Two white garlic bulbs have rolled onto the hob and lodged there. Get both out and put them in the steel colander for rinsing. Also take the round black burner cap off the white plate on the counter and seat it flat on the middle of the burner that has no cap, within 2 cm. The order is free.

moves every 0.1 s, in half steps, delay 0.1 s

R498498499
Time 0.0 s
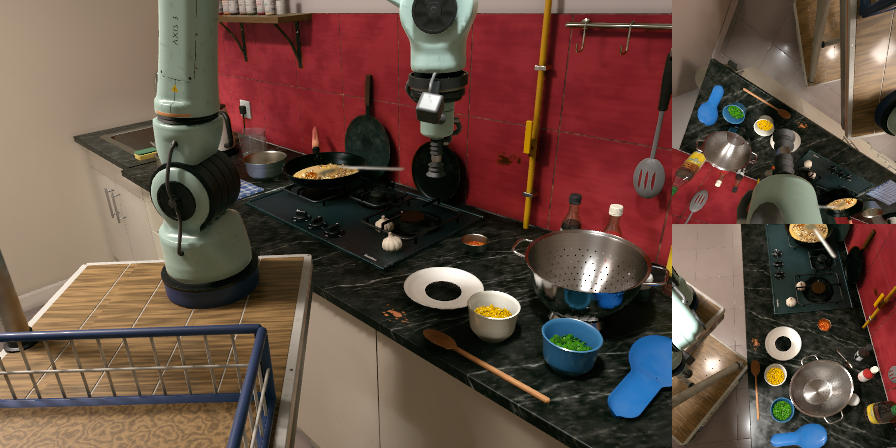C524 R526558412500600500400500502040e450473455

R499502512
R498510531
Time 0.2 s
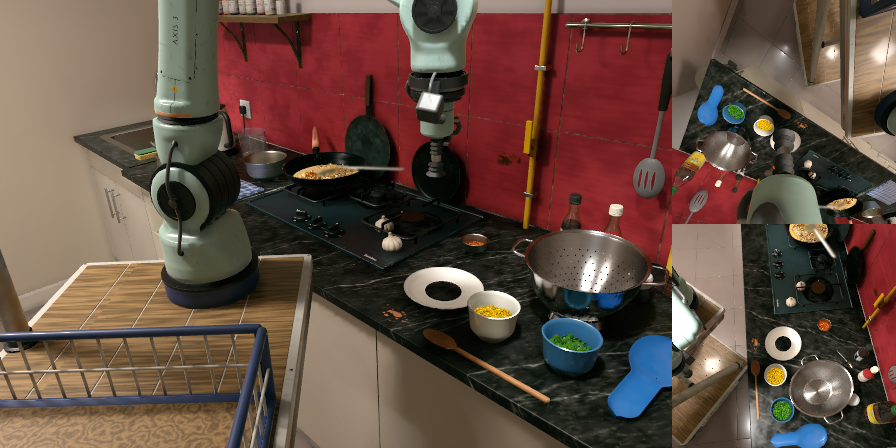C524 R526558414500600500400500502040e450473455

R496516555
R497522576
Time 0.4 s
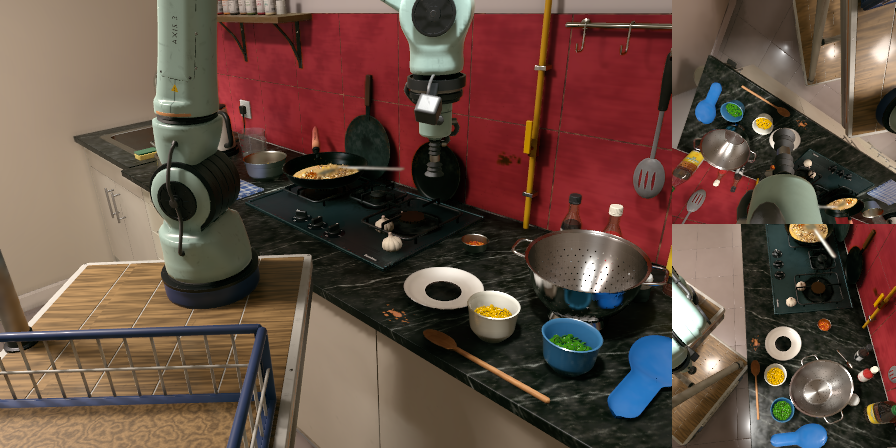C524 R526560420500600500400500502040e449473457

R497526590
R497530598
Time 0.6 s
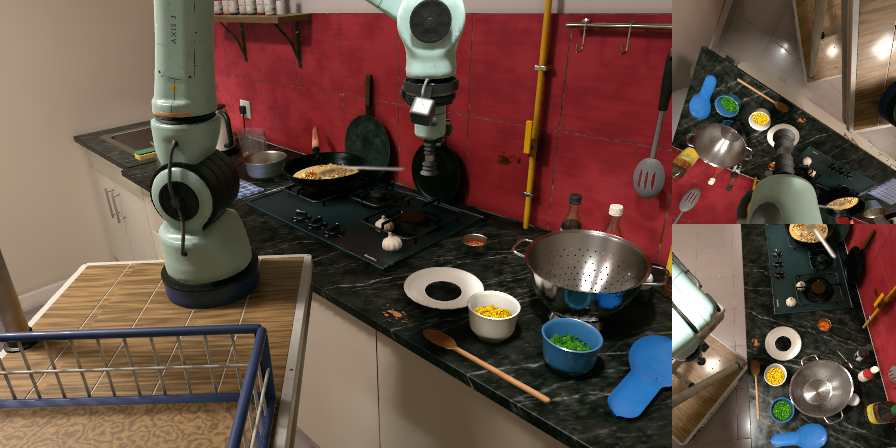C524 R526563430500600500400500502040e447472458

R498530603
R498530601
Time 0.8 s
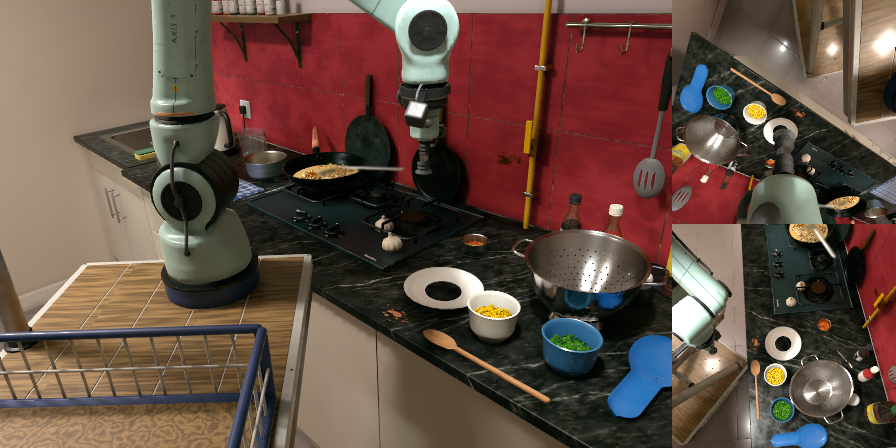C524 R526567441500600499400500502040e446472460

R498532601
R498532603
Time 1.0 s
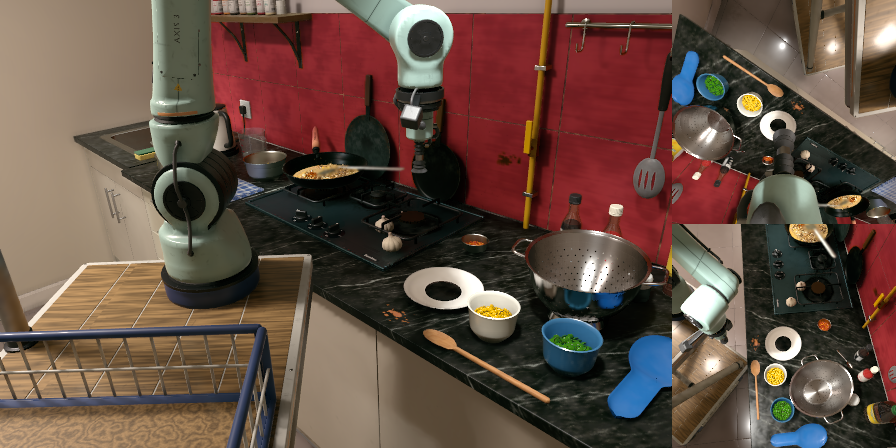C524 R526571453500600499400500502040e446472461

R498530603
R498530603
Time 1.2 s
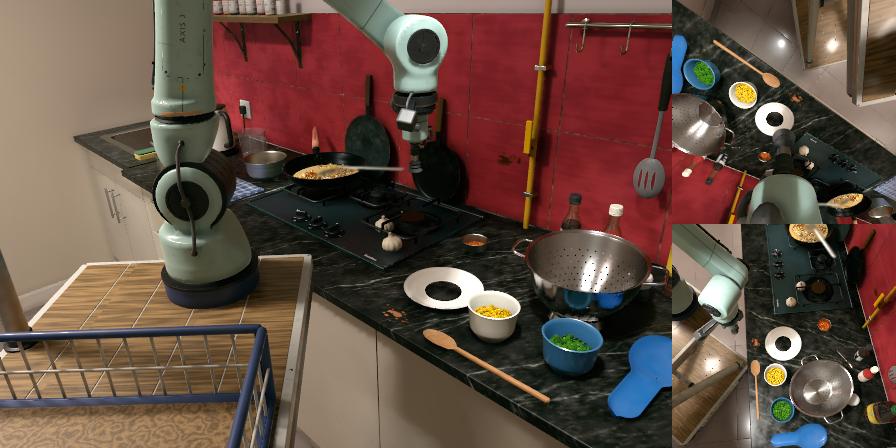C524 R526574464500600499400500502040e447473463

R496530602
R498530601
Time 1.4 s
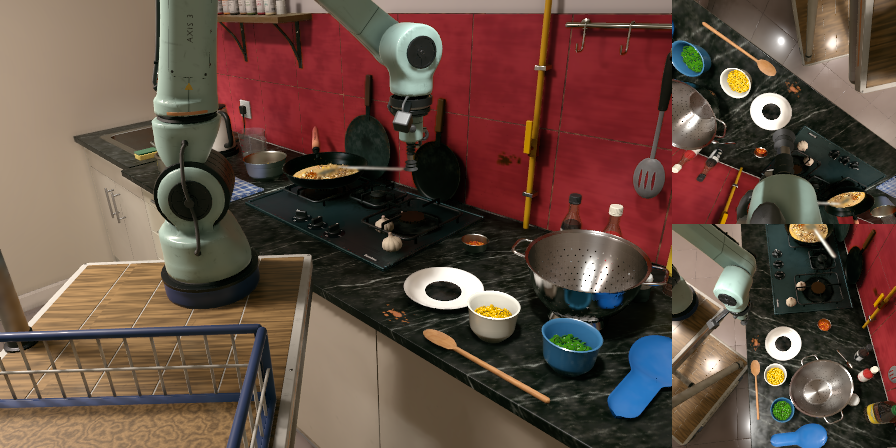C524 R525578476500600499400500502040e450473465

R498530601
R498530601e540510519
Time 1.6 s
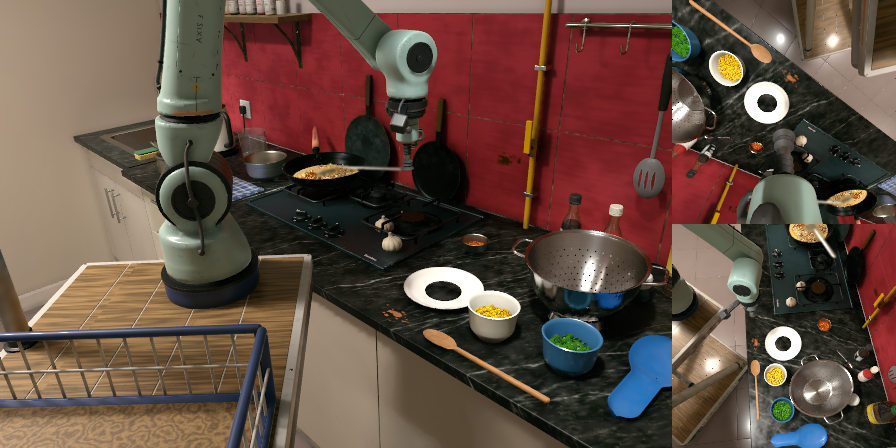C524 R525581487500600499400500502040e454474467

R498530603
R498530601
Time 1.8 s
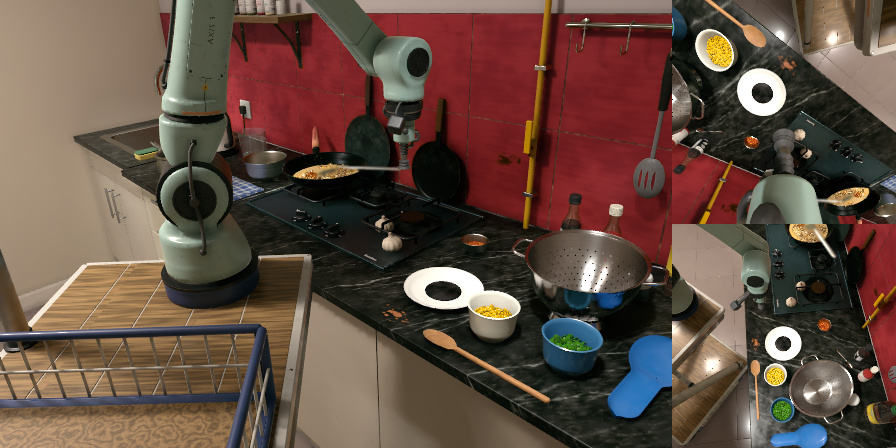C524 R525585499500600499400500502040e459475470

R496532602
R498530603
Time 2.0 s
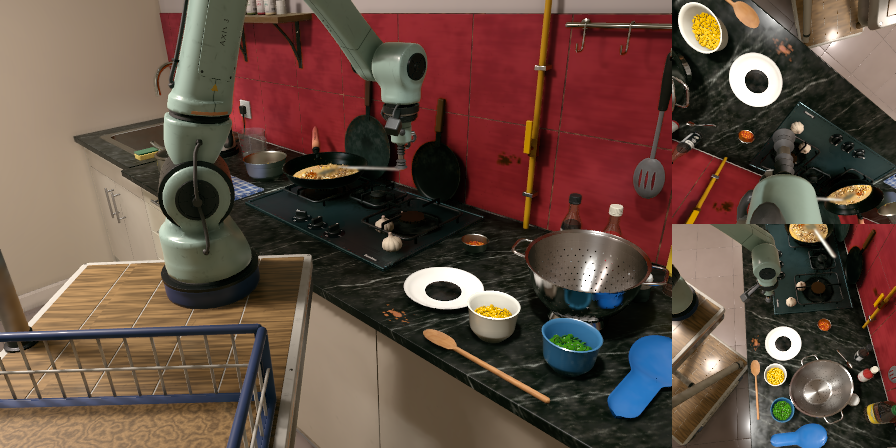C524 R525589511500600499400500502040e464477474

R498530603
R498530601
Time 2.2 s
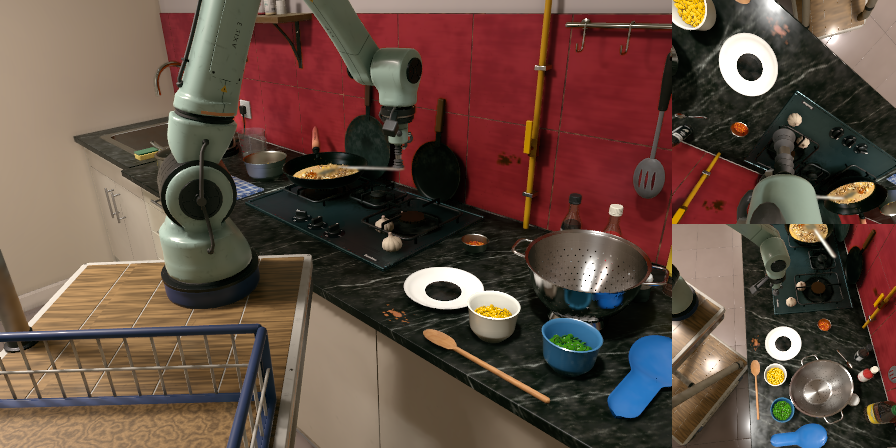C524 R525592522500600499400500502040e469480480

R498530601
R498530601
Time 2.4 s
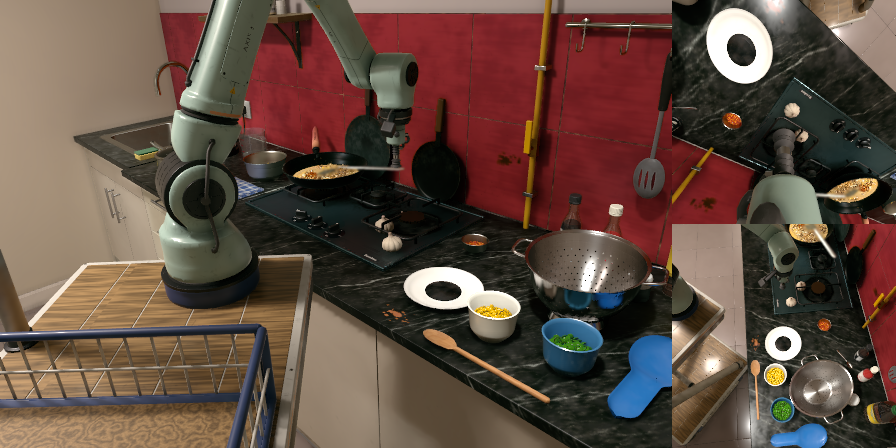C524 R525596534500600499400500502040e474483486

R496530600e539536556
R496530602
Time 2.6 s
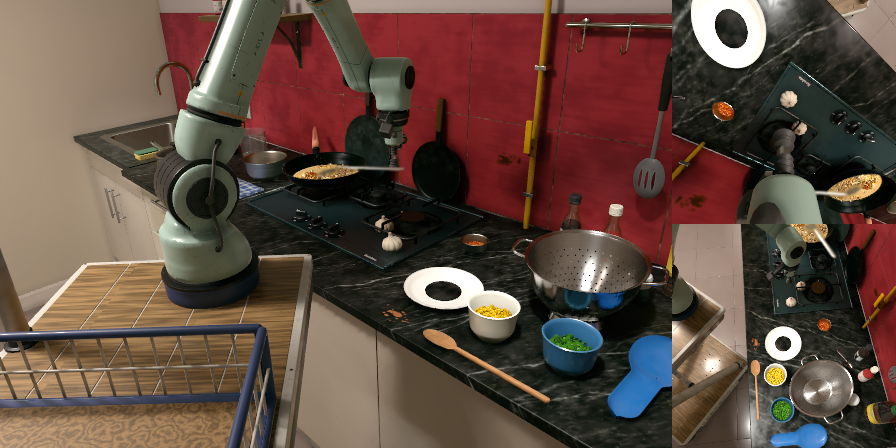C524 R524600545500600499400500502040e478487493

R497536598
R497544596
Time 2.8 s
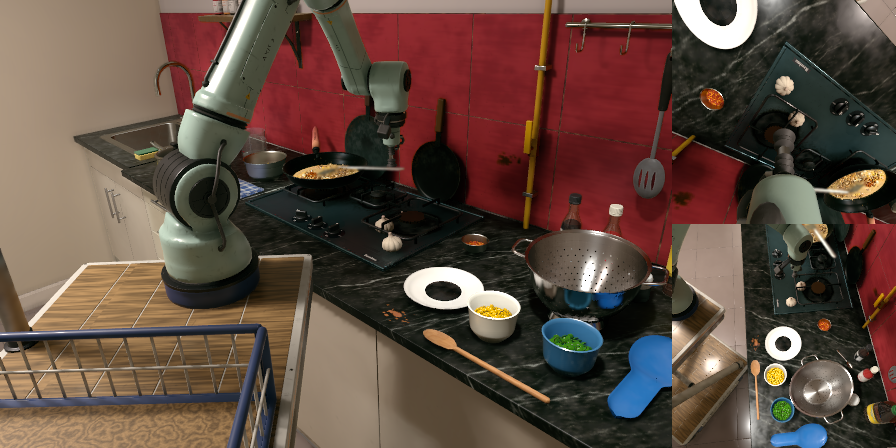C524 R524604557500600499400500502040e481492500

R498556584
R498572572
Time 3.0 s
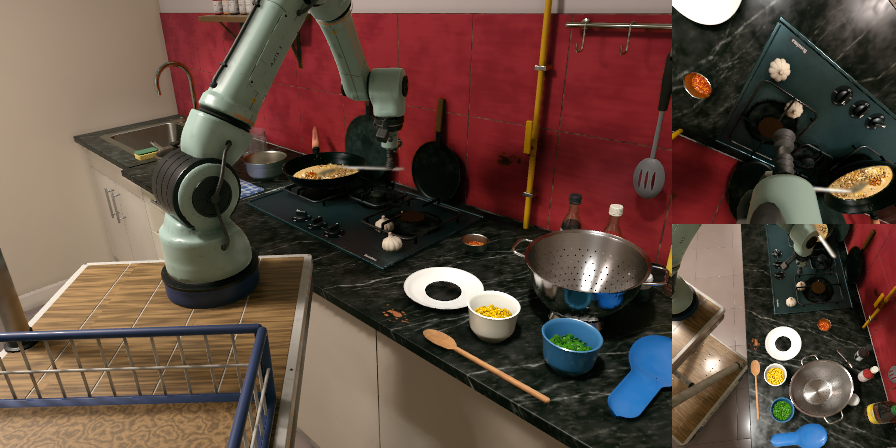C524 R524610567500600499400500502040e484498508

R499580551
R499582529
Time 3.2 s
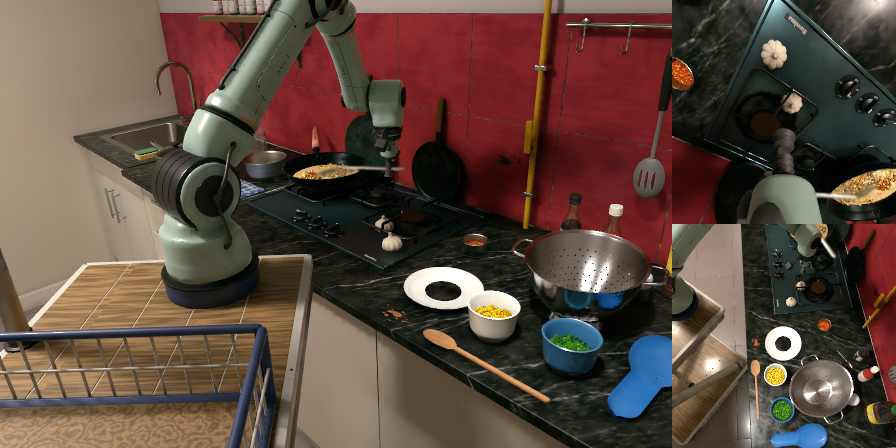C524 R524619573500600499400500502040e487505515

R498568514
R497548503
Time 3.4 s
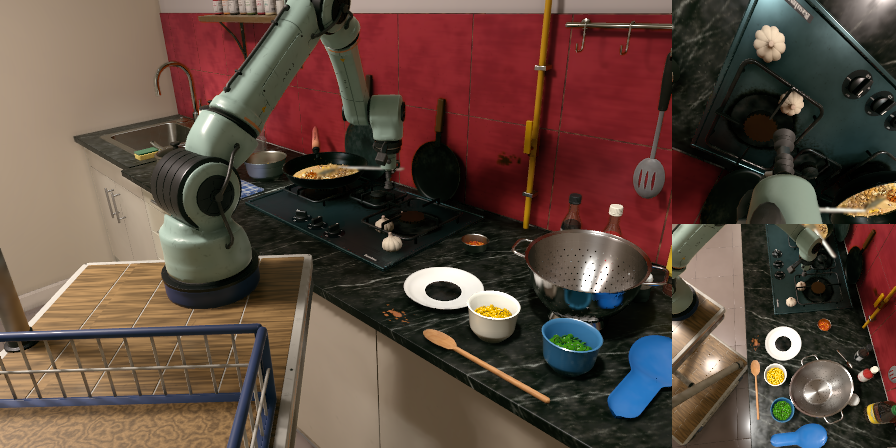C524 R524628575500600500400500502040e489510519

R499526498
R499510498
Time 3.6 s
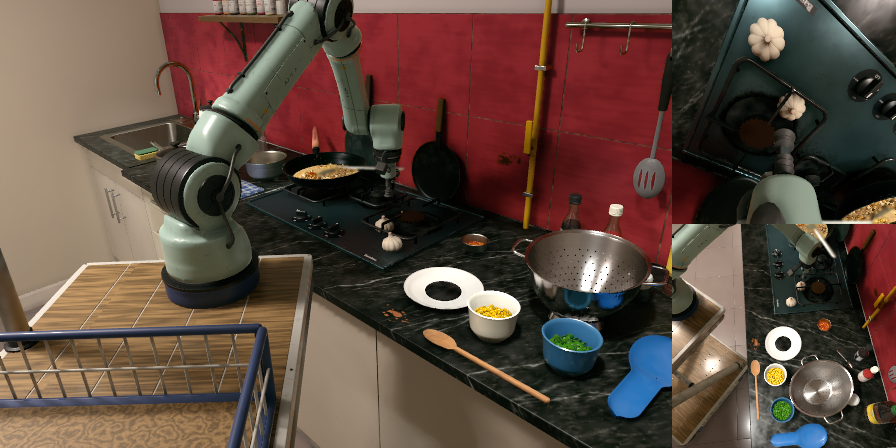C524 R524631575500600500400500502040e490512521

hold
R497498497
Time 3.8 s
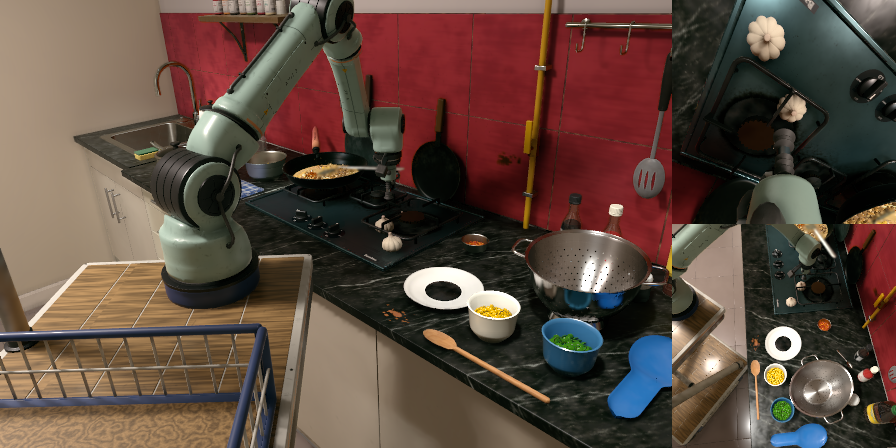C524 R524632575500600500400500502040e490512521

hold
hold
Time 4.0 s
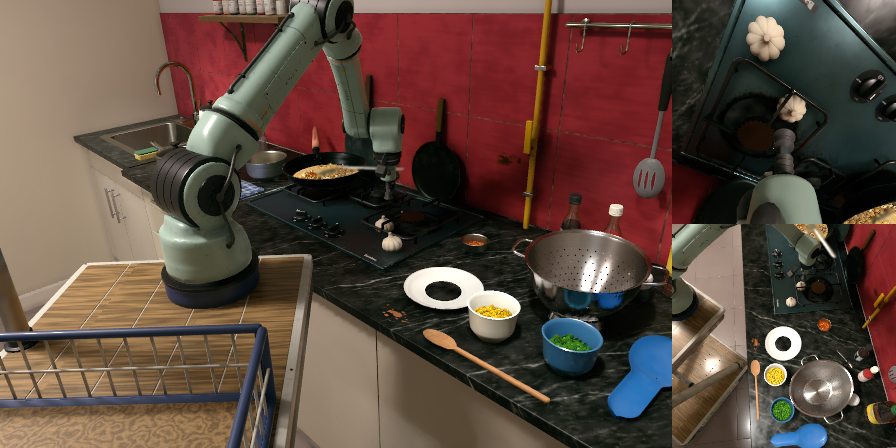C524 R524632575500600500400500502040e490512521

hold
hold
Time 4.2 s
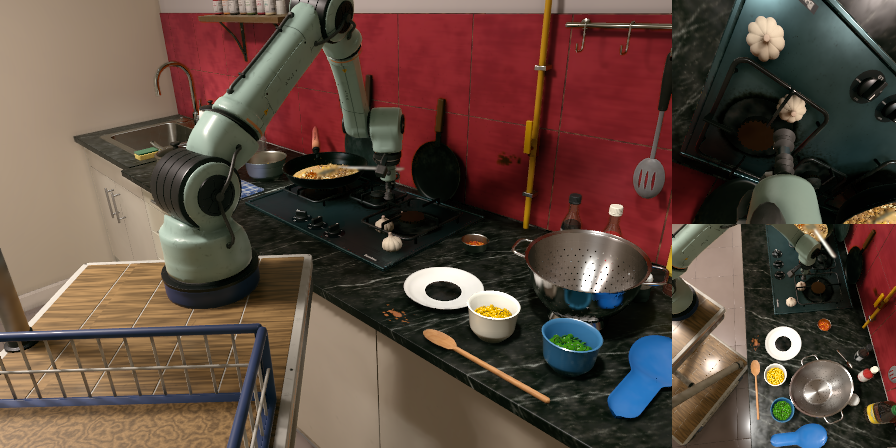C524 R524632575500600500400500502040e490512521

hold
R497494497
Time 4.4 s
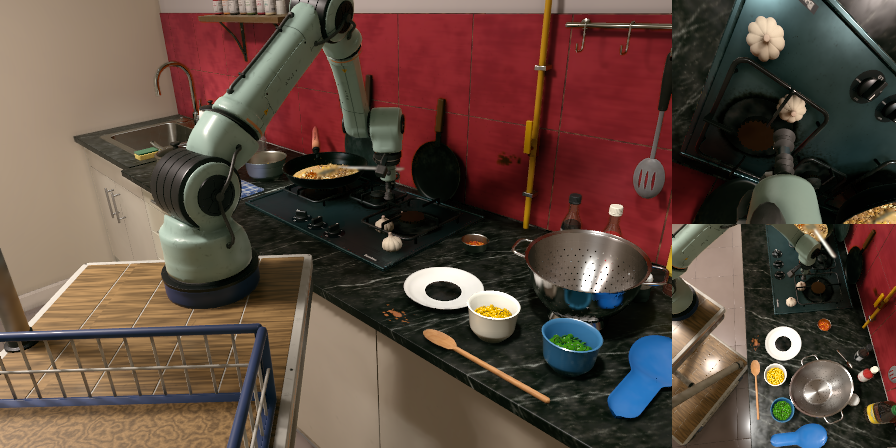C524 R524632575500600500400500502040e490512521

hold
hold
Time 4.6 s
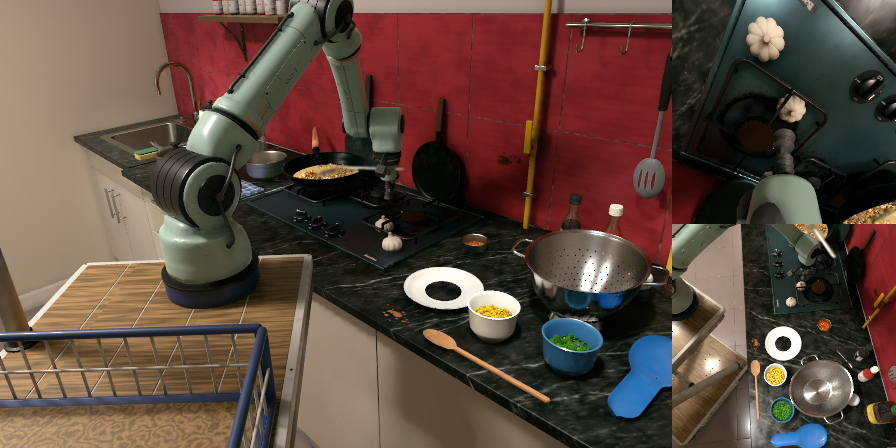C524 R524632575500600500400500502040e489512521

hold
R498512501500500500460
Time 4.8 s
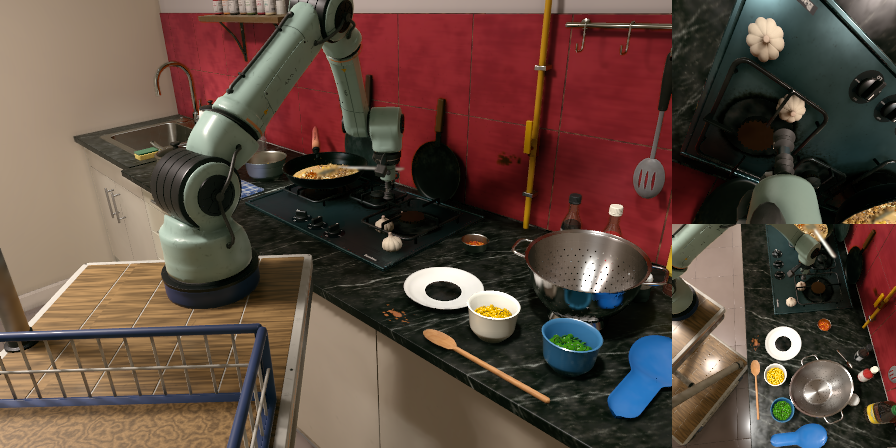C524 R524632575500600500400500502040e489512521

R497528505
R496538509
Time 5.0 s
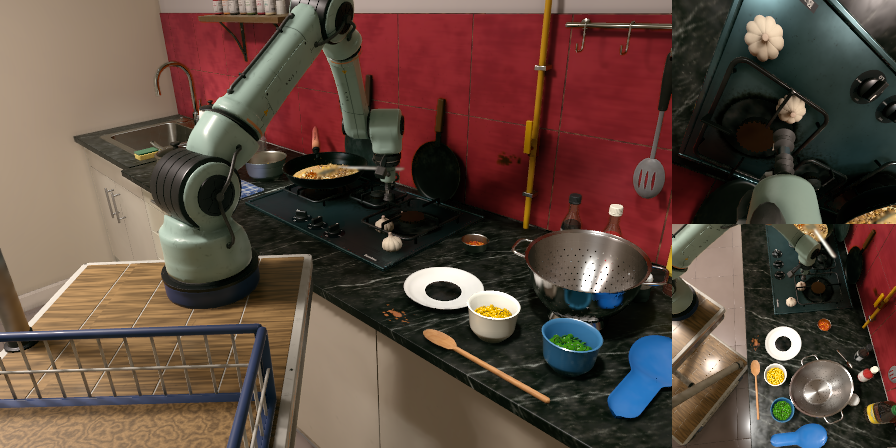C524 R524635576500600500400500502040e490514523

R496542509e511530520
R497544505
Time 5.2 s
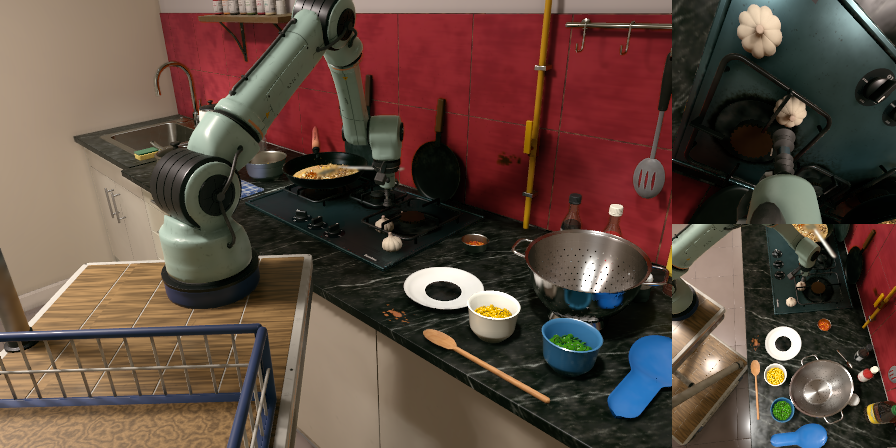C524 R523640577500600500400500502000e491518525

R498540501
R498530499
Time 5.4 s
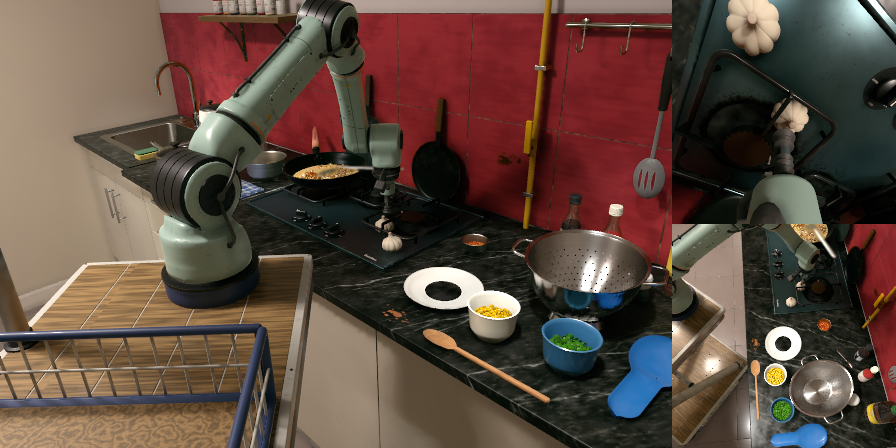C524 R523645577500600500400500502000e492521527

R498522499
R499512498
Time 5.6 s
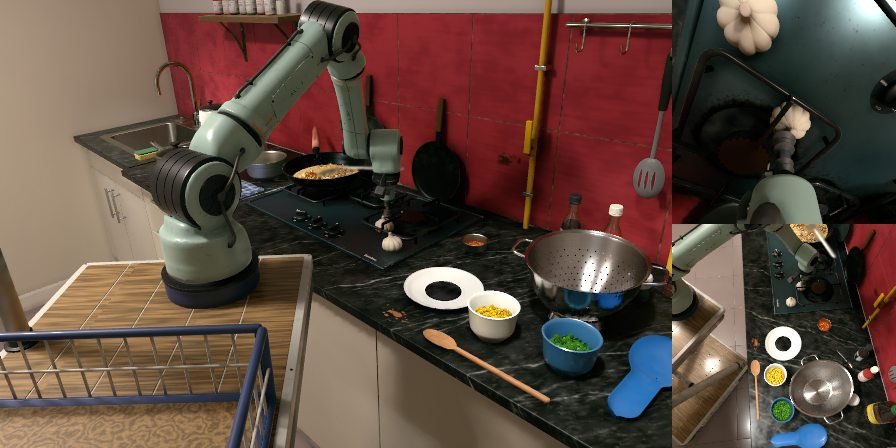C524 R523647578500600500400500502000e492523528

hold
hold
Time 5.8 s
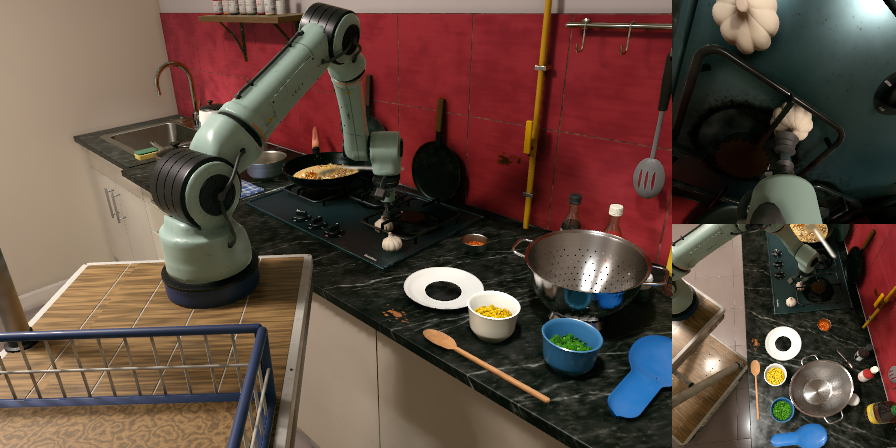C524 R523648578500600500400500502000e492523528

R497500497
hold
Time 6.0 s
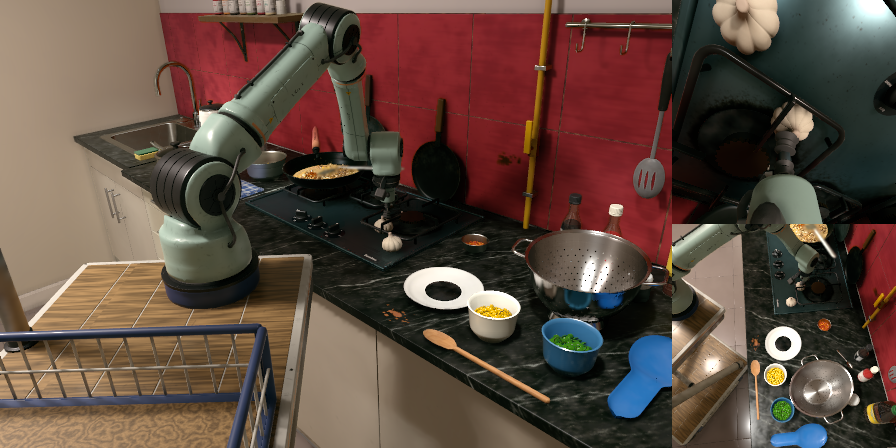C524 R523648578500600500400500502000e492523528

hold
R497504497
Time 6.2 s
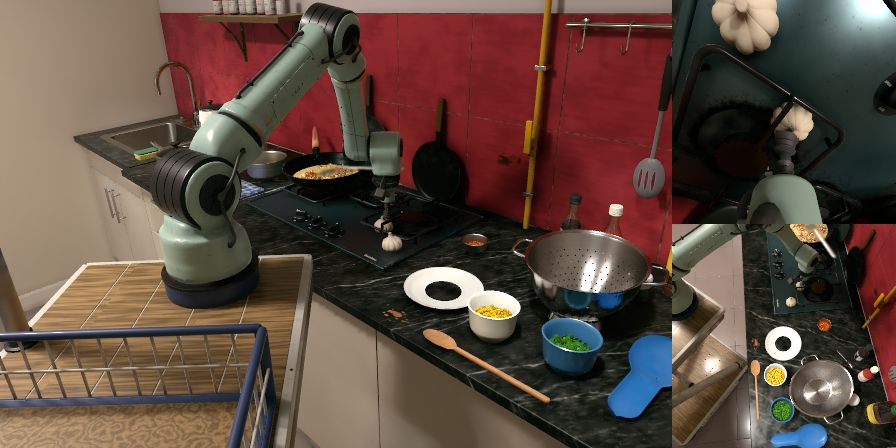C524 R523648578500600500400500502000e492523528

R497508497
hold
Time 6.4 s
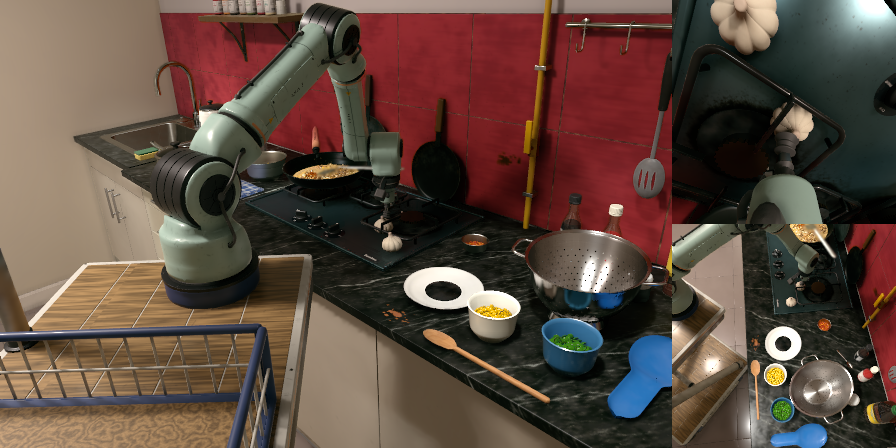C524 R523648578500600500400500502000e492524529

hold
R497490495501500498540
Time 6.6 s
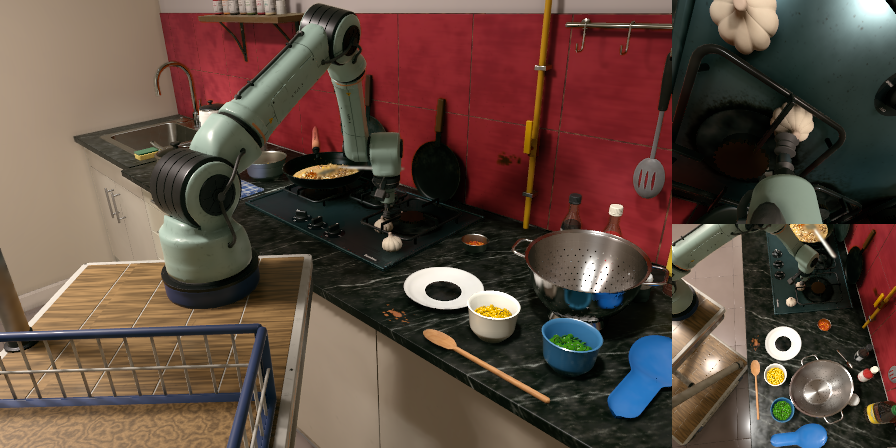C524 R523648578500600500400500502000e493524529

R495476497
R489474495
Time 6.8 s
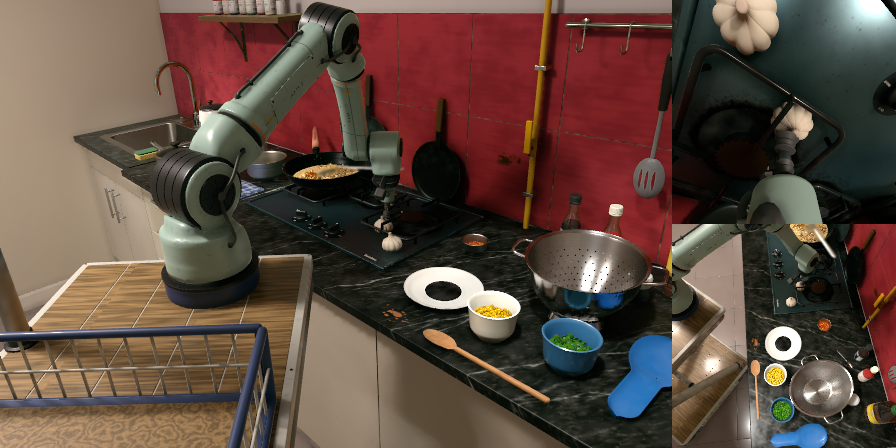C524 R523646578500600500400500502000e492522528

R486478496500500500490
R488492497
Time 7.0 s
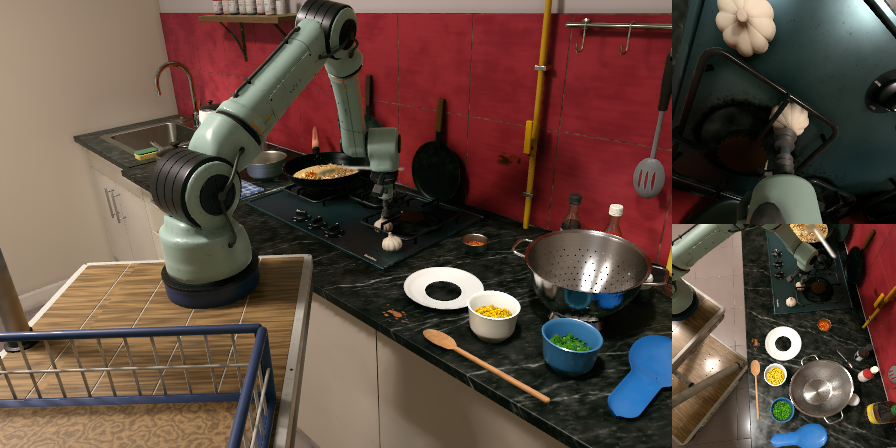C524 R521644577500600500400500502040e490520527

R490504497
R495512497
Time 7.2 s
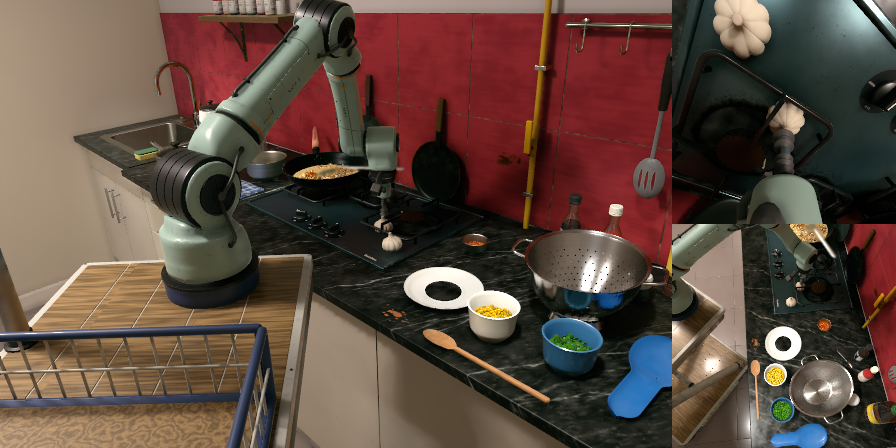C524 R521645577500600500400500502000e490520528

R497514497
R498512499
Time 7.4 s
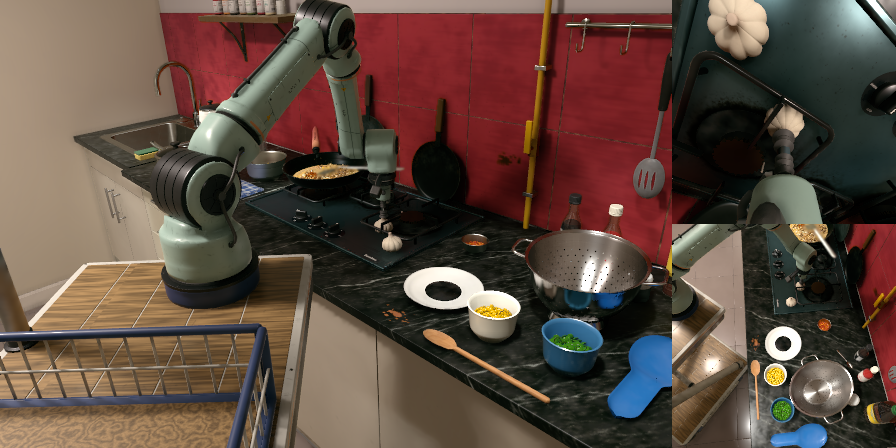C524 R520647577500600500400500502000e490521529

R498506499
R499504498
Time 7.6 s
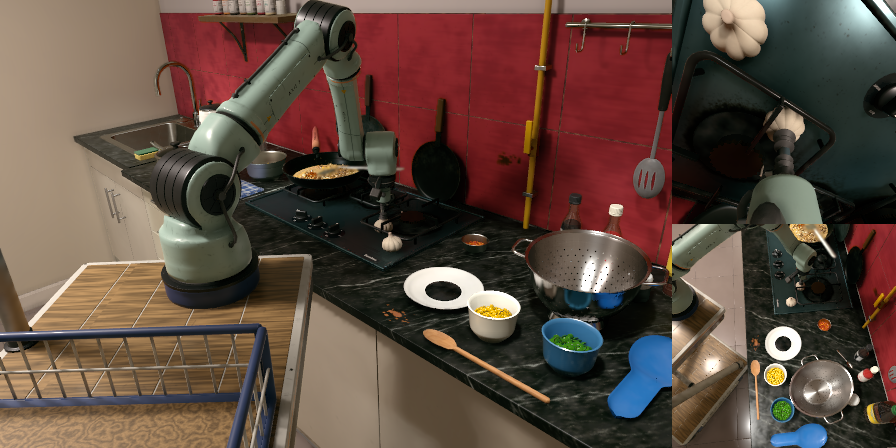C524 R520648577500600500400500502000e490522529

hold
hold
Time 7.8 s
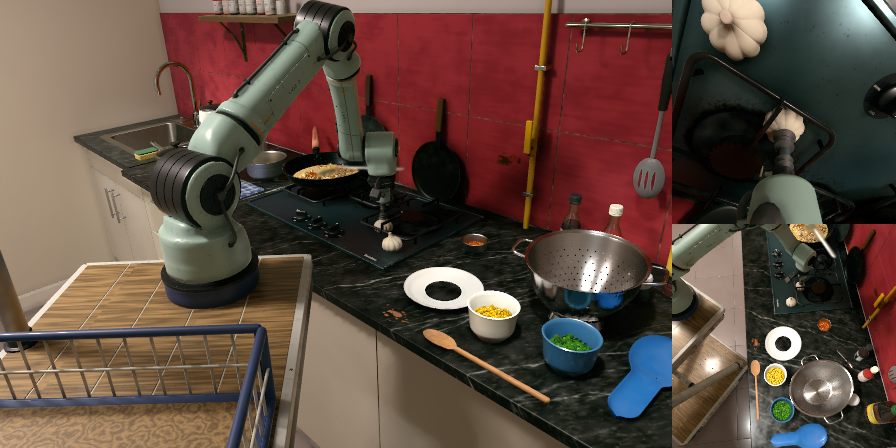C524 R520648577500600500400500502000e490522529

R496498507
R492494514
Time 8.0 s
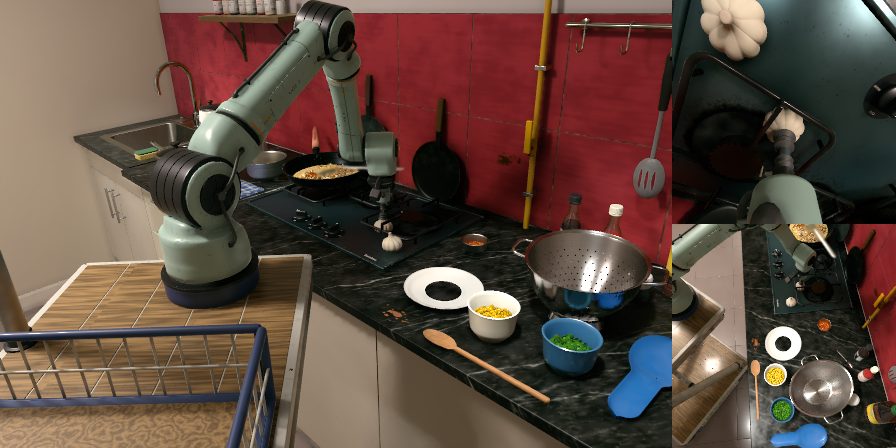C524 R520648578500600500400500502000e490522529

R490484520
R491474518
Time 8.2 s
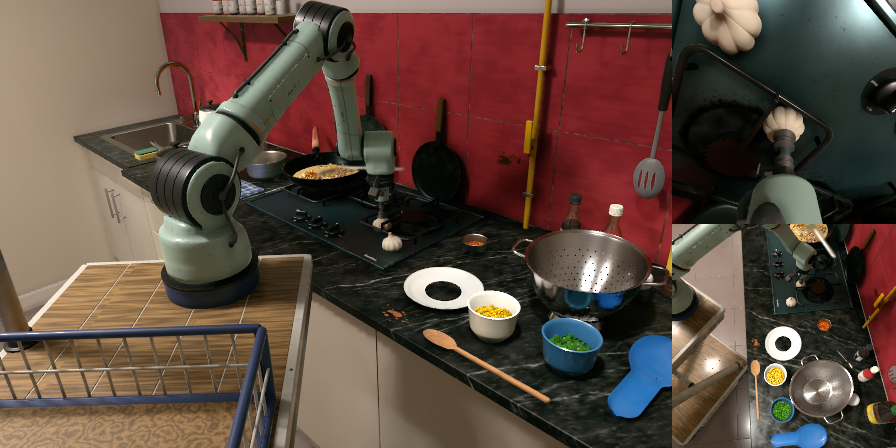C524 R519647580500600500400500502000e489522530

R494458509
R498440501
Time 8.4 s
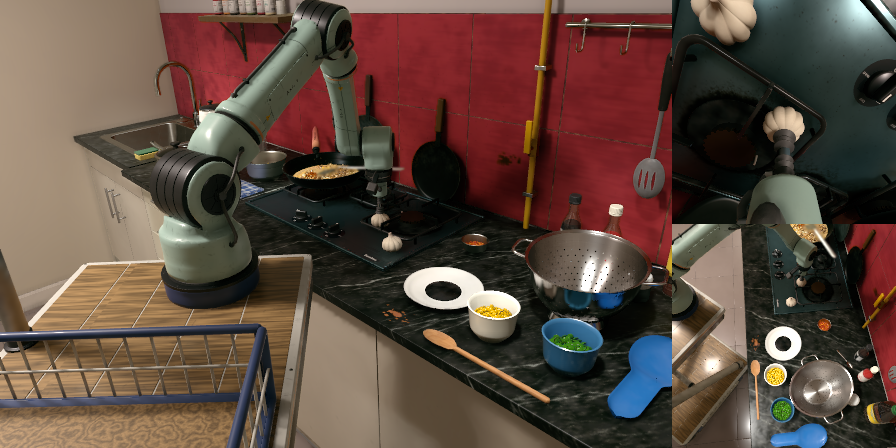C524 R518643581500600500400500502000e488520529

R501420496
R504406493
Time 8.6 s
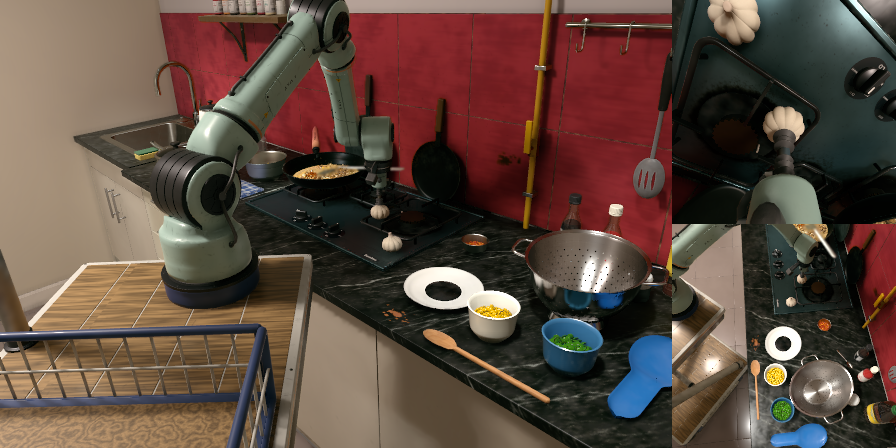C524 R519634581500600500400500502000e487515526

R513402483
R524404471e501450442
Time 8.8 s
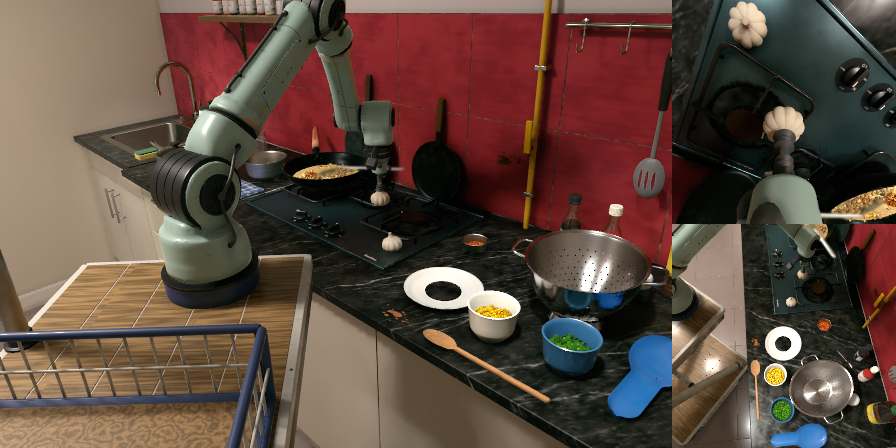C524 R520623580500600500400500502000e485508520

R538418456
R553438440
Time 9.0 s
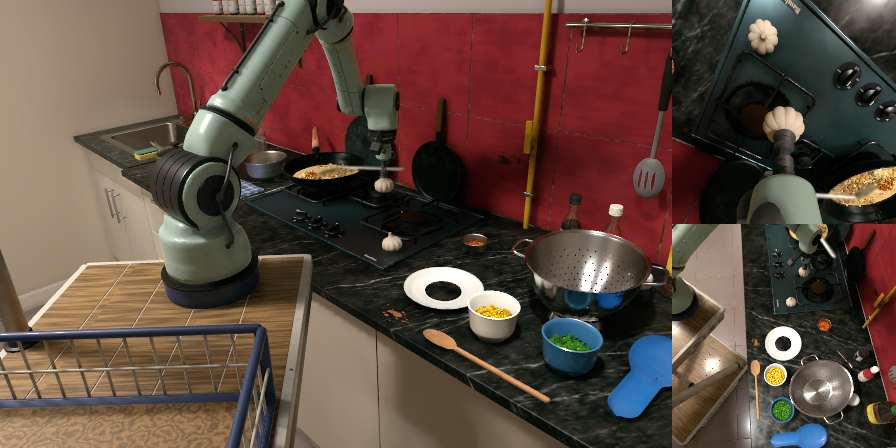C524 R524614575500600500400500502000e486503514

R564460430
R568478425
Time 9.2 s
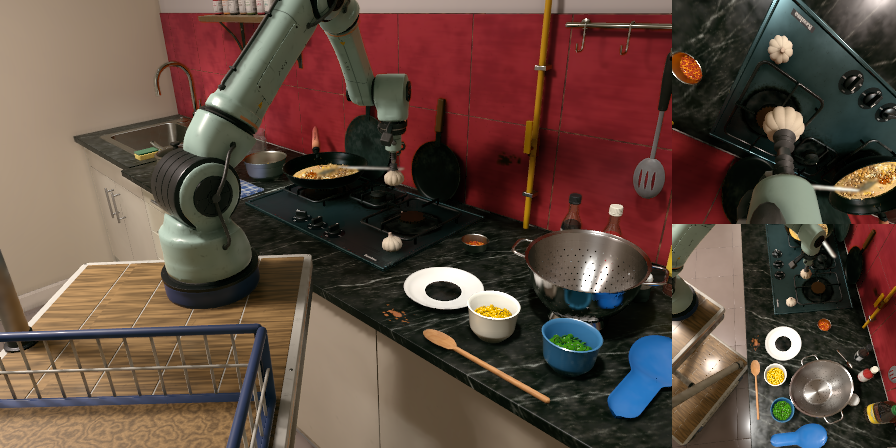C524 R531610568500600500400500502000e488501508

R570490423
R570498421
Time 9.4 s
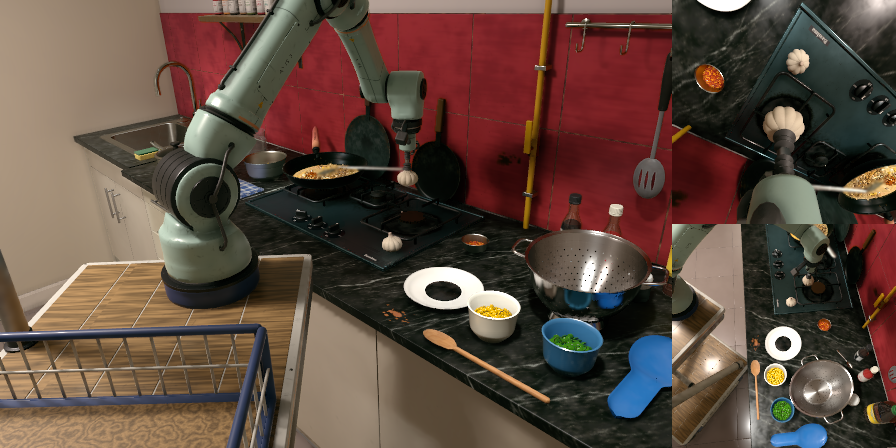C524 R539609559500600500400500502000e491500503

R570500421
R570498421
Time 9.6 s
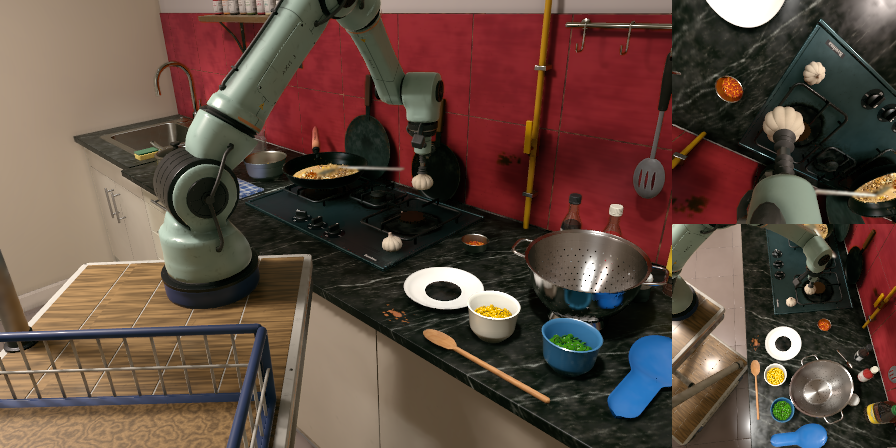C524 R547609551500600500400500502000e495501499

R570496421
R570498421
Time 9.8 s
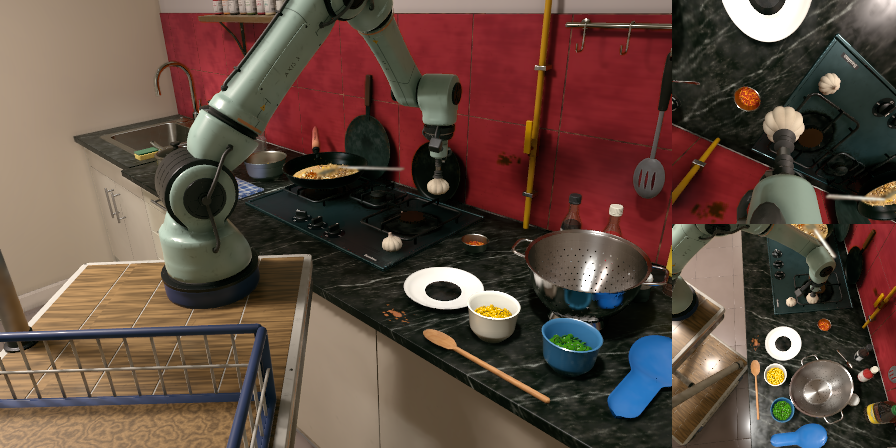C524 R555609542500600500400500502000e498501494

R568498423
R570496423
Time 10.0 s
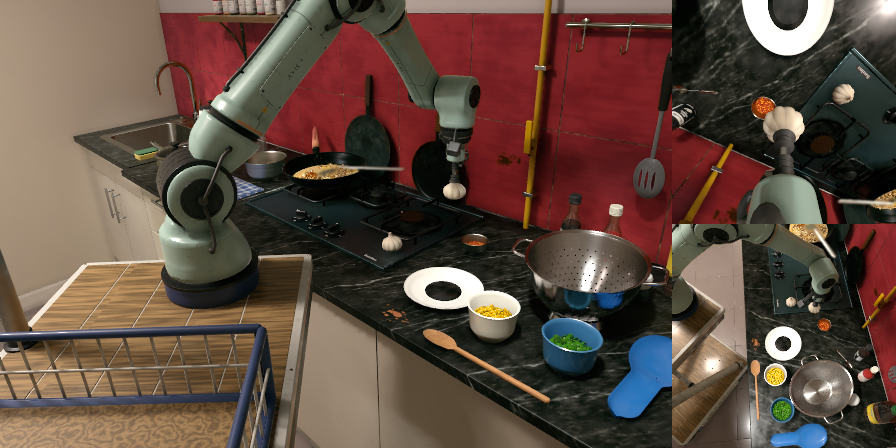C524 R563609534500600500400500502000e501503490

R570498421e535518453
R570498421
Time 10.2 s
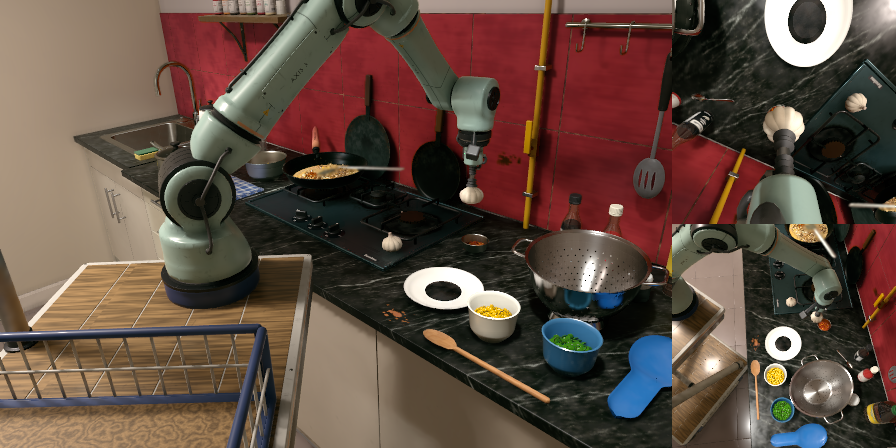C524 R571609525500600500400500502000e506505485

R570496423
R568498423
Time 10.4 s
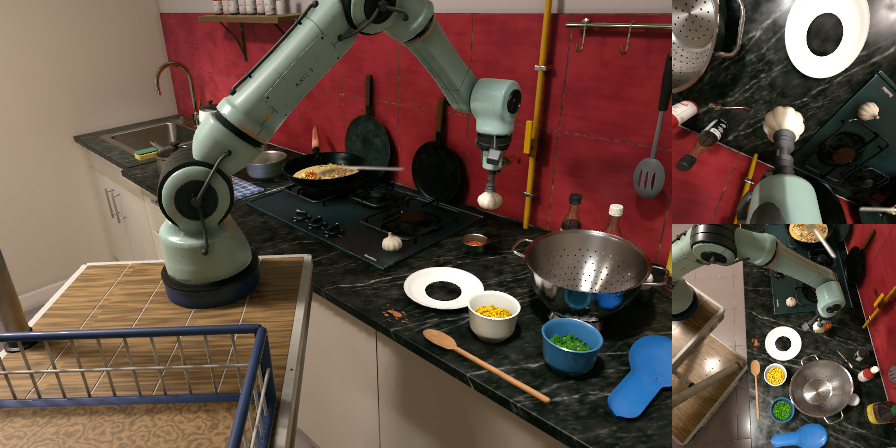C524 R579609517500600500400500502000e509507480

R569498421
R570498421
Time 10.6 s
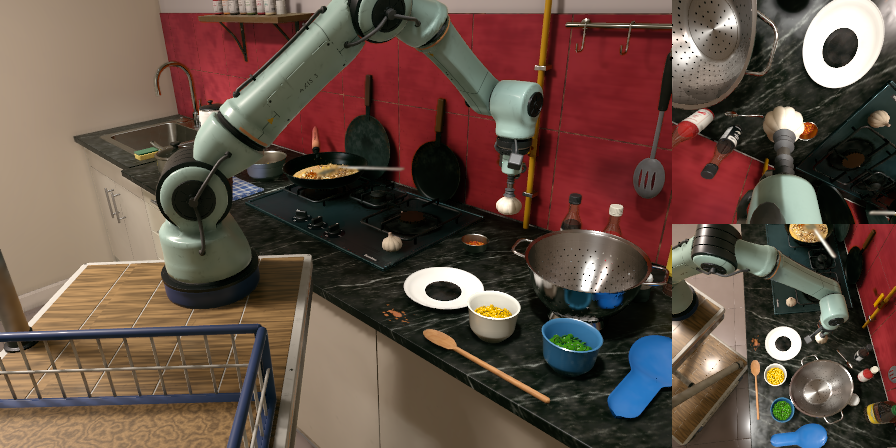C524 R587609508500600500400500502000e513510476

R570498423
R568498423
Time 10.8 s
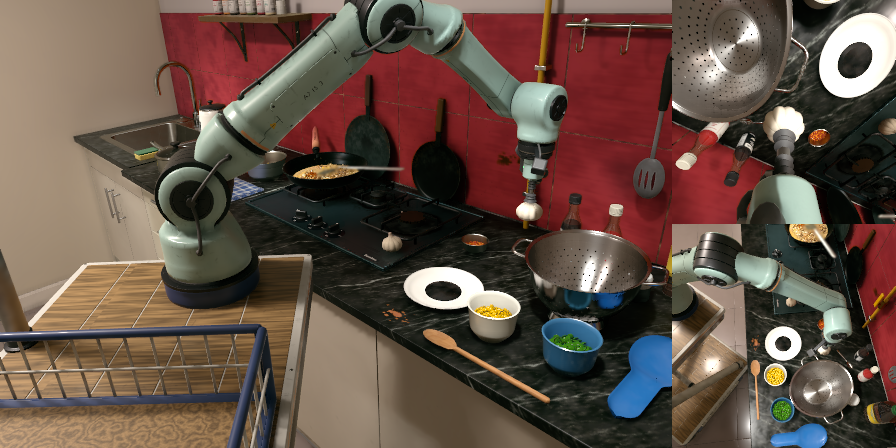C524 R595609500500600500400500502000e517514472

R568504423
R568510425
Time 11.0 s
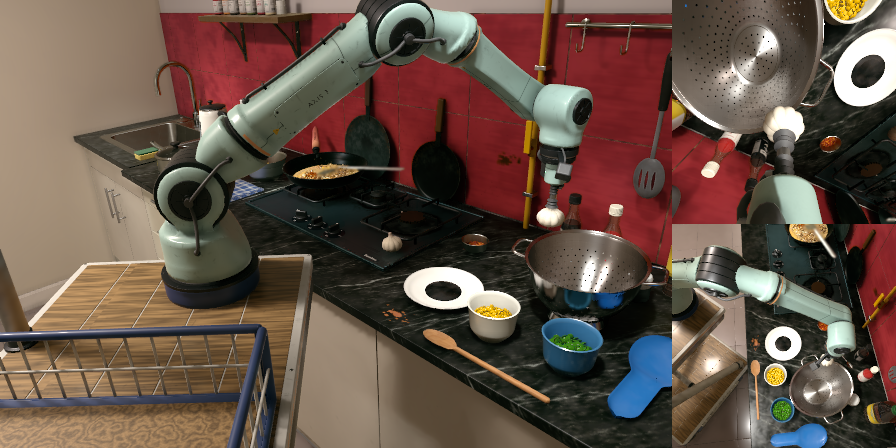C524 R603609492500600500400500502000e521519469

R559522433
R545532448
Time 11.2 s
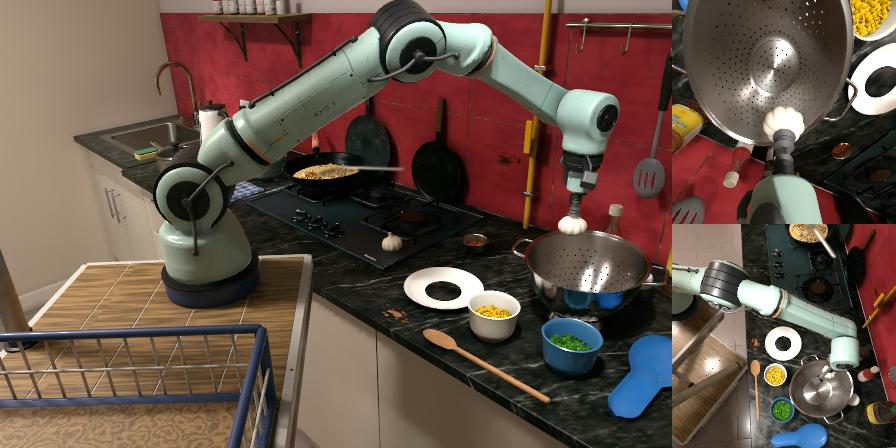C524 R610612484500600500400500502000e525526466

R527534468
R512528487
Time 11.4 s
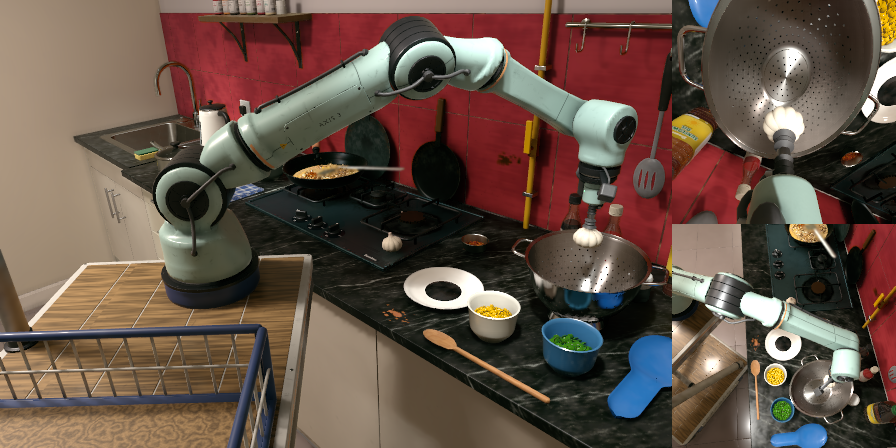C524 R614616480500600500400500502000e527531464

R501516496
R498506499
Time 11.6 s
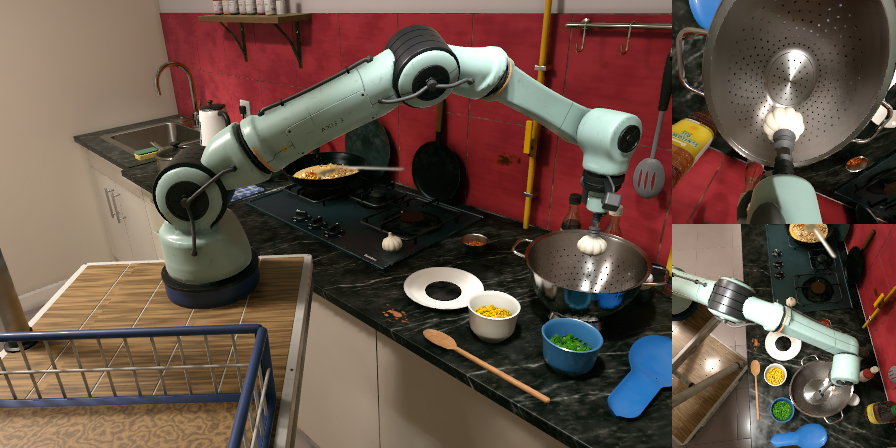C524 R614619480500600500400500502000e528532464

hold
hold
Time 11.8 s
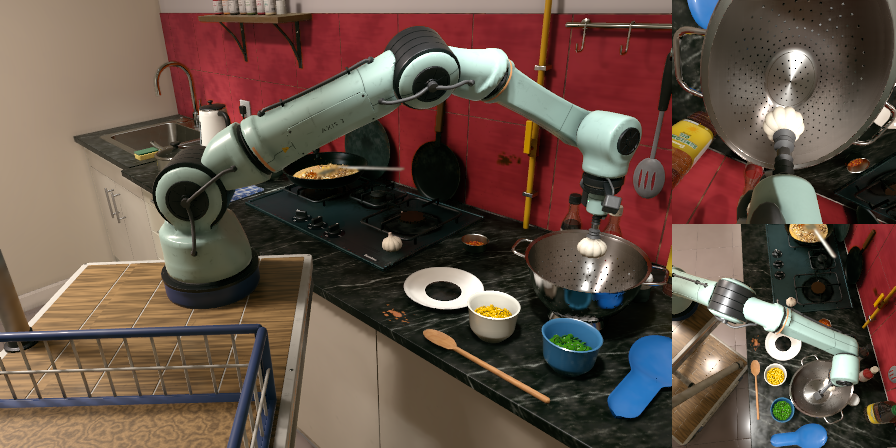C524 R614619480500600500400500502000e528533464

hold
hold
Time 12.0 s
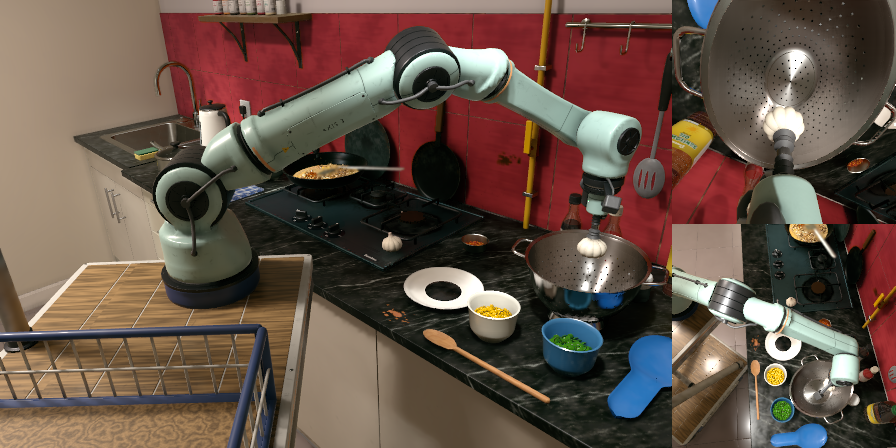C524 R614619480500600500400500502000e528533464

hold
hold
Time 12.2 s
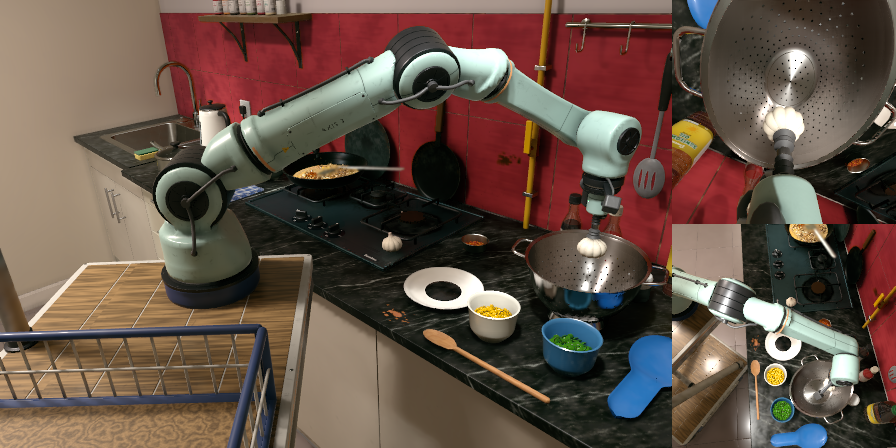C524 R614619480500600500400500502000e528533464

R496498501
hold
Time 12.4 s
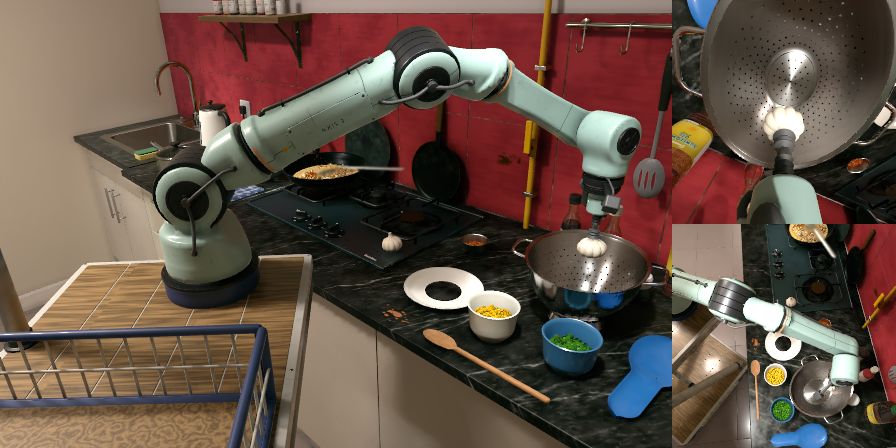C524 R614619480500600500400500502000e528532465

hold
hold
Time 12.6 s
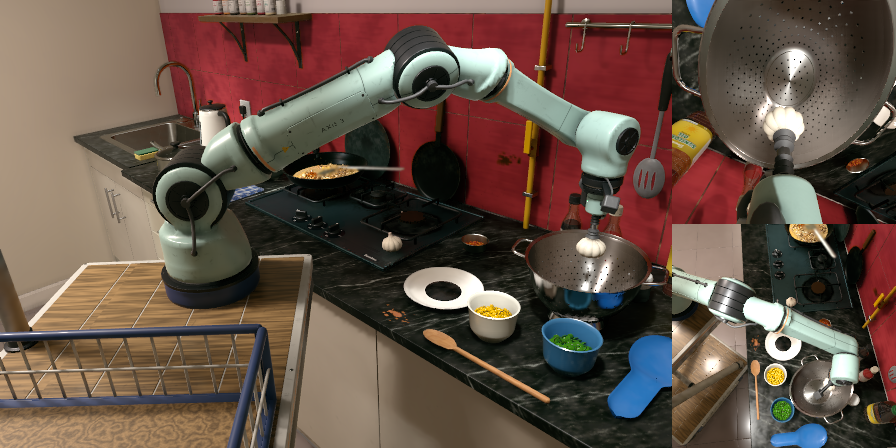C524 R614619480500600500400500502000e528532465

R497512497
R496528499
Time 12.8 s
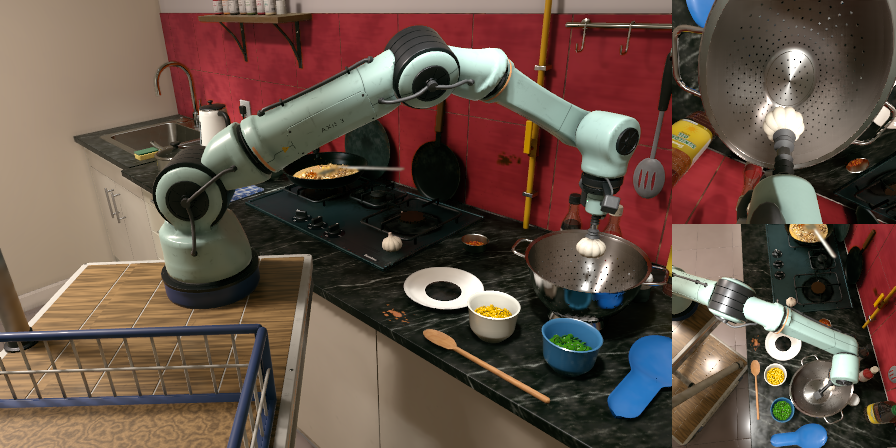C524 R614620480500600500400500502000e528533465

R494542498
R494550498
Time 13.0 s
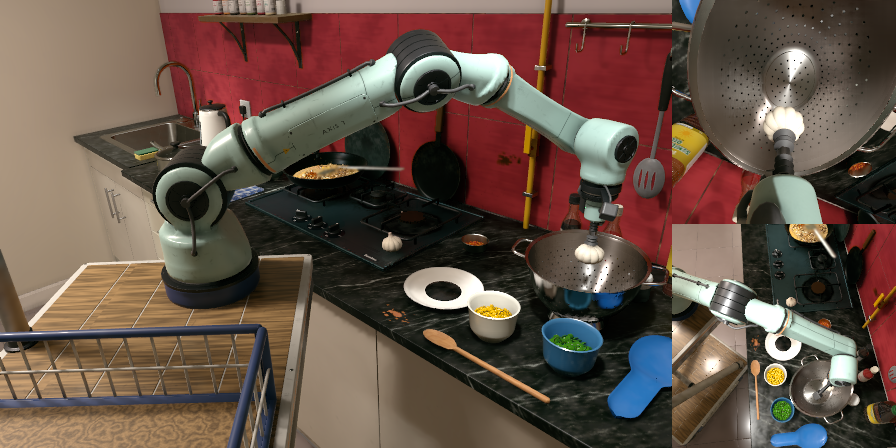C524 R614625480500600500400500502000e529535465

R494556498e512530495
R494558500
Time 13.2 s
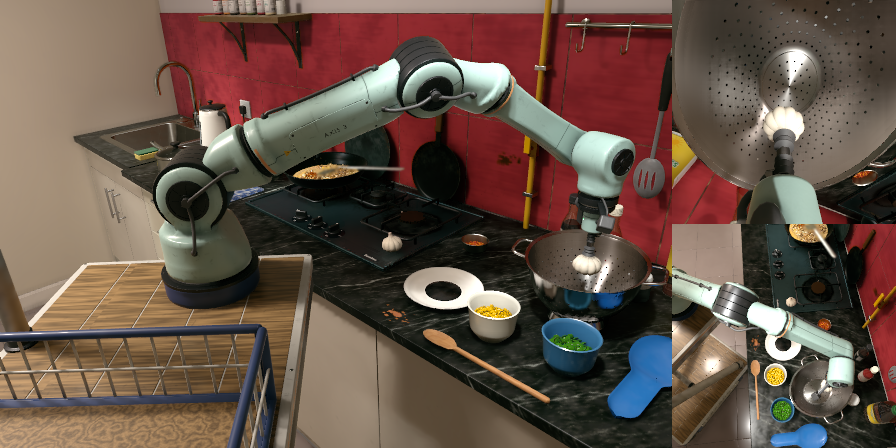C524 R613632480500600500400500502000e531538465

R494552498
R496542499
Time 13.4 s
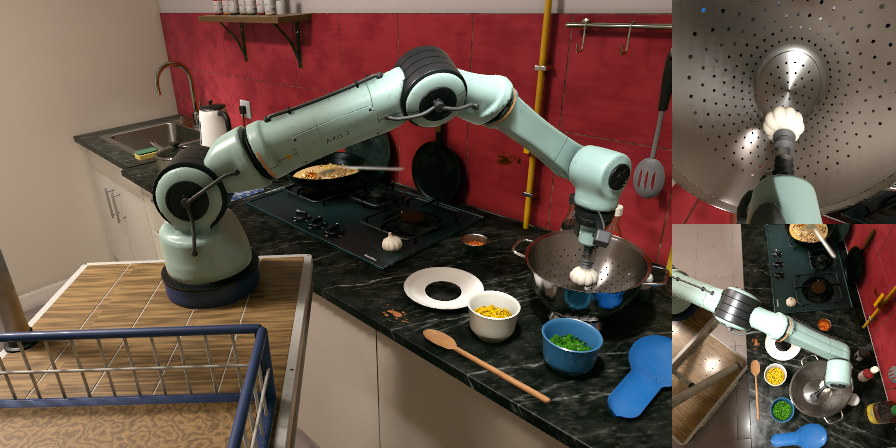C524 R613638480500600500400500502000e532541465

R499530498
R498520499500500500530
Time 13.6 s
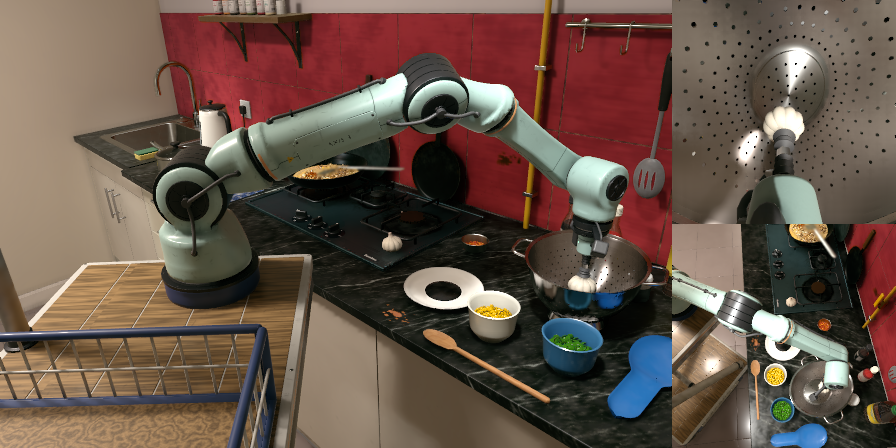C524 R613642480500600500400500502000e533544465

R498508499
hold
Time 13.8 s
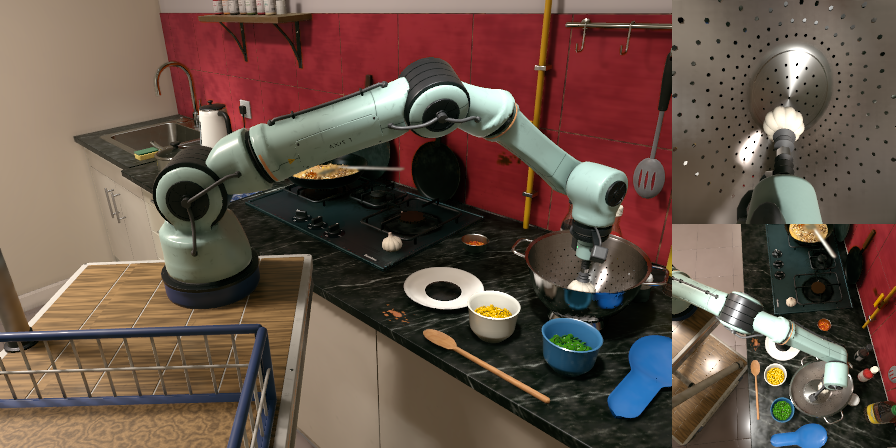C524 R613643480500600500400500502000e533545465

hold
hold
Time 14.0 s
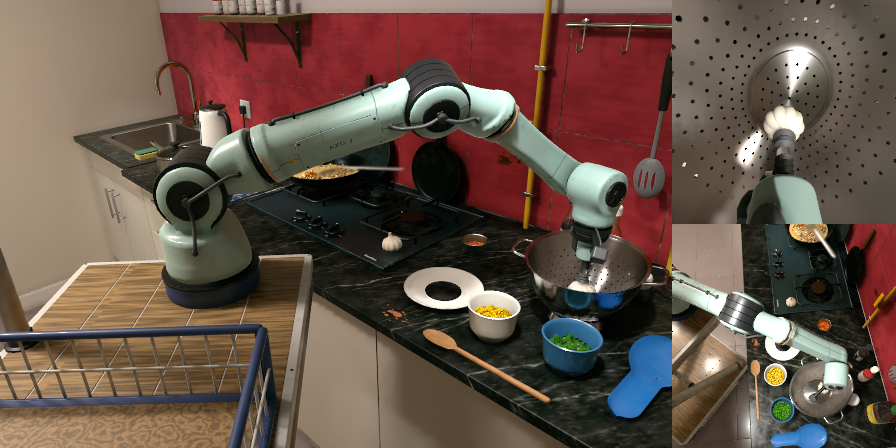C524 R613643480500600500400500502040e533545465

hold
hold
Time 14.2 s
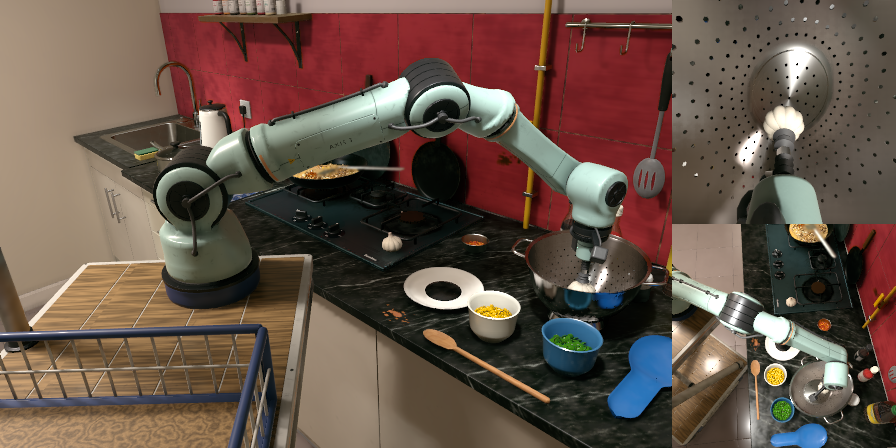C524 R613643480500600500400500502040e533545465

hold
hold
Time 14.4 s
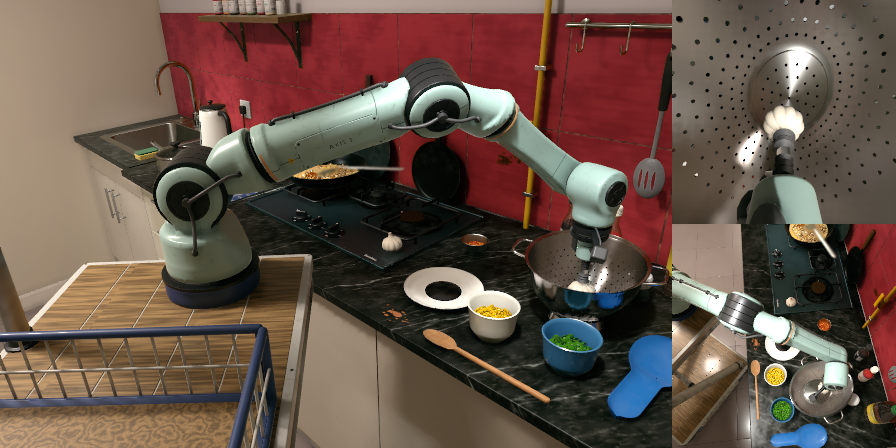C524 R613643480500600500400500502040e533545465

hold
R499498498
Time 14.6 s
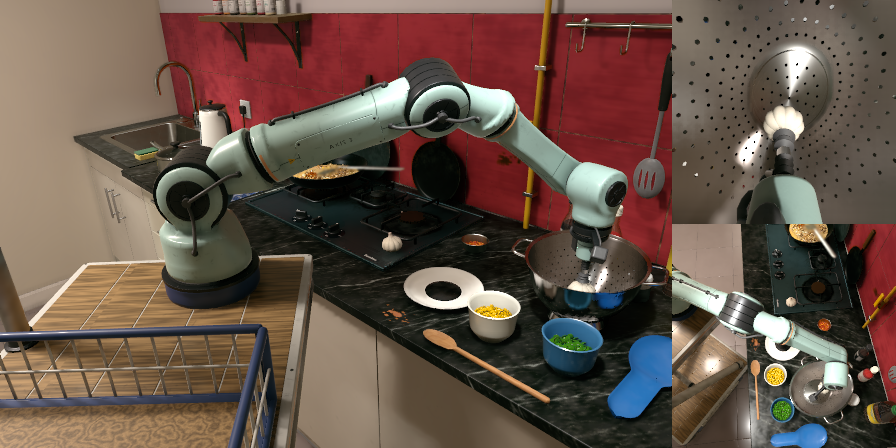C524 R613643480500600500400500502040e533545465

hold
hold
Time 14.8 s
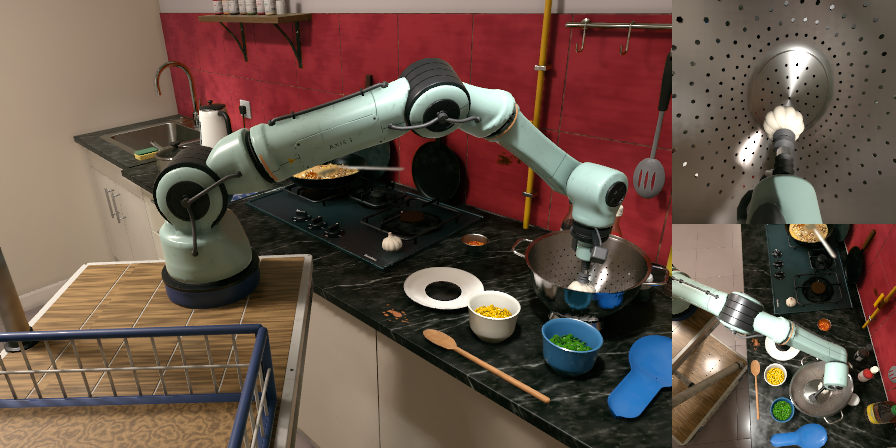C524 R613643480500600500400500502040e533545465

hold
R499478498
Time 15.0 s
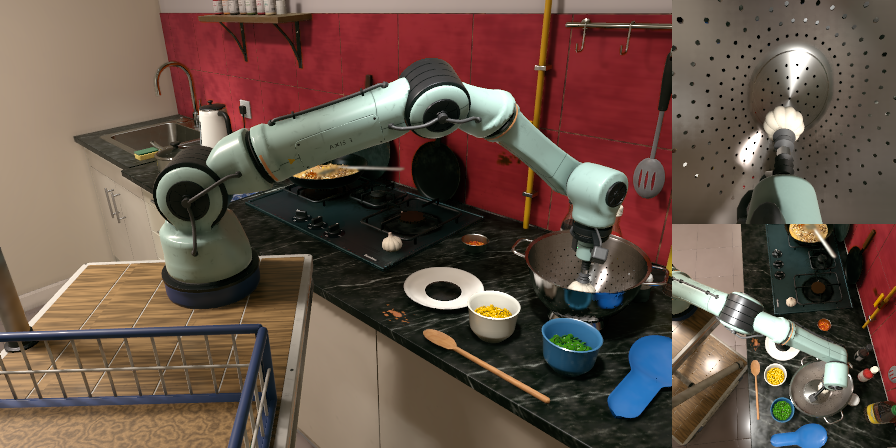C524 R613643480500600500400500502040e533545465

R499454498
R498430499
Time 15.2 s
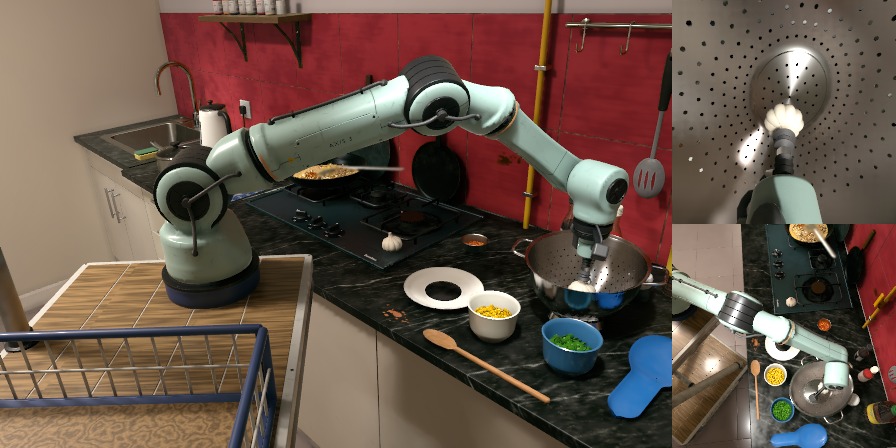C524 R613639480500600500400500502040e532542465

R496414499
R494402500
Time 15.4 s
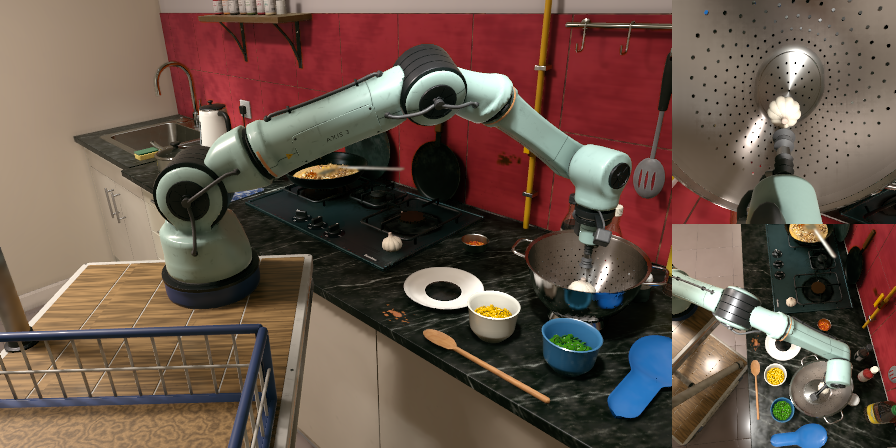C524 R613630480500600500400500502040e530536464

R485400502
R456416509
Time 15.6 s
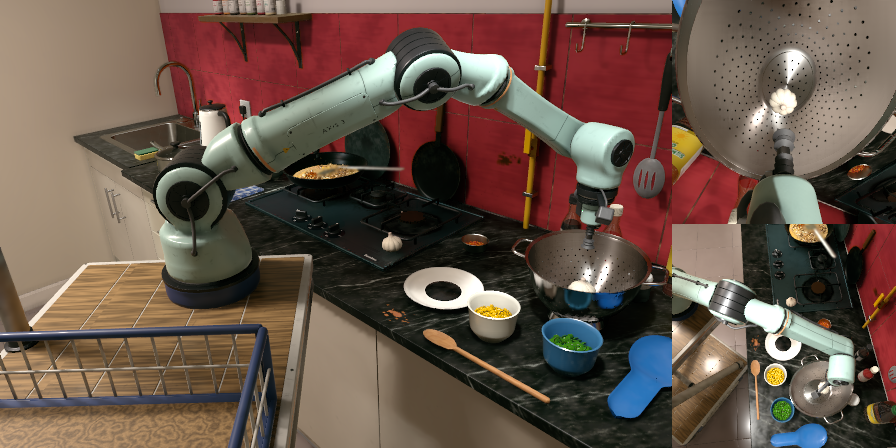C524 R612619480500600500400500502040e527529464

R427440518
R408468525e447418498
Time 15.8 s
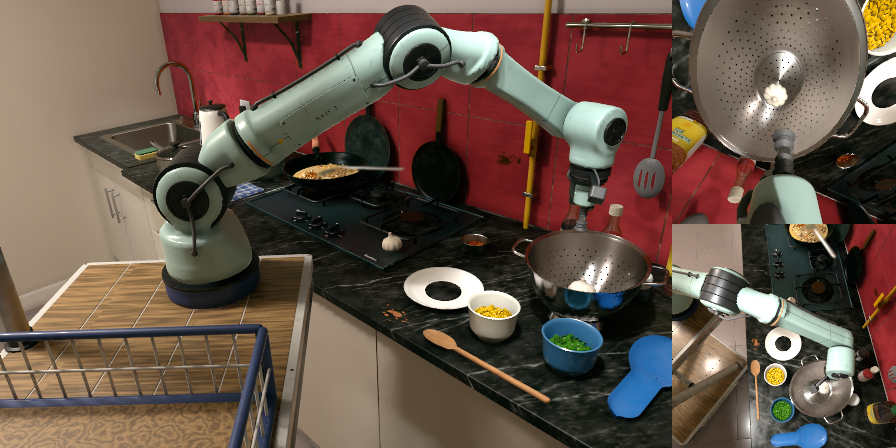C524 R604612483500600500400500502040e521519464

R400488527e448428503
R398496527
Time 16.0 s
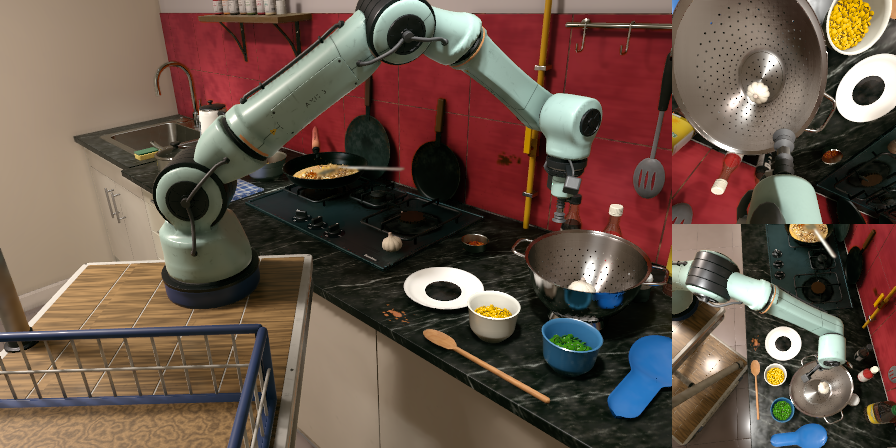C524 R593611486500600500400500502040e515511464

R395500528
R397500529
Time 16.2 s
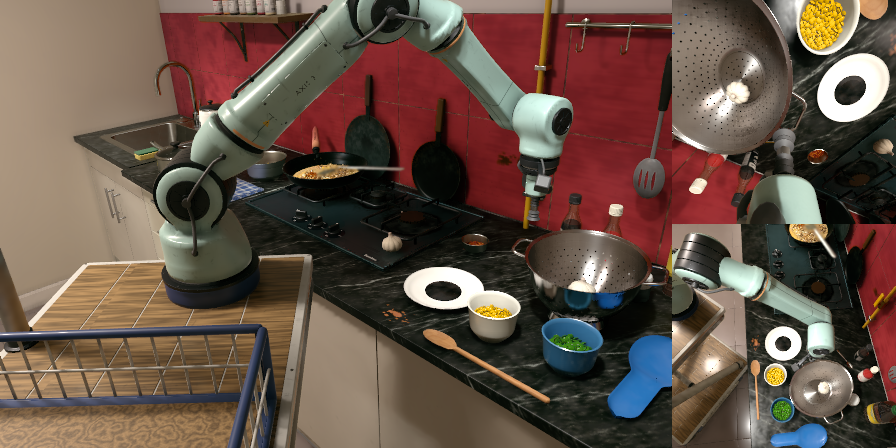C524 R582611489500600500400500502040e509504467

R397500529
R397508529
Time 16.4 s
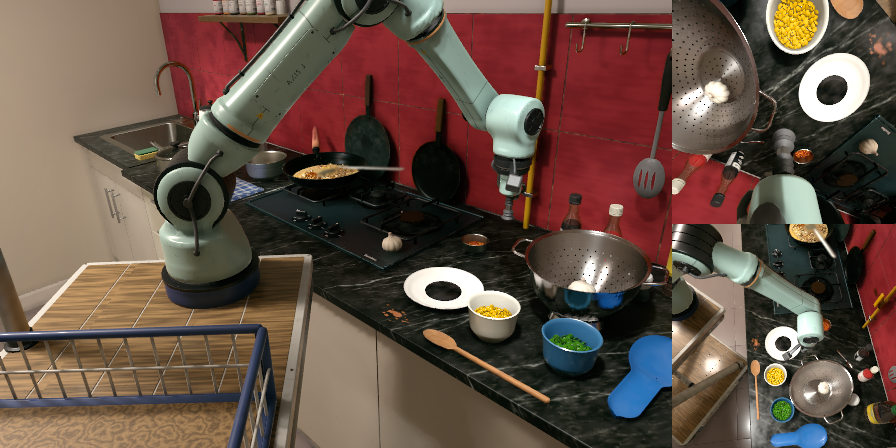C524 R570611492500600500400500502040e503499469

R402518526
R411538522
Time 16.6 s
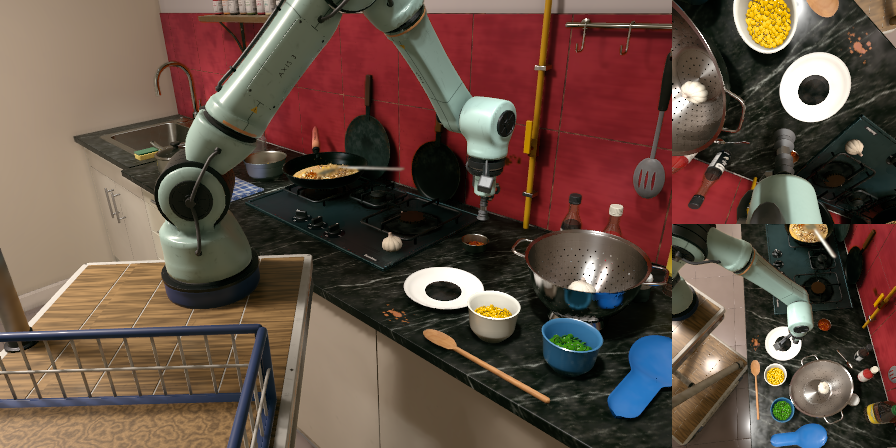C524 R559614495500600500400500502040e499495472

R425560519
R446582515
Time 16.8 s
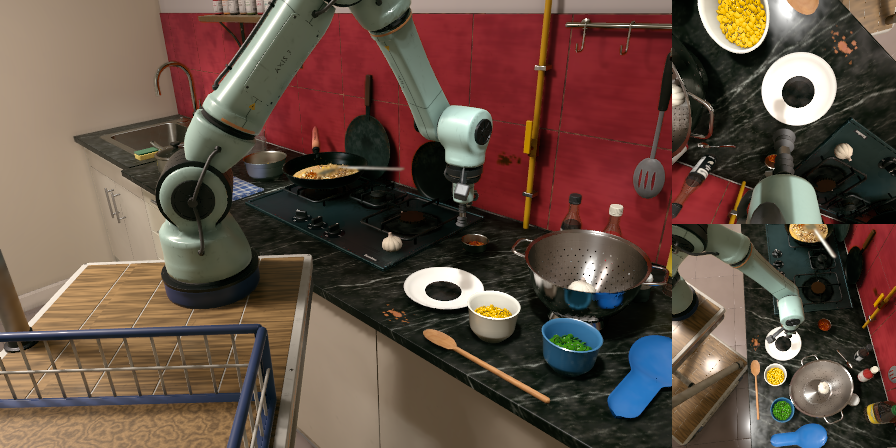C524 R551620498500600500400500502040e498495476

R469594508
R485590502
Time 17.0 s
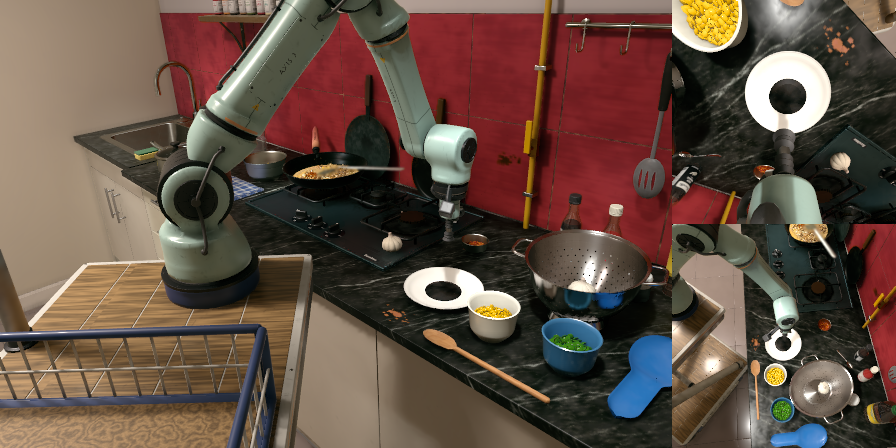C524 R548631499500600500400500502040e502500481

R494578498
R499560498
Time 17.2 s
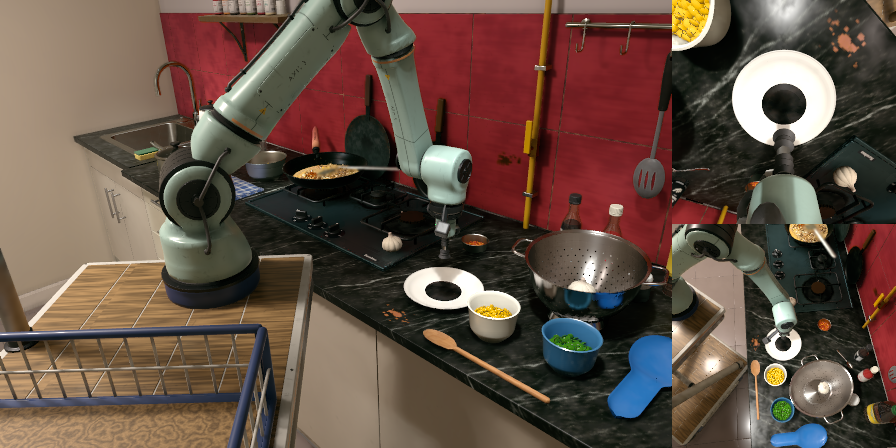C524 R547640499500600500400500502040e507506485

R499538498
R498518499
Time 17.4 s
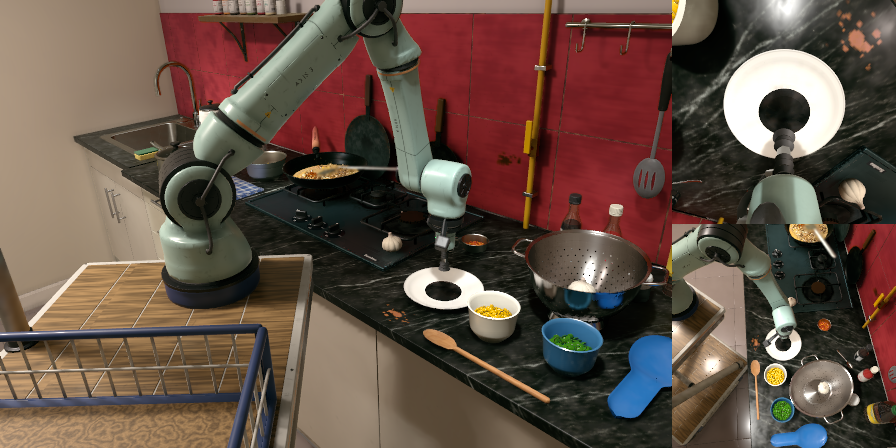C524 R547645499500600500400500502040e509509488

R498506499
hold
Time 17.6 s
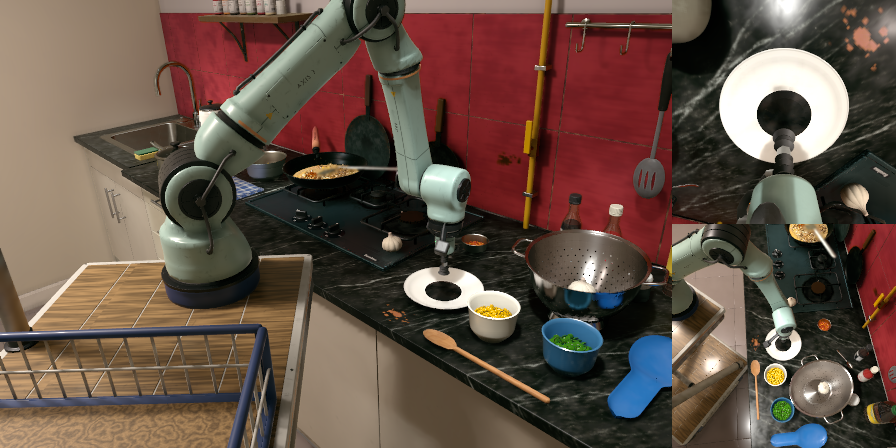C524 R547646499500600500400500502040e509510488

hold
hold
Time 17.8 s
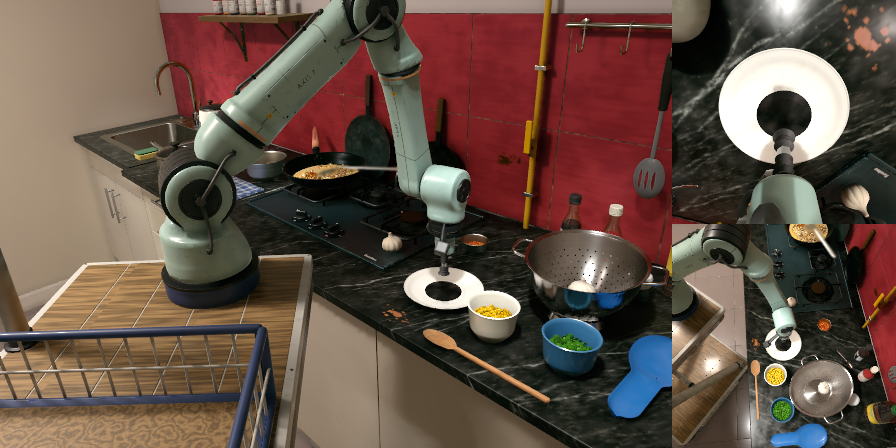C524 R547646499500600500400500502040e509510488

R499512498500500500460
R499526498
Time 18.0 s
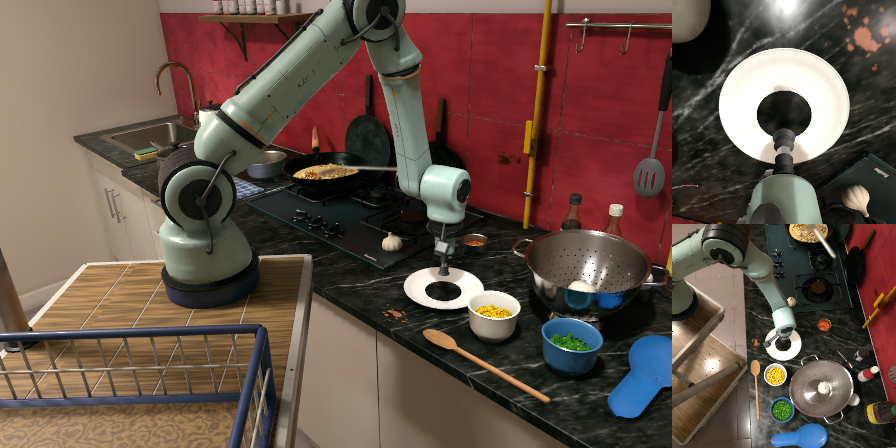C524 R547647499500600500400500502040e510511489

R496536499
R496536501
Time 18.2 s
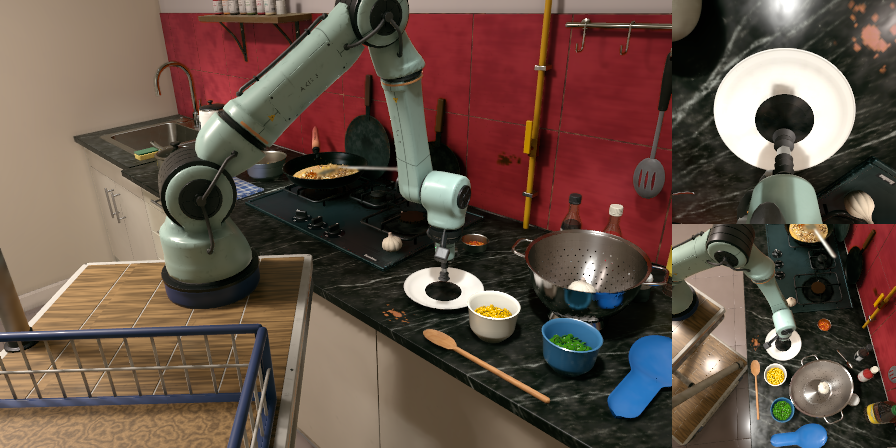C524 R547652499500600500400500502000e512514491

R498528499
R499518498
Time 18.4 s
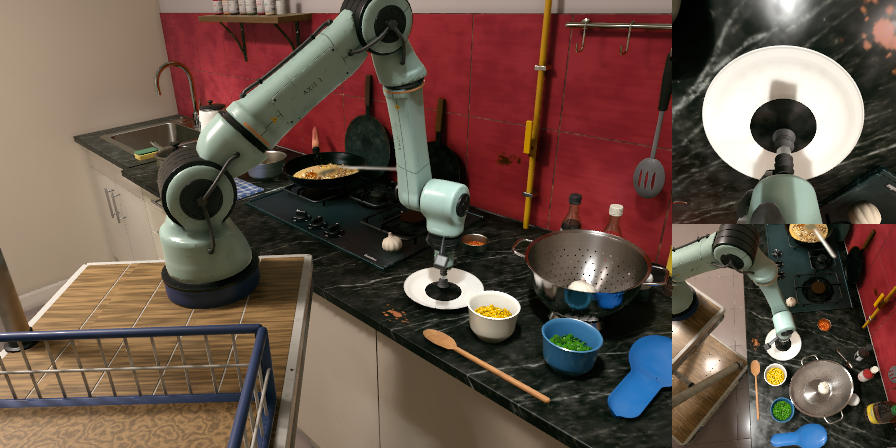C524 R547655499500600500400500502000e513517492

R498510499
hold
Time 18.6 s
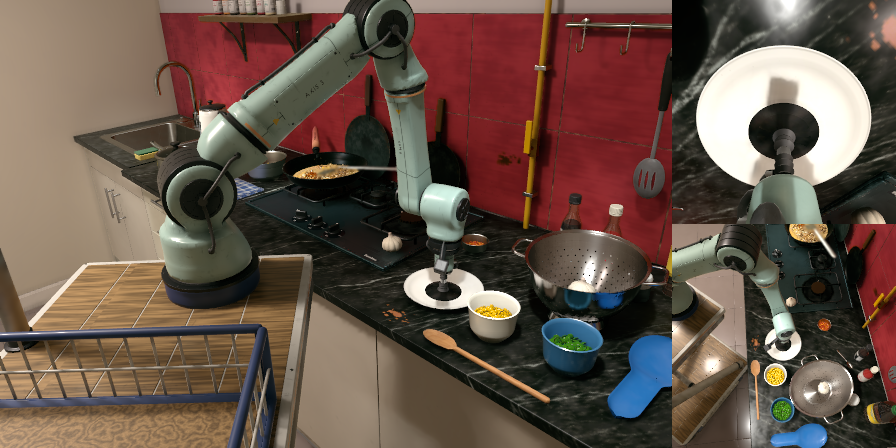C524 R547656499500600500400500502000e514518493

hold
R498482499
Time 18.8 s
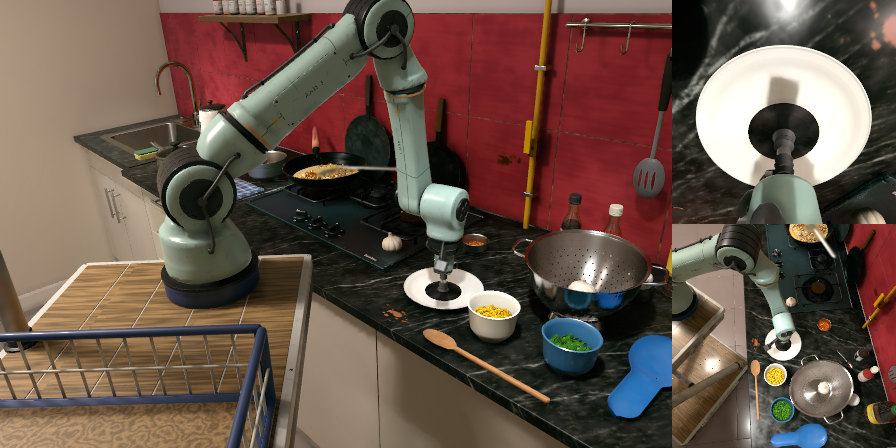C524 R547656499500600500400500502000e514518493

R498458499
R498430499
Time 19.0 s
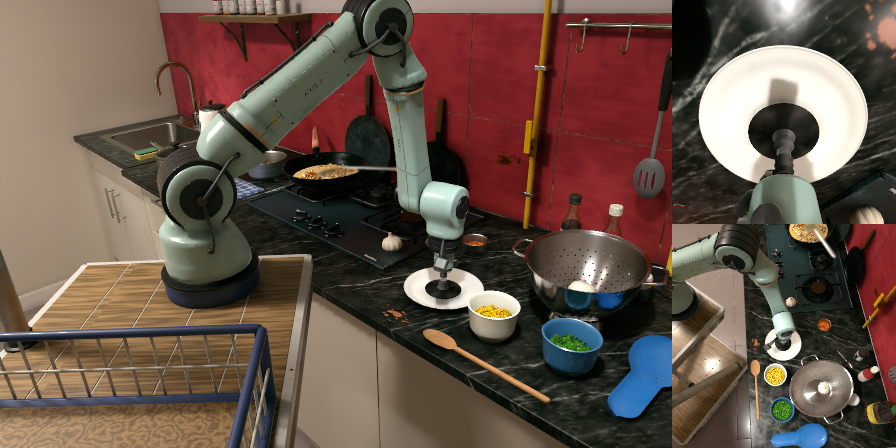C524 R547652499500600500400500502000e512515491

R497412503
R497402518
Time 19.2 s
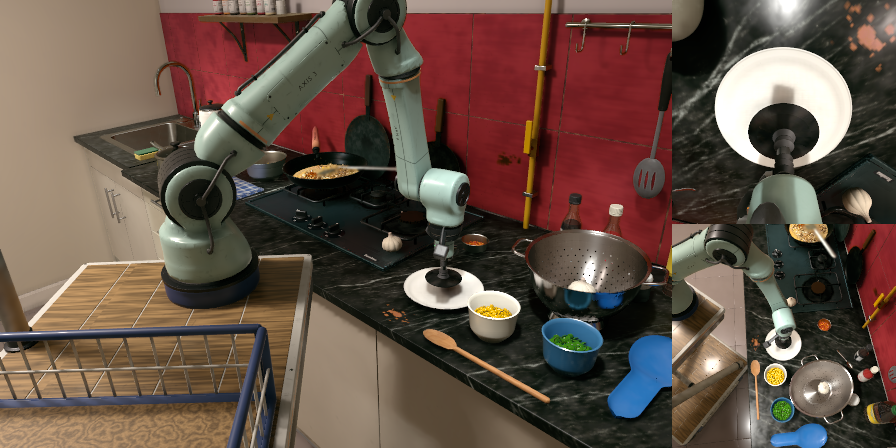C524 R547643499500600500400500502000e508508488

R497404536
R495424565e462462494
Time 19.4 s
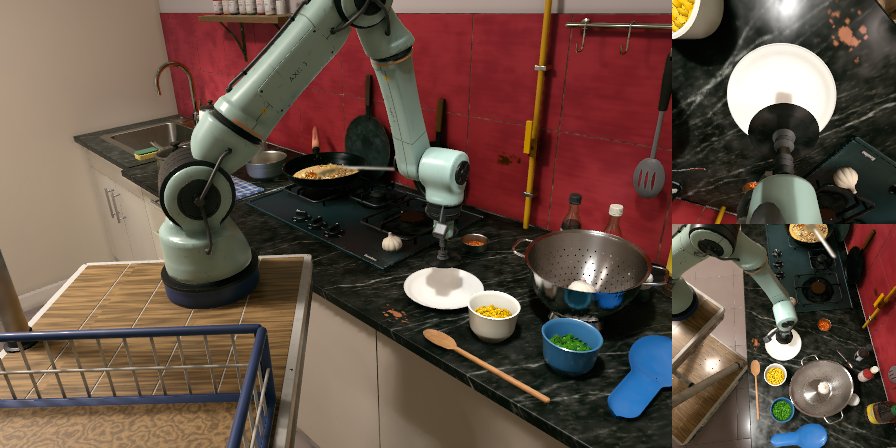C524 R546632503500600500400500502000e502501485

R493448587
R494472600
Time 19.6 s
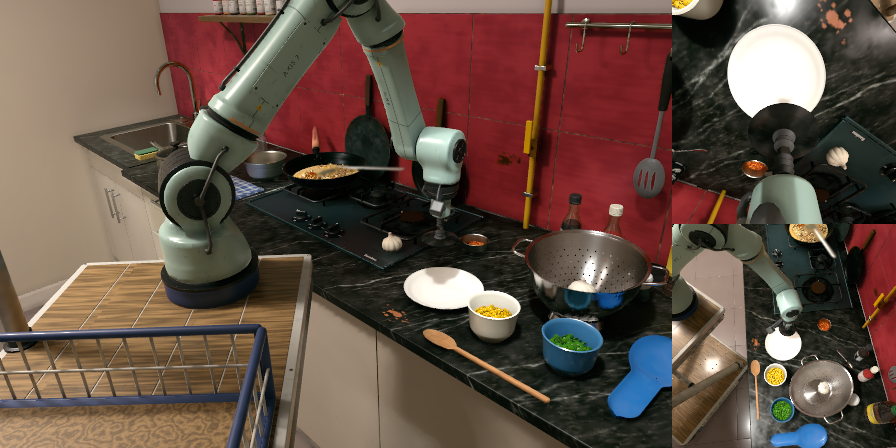C524 R546626513500600500400500502000e499499487

R493488606
R492498608
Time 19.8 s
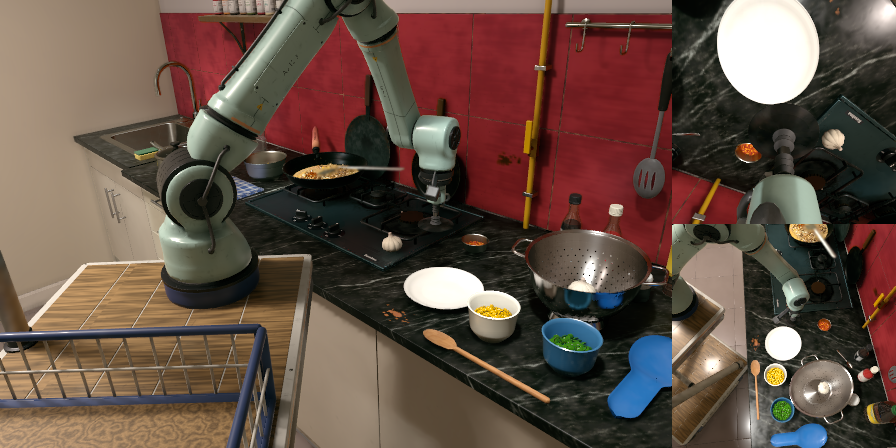C524 R545625525500600499400500502000e498500492

R492498608
R492498608
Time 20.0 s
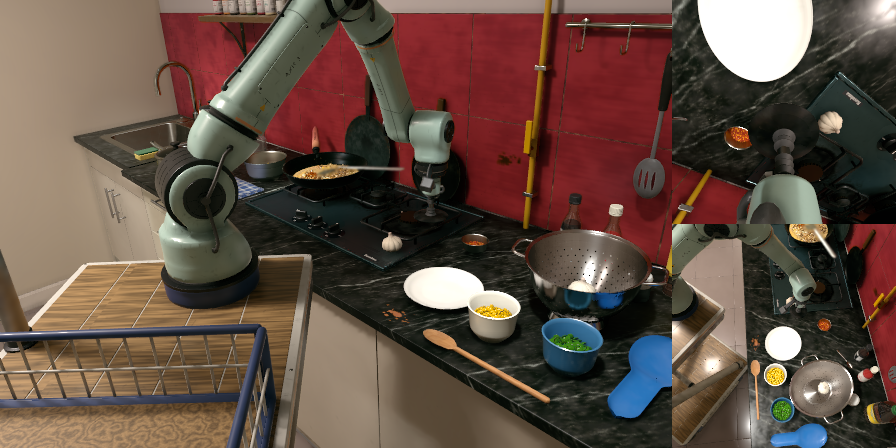C524 R544625537500600499400500502000e498503498

R491498605
R493498606
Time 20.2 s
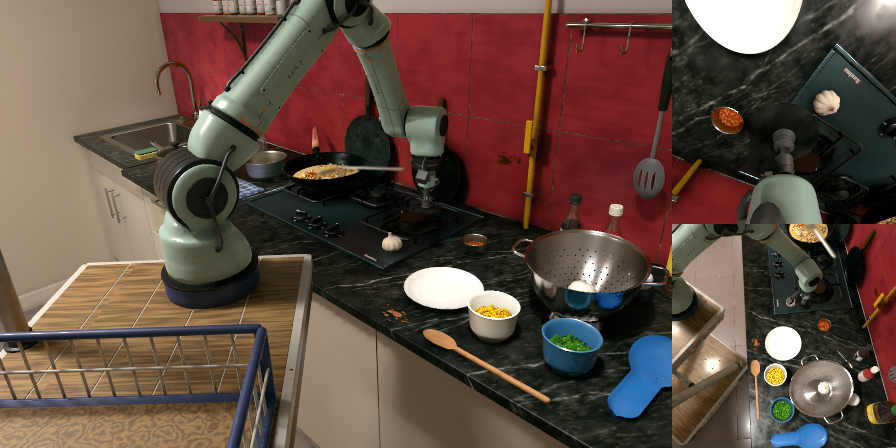C524 R543625549500600499400500502000e497506505

R493498606
R492498608
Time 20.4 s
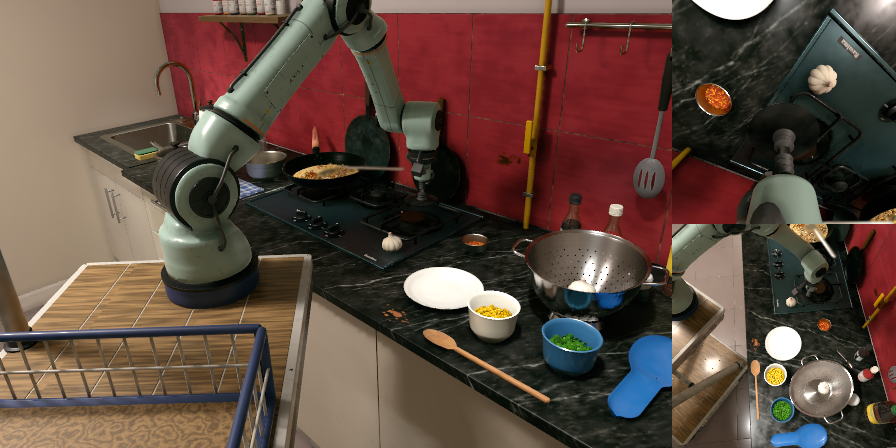C524 R543625561500600499400500502000e497510511

R493502606
R493520597e505554551
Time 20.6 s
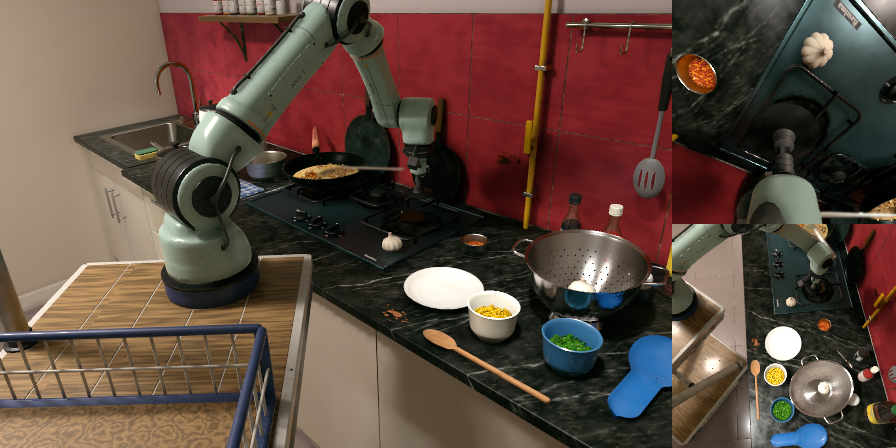C524 R542626573500600499400500502000e496515517

R493540587
R495558559
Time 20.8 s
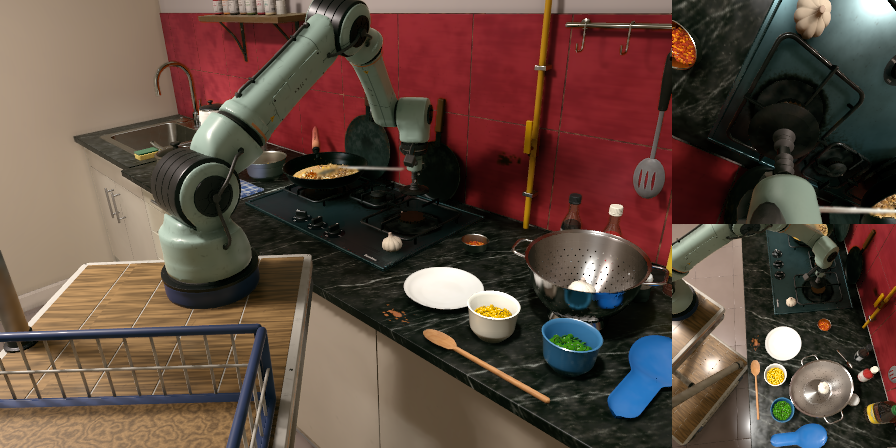C524 R541630583500600499400500502000e498523523

R496564532502500499500
R499552510
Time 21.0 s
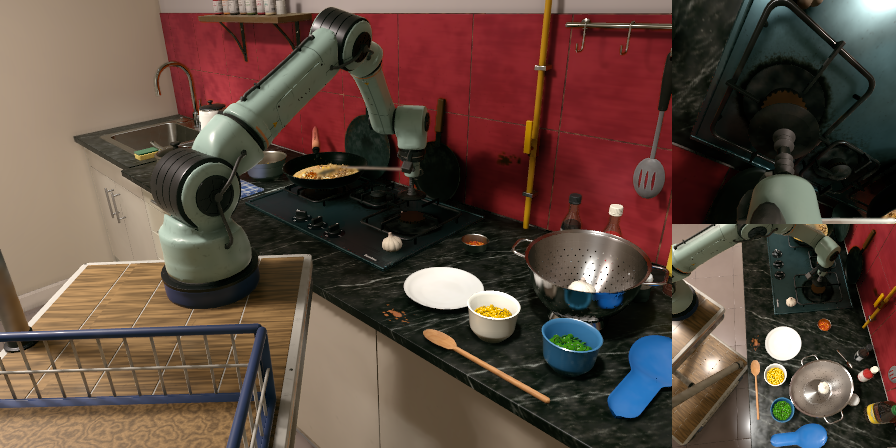C524 R541638587500600500400500502000e498529527

R498534501
R499518498
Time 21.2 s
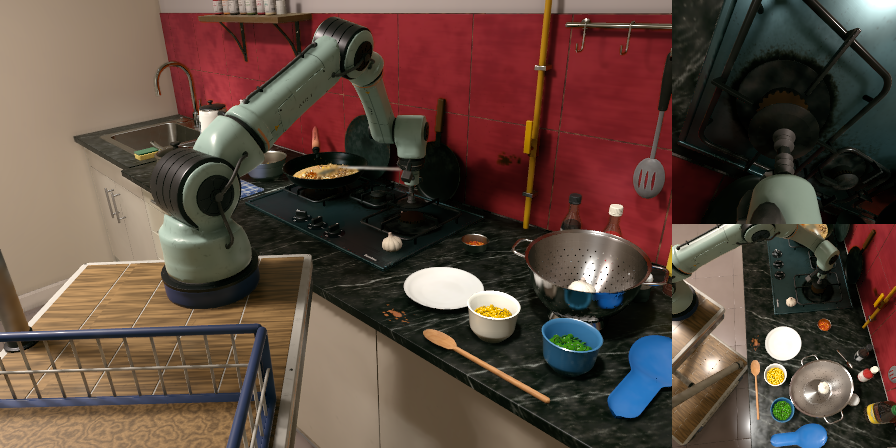C524 R541642588500600500400500502000e499532528

hold
hold
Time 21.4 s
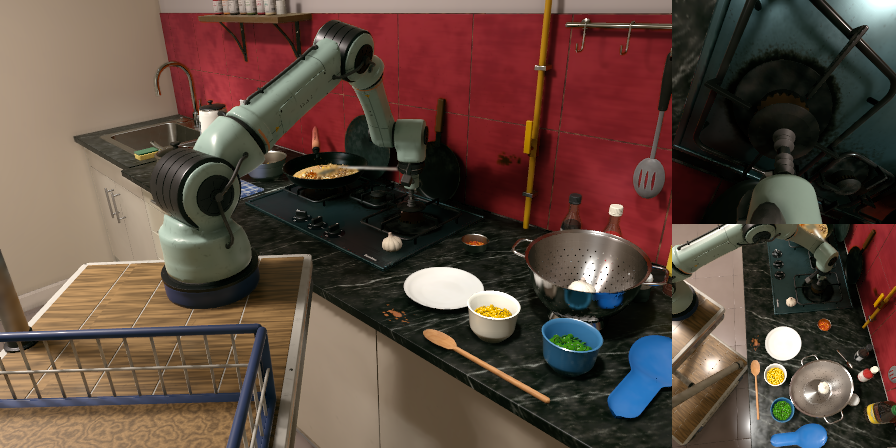C524 R541643587500600500400500502000e499532529

hold
hold
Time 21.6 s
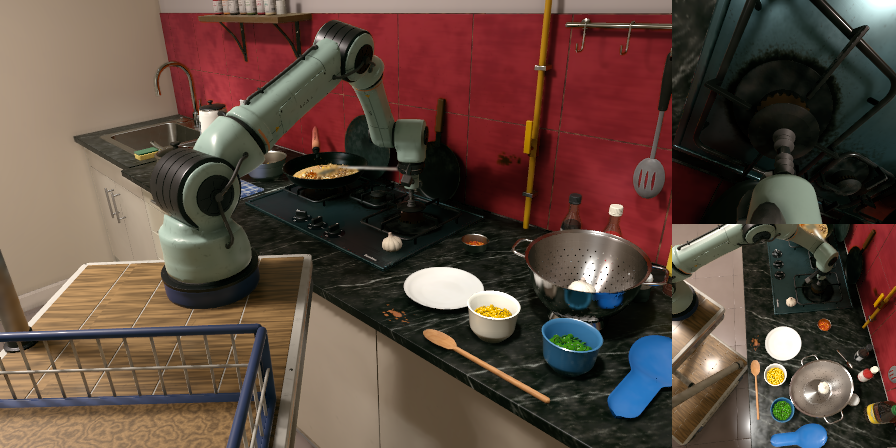C524 R541643587500600500400500502000e499532529

hold
hold
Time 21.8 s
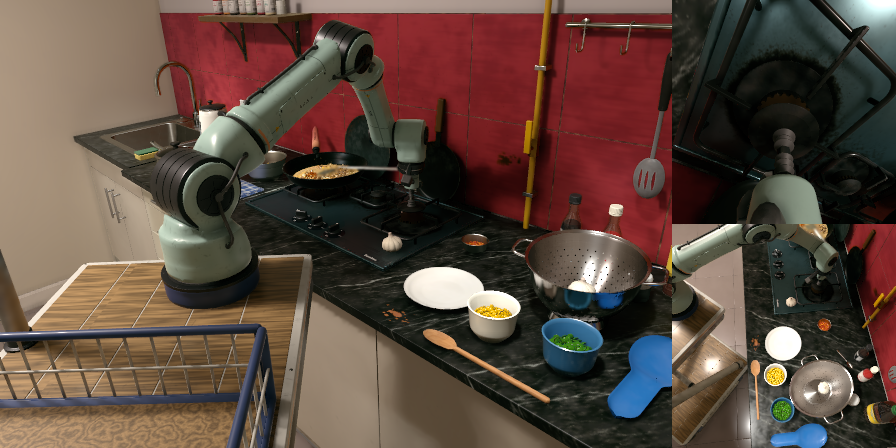C524 R541643587500600500400500502000e499532529

R501498498
hold
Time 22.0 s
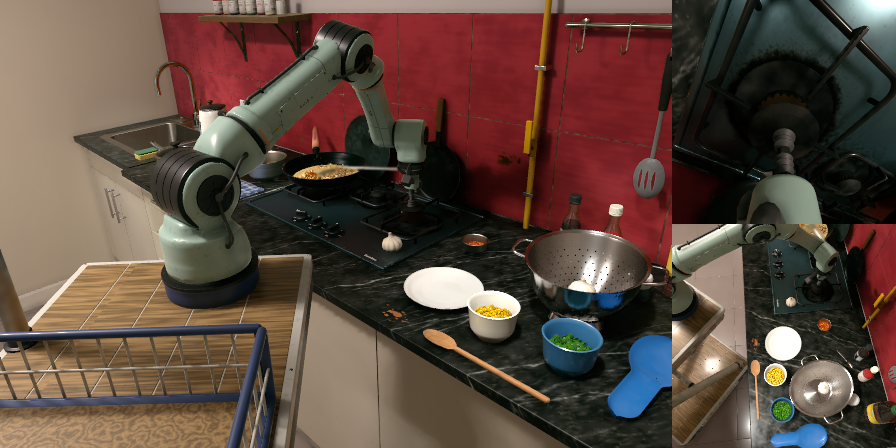C524 R541643587500600500400500502000e499532529

hold
hold
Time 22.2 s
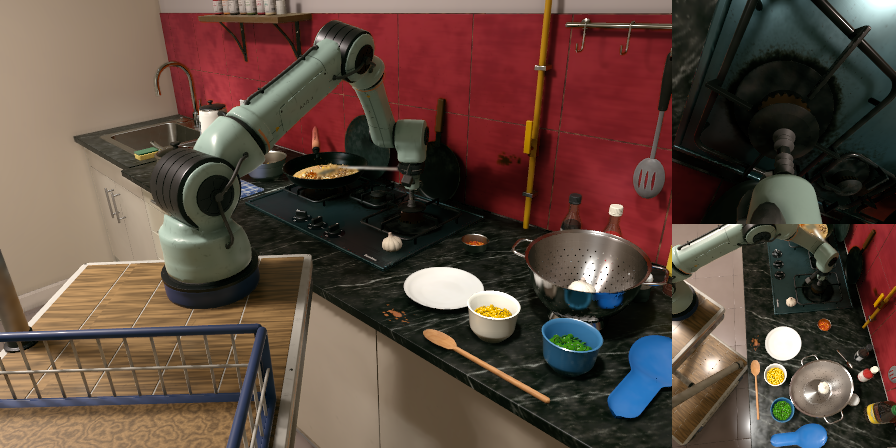C524 R541643587500600500400500502000e499532529

R499498498
R497504497
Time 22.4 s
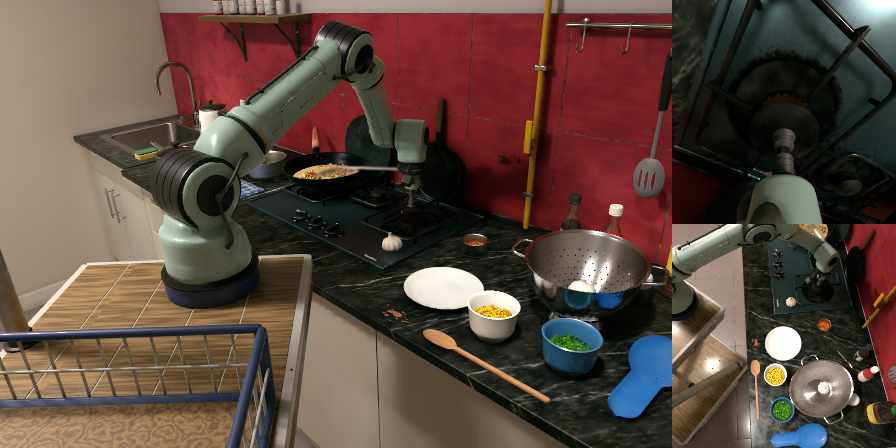C524 R541644587500600500400500502000e499532529

R497508495
R499508498
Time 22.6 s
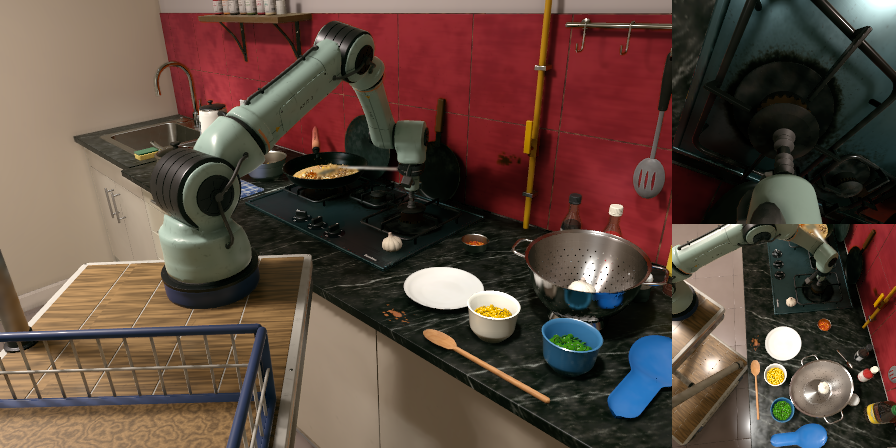C524 R541645587500600500400500502000e499533529

R499506498
R499508498
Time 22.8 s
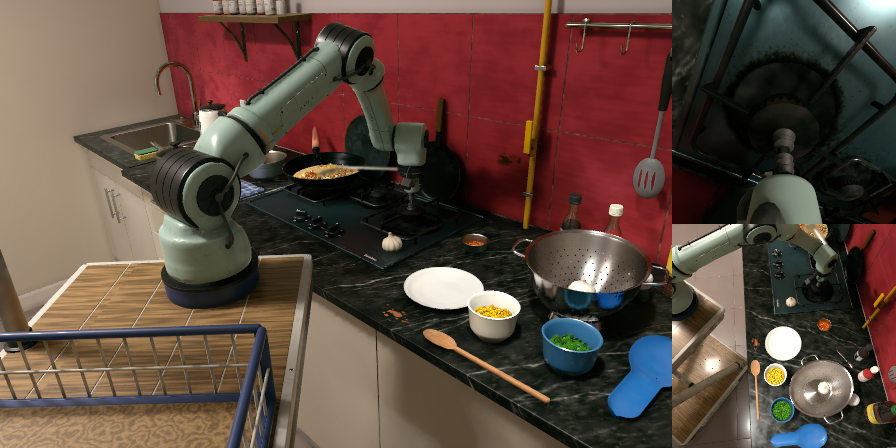C524 R541646587500600500400500502000e499534529

R499508498
R500508500
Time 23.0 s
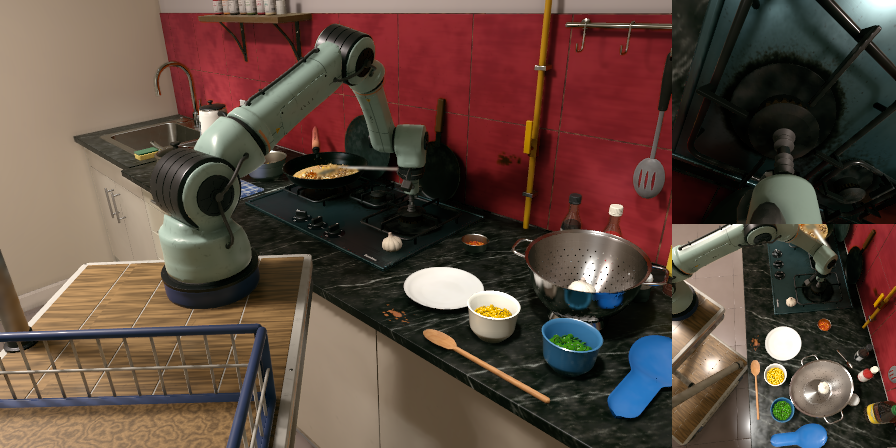C524 R541647587500600500400500502000e499534529

R500506500
R499508498
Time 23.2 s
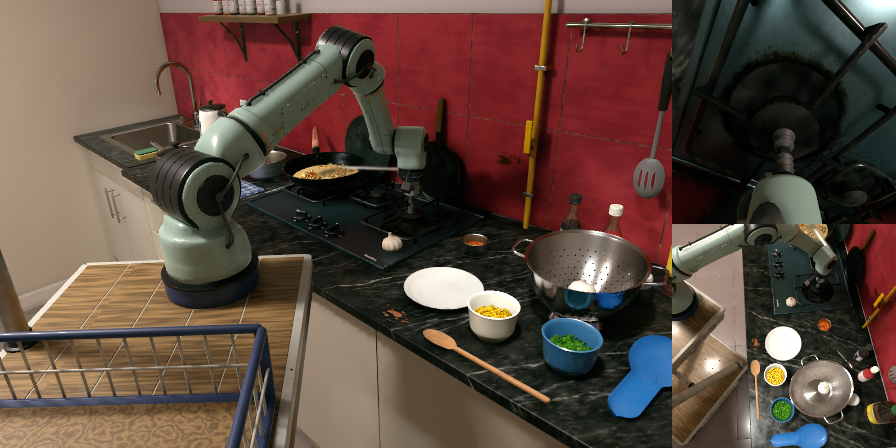C524 R541648587500600500400500502000e500535530

R499508498
R498508499
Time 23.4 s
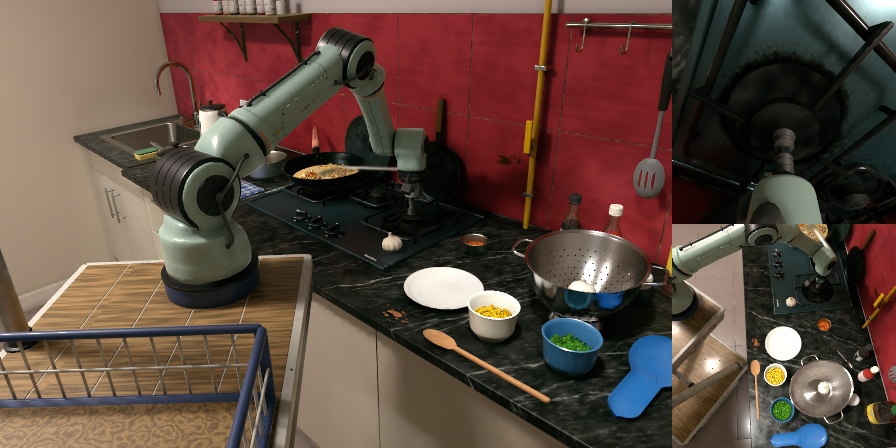C524 R541650587500600500400500502000e500536530

R498508499
R498510499
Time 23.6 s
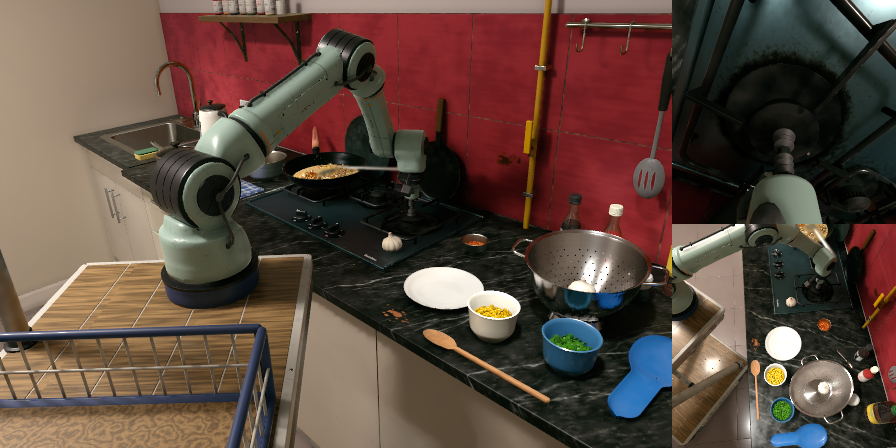C524 R541650587500600500400500502000e500536530

R498496499
hold
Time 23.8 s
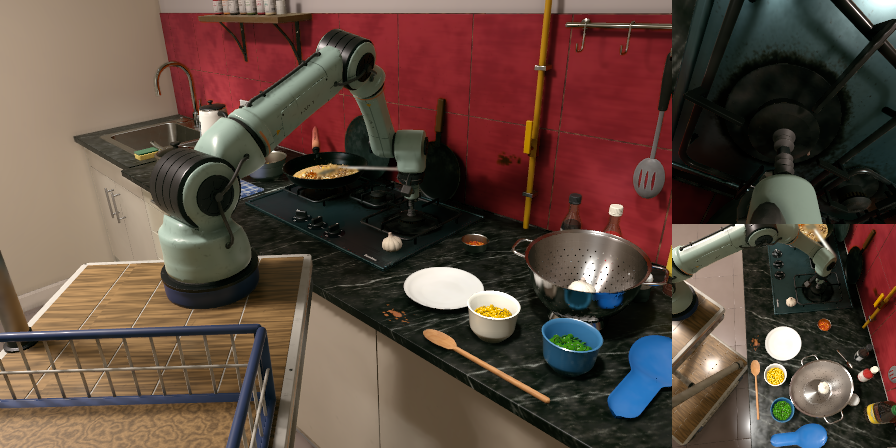C524 R540650587500600500400500502000e500536530

hold
R501498498
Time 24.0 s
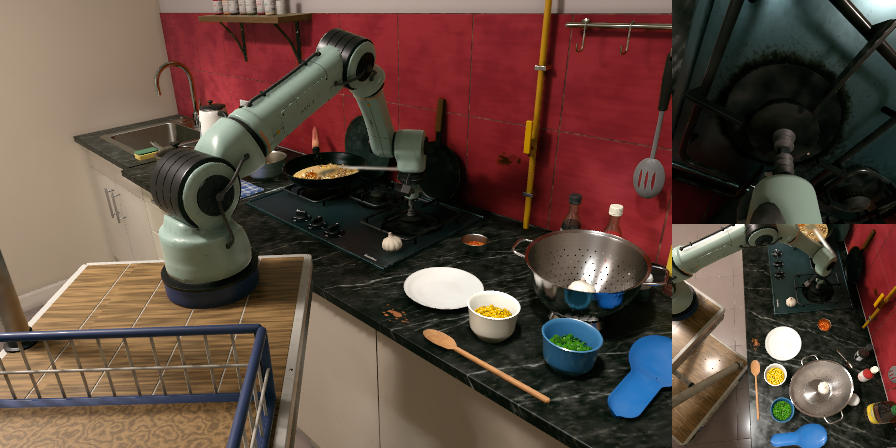C524 R540650587500600500400500502000e500536530

hold
hold
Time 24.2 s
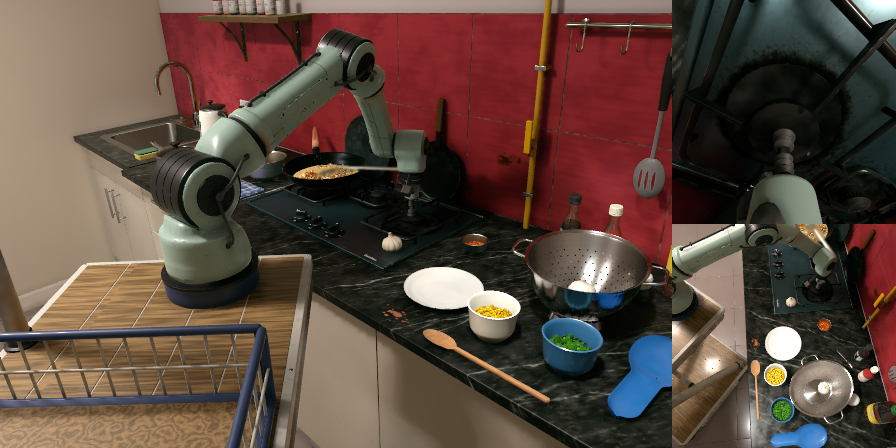C524 R541650587500600500400500502000e500536530

R498498499500500500530
hold
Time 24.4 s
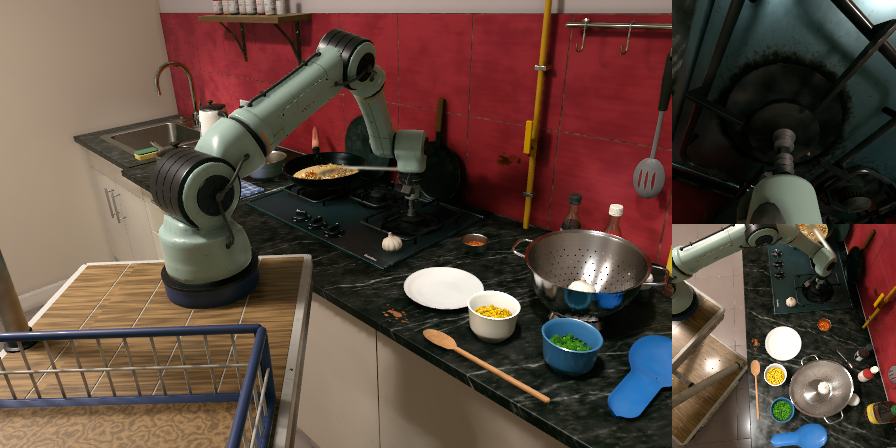C524 R541650587500600500400500502000e500536530

hold
hold
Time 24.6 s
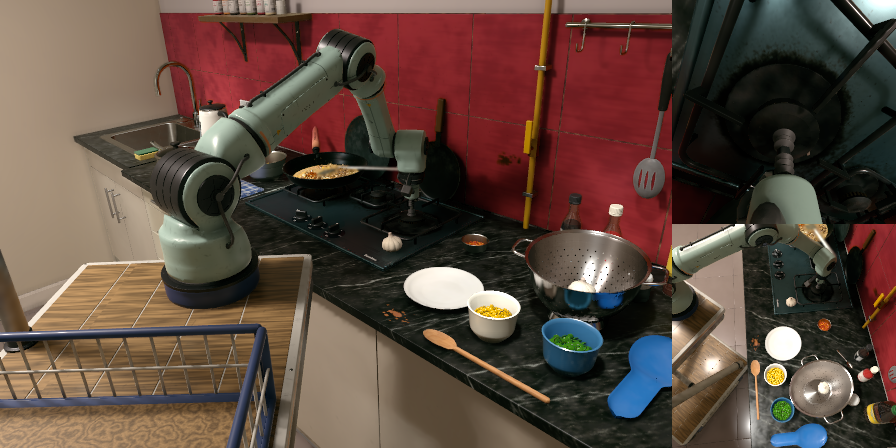C524 R541650587500600500400500502040e500536530

R499496498
hold
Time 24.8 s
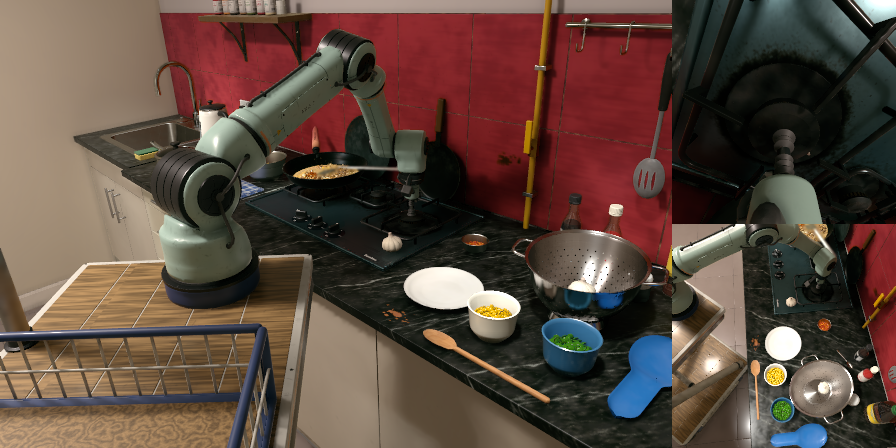C524 R541650587500600500400500502040e500536530

hold
hold
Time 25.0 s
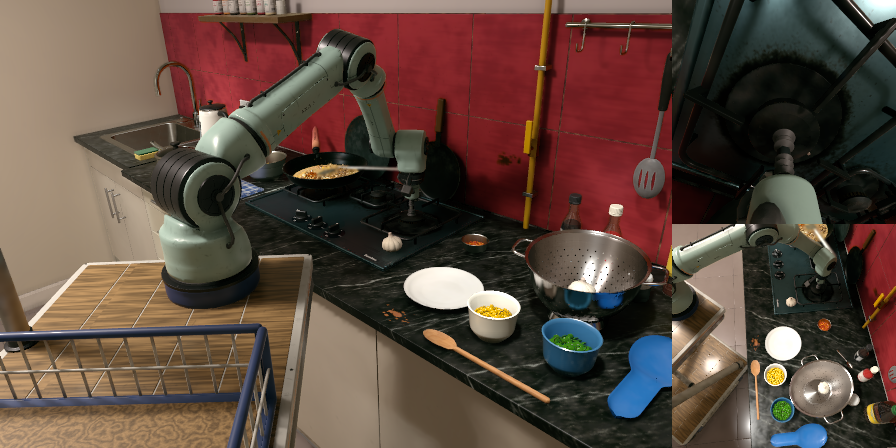C524 R541650587500600500400500502040e500536530

R499476498
R499452498
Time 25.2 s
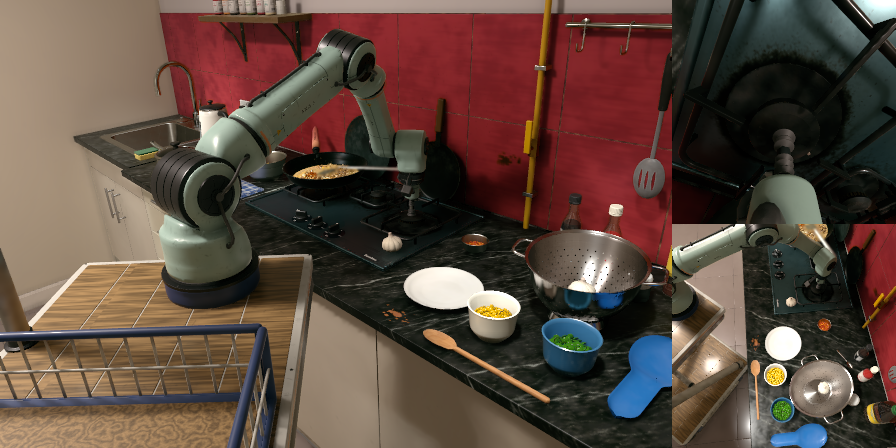C524 R541648587500600500400500502040e499535530

R499428498
R495414495
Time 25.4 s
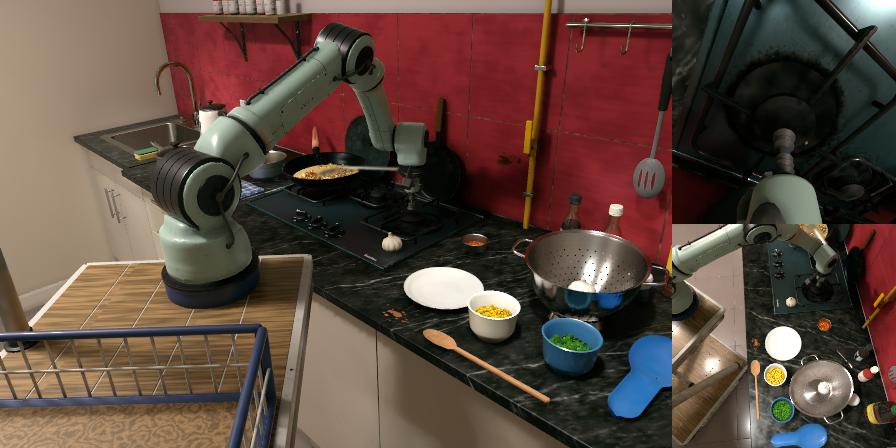C524 R541641587500600500400500502040e498530528

R486416476
R475430452
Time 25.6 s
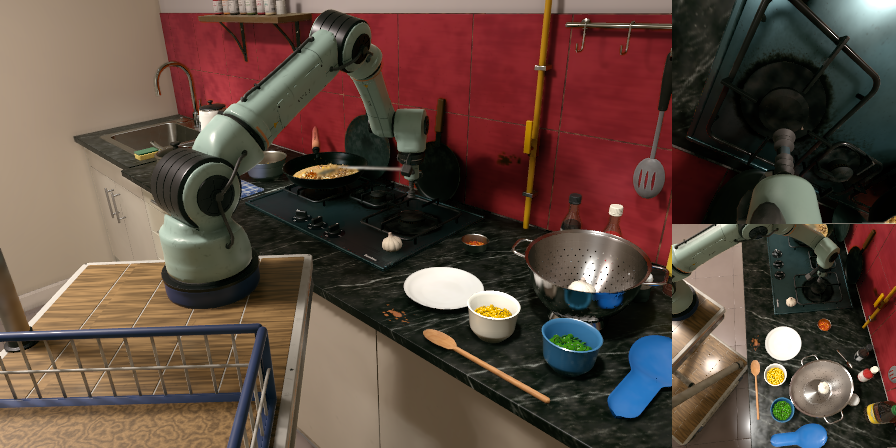C524 R540632585500600500400500502040e496523525

R464460426
R456490410
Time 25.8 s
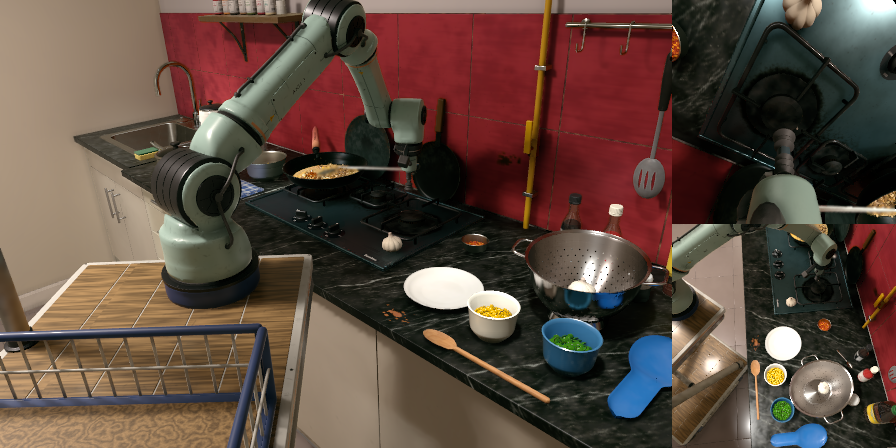C524 R536627577500600500400500502040e493515520

R453506403
R453512403
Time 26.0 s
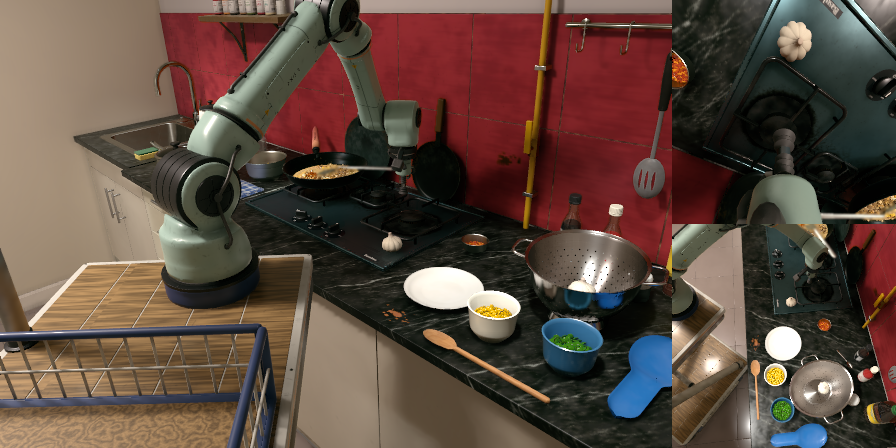C524 R531628567500600500400500502040e491509516

R457520412
R464526426
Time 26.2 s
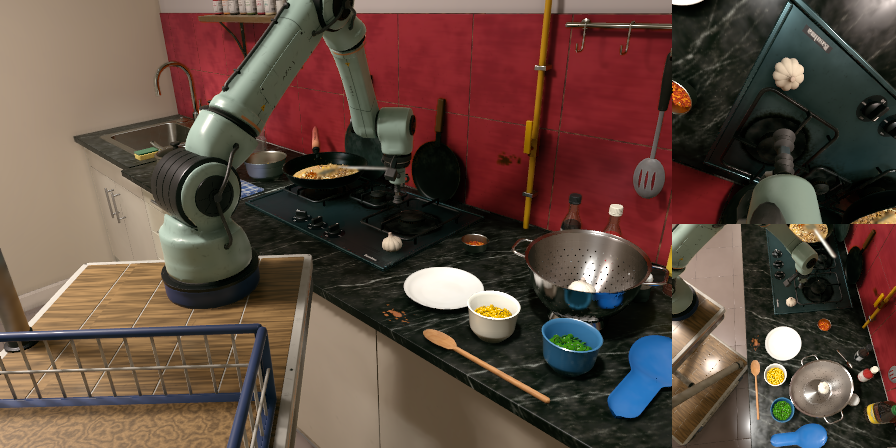C524 R526631557500600500400500502040e489505514

R477530453
R487528478
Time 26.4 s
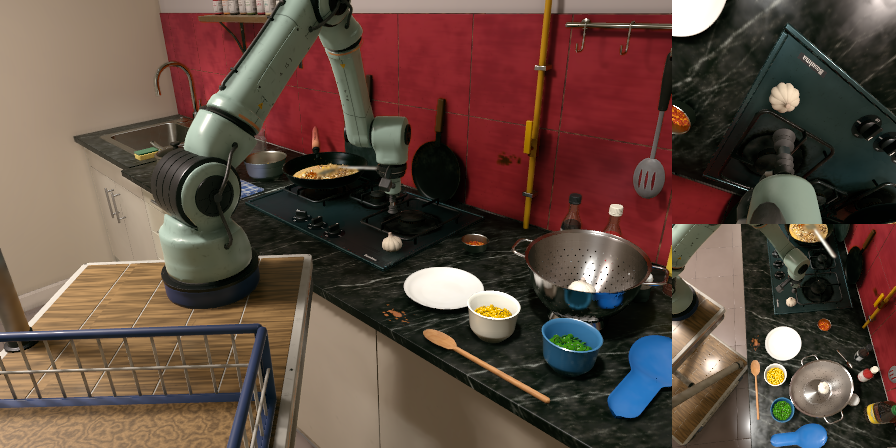C524 R524634551500600500400500502040e488505514

R494518490
R497506495
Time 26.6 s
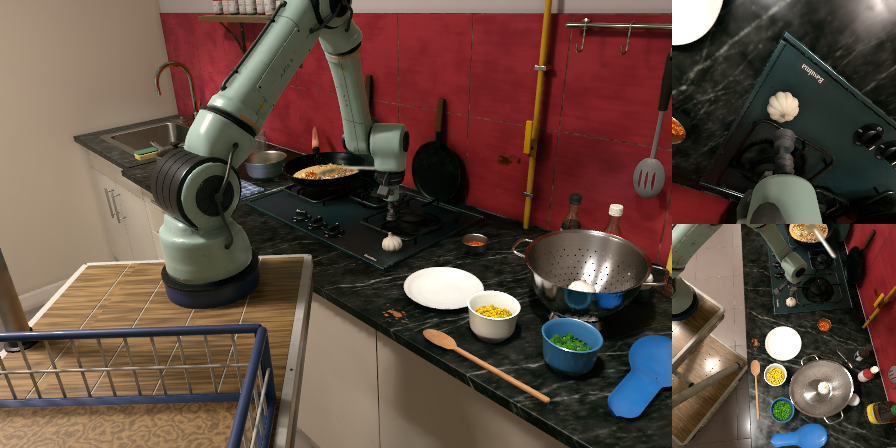C524 R523637550500600500400500502040e489506515

R498500499
hold
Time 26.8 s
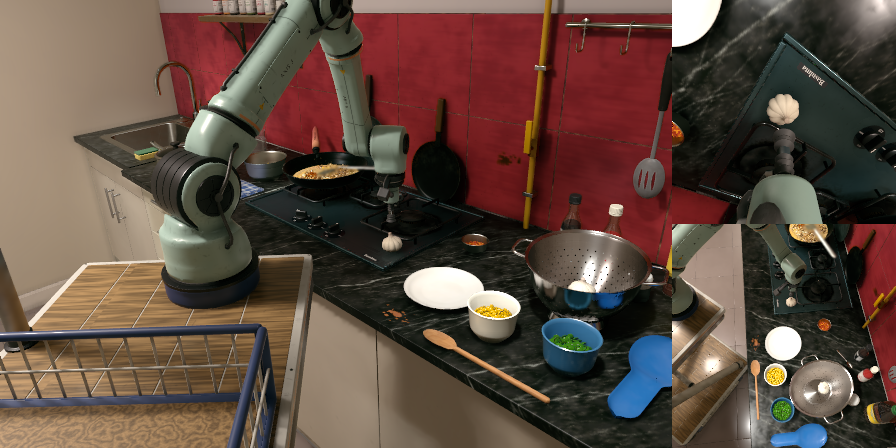C524 R523637550500600500400500502040e489507515

hold
hold
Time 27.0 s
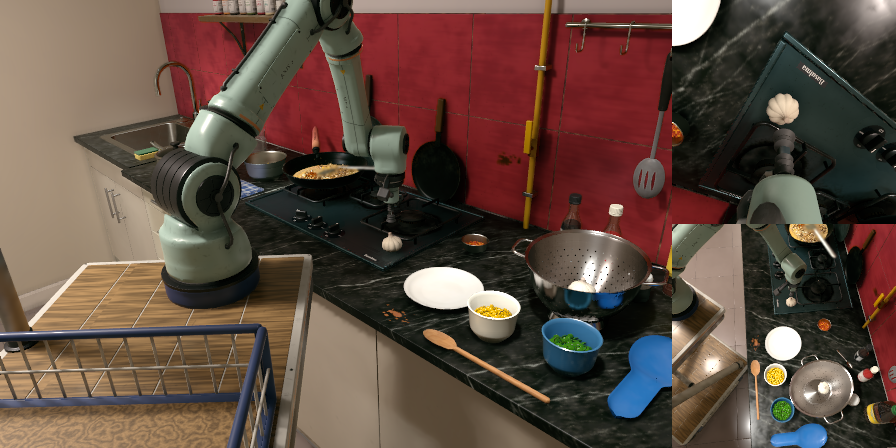C524 R523637550500600500400500502040e489507515

hold
R499512498500500500460
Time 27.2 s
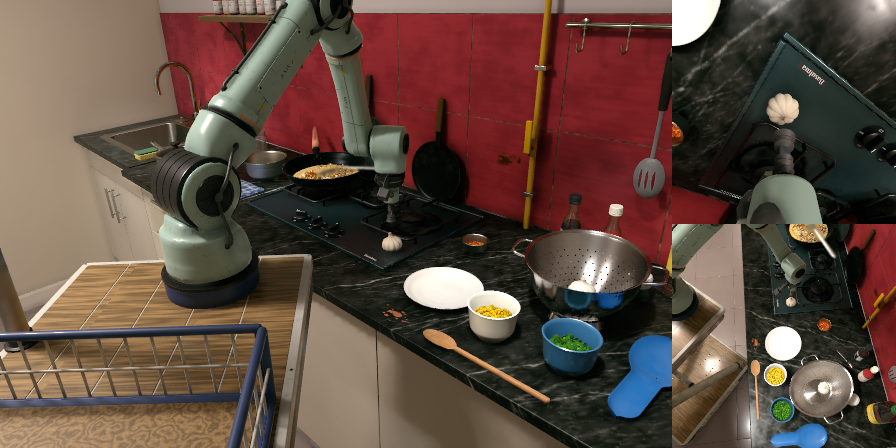C524 R523637550500600500400500502040e489507515

R499528496
R501538496
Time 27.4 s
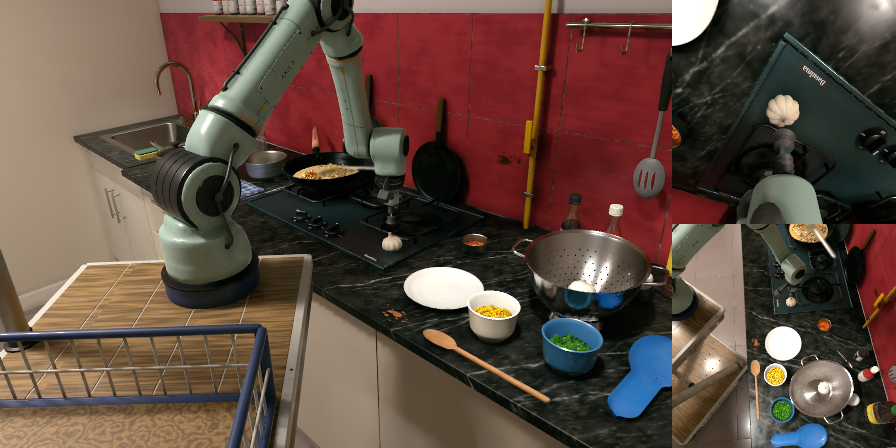C524 R523640550500600500400500502040e490509517

R501538498
R499532498
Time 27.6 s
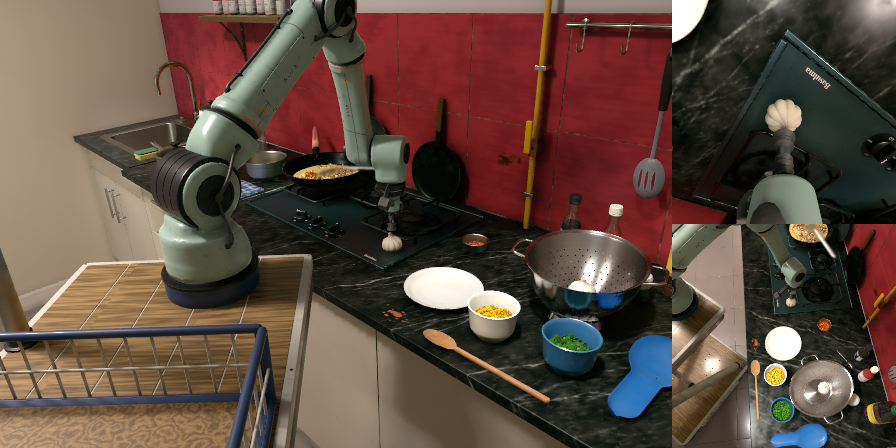C524 R524645550500600500400500502000e491512519

R499520498
R499510498
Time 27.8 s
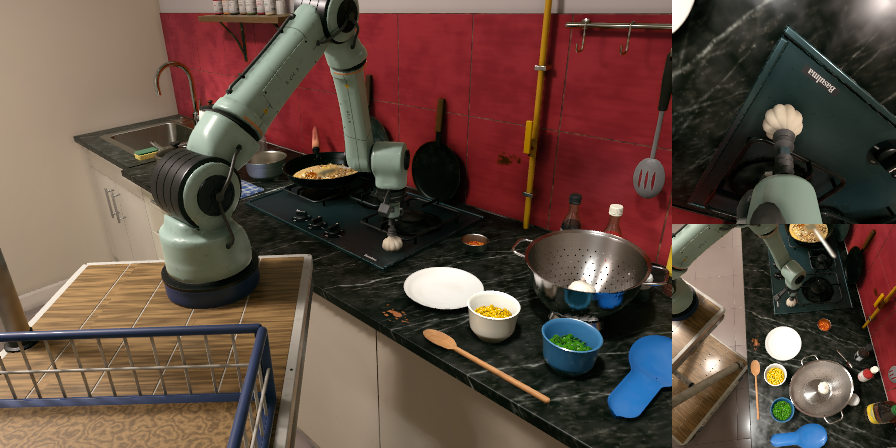C524 R524648550500600500400500502000e492514520

hold
hold
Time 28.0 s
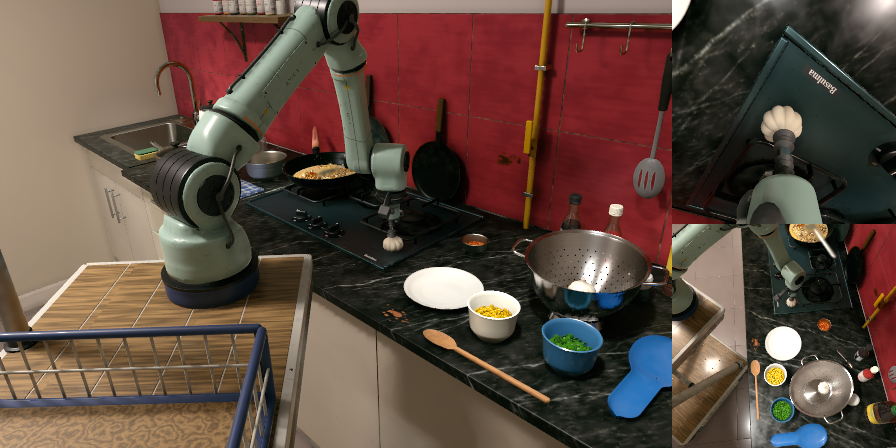C524 R524648550500600500400500502000e492514521

R499480498
R499456498
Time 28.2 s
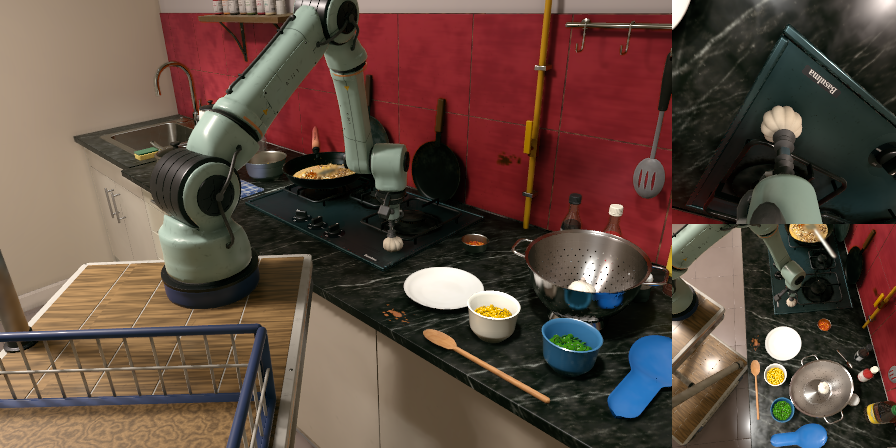C524 R524646550500600500400500502000e491513520

R499428498e488452458
R501408498e483442446
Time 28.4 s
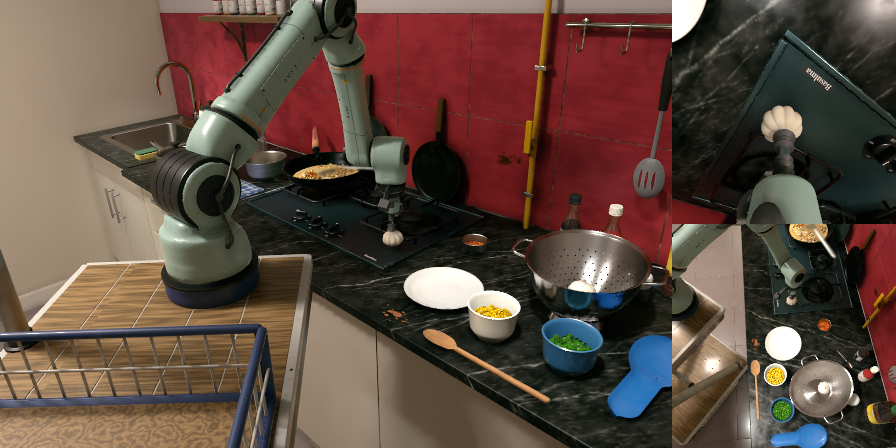C524 R524639550500600500400500502000e490508516

R504396493e477438440
R510394486e475442438
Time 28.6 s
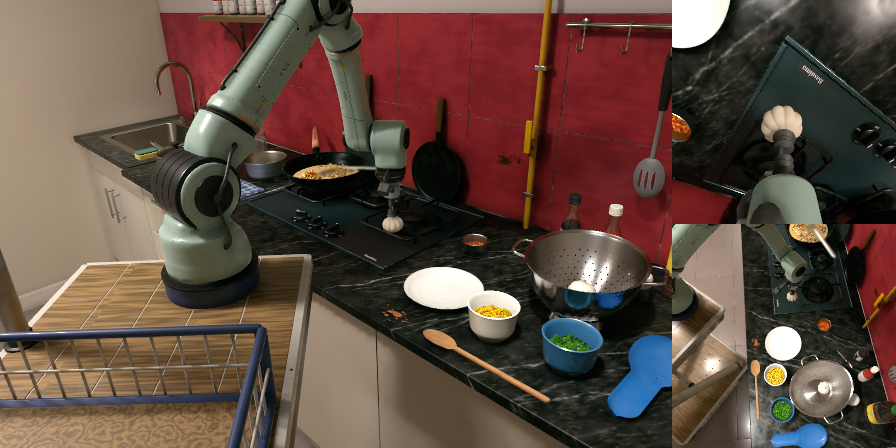C524 R524628550500600500400500502000e487501509

R527400470e483450433
R541412455
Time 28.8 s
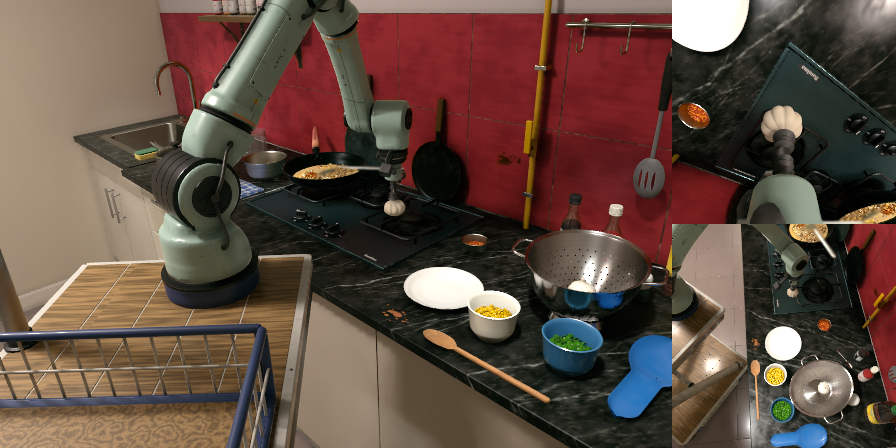C524 R527617547500600500400500502000e485495502

R556436438
R566458429
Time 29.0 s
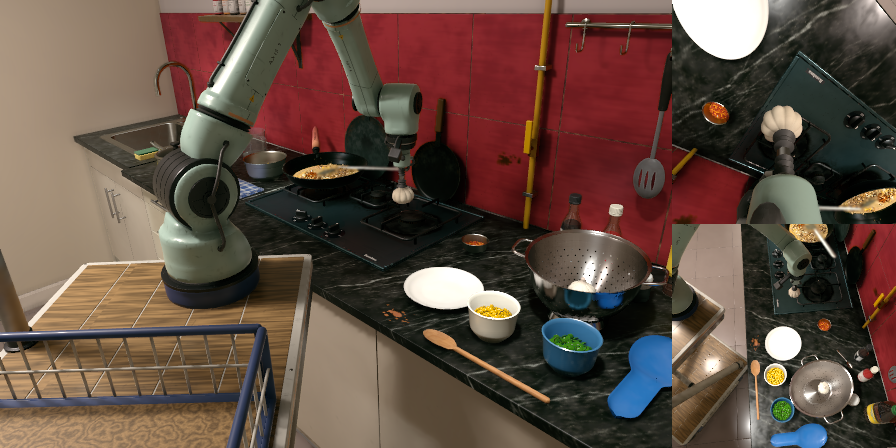C524 R533609540500600500400500502000e485492495

R574478422
R575492421
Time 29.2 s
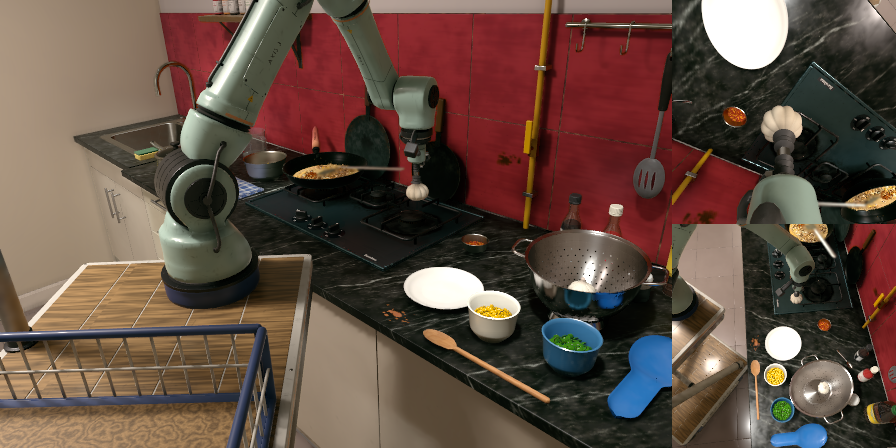C524 R541607532500600500400500502000e488492490

R575498421
R575498419
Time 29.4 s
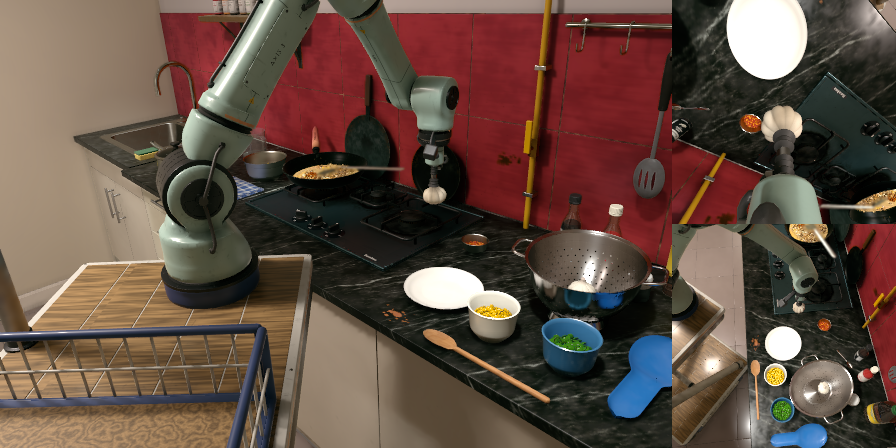C524 R550607523500600500400500502000e492493486

R575498419
R575498421
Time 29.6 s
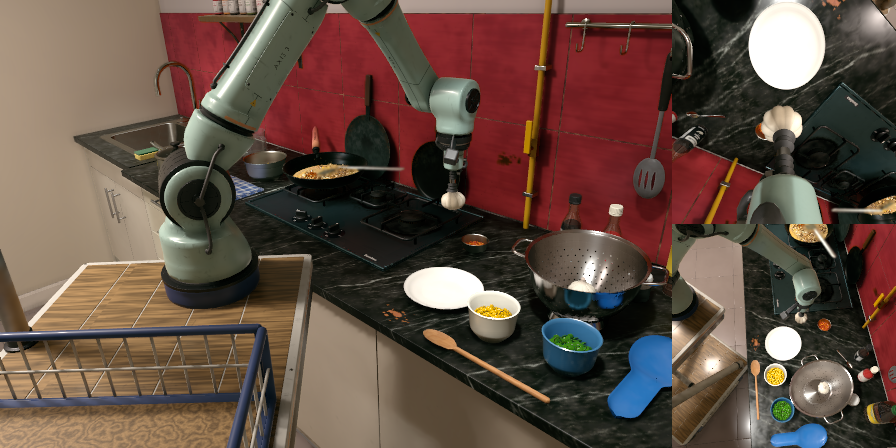C524 R558607514500600500400500502000e496495481

R575498421
R575498421
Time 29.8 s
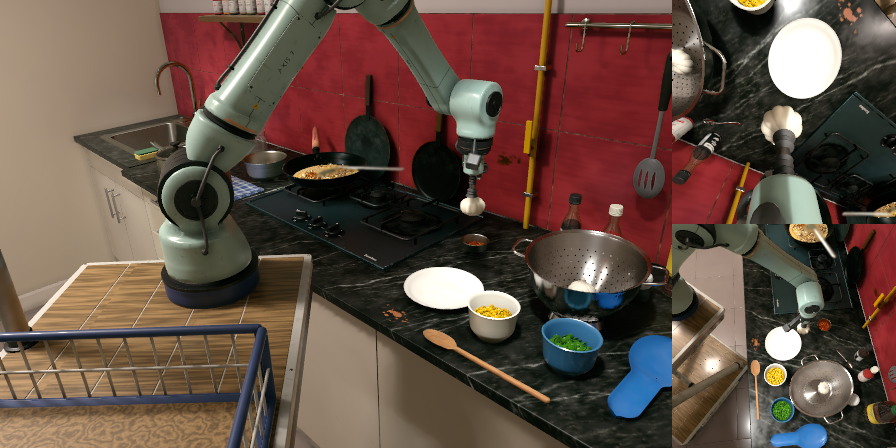C524 R567607506500600500400500502000e500497477

R575498421e539528454
R575498421
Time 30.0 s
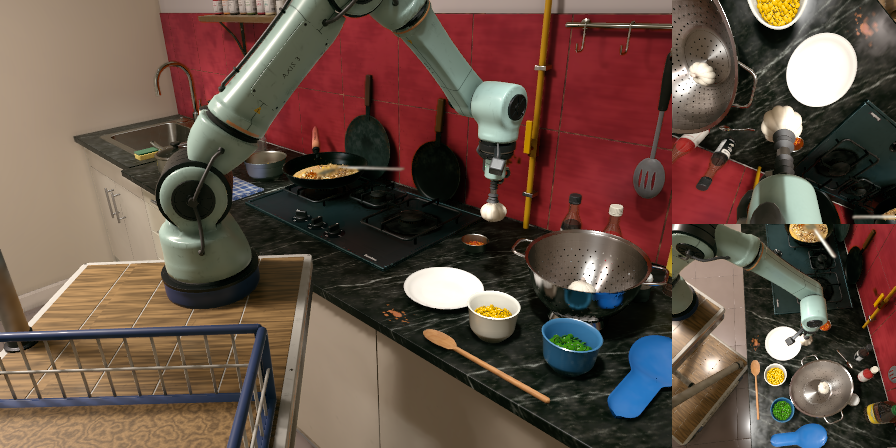C524 R576607497500600500400500502000e504500472

R575498419
R573498420
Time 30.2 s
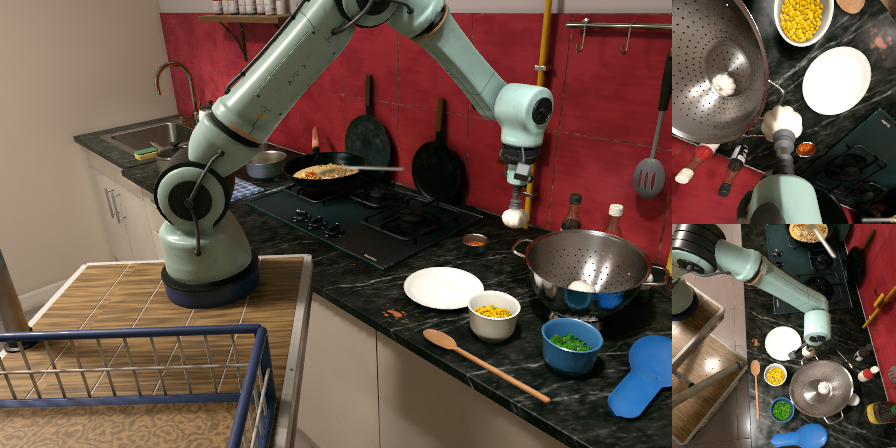C524 R584607488500600500400500502000e509504468

R573504420
R572512424
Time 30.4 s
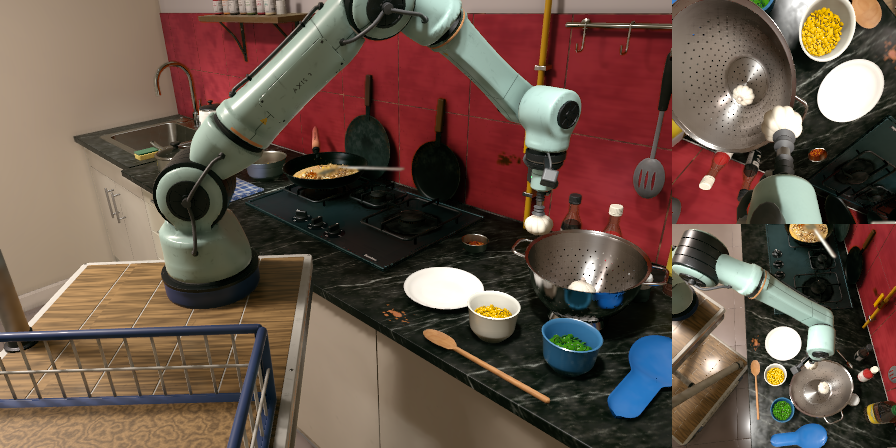C524 R593607479500600500400500502000e513509464

R563526434
R550538445
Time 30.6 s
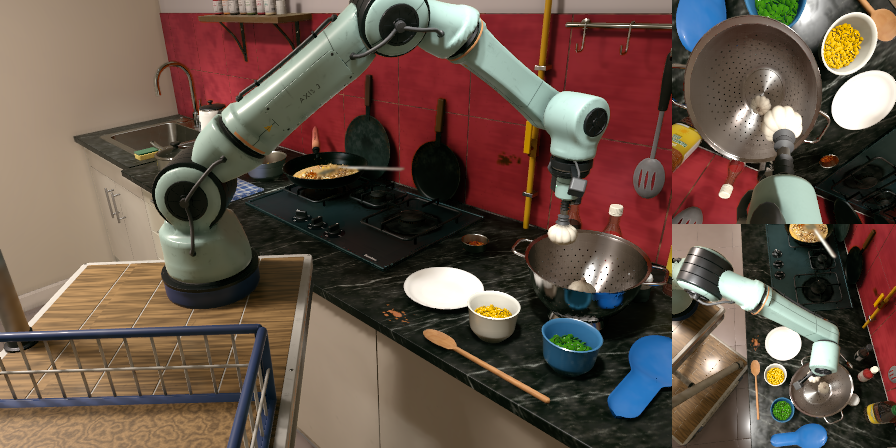C524 R600610472499600500400499502000e518515460

R528538466
R510532486
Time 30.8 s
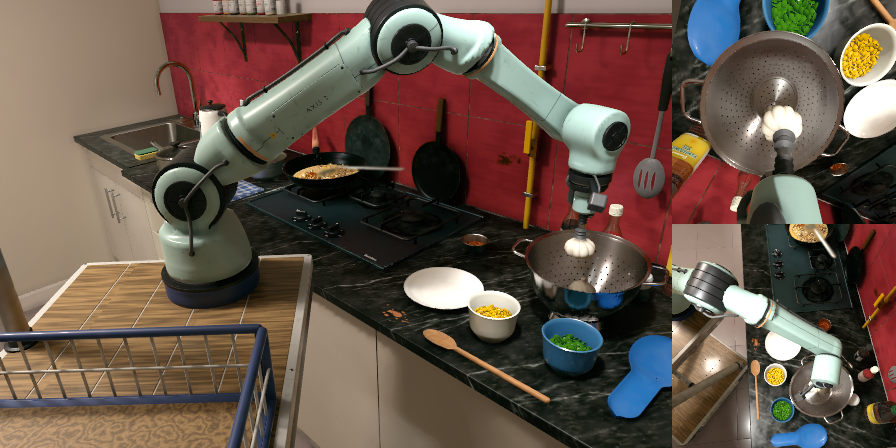C524 R604615468499600500400499502000e522520458

R501518496
R498508499
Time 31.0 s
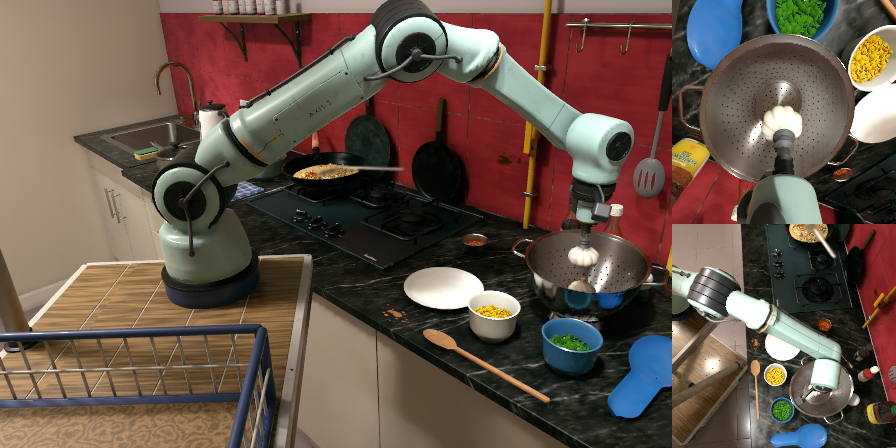C524 R604618468500600500400500502000e523522458

hold
R496498499
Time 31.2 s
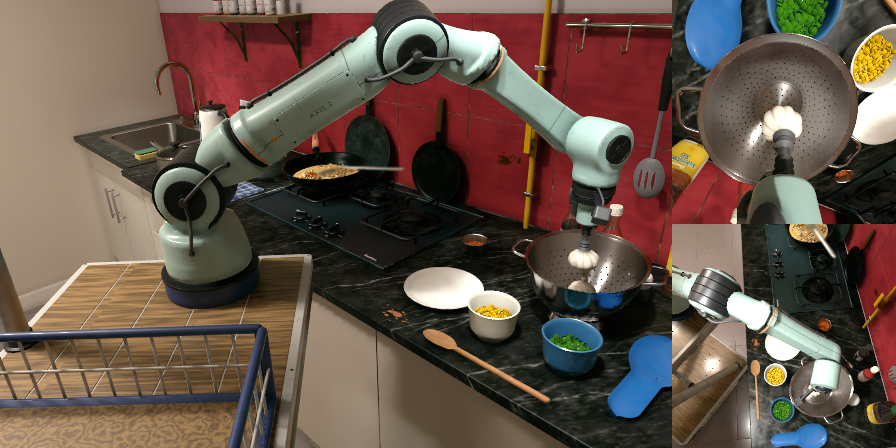C524 R604618468500600500400500502000e523522459

hold
hold
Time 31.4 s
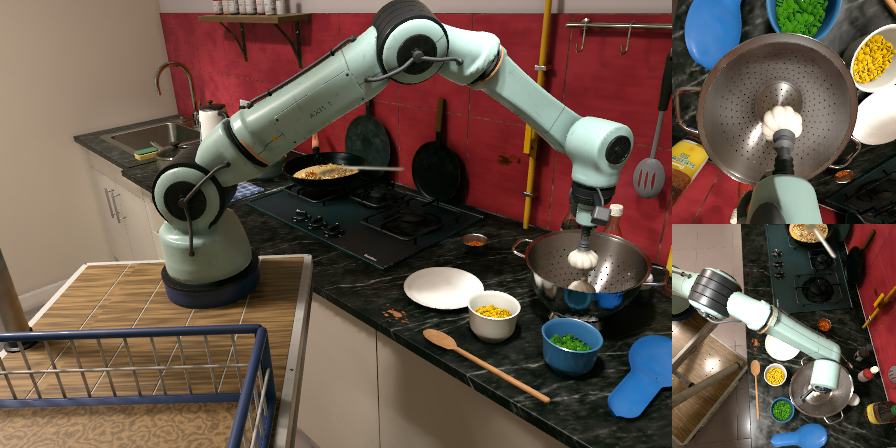C524 R604618468500600500400500502000e523522459

hold
hold
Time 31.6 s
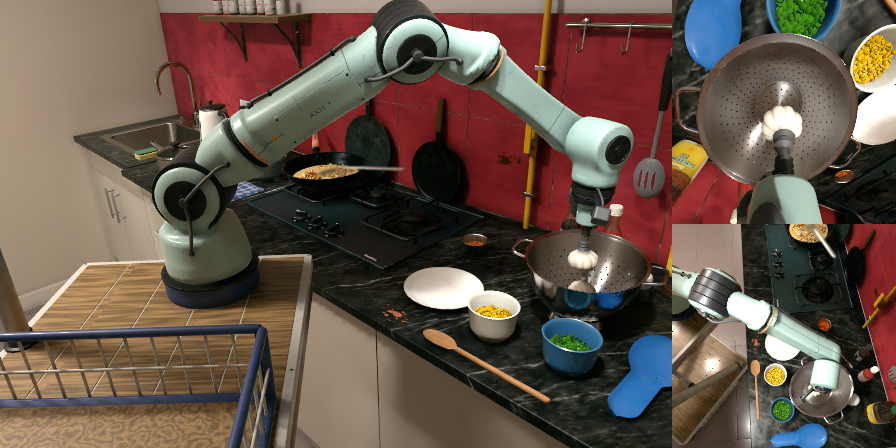C524 R604618468500600500400500502000e523522459

hold
hold
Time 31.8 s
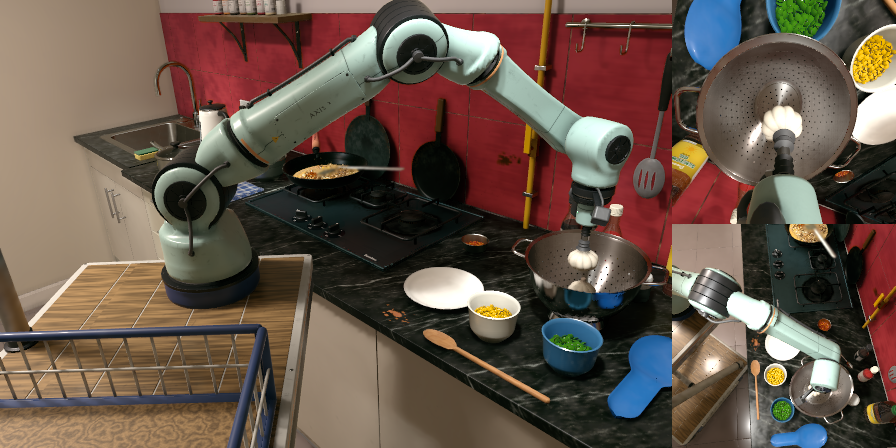C524 R604618468500600500400500502000e523522459

R496496501
hold
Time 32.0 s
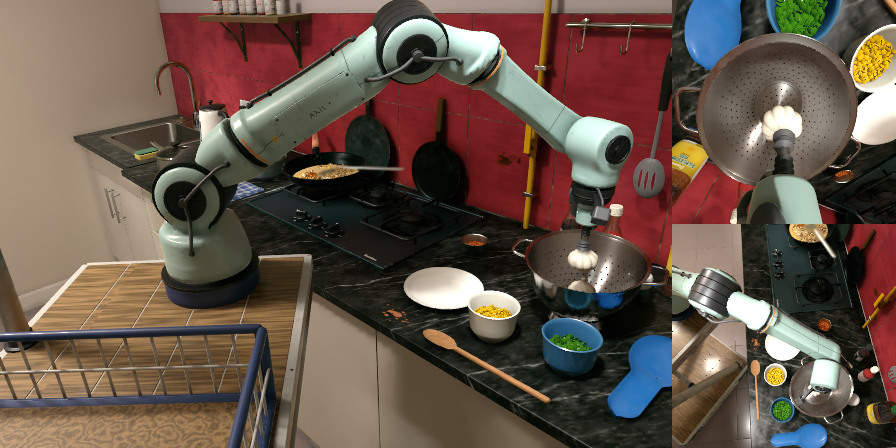C524 R604618468500600500400500502000e522522459

hold
R499498498
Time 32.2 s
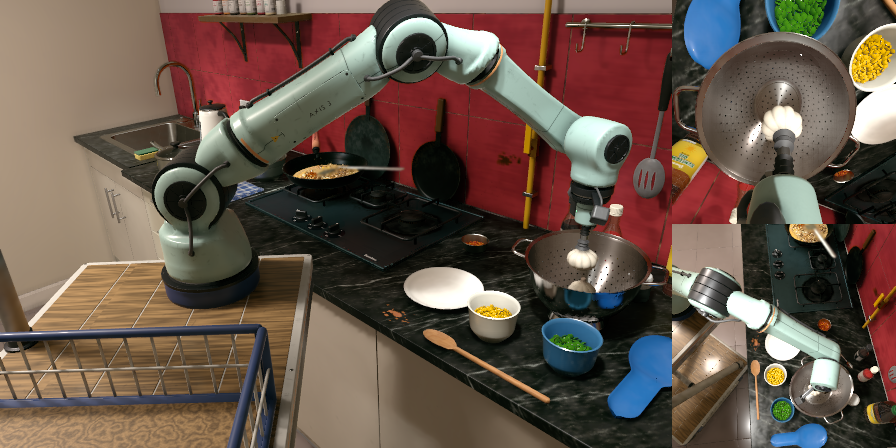C524 R604618468500600500400500502000e522521459

R499500498
R499514498
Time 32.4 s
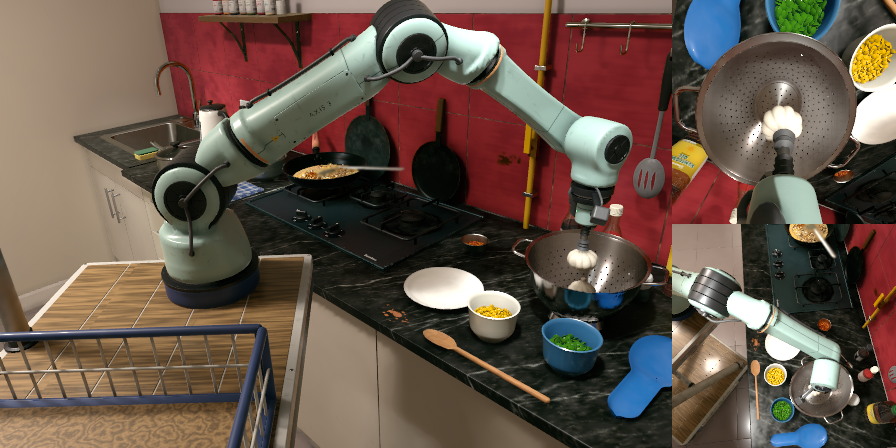C524 R604618468500600500400500502000e522522459

R498528499
R498542499
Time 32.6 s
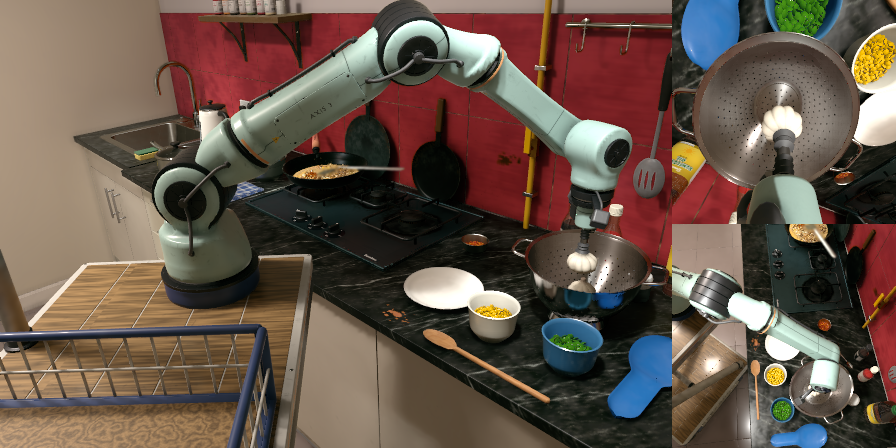C524 R604622468500600500400500502000e523523459

R498554499
R498560499
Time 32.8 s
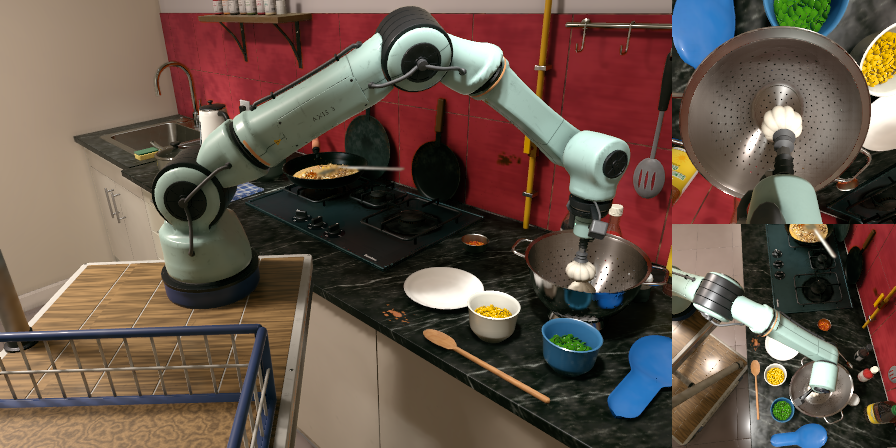C524 R604628468500600500400500502000e525527459

R498560499
R497554497
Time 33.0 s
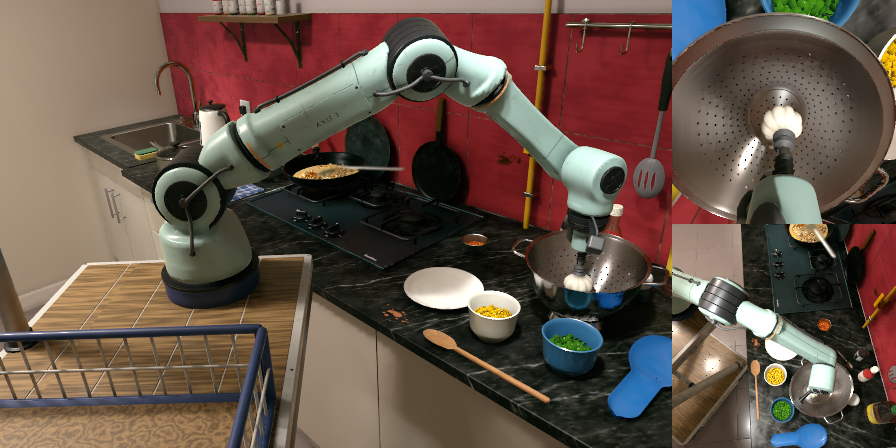C524 R604635468500600500400500502000e527531460

R497546497
R499532498
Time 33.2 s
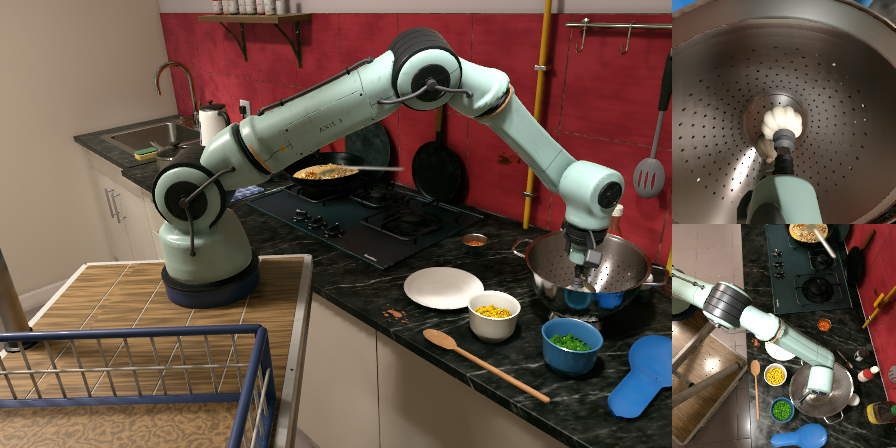C524 R604640468500600500400500502000e529534460

R498520499500500500530e506514493
R498508499
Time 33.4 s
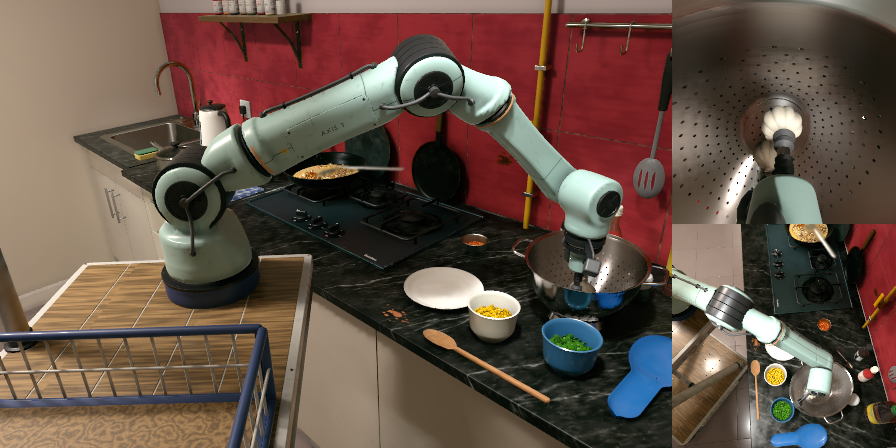C524 R604643468500600500400500502000e530536460

hold
R498498499
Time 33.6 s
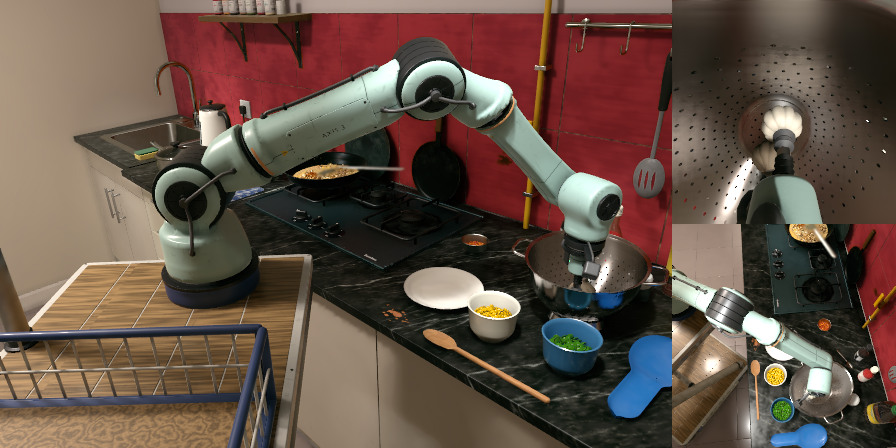C524 R604644468500600500400500502040e530536459

hold
hold
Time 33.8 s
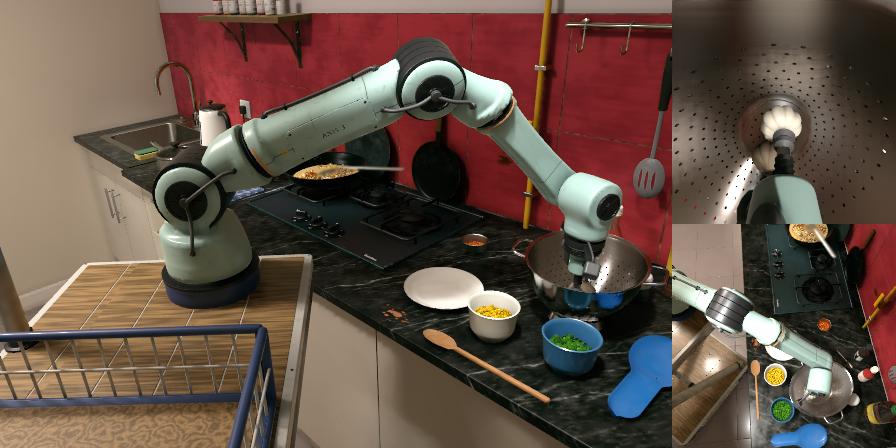C524 R604644468500600500400500502040e530536459

hold
R499480498
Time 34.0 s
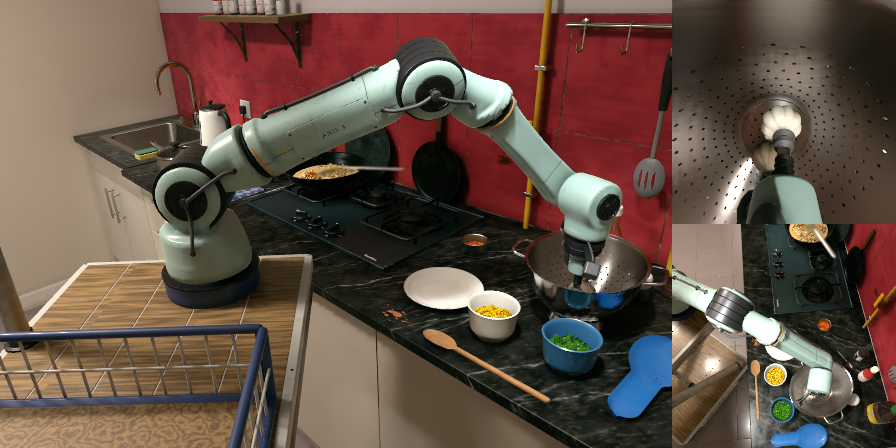C524 R604644468500600500400500502040e530536459

R499462498
R496444499
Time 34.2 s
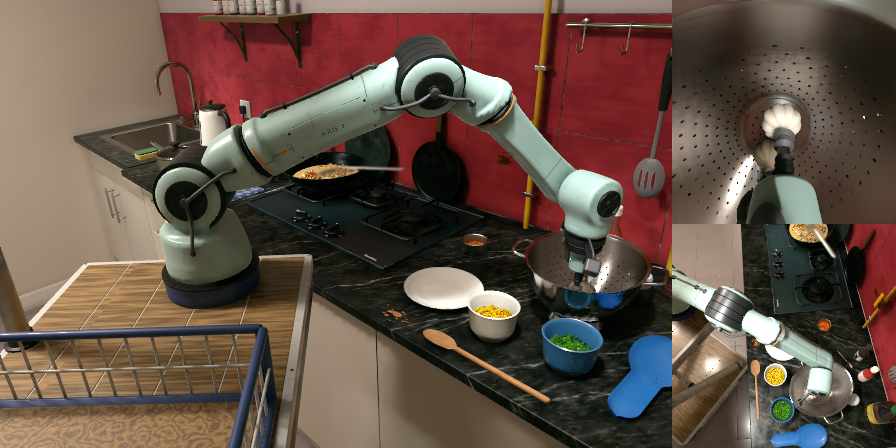C524 R604640468500600500400500502040e529533459

R498430499
R498416499
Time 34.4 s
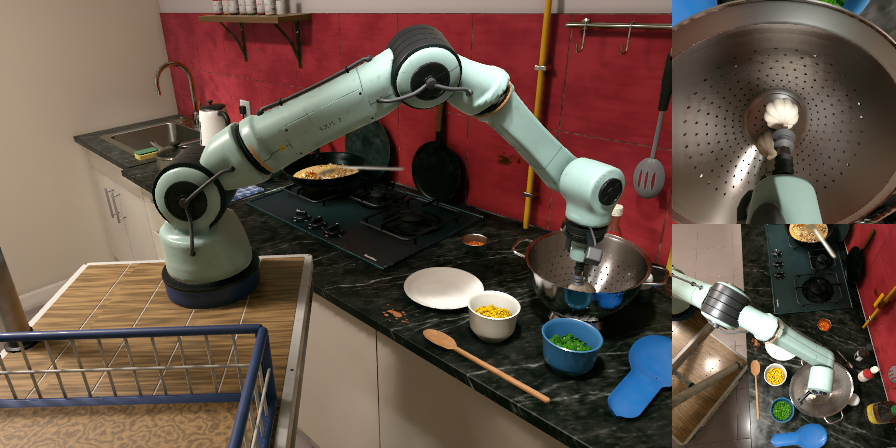C524 R604632468500600500400500502040e527529459

R496410499
R490408497
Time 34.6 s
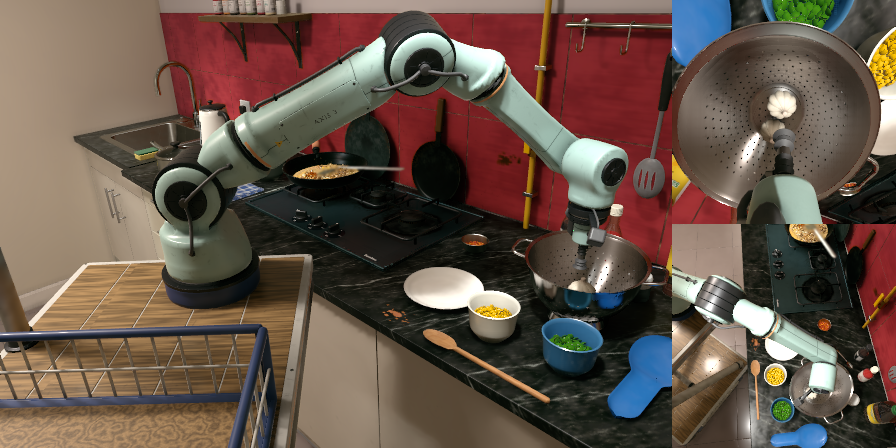C524 R604623468500600500400500502040e524523458

R482412497
R471424499
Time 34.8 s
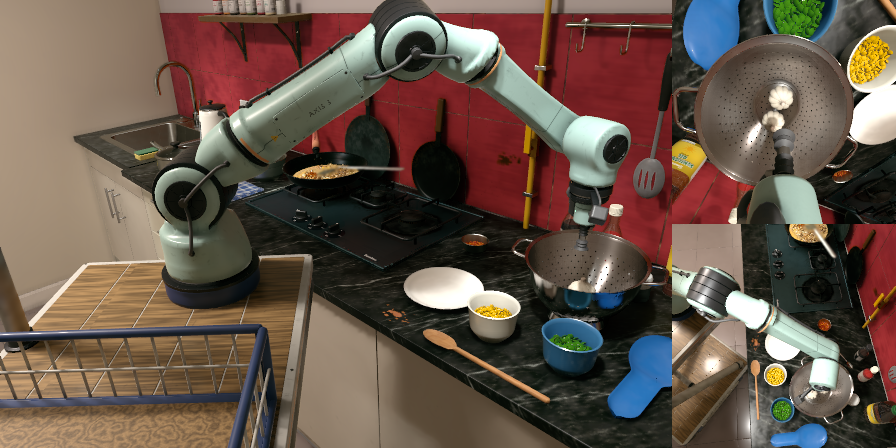C524 R602613468500600500400500502040e520517458

R466442497
R469460498
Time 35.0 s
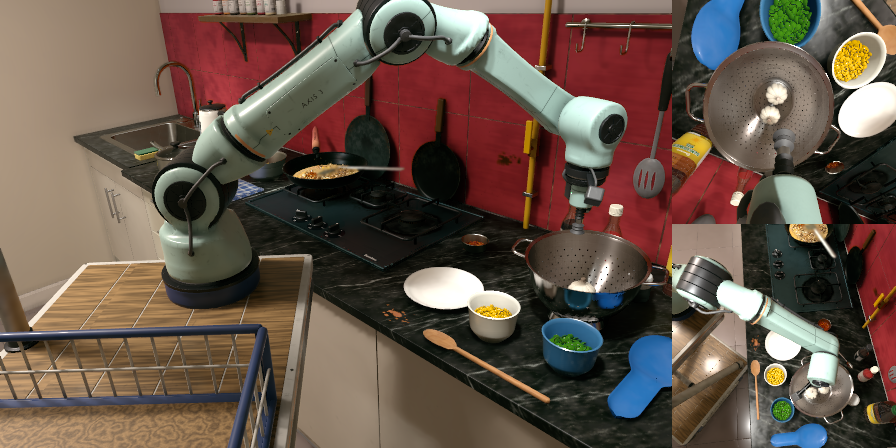C524 R599607468500600500400500502040e516512458

R476474498
R486484498
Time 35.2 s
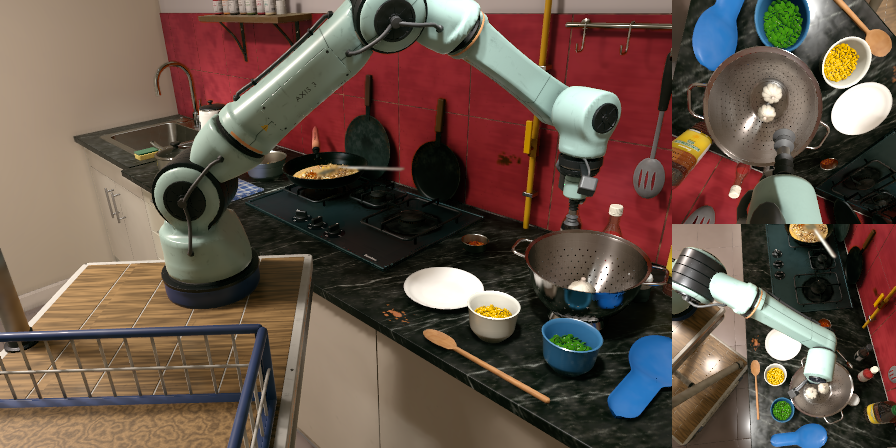C524 R596604468500600500400500502040e513509458

R492492498
hold
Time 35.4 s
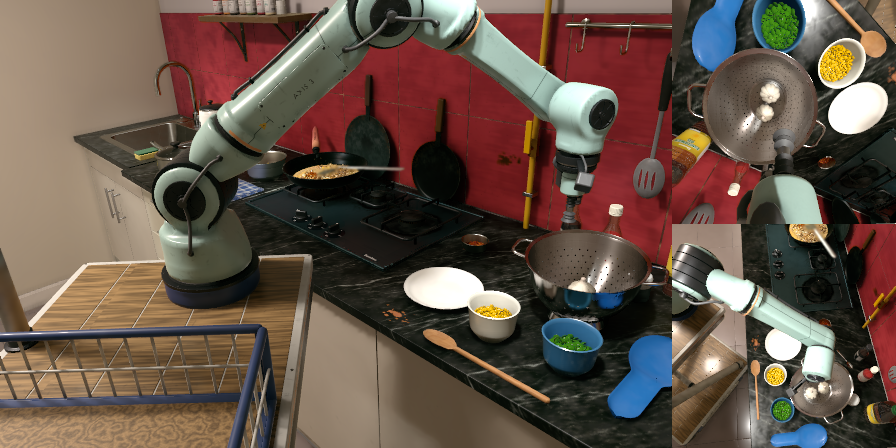C524 R595603467500600500400500502040e513508458

hold
hold
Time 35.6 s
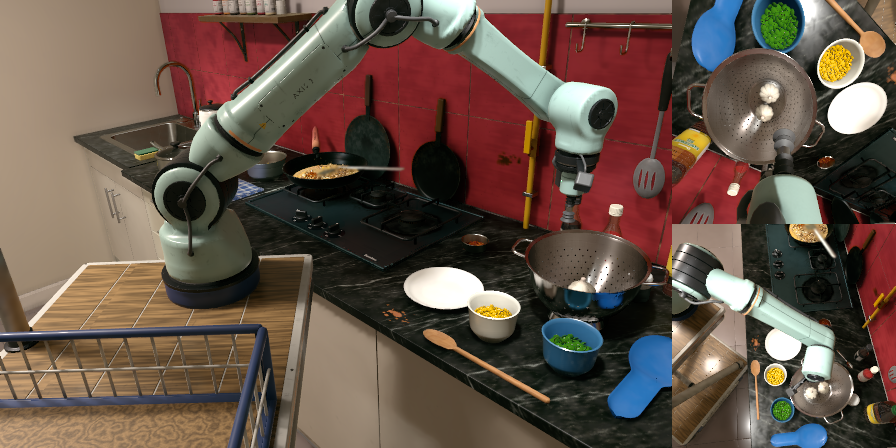C524 R595603467500600500400500502040e513508458

hold
hold
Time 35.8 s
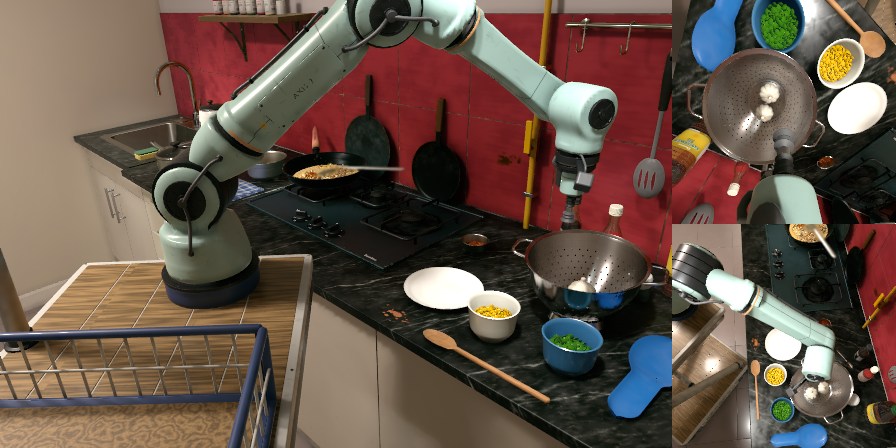C524 R595603467500600500400500502040e513508458

hold
hold
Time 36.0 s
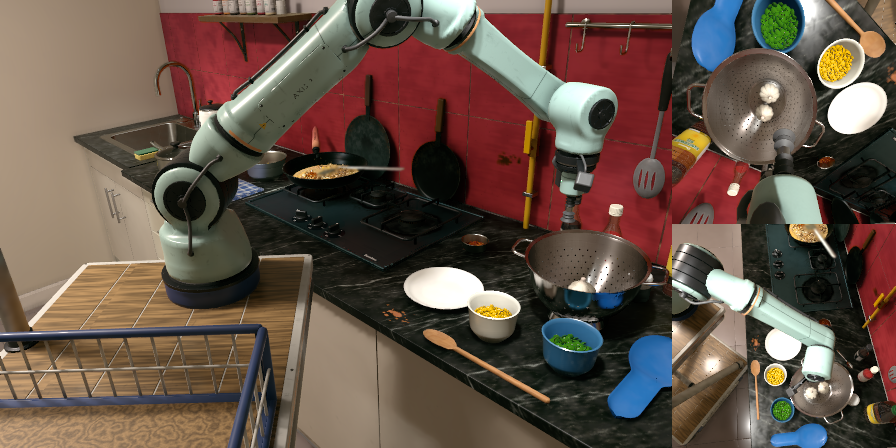C524 R595603467500600500400500502040e513508458

hold
hold
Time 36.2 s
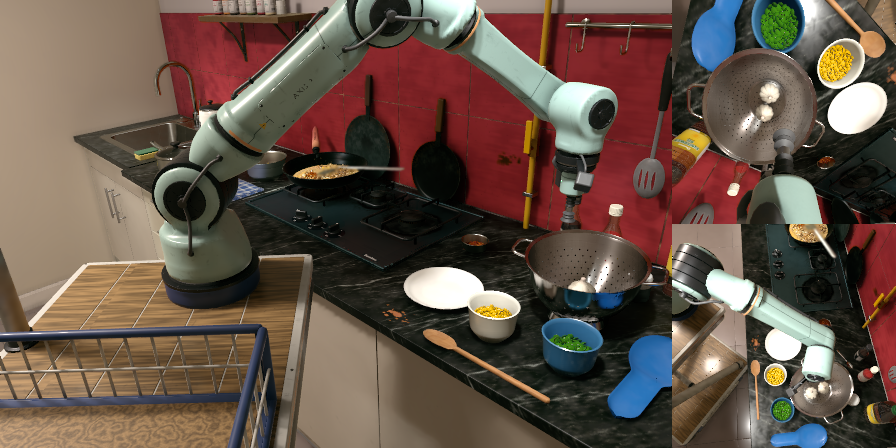C524 R595603467500600500400500502040e513508458

hold
hold
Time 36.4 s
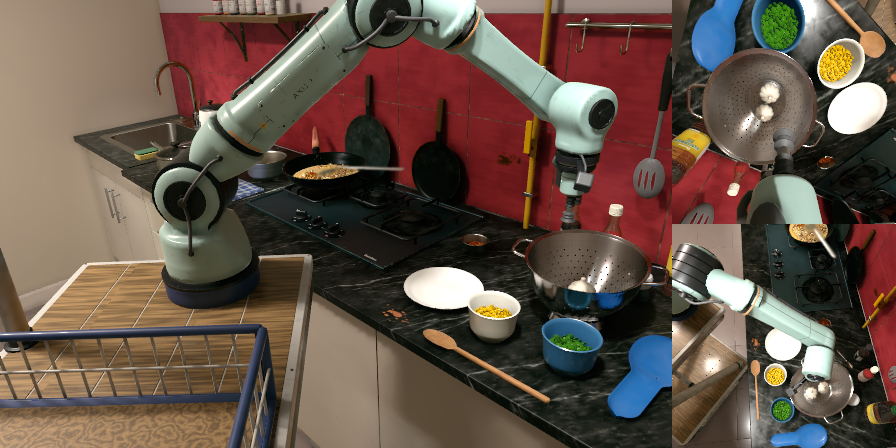C524 R595603467500600500400500502040e513508458

hold
hold
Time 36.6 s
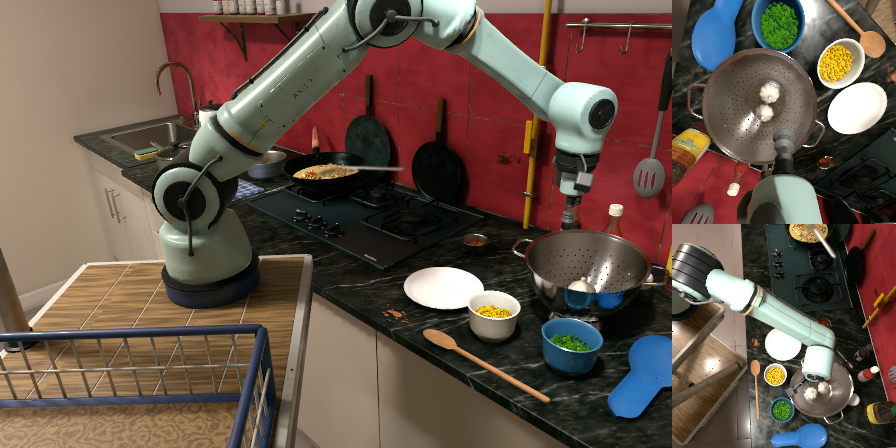C524 R595603467500600500400500502040e513508458

hold
hold
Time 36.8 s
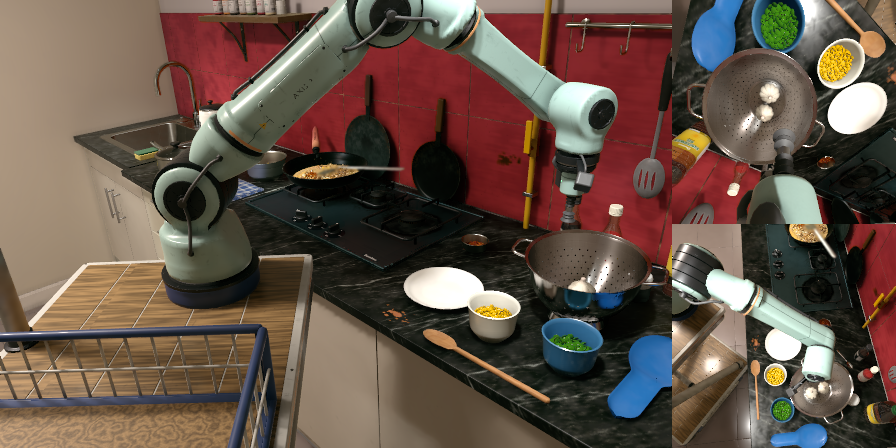C524 R595603467500600500400500502040e513508458

done
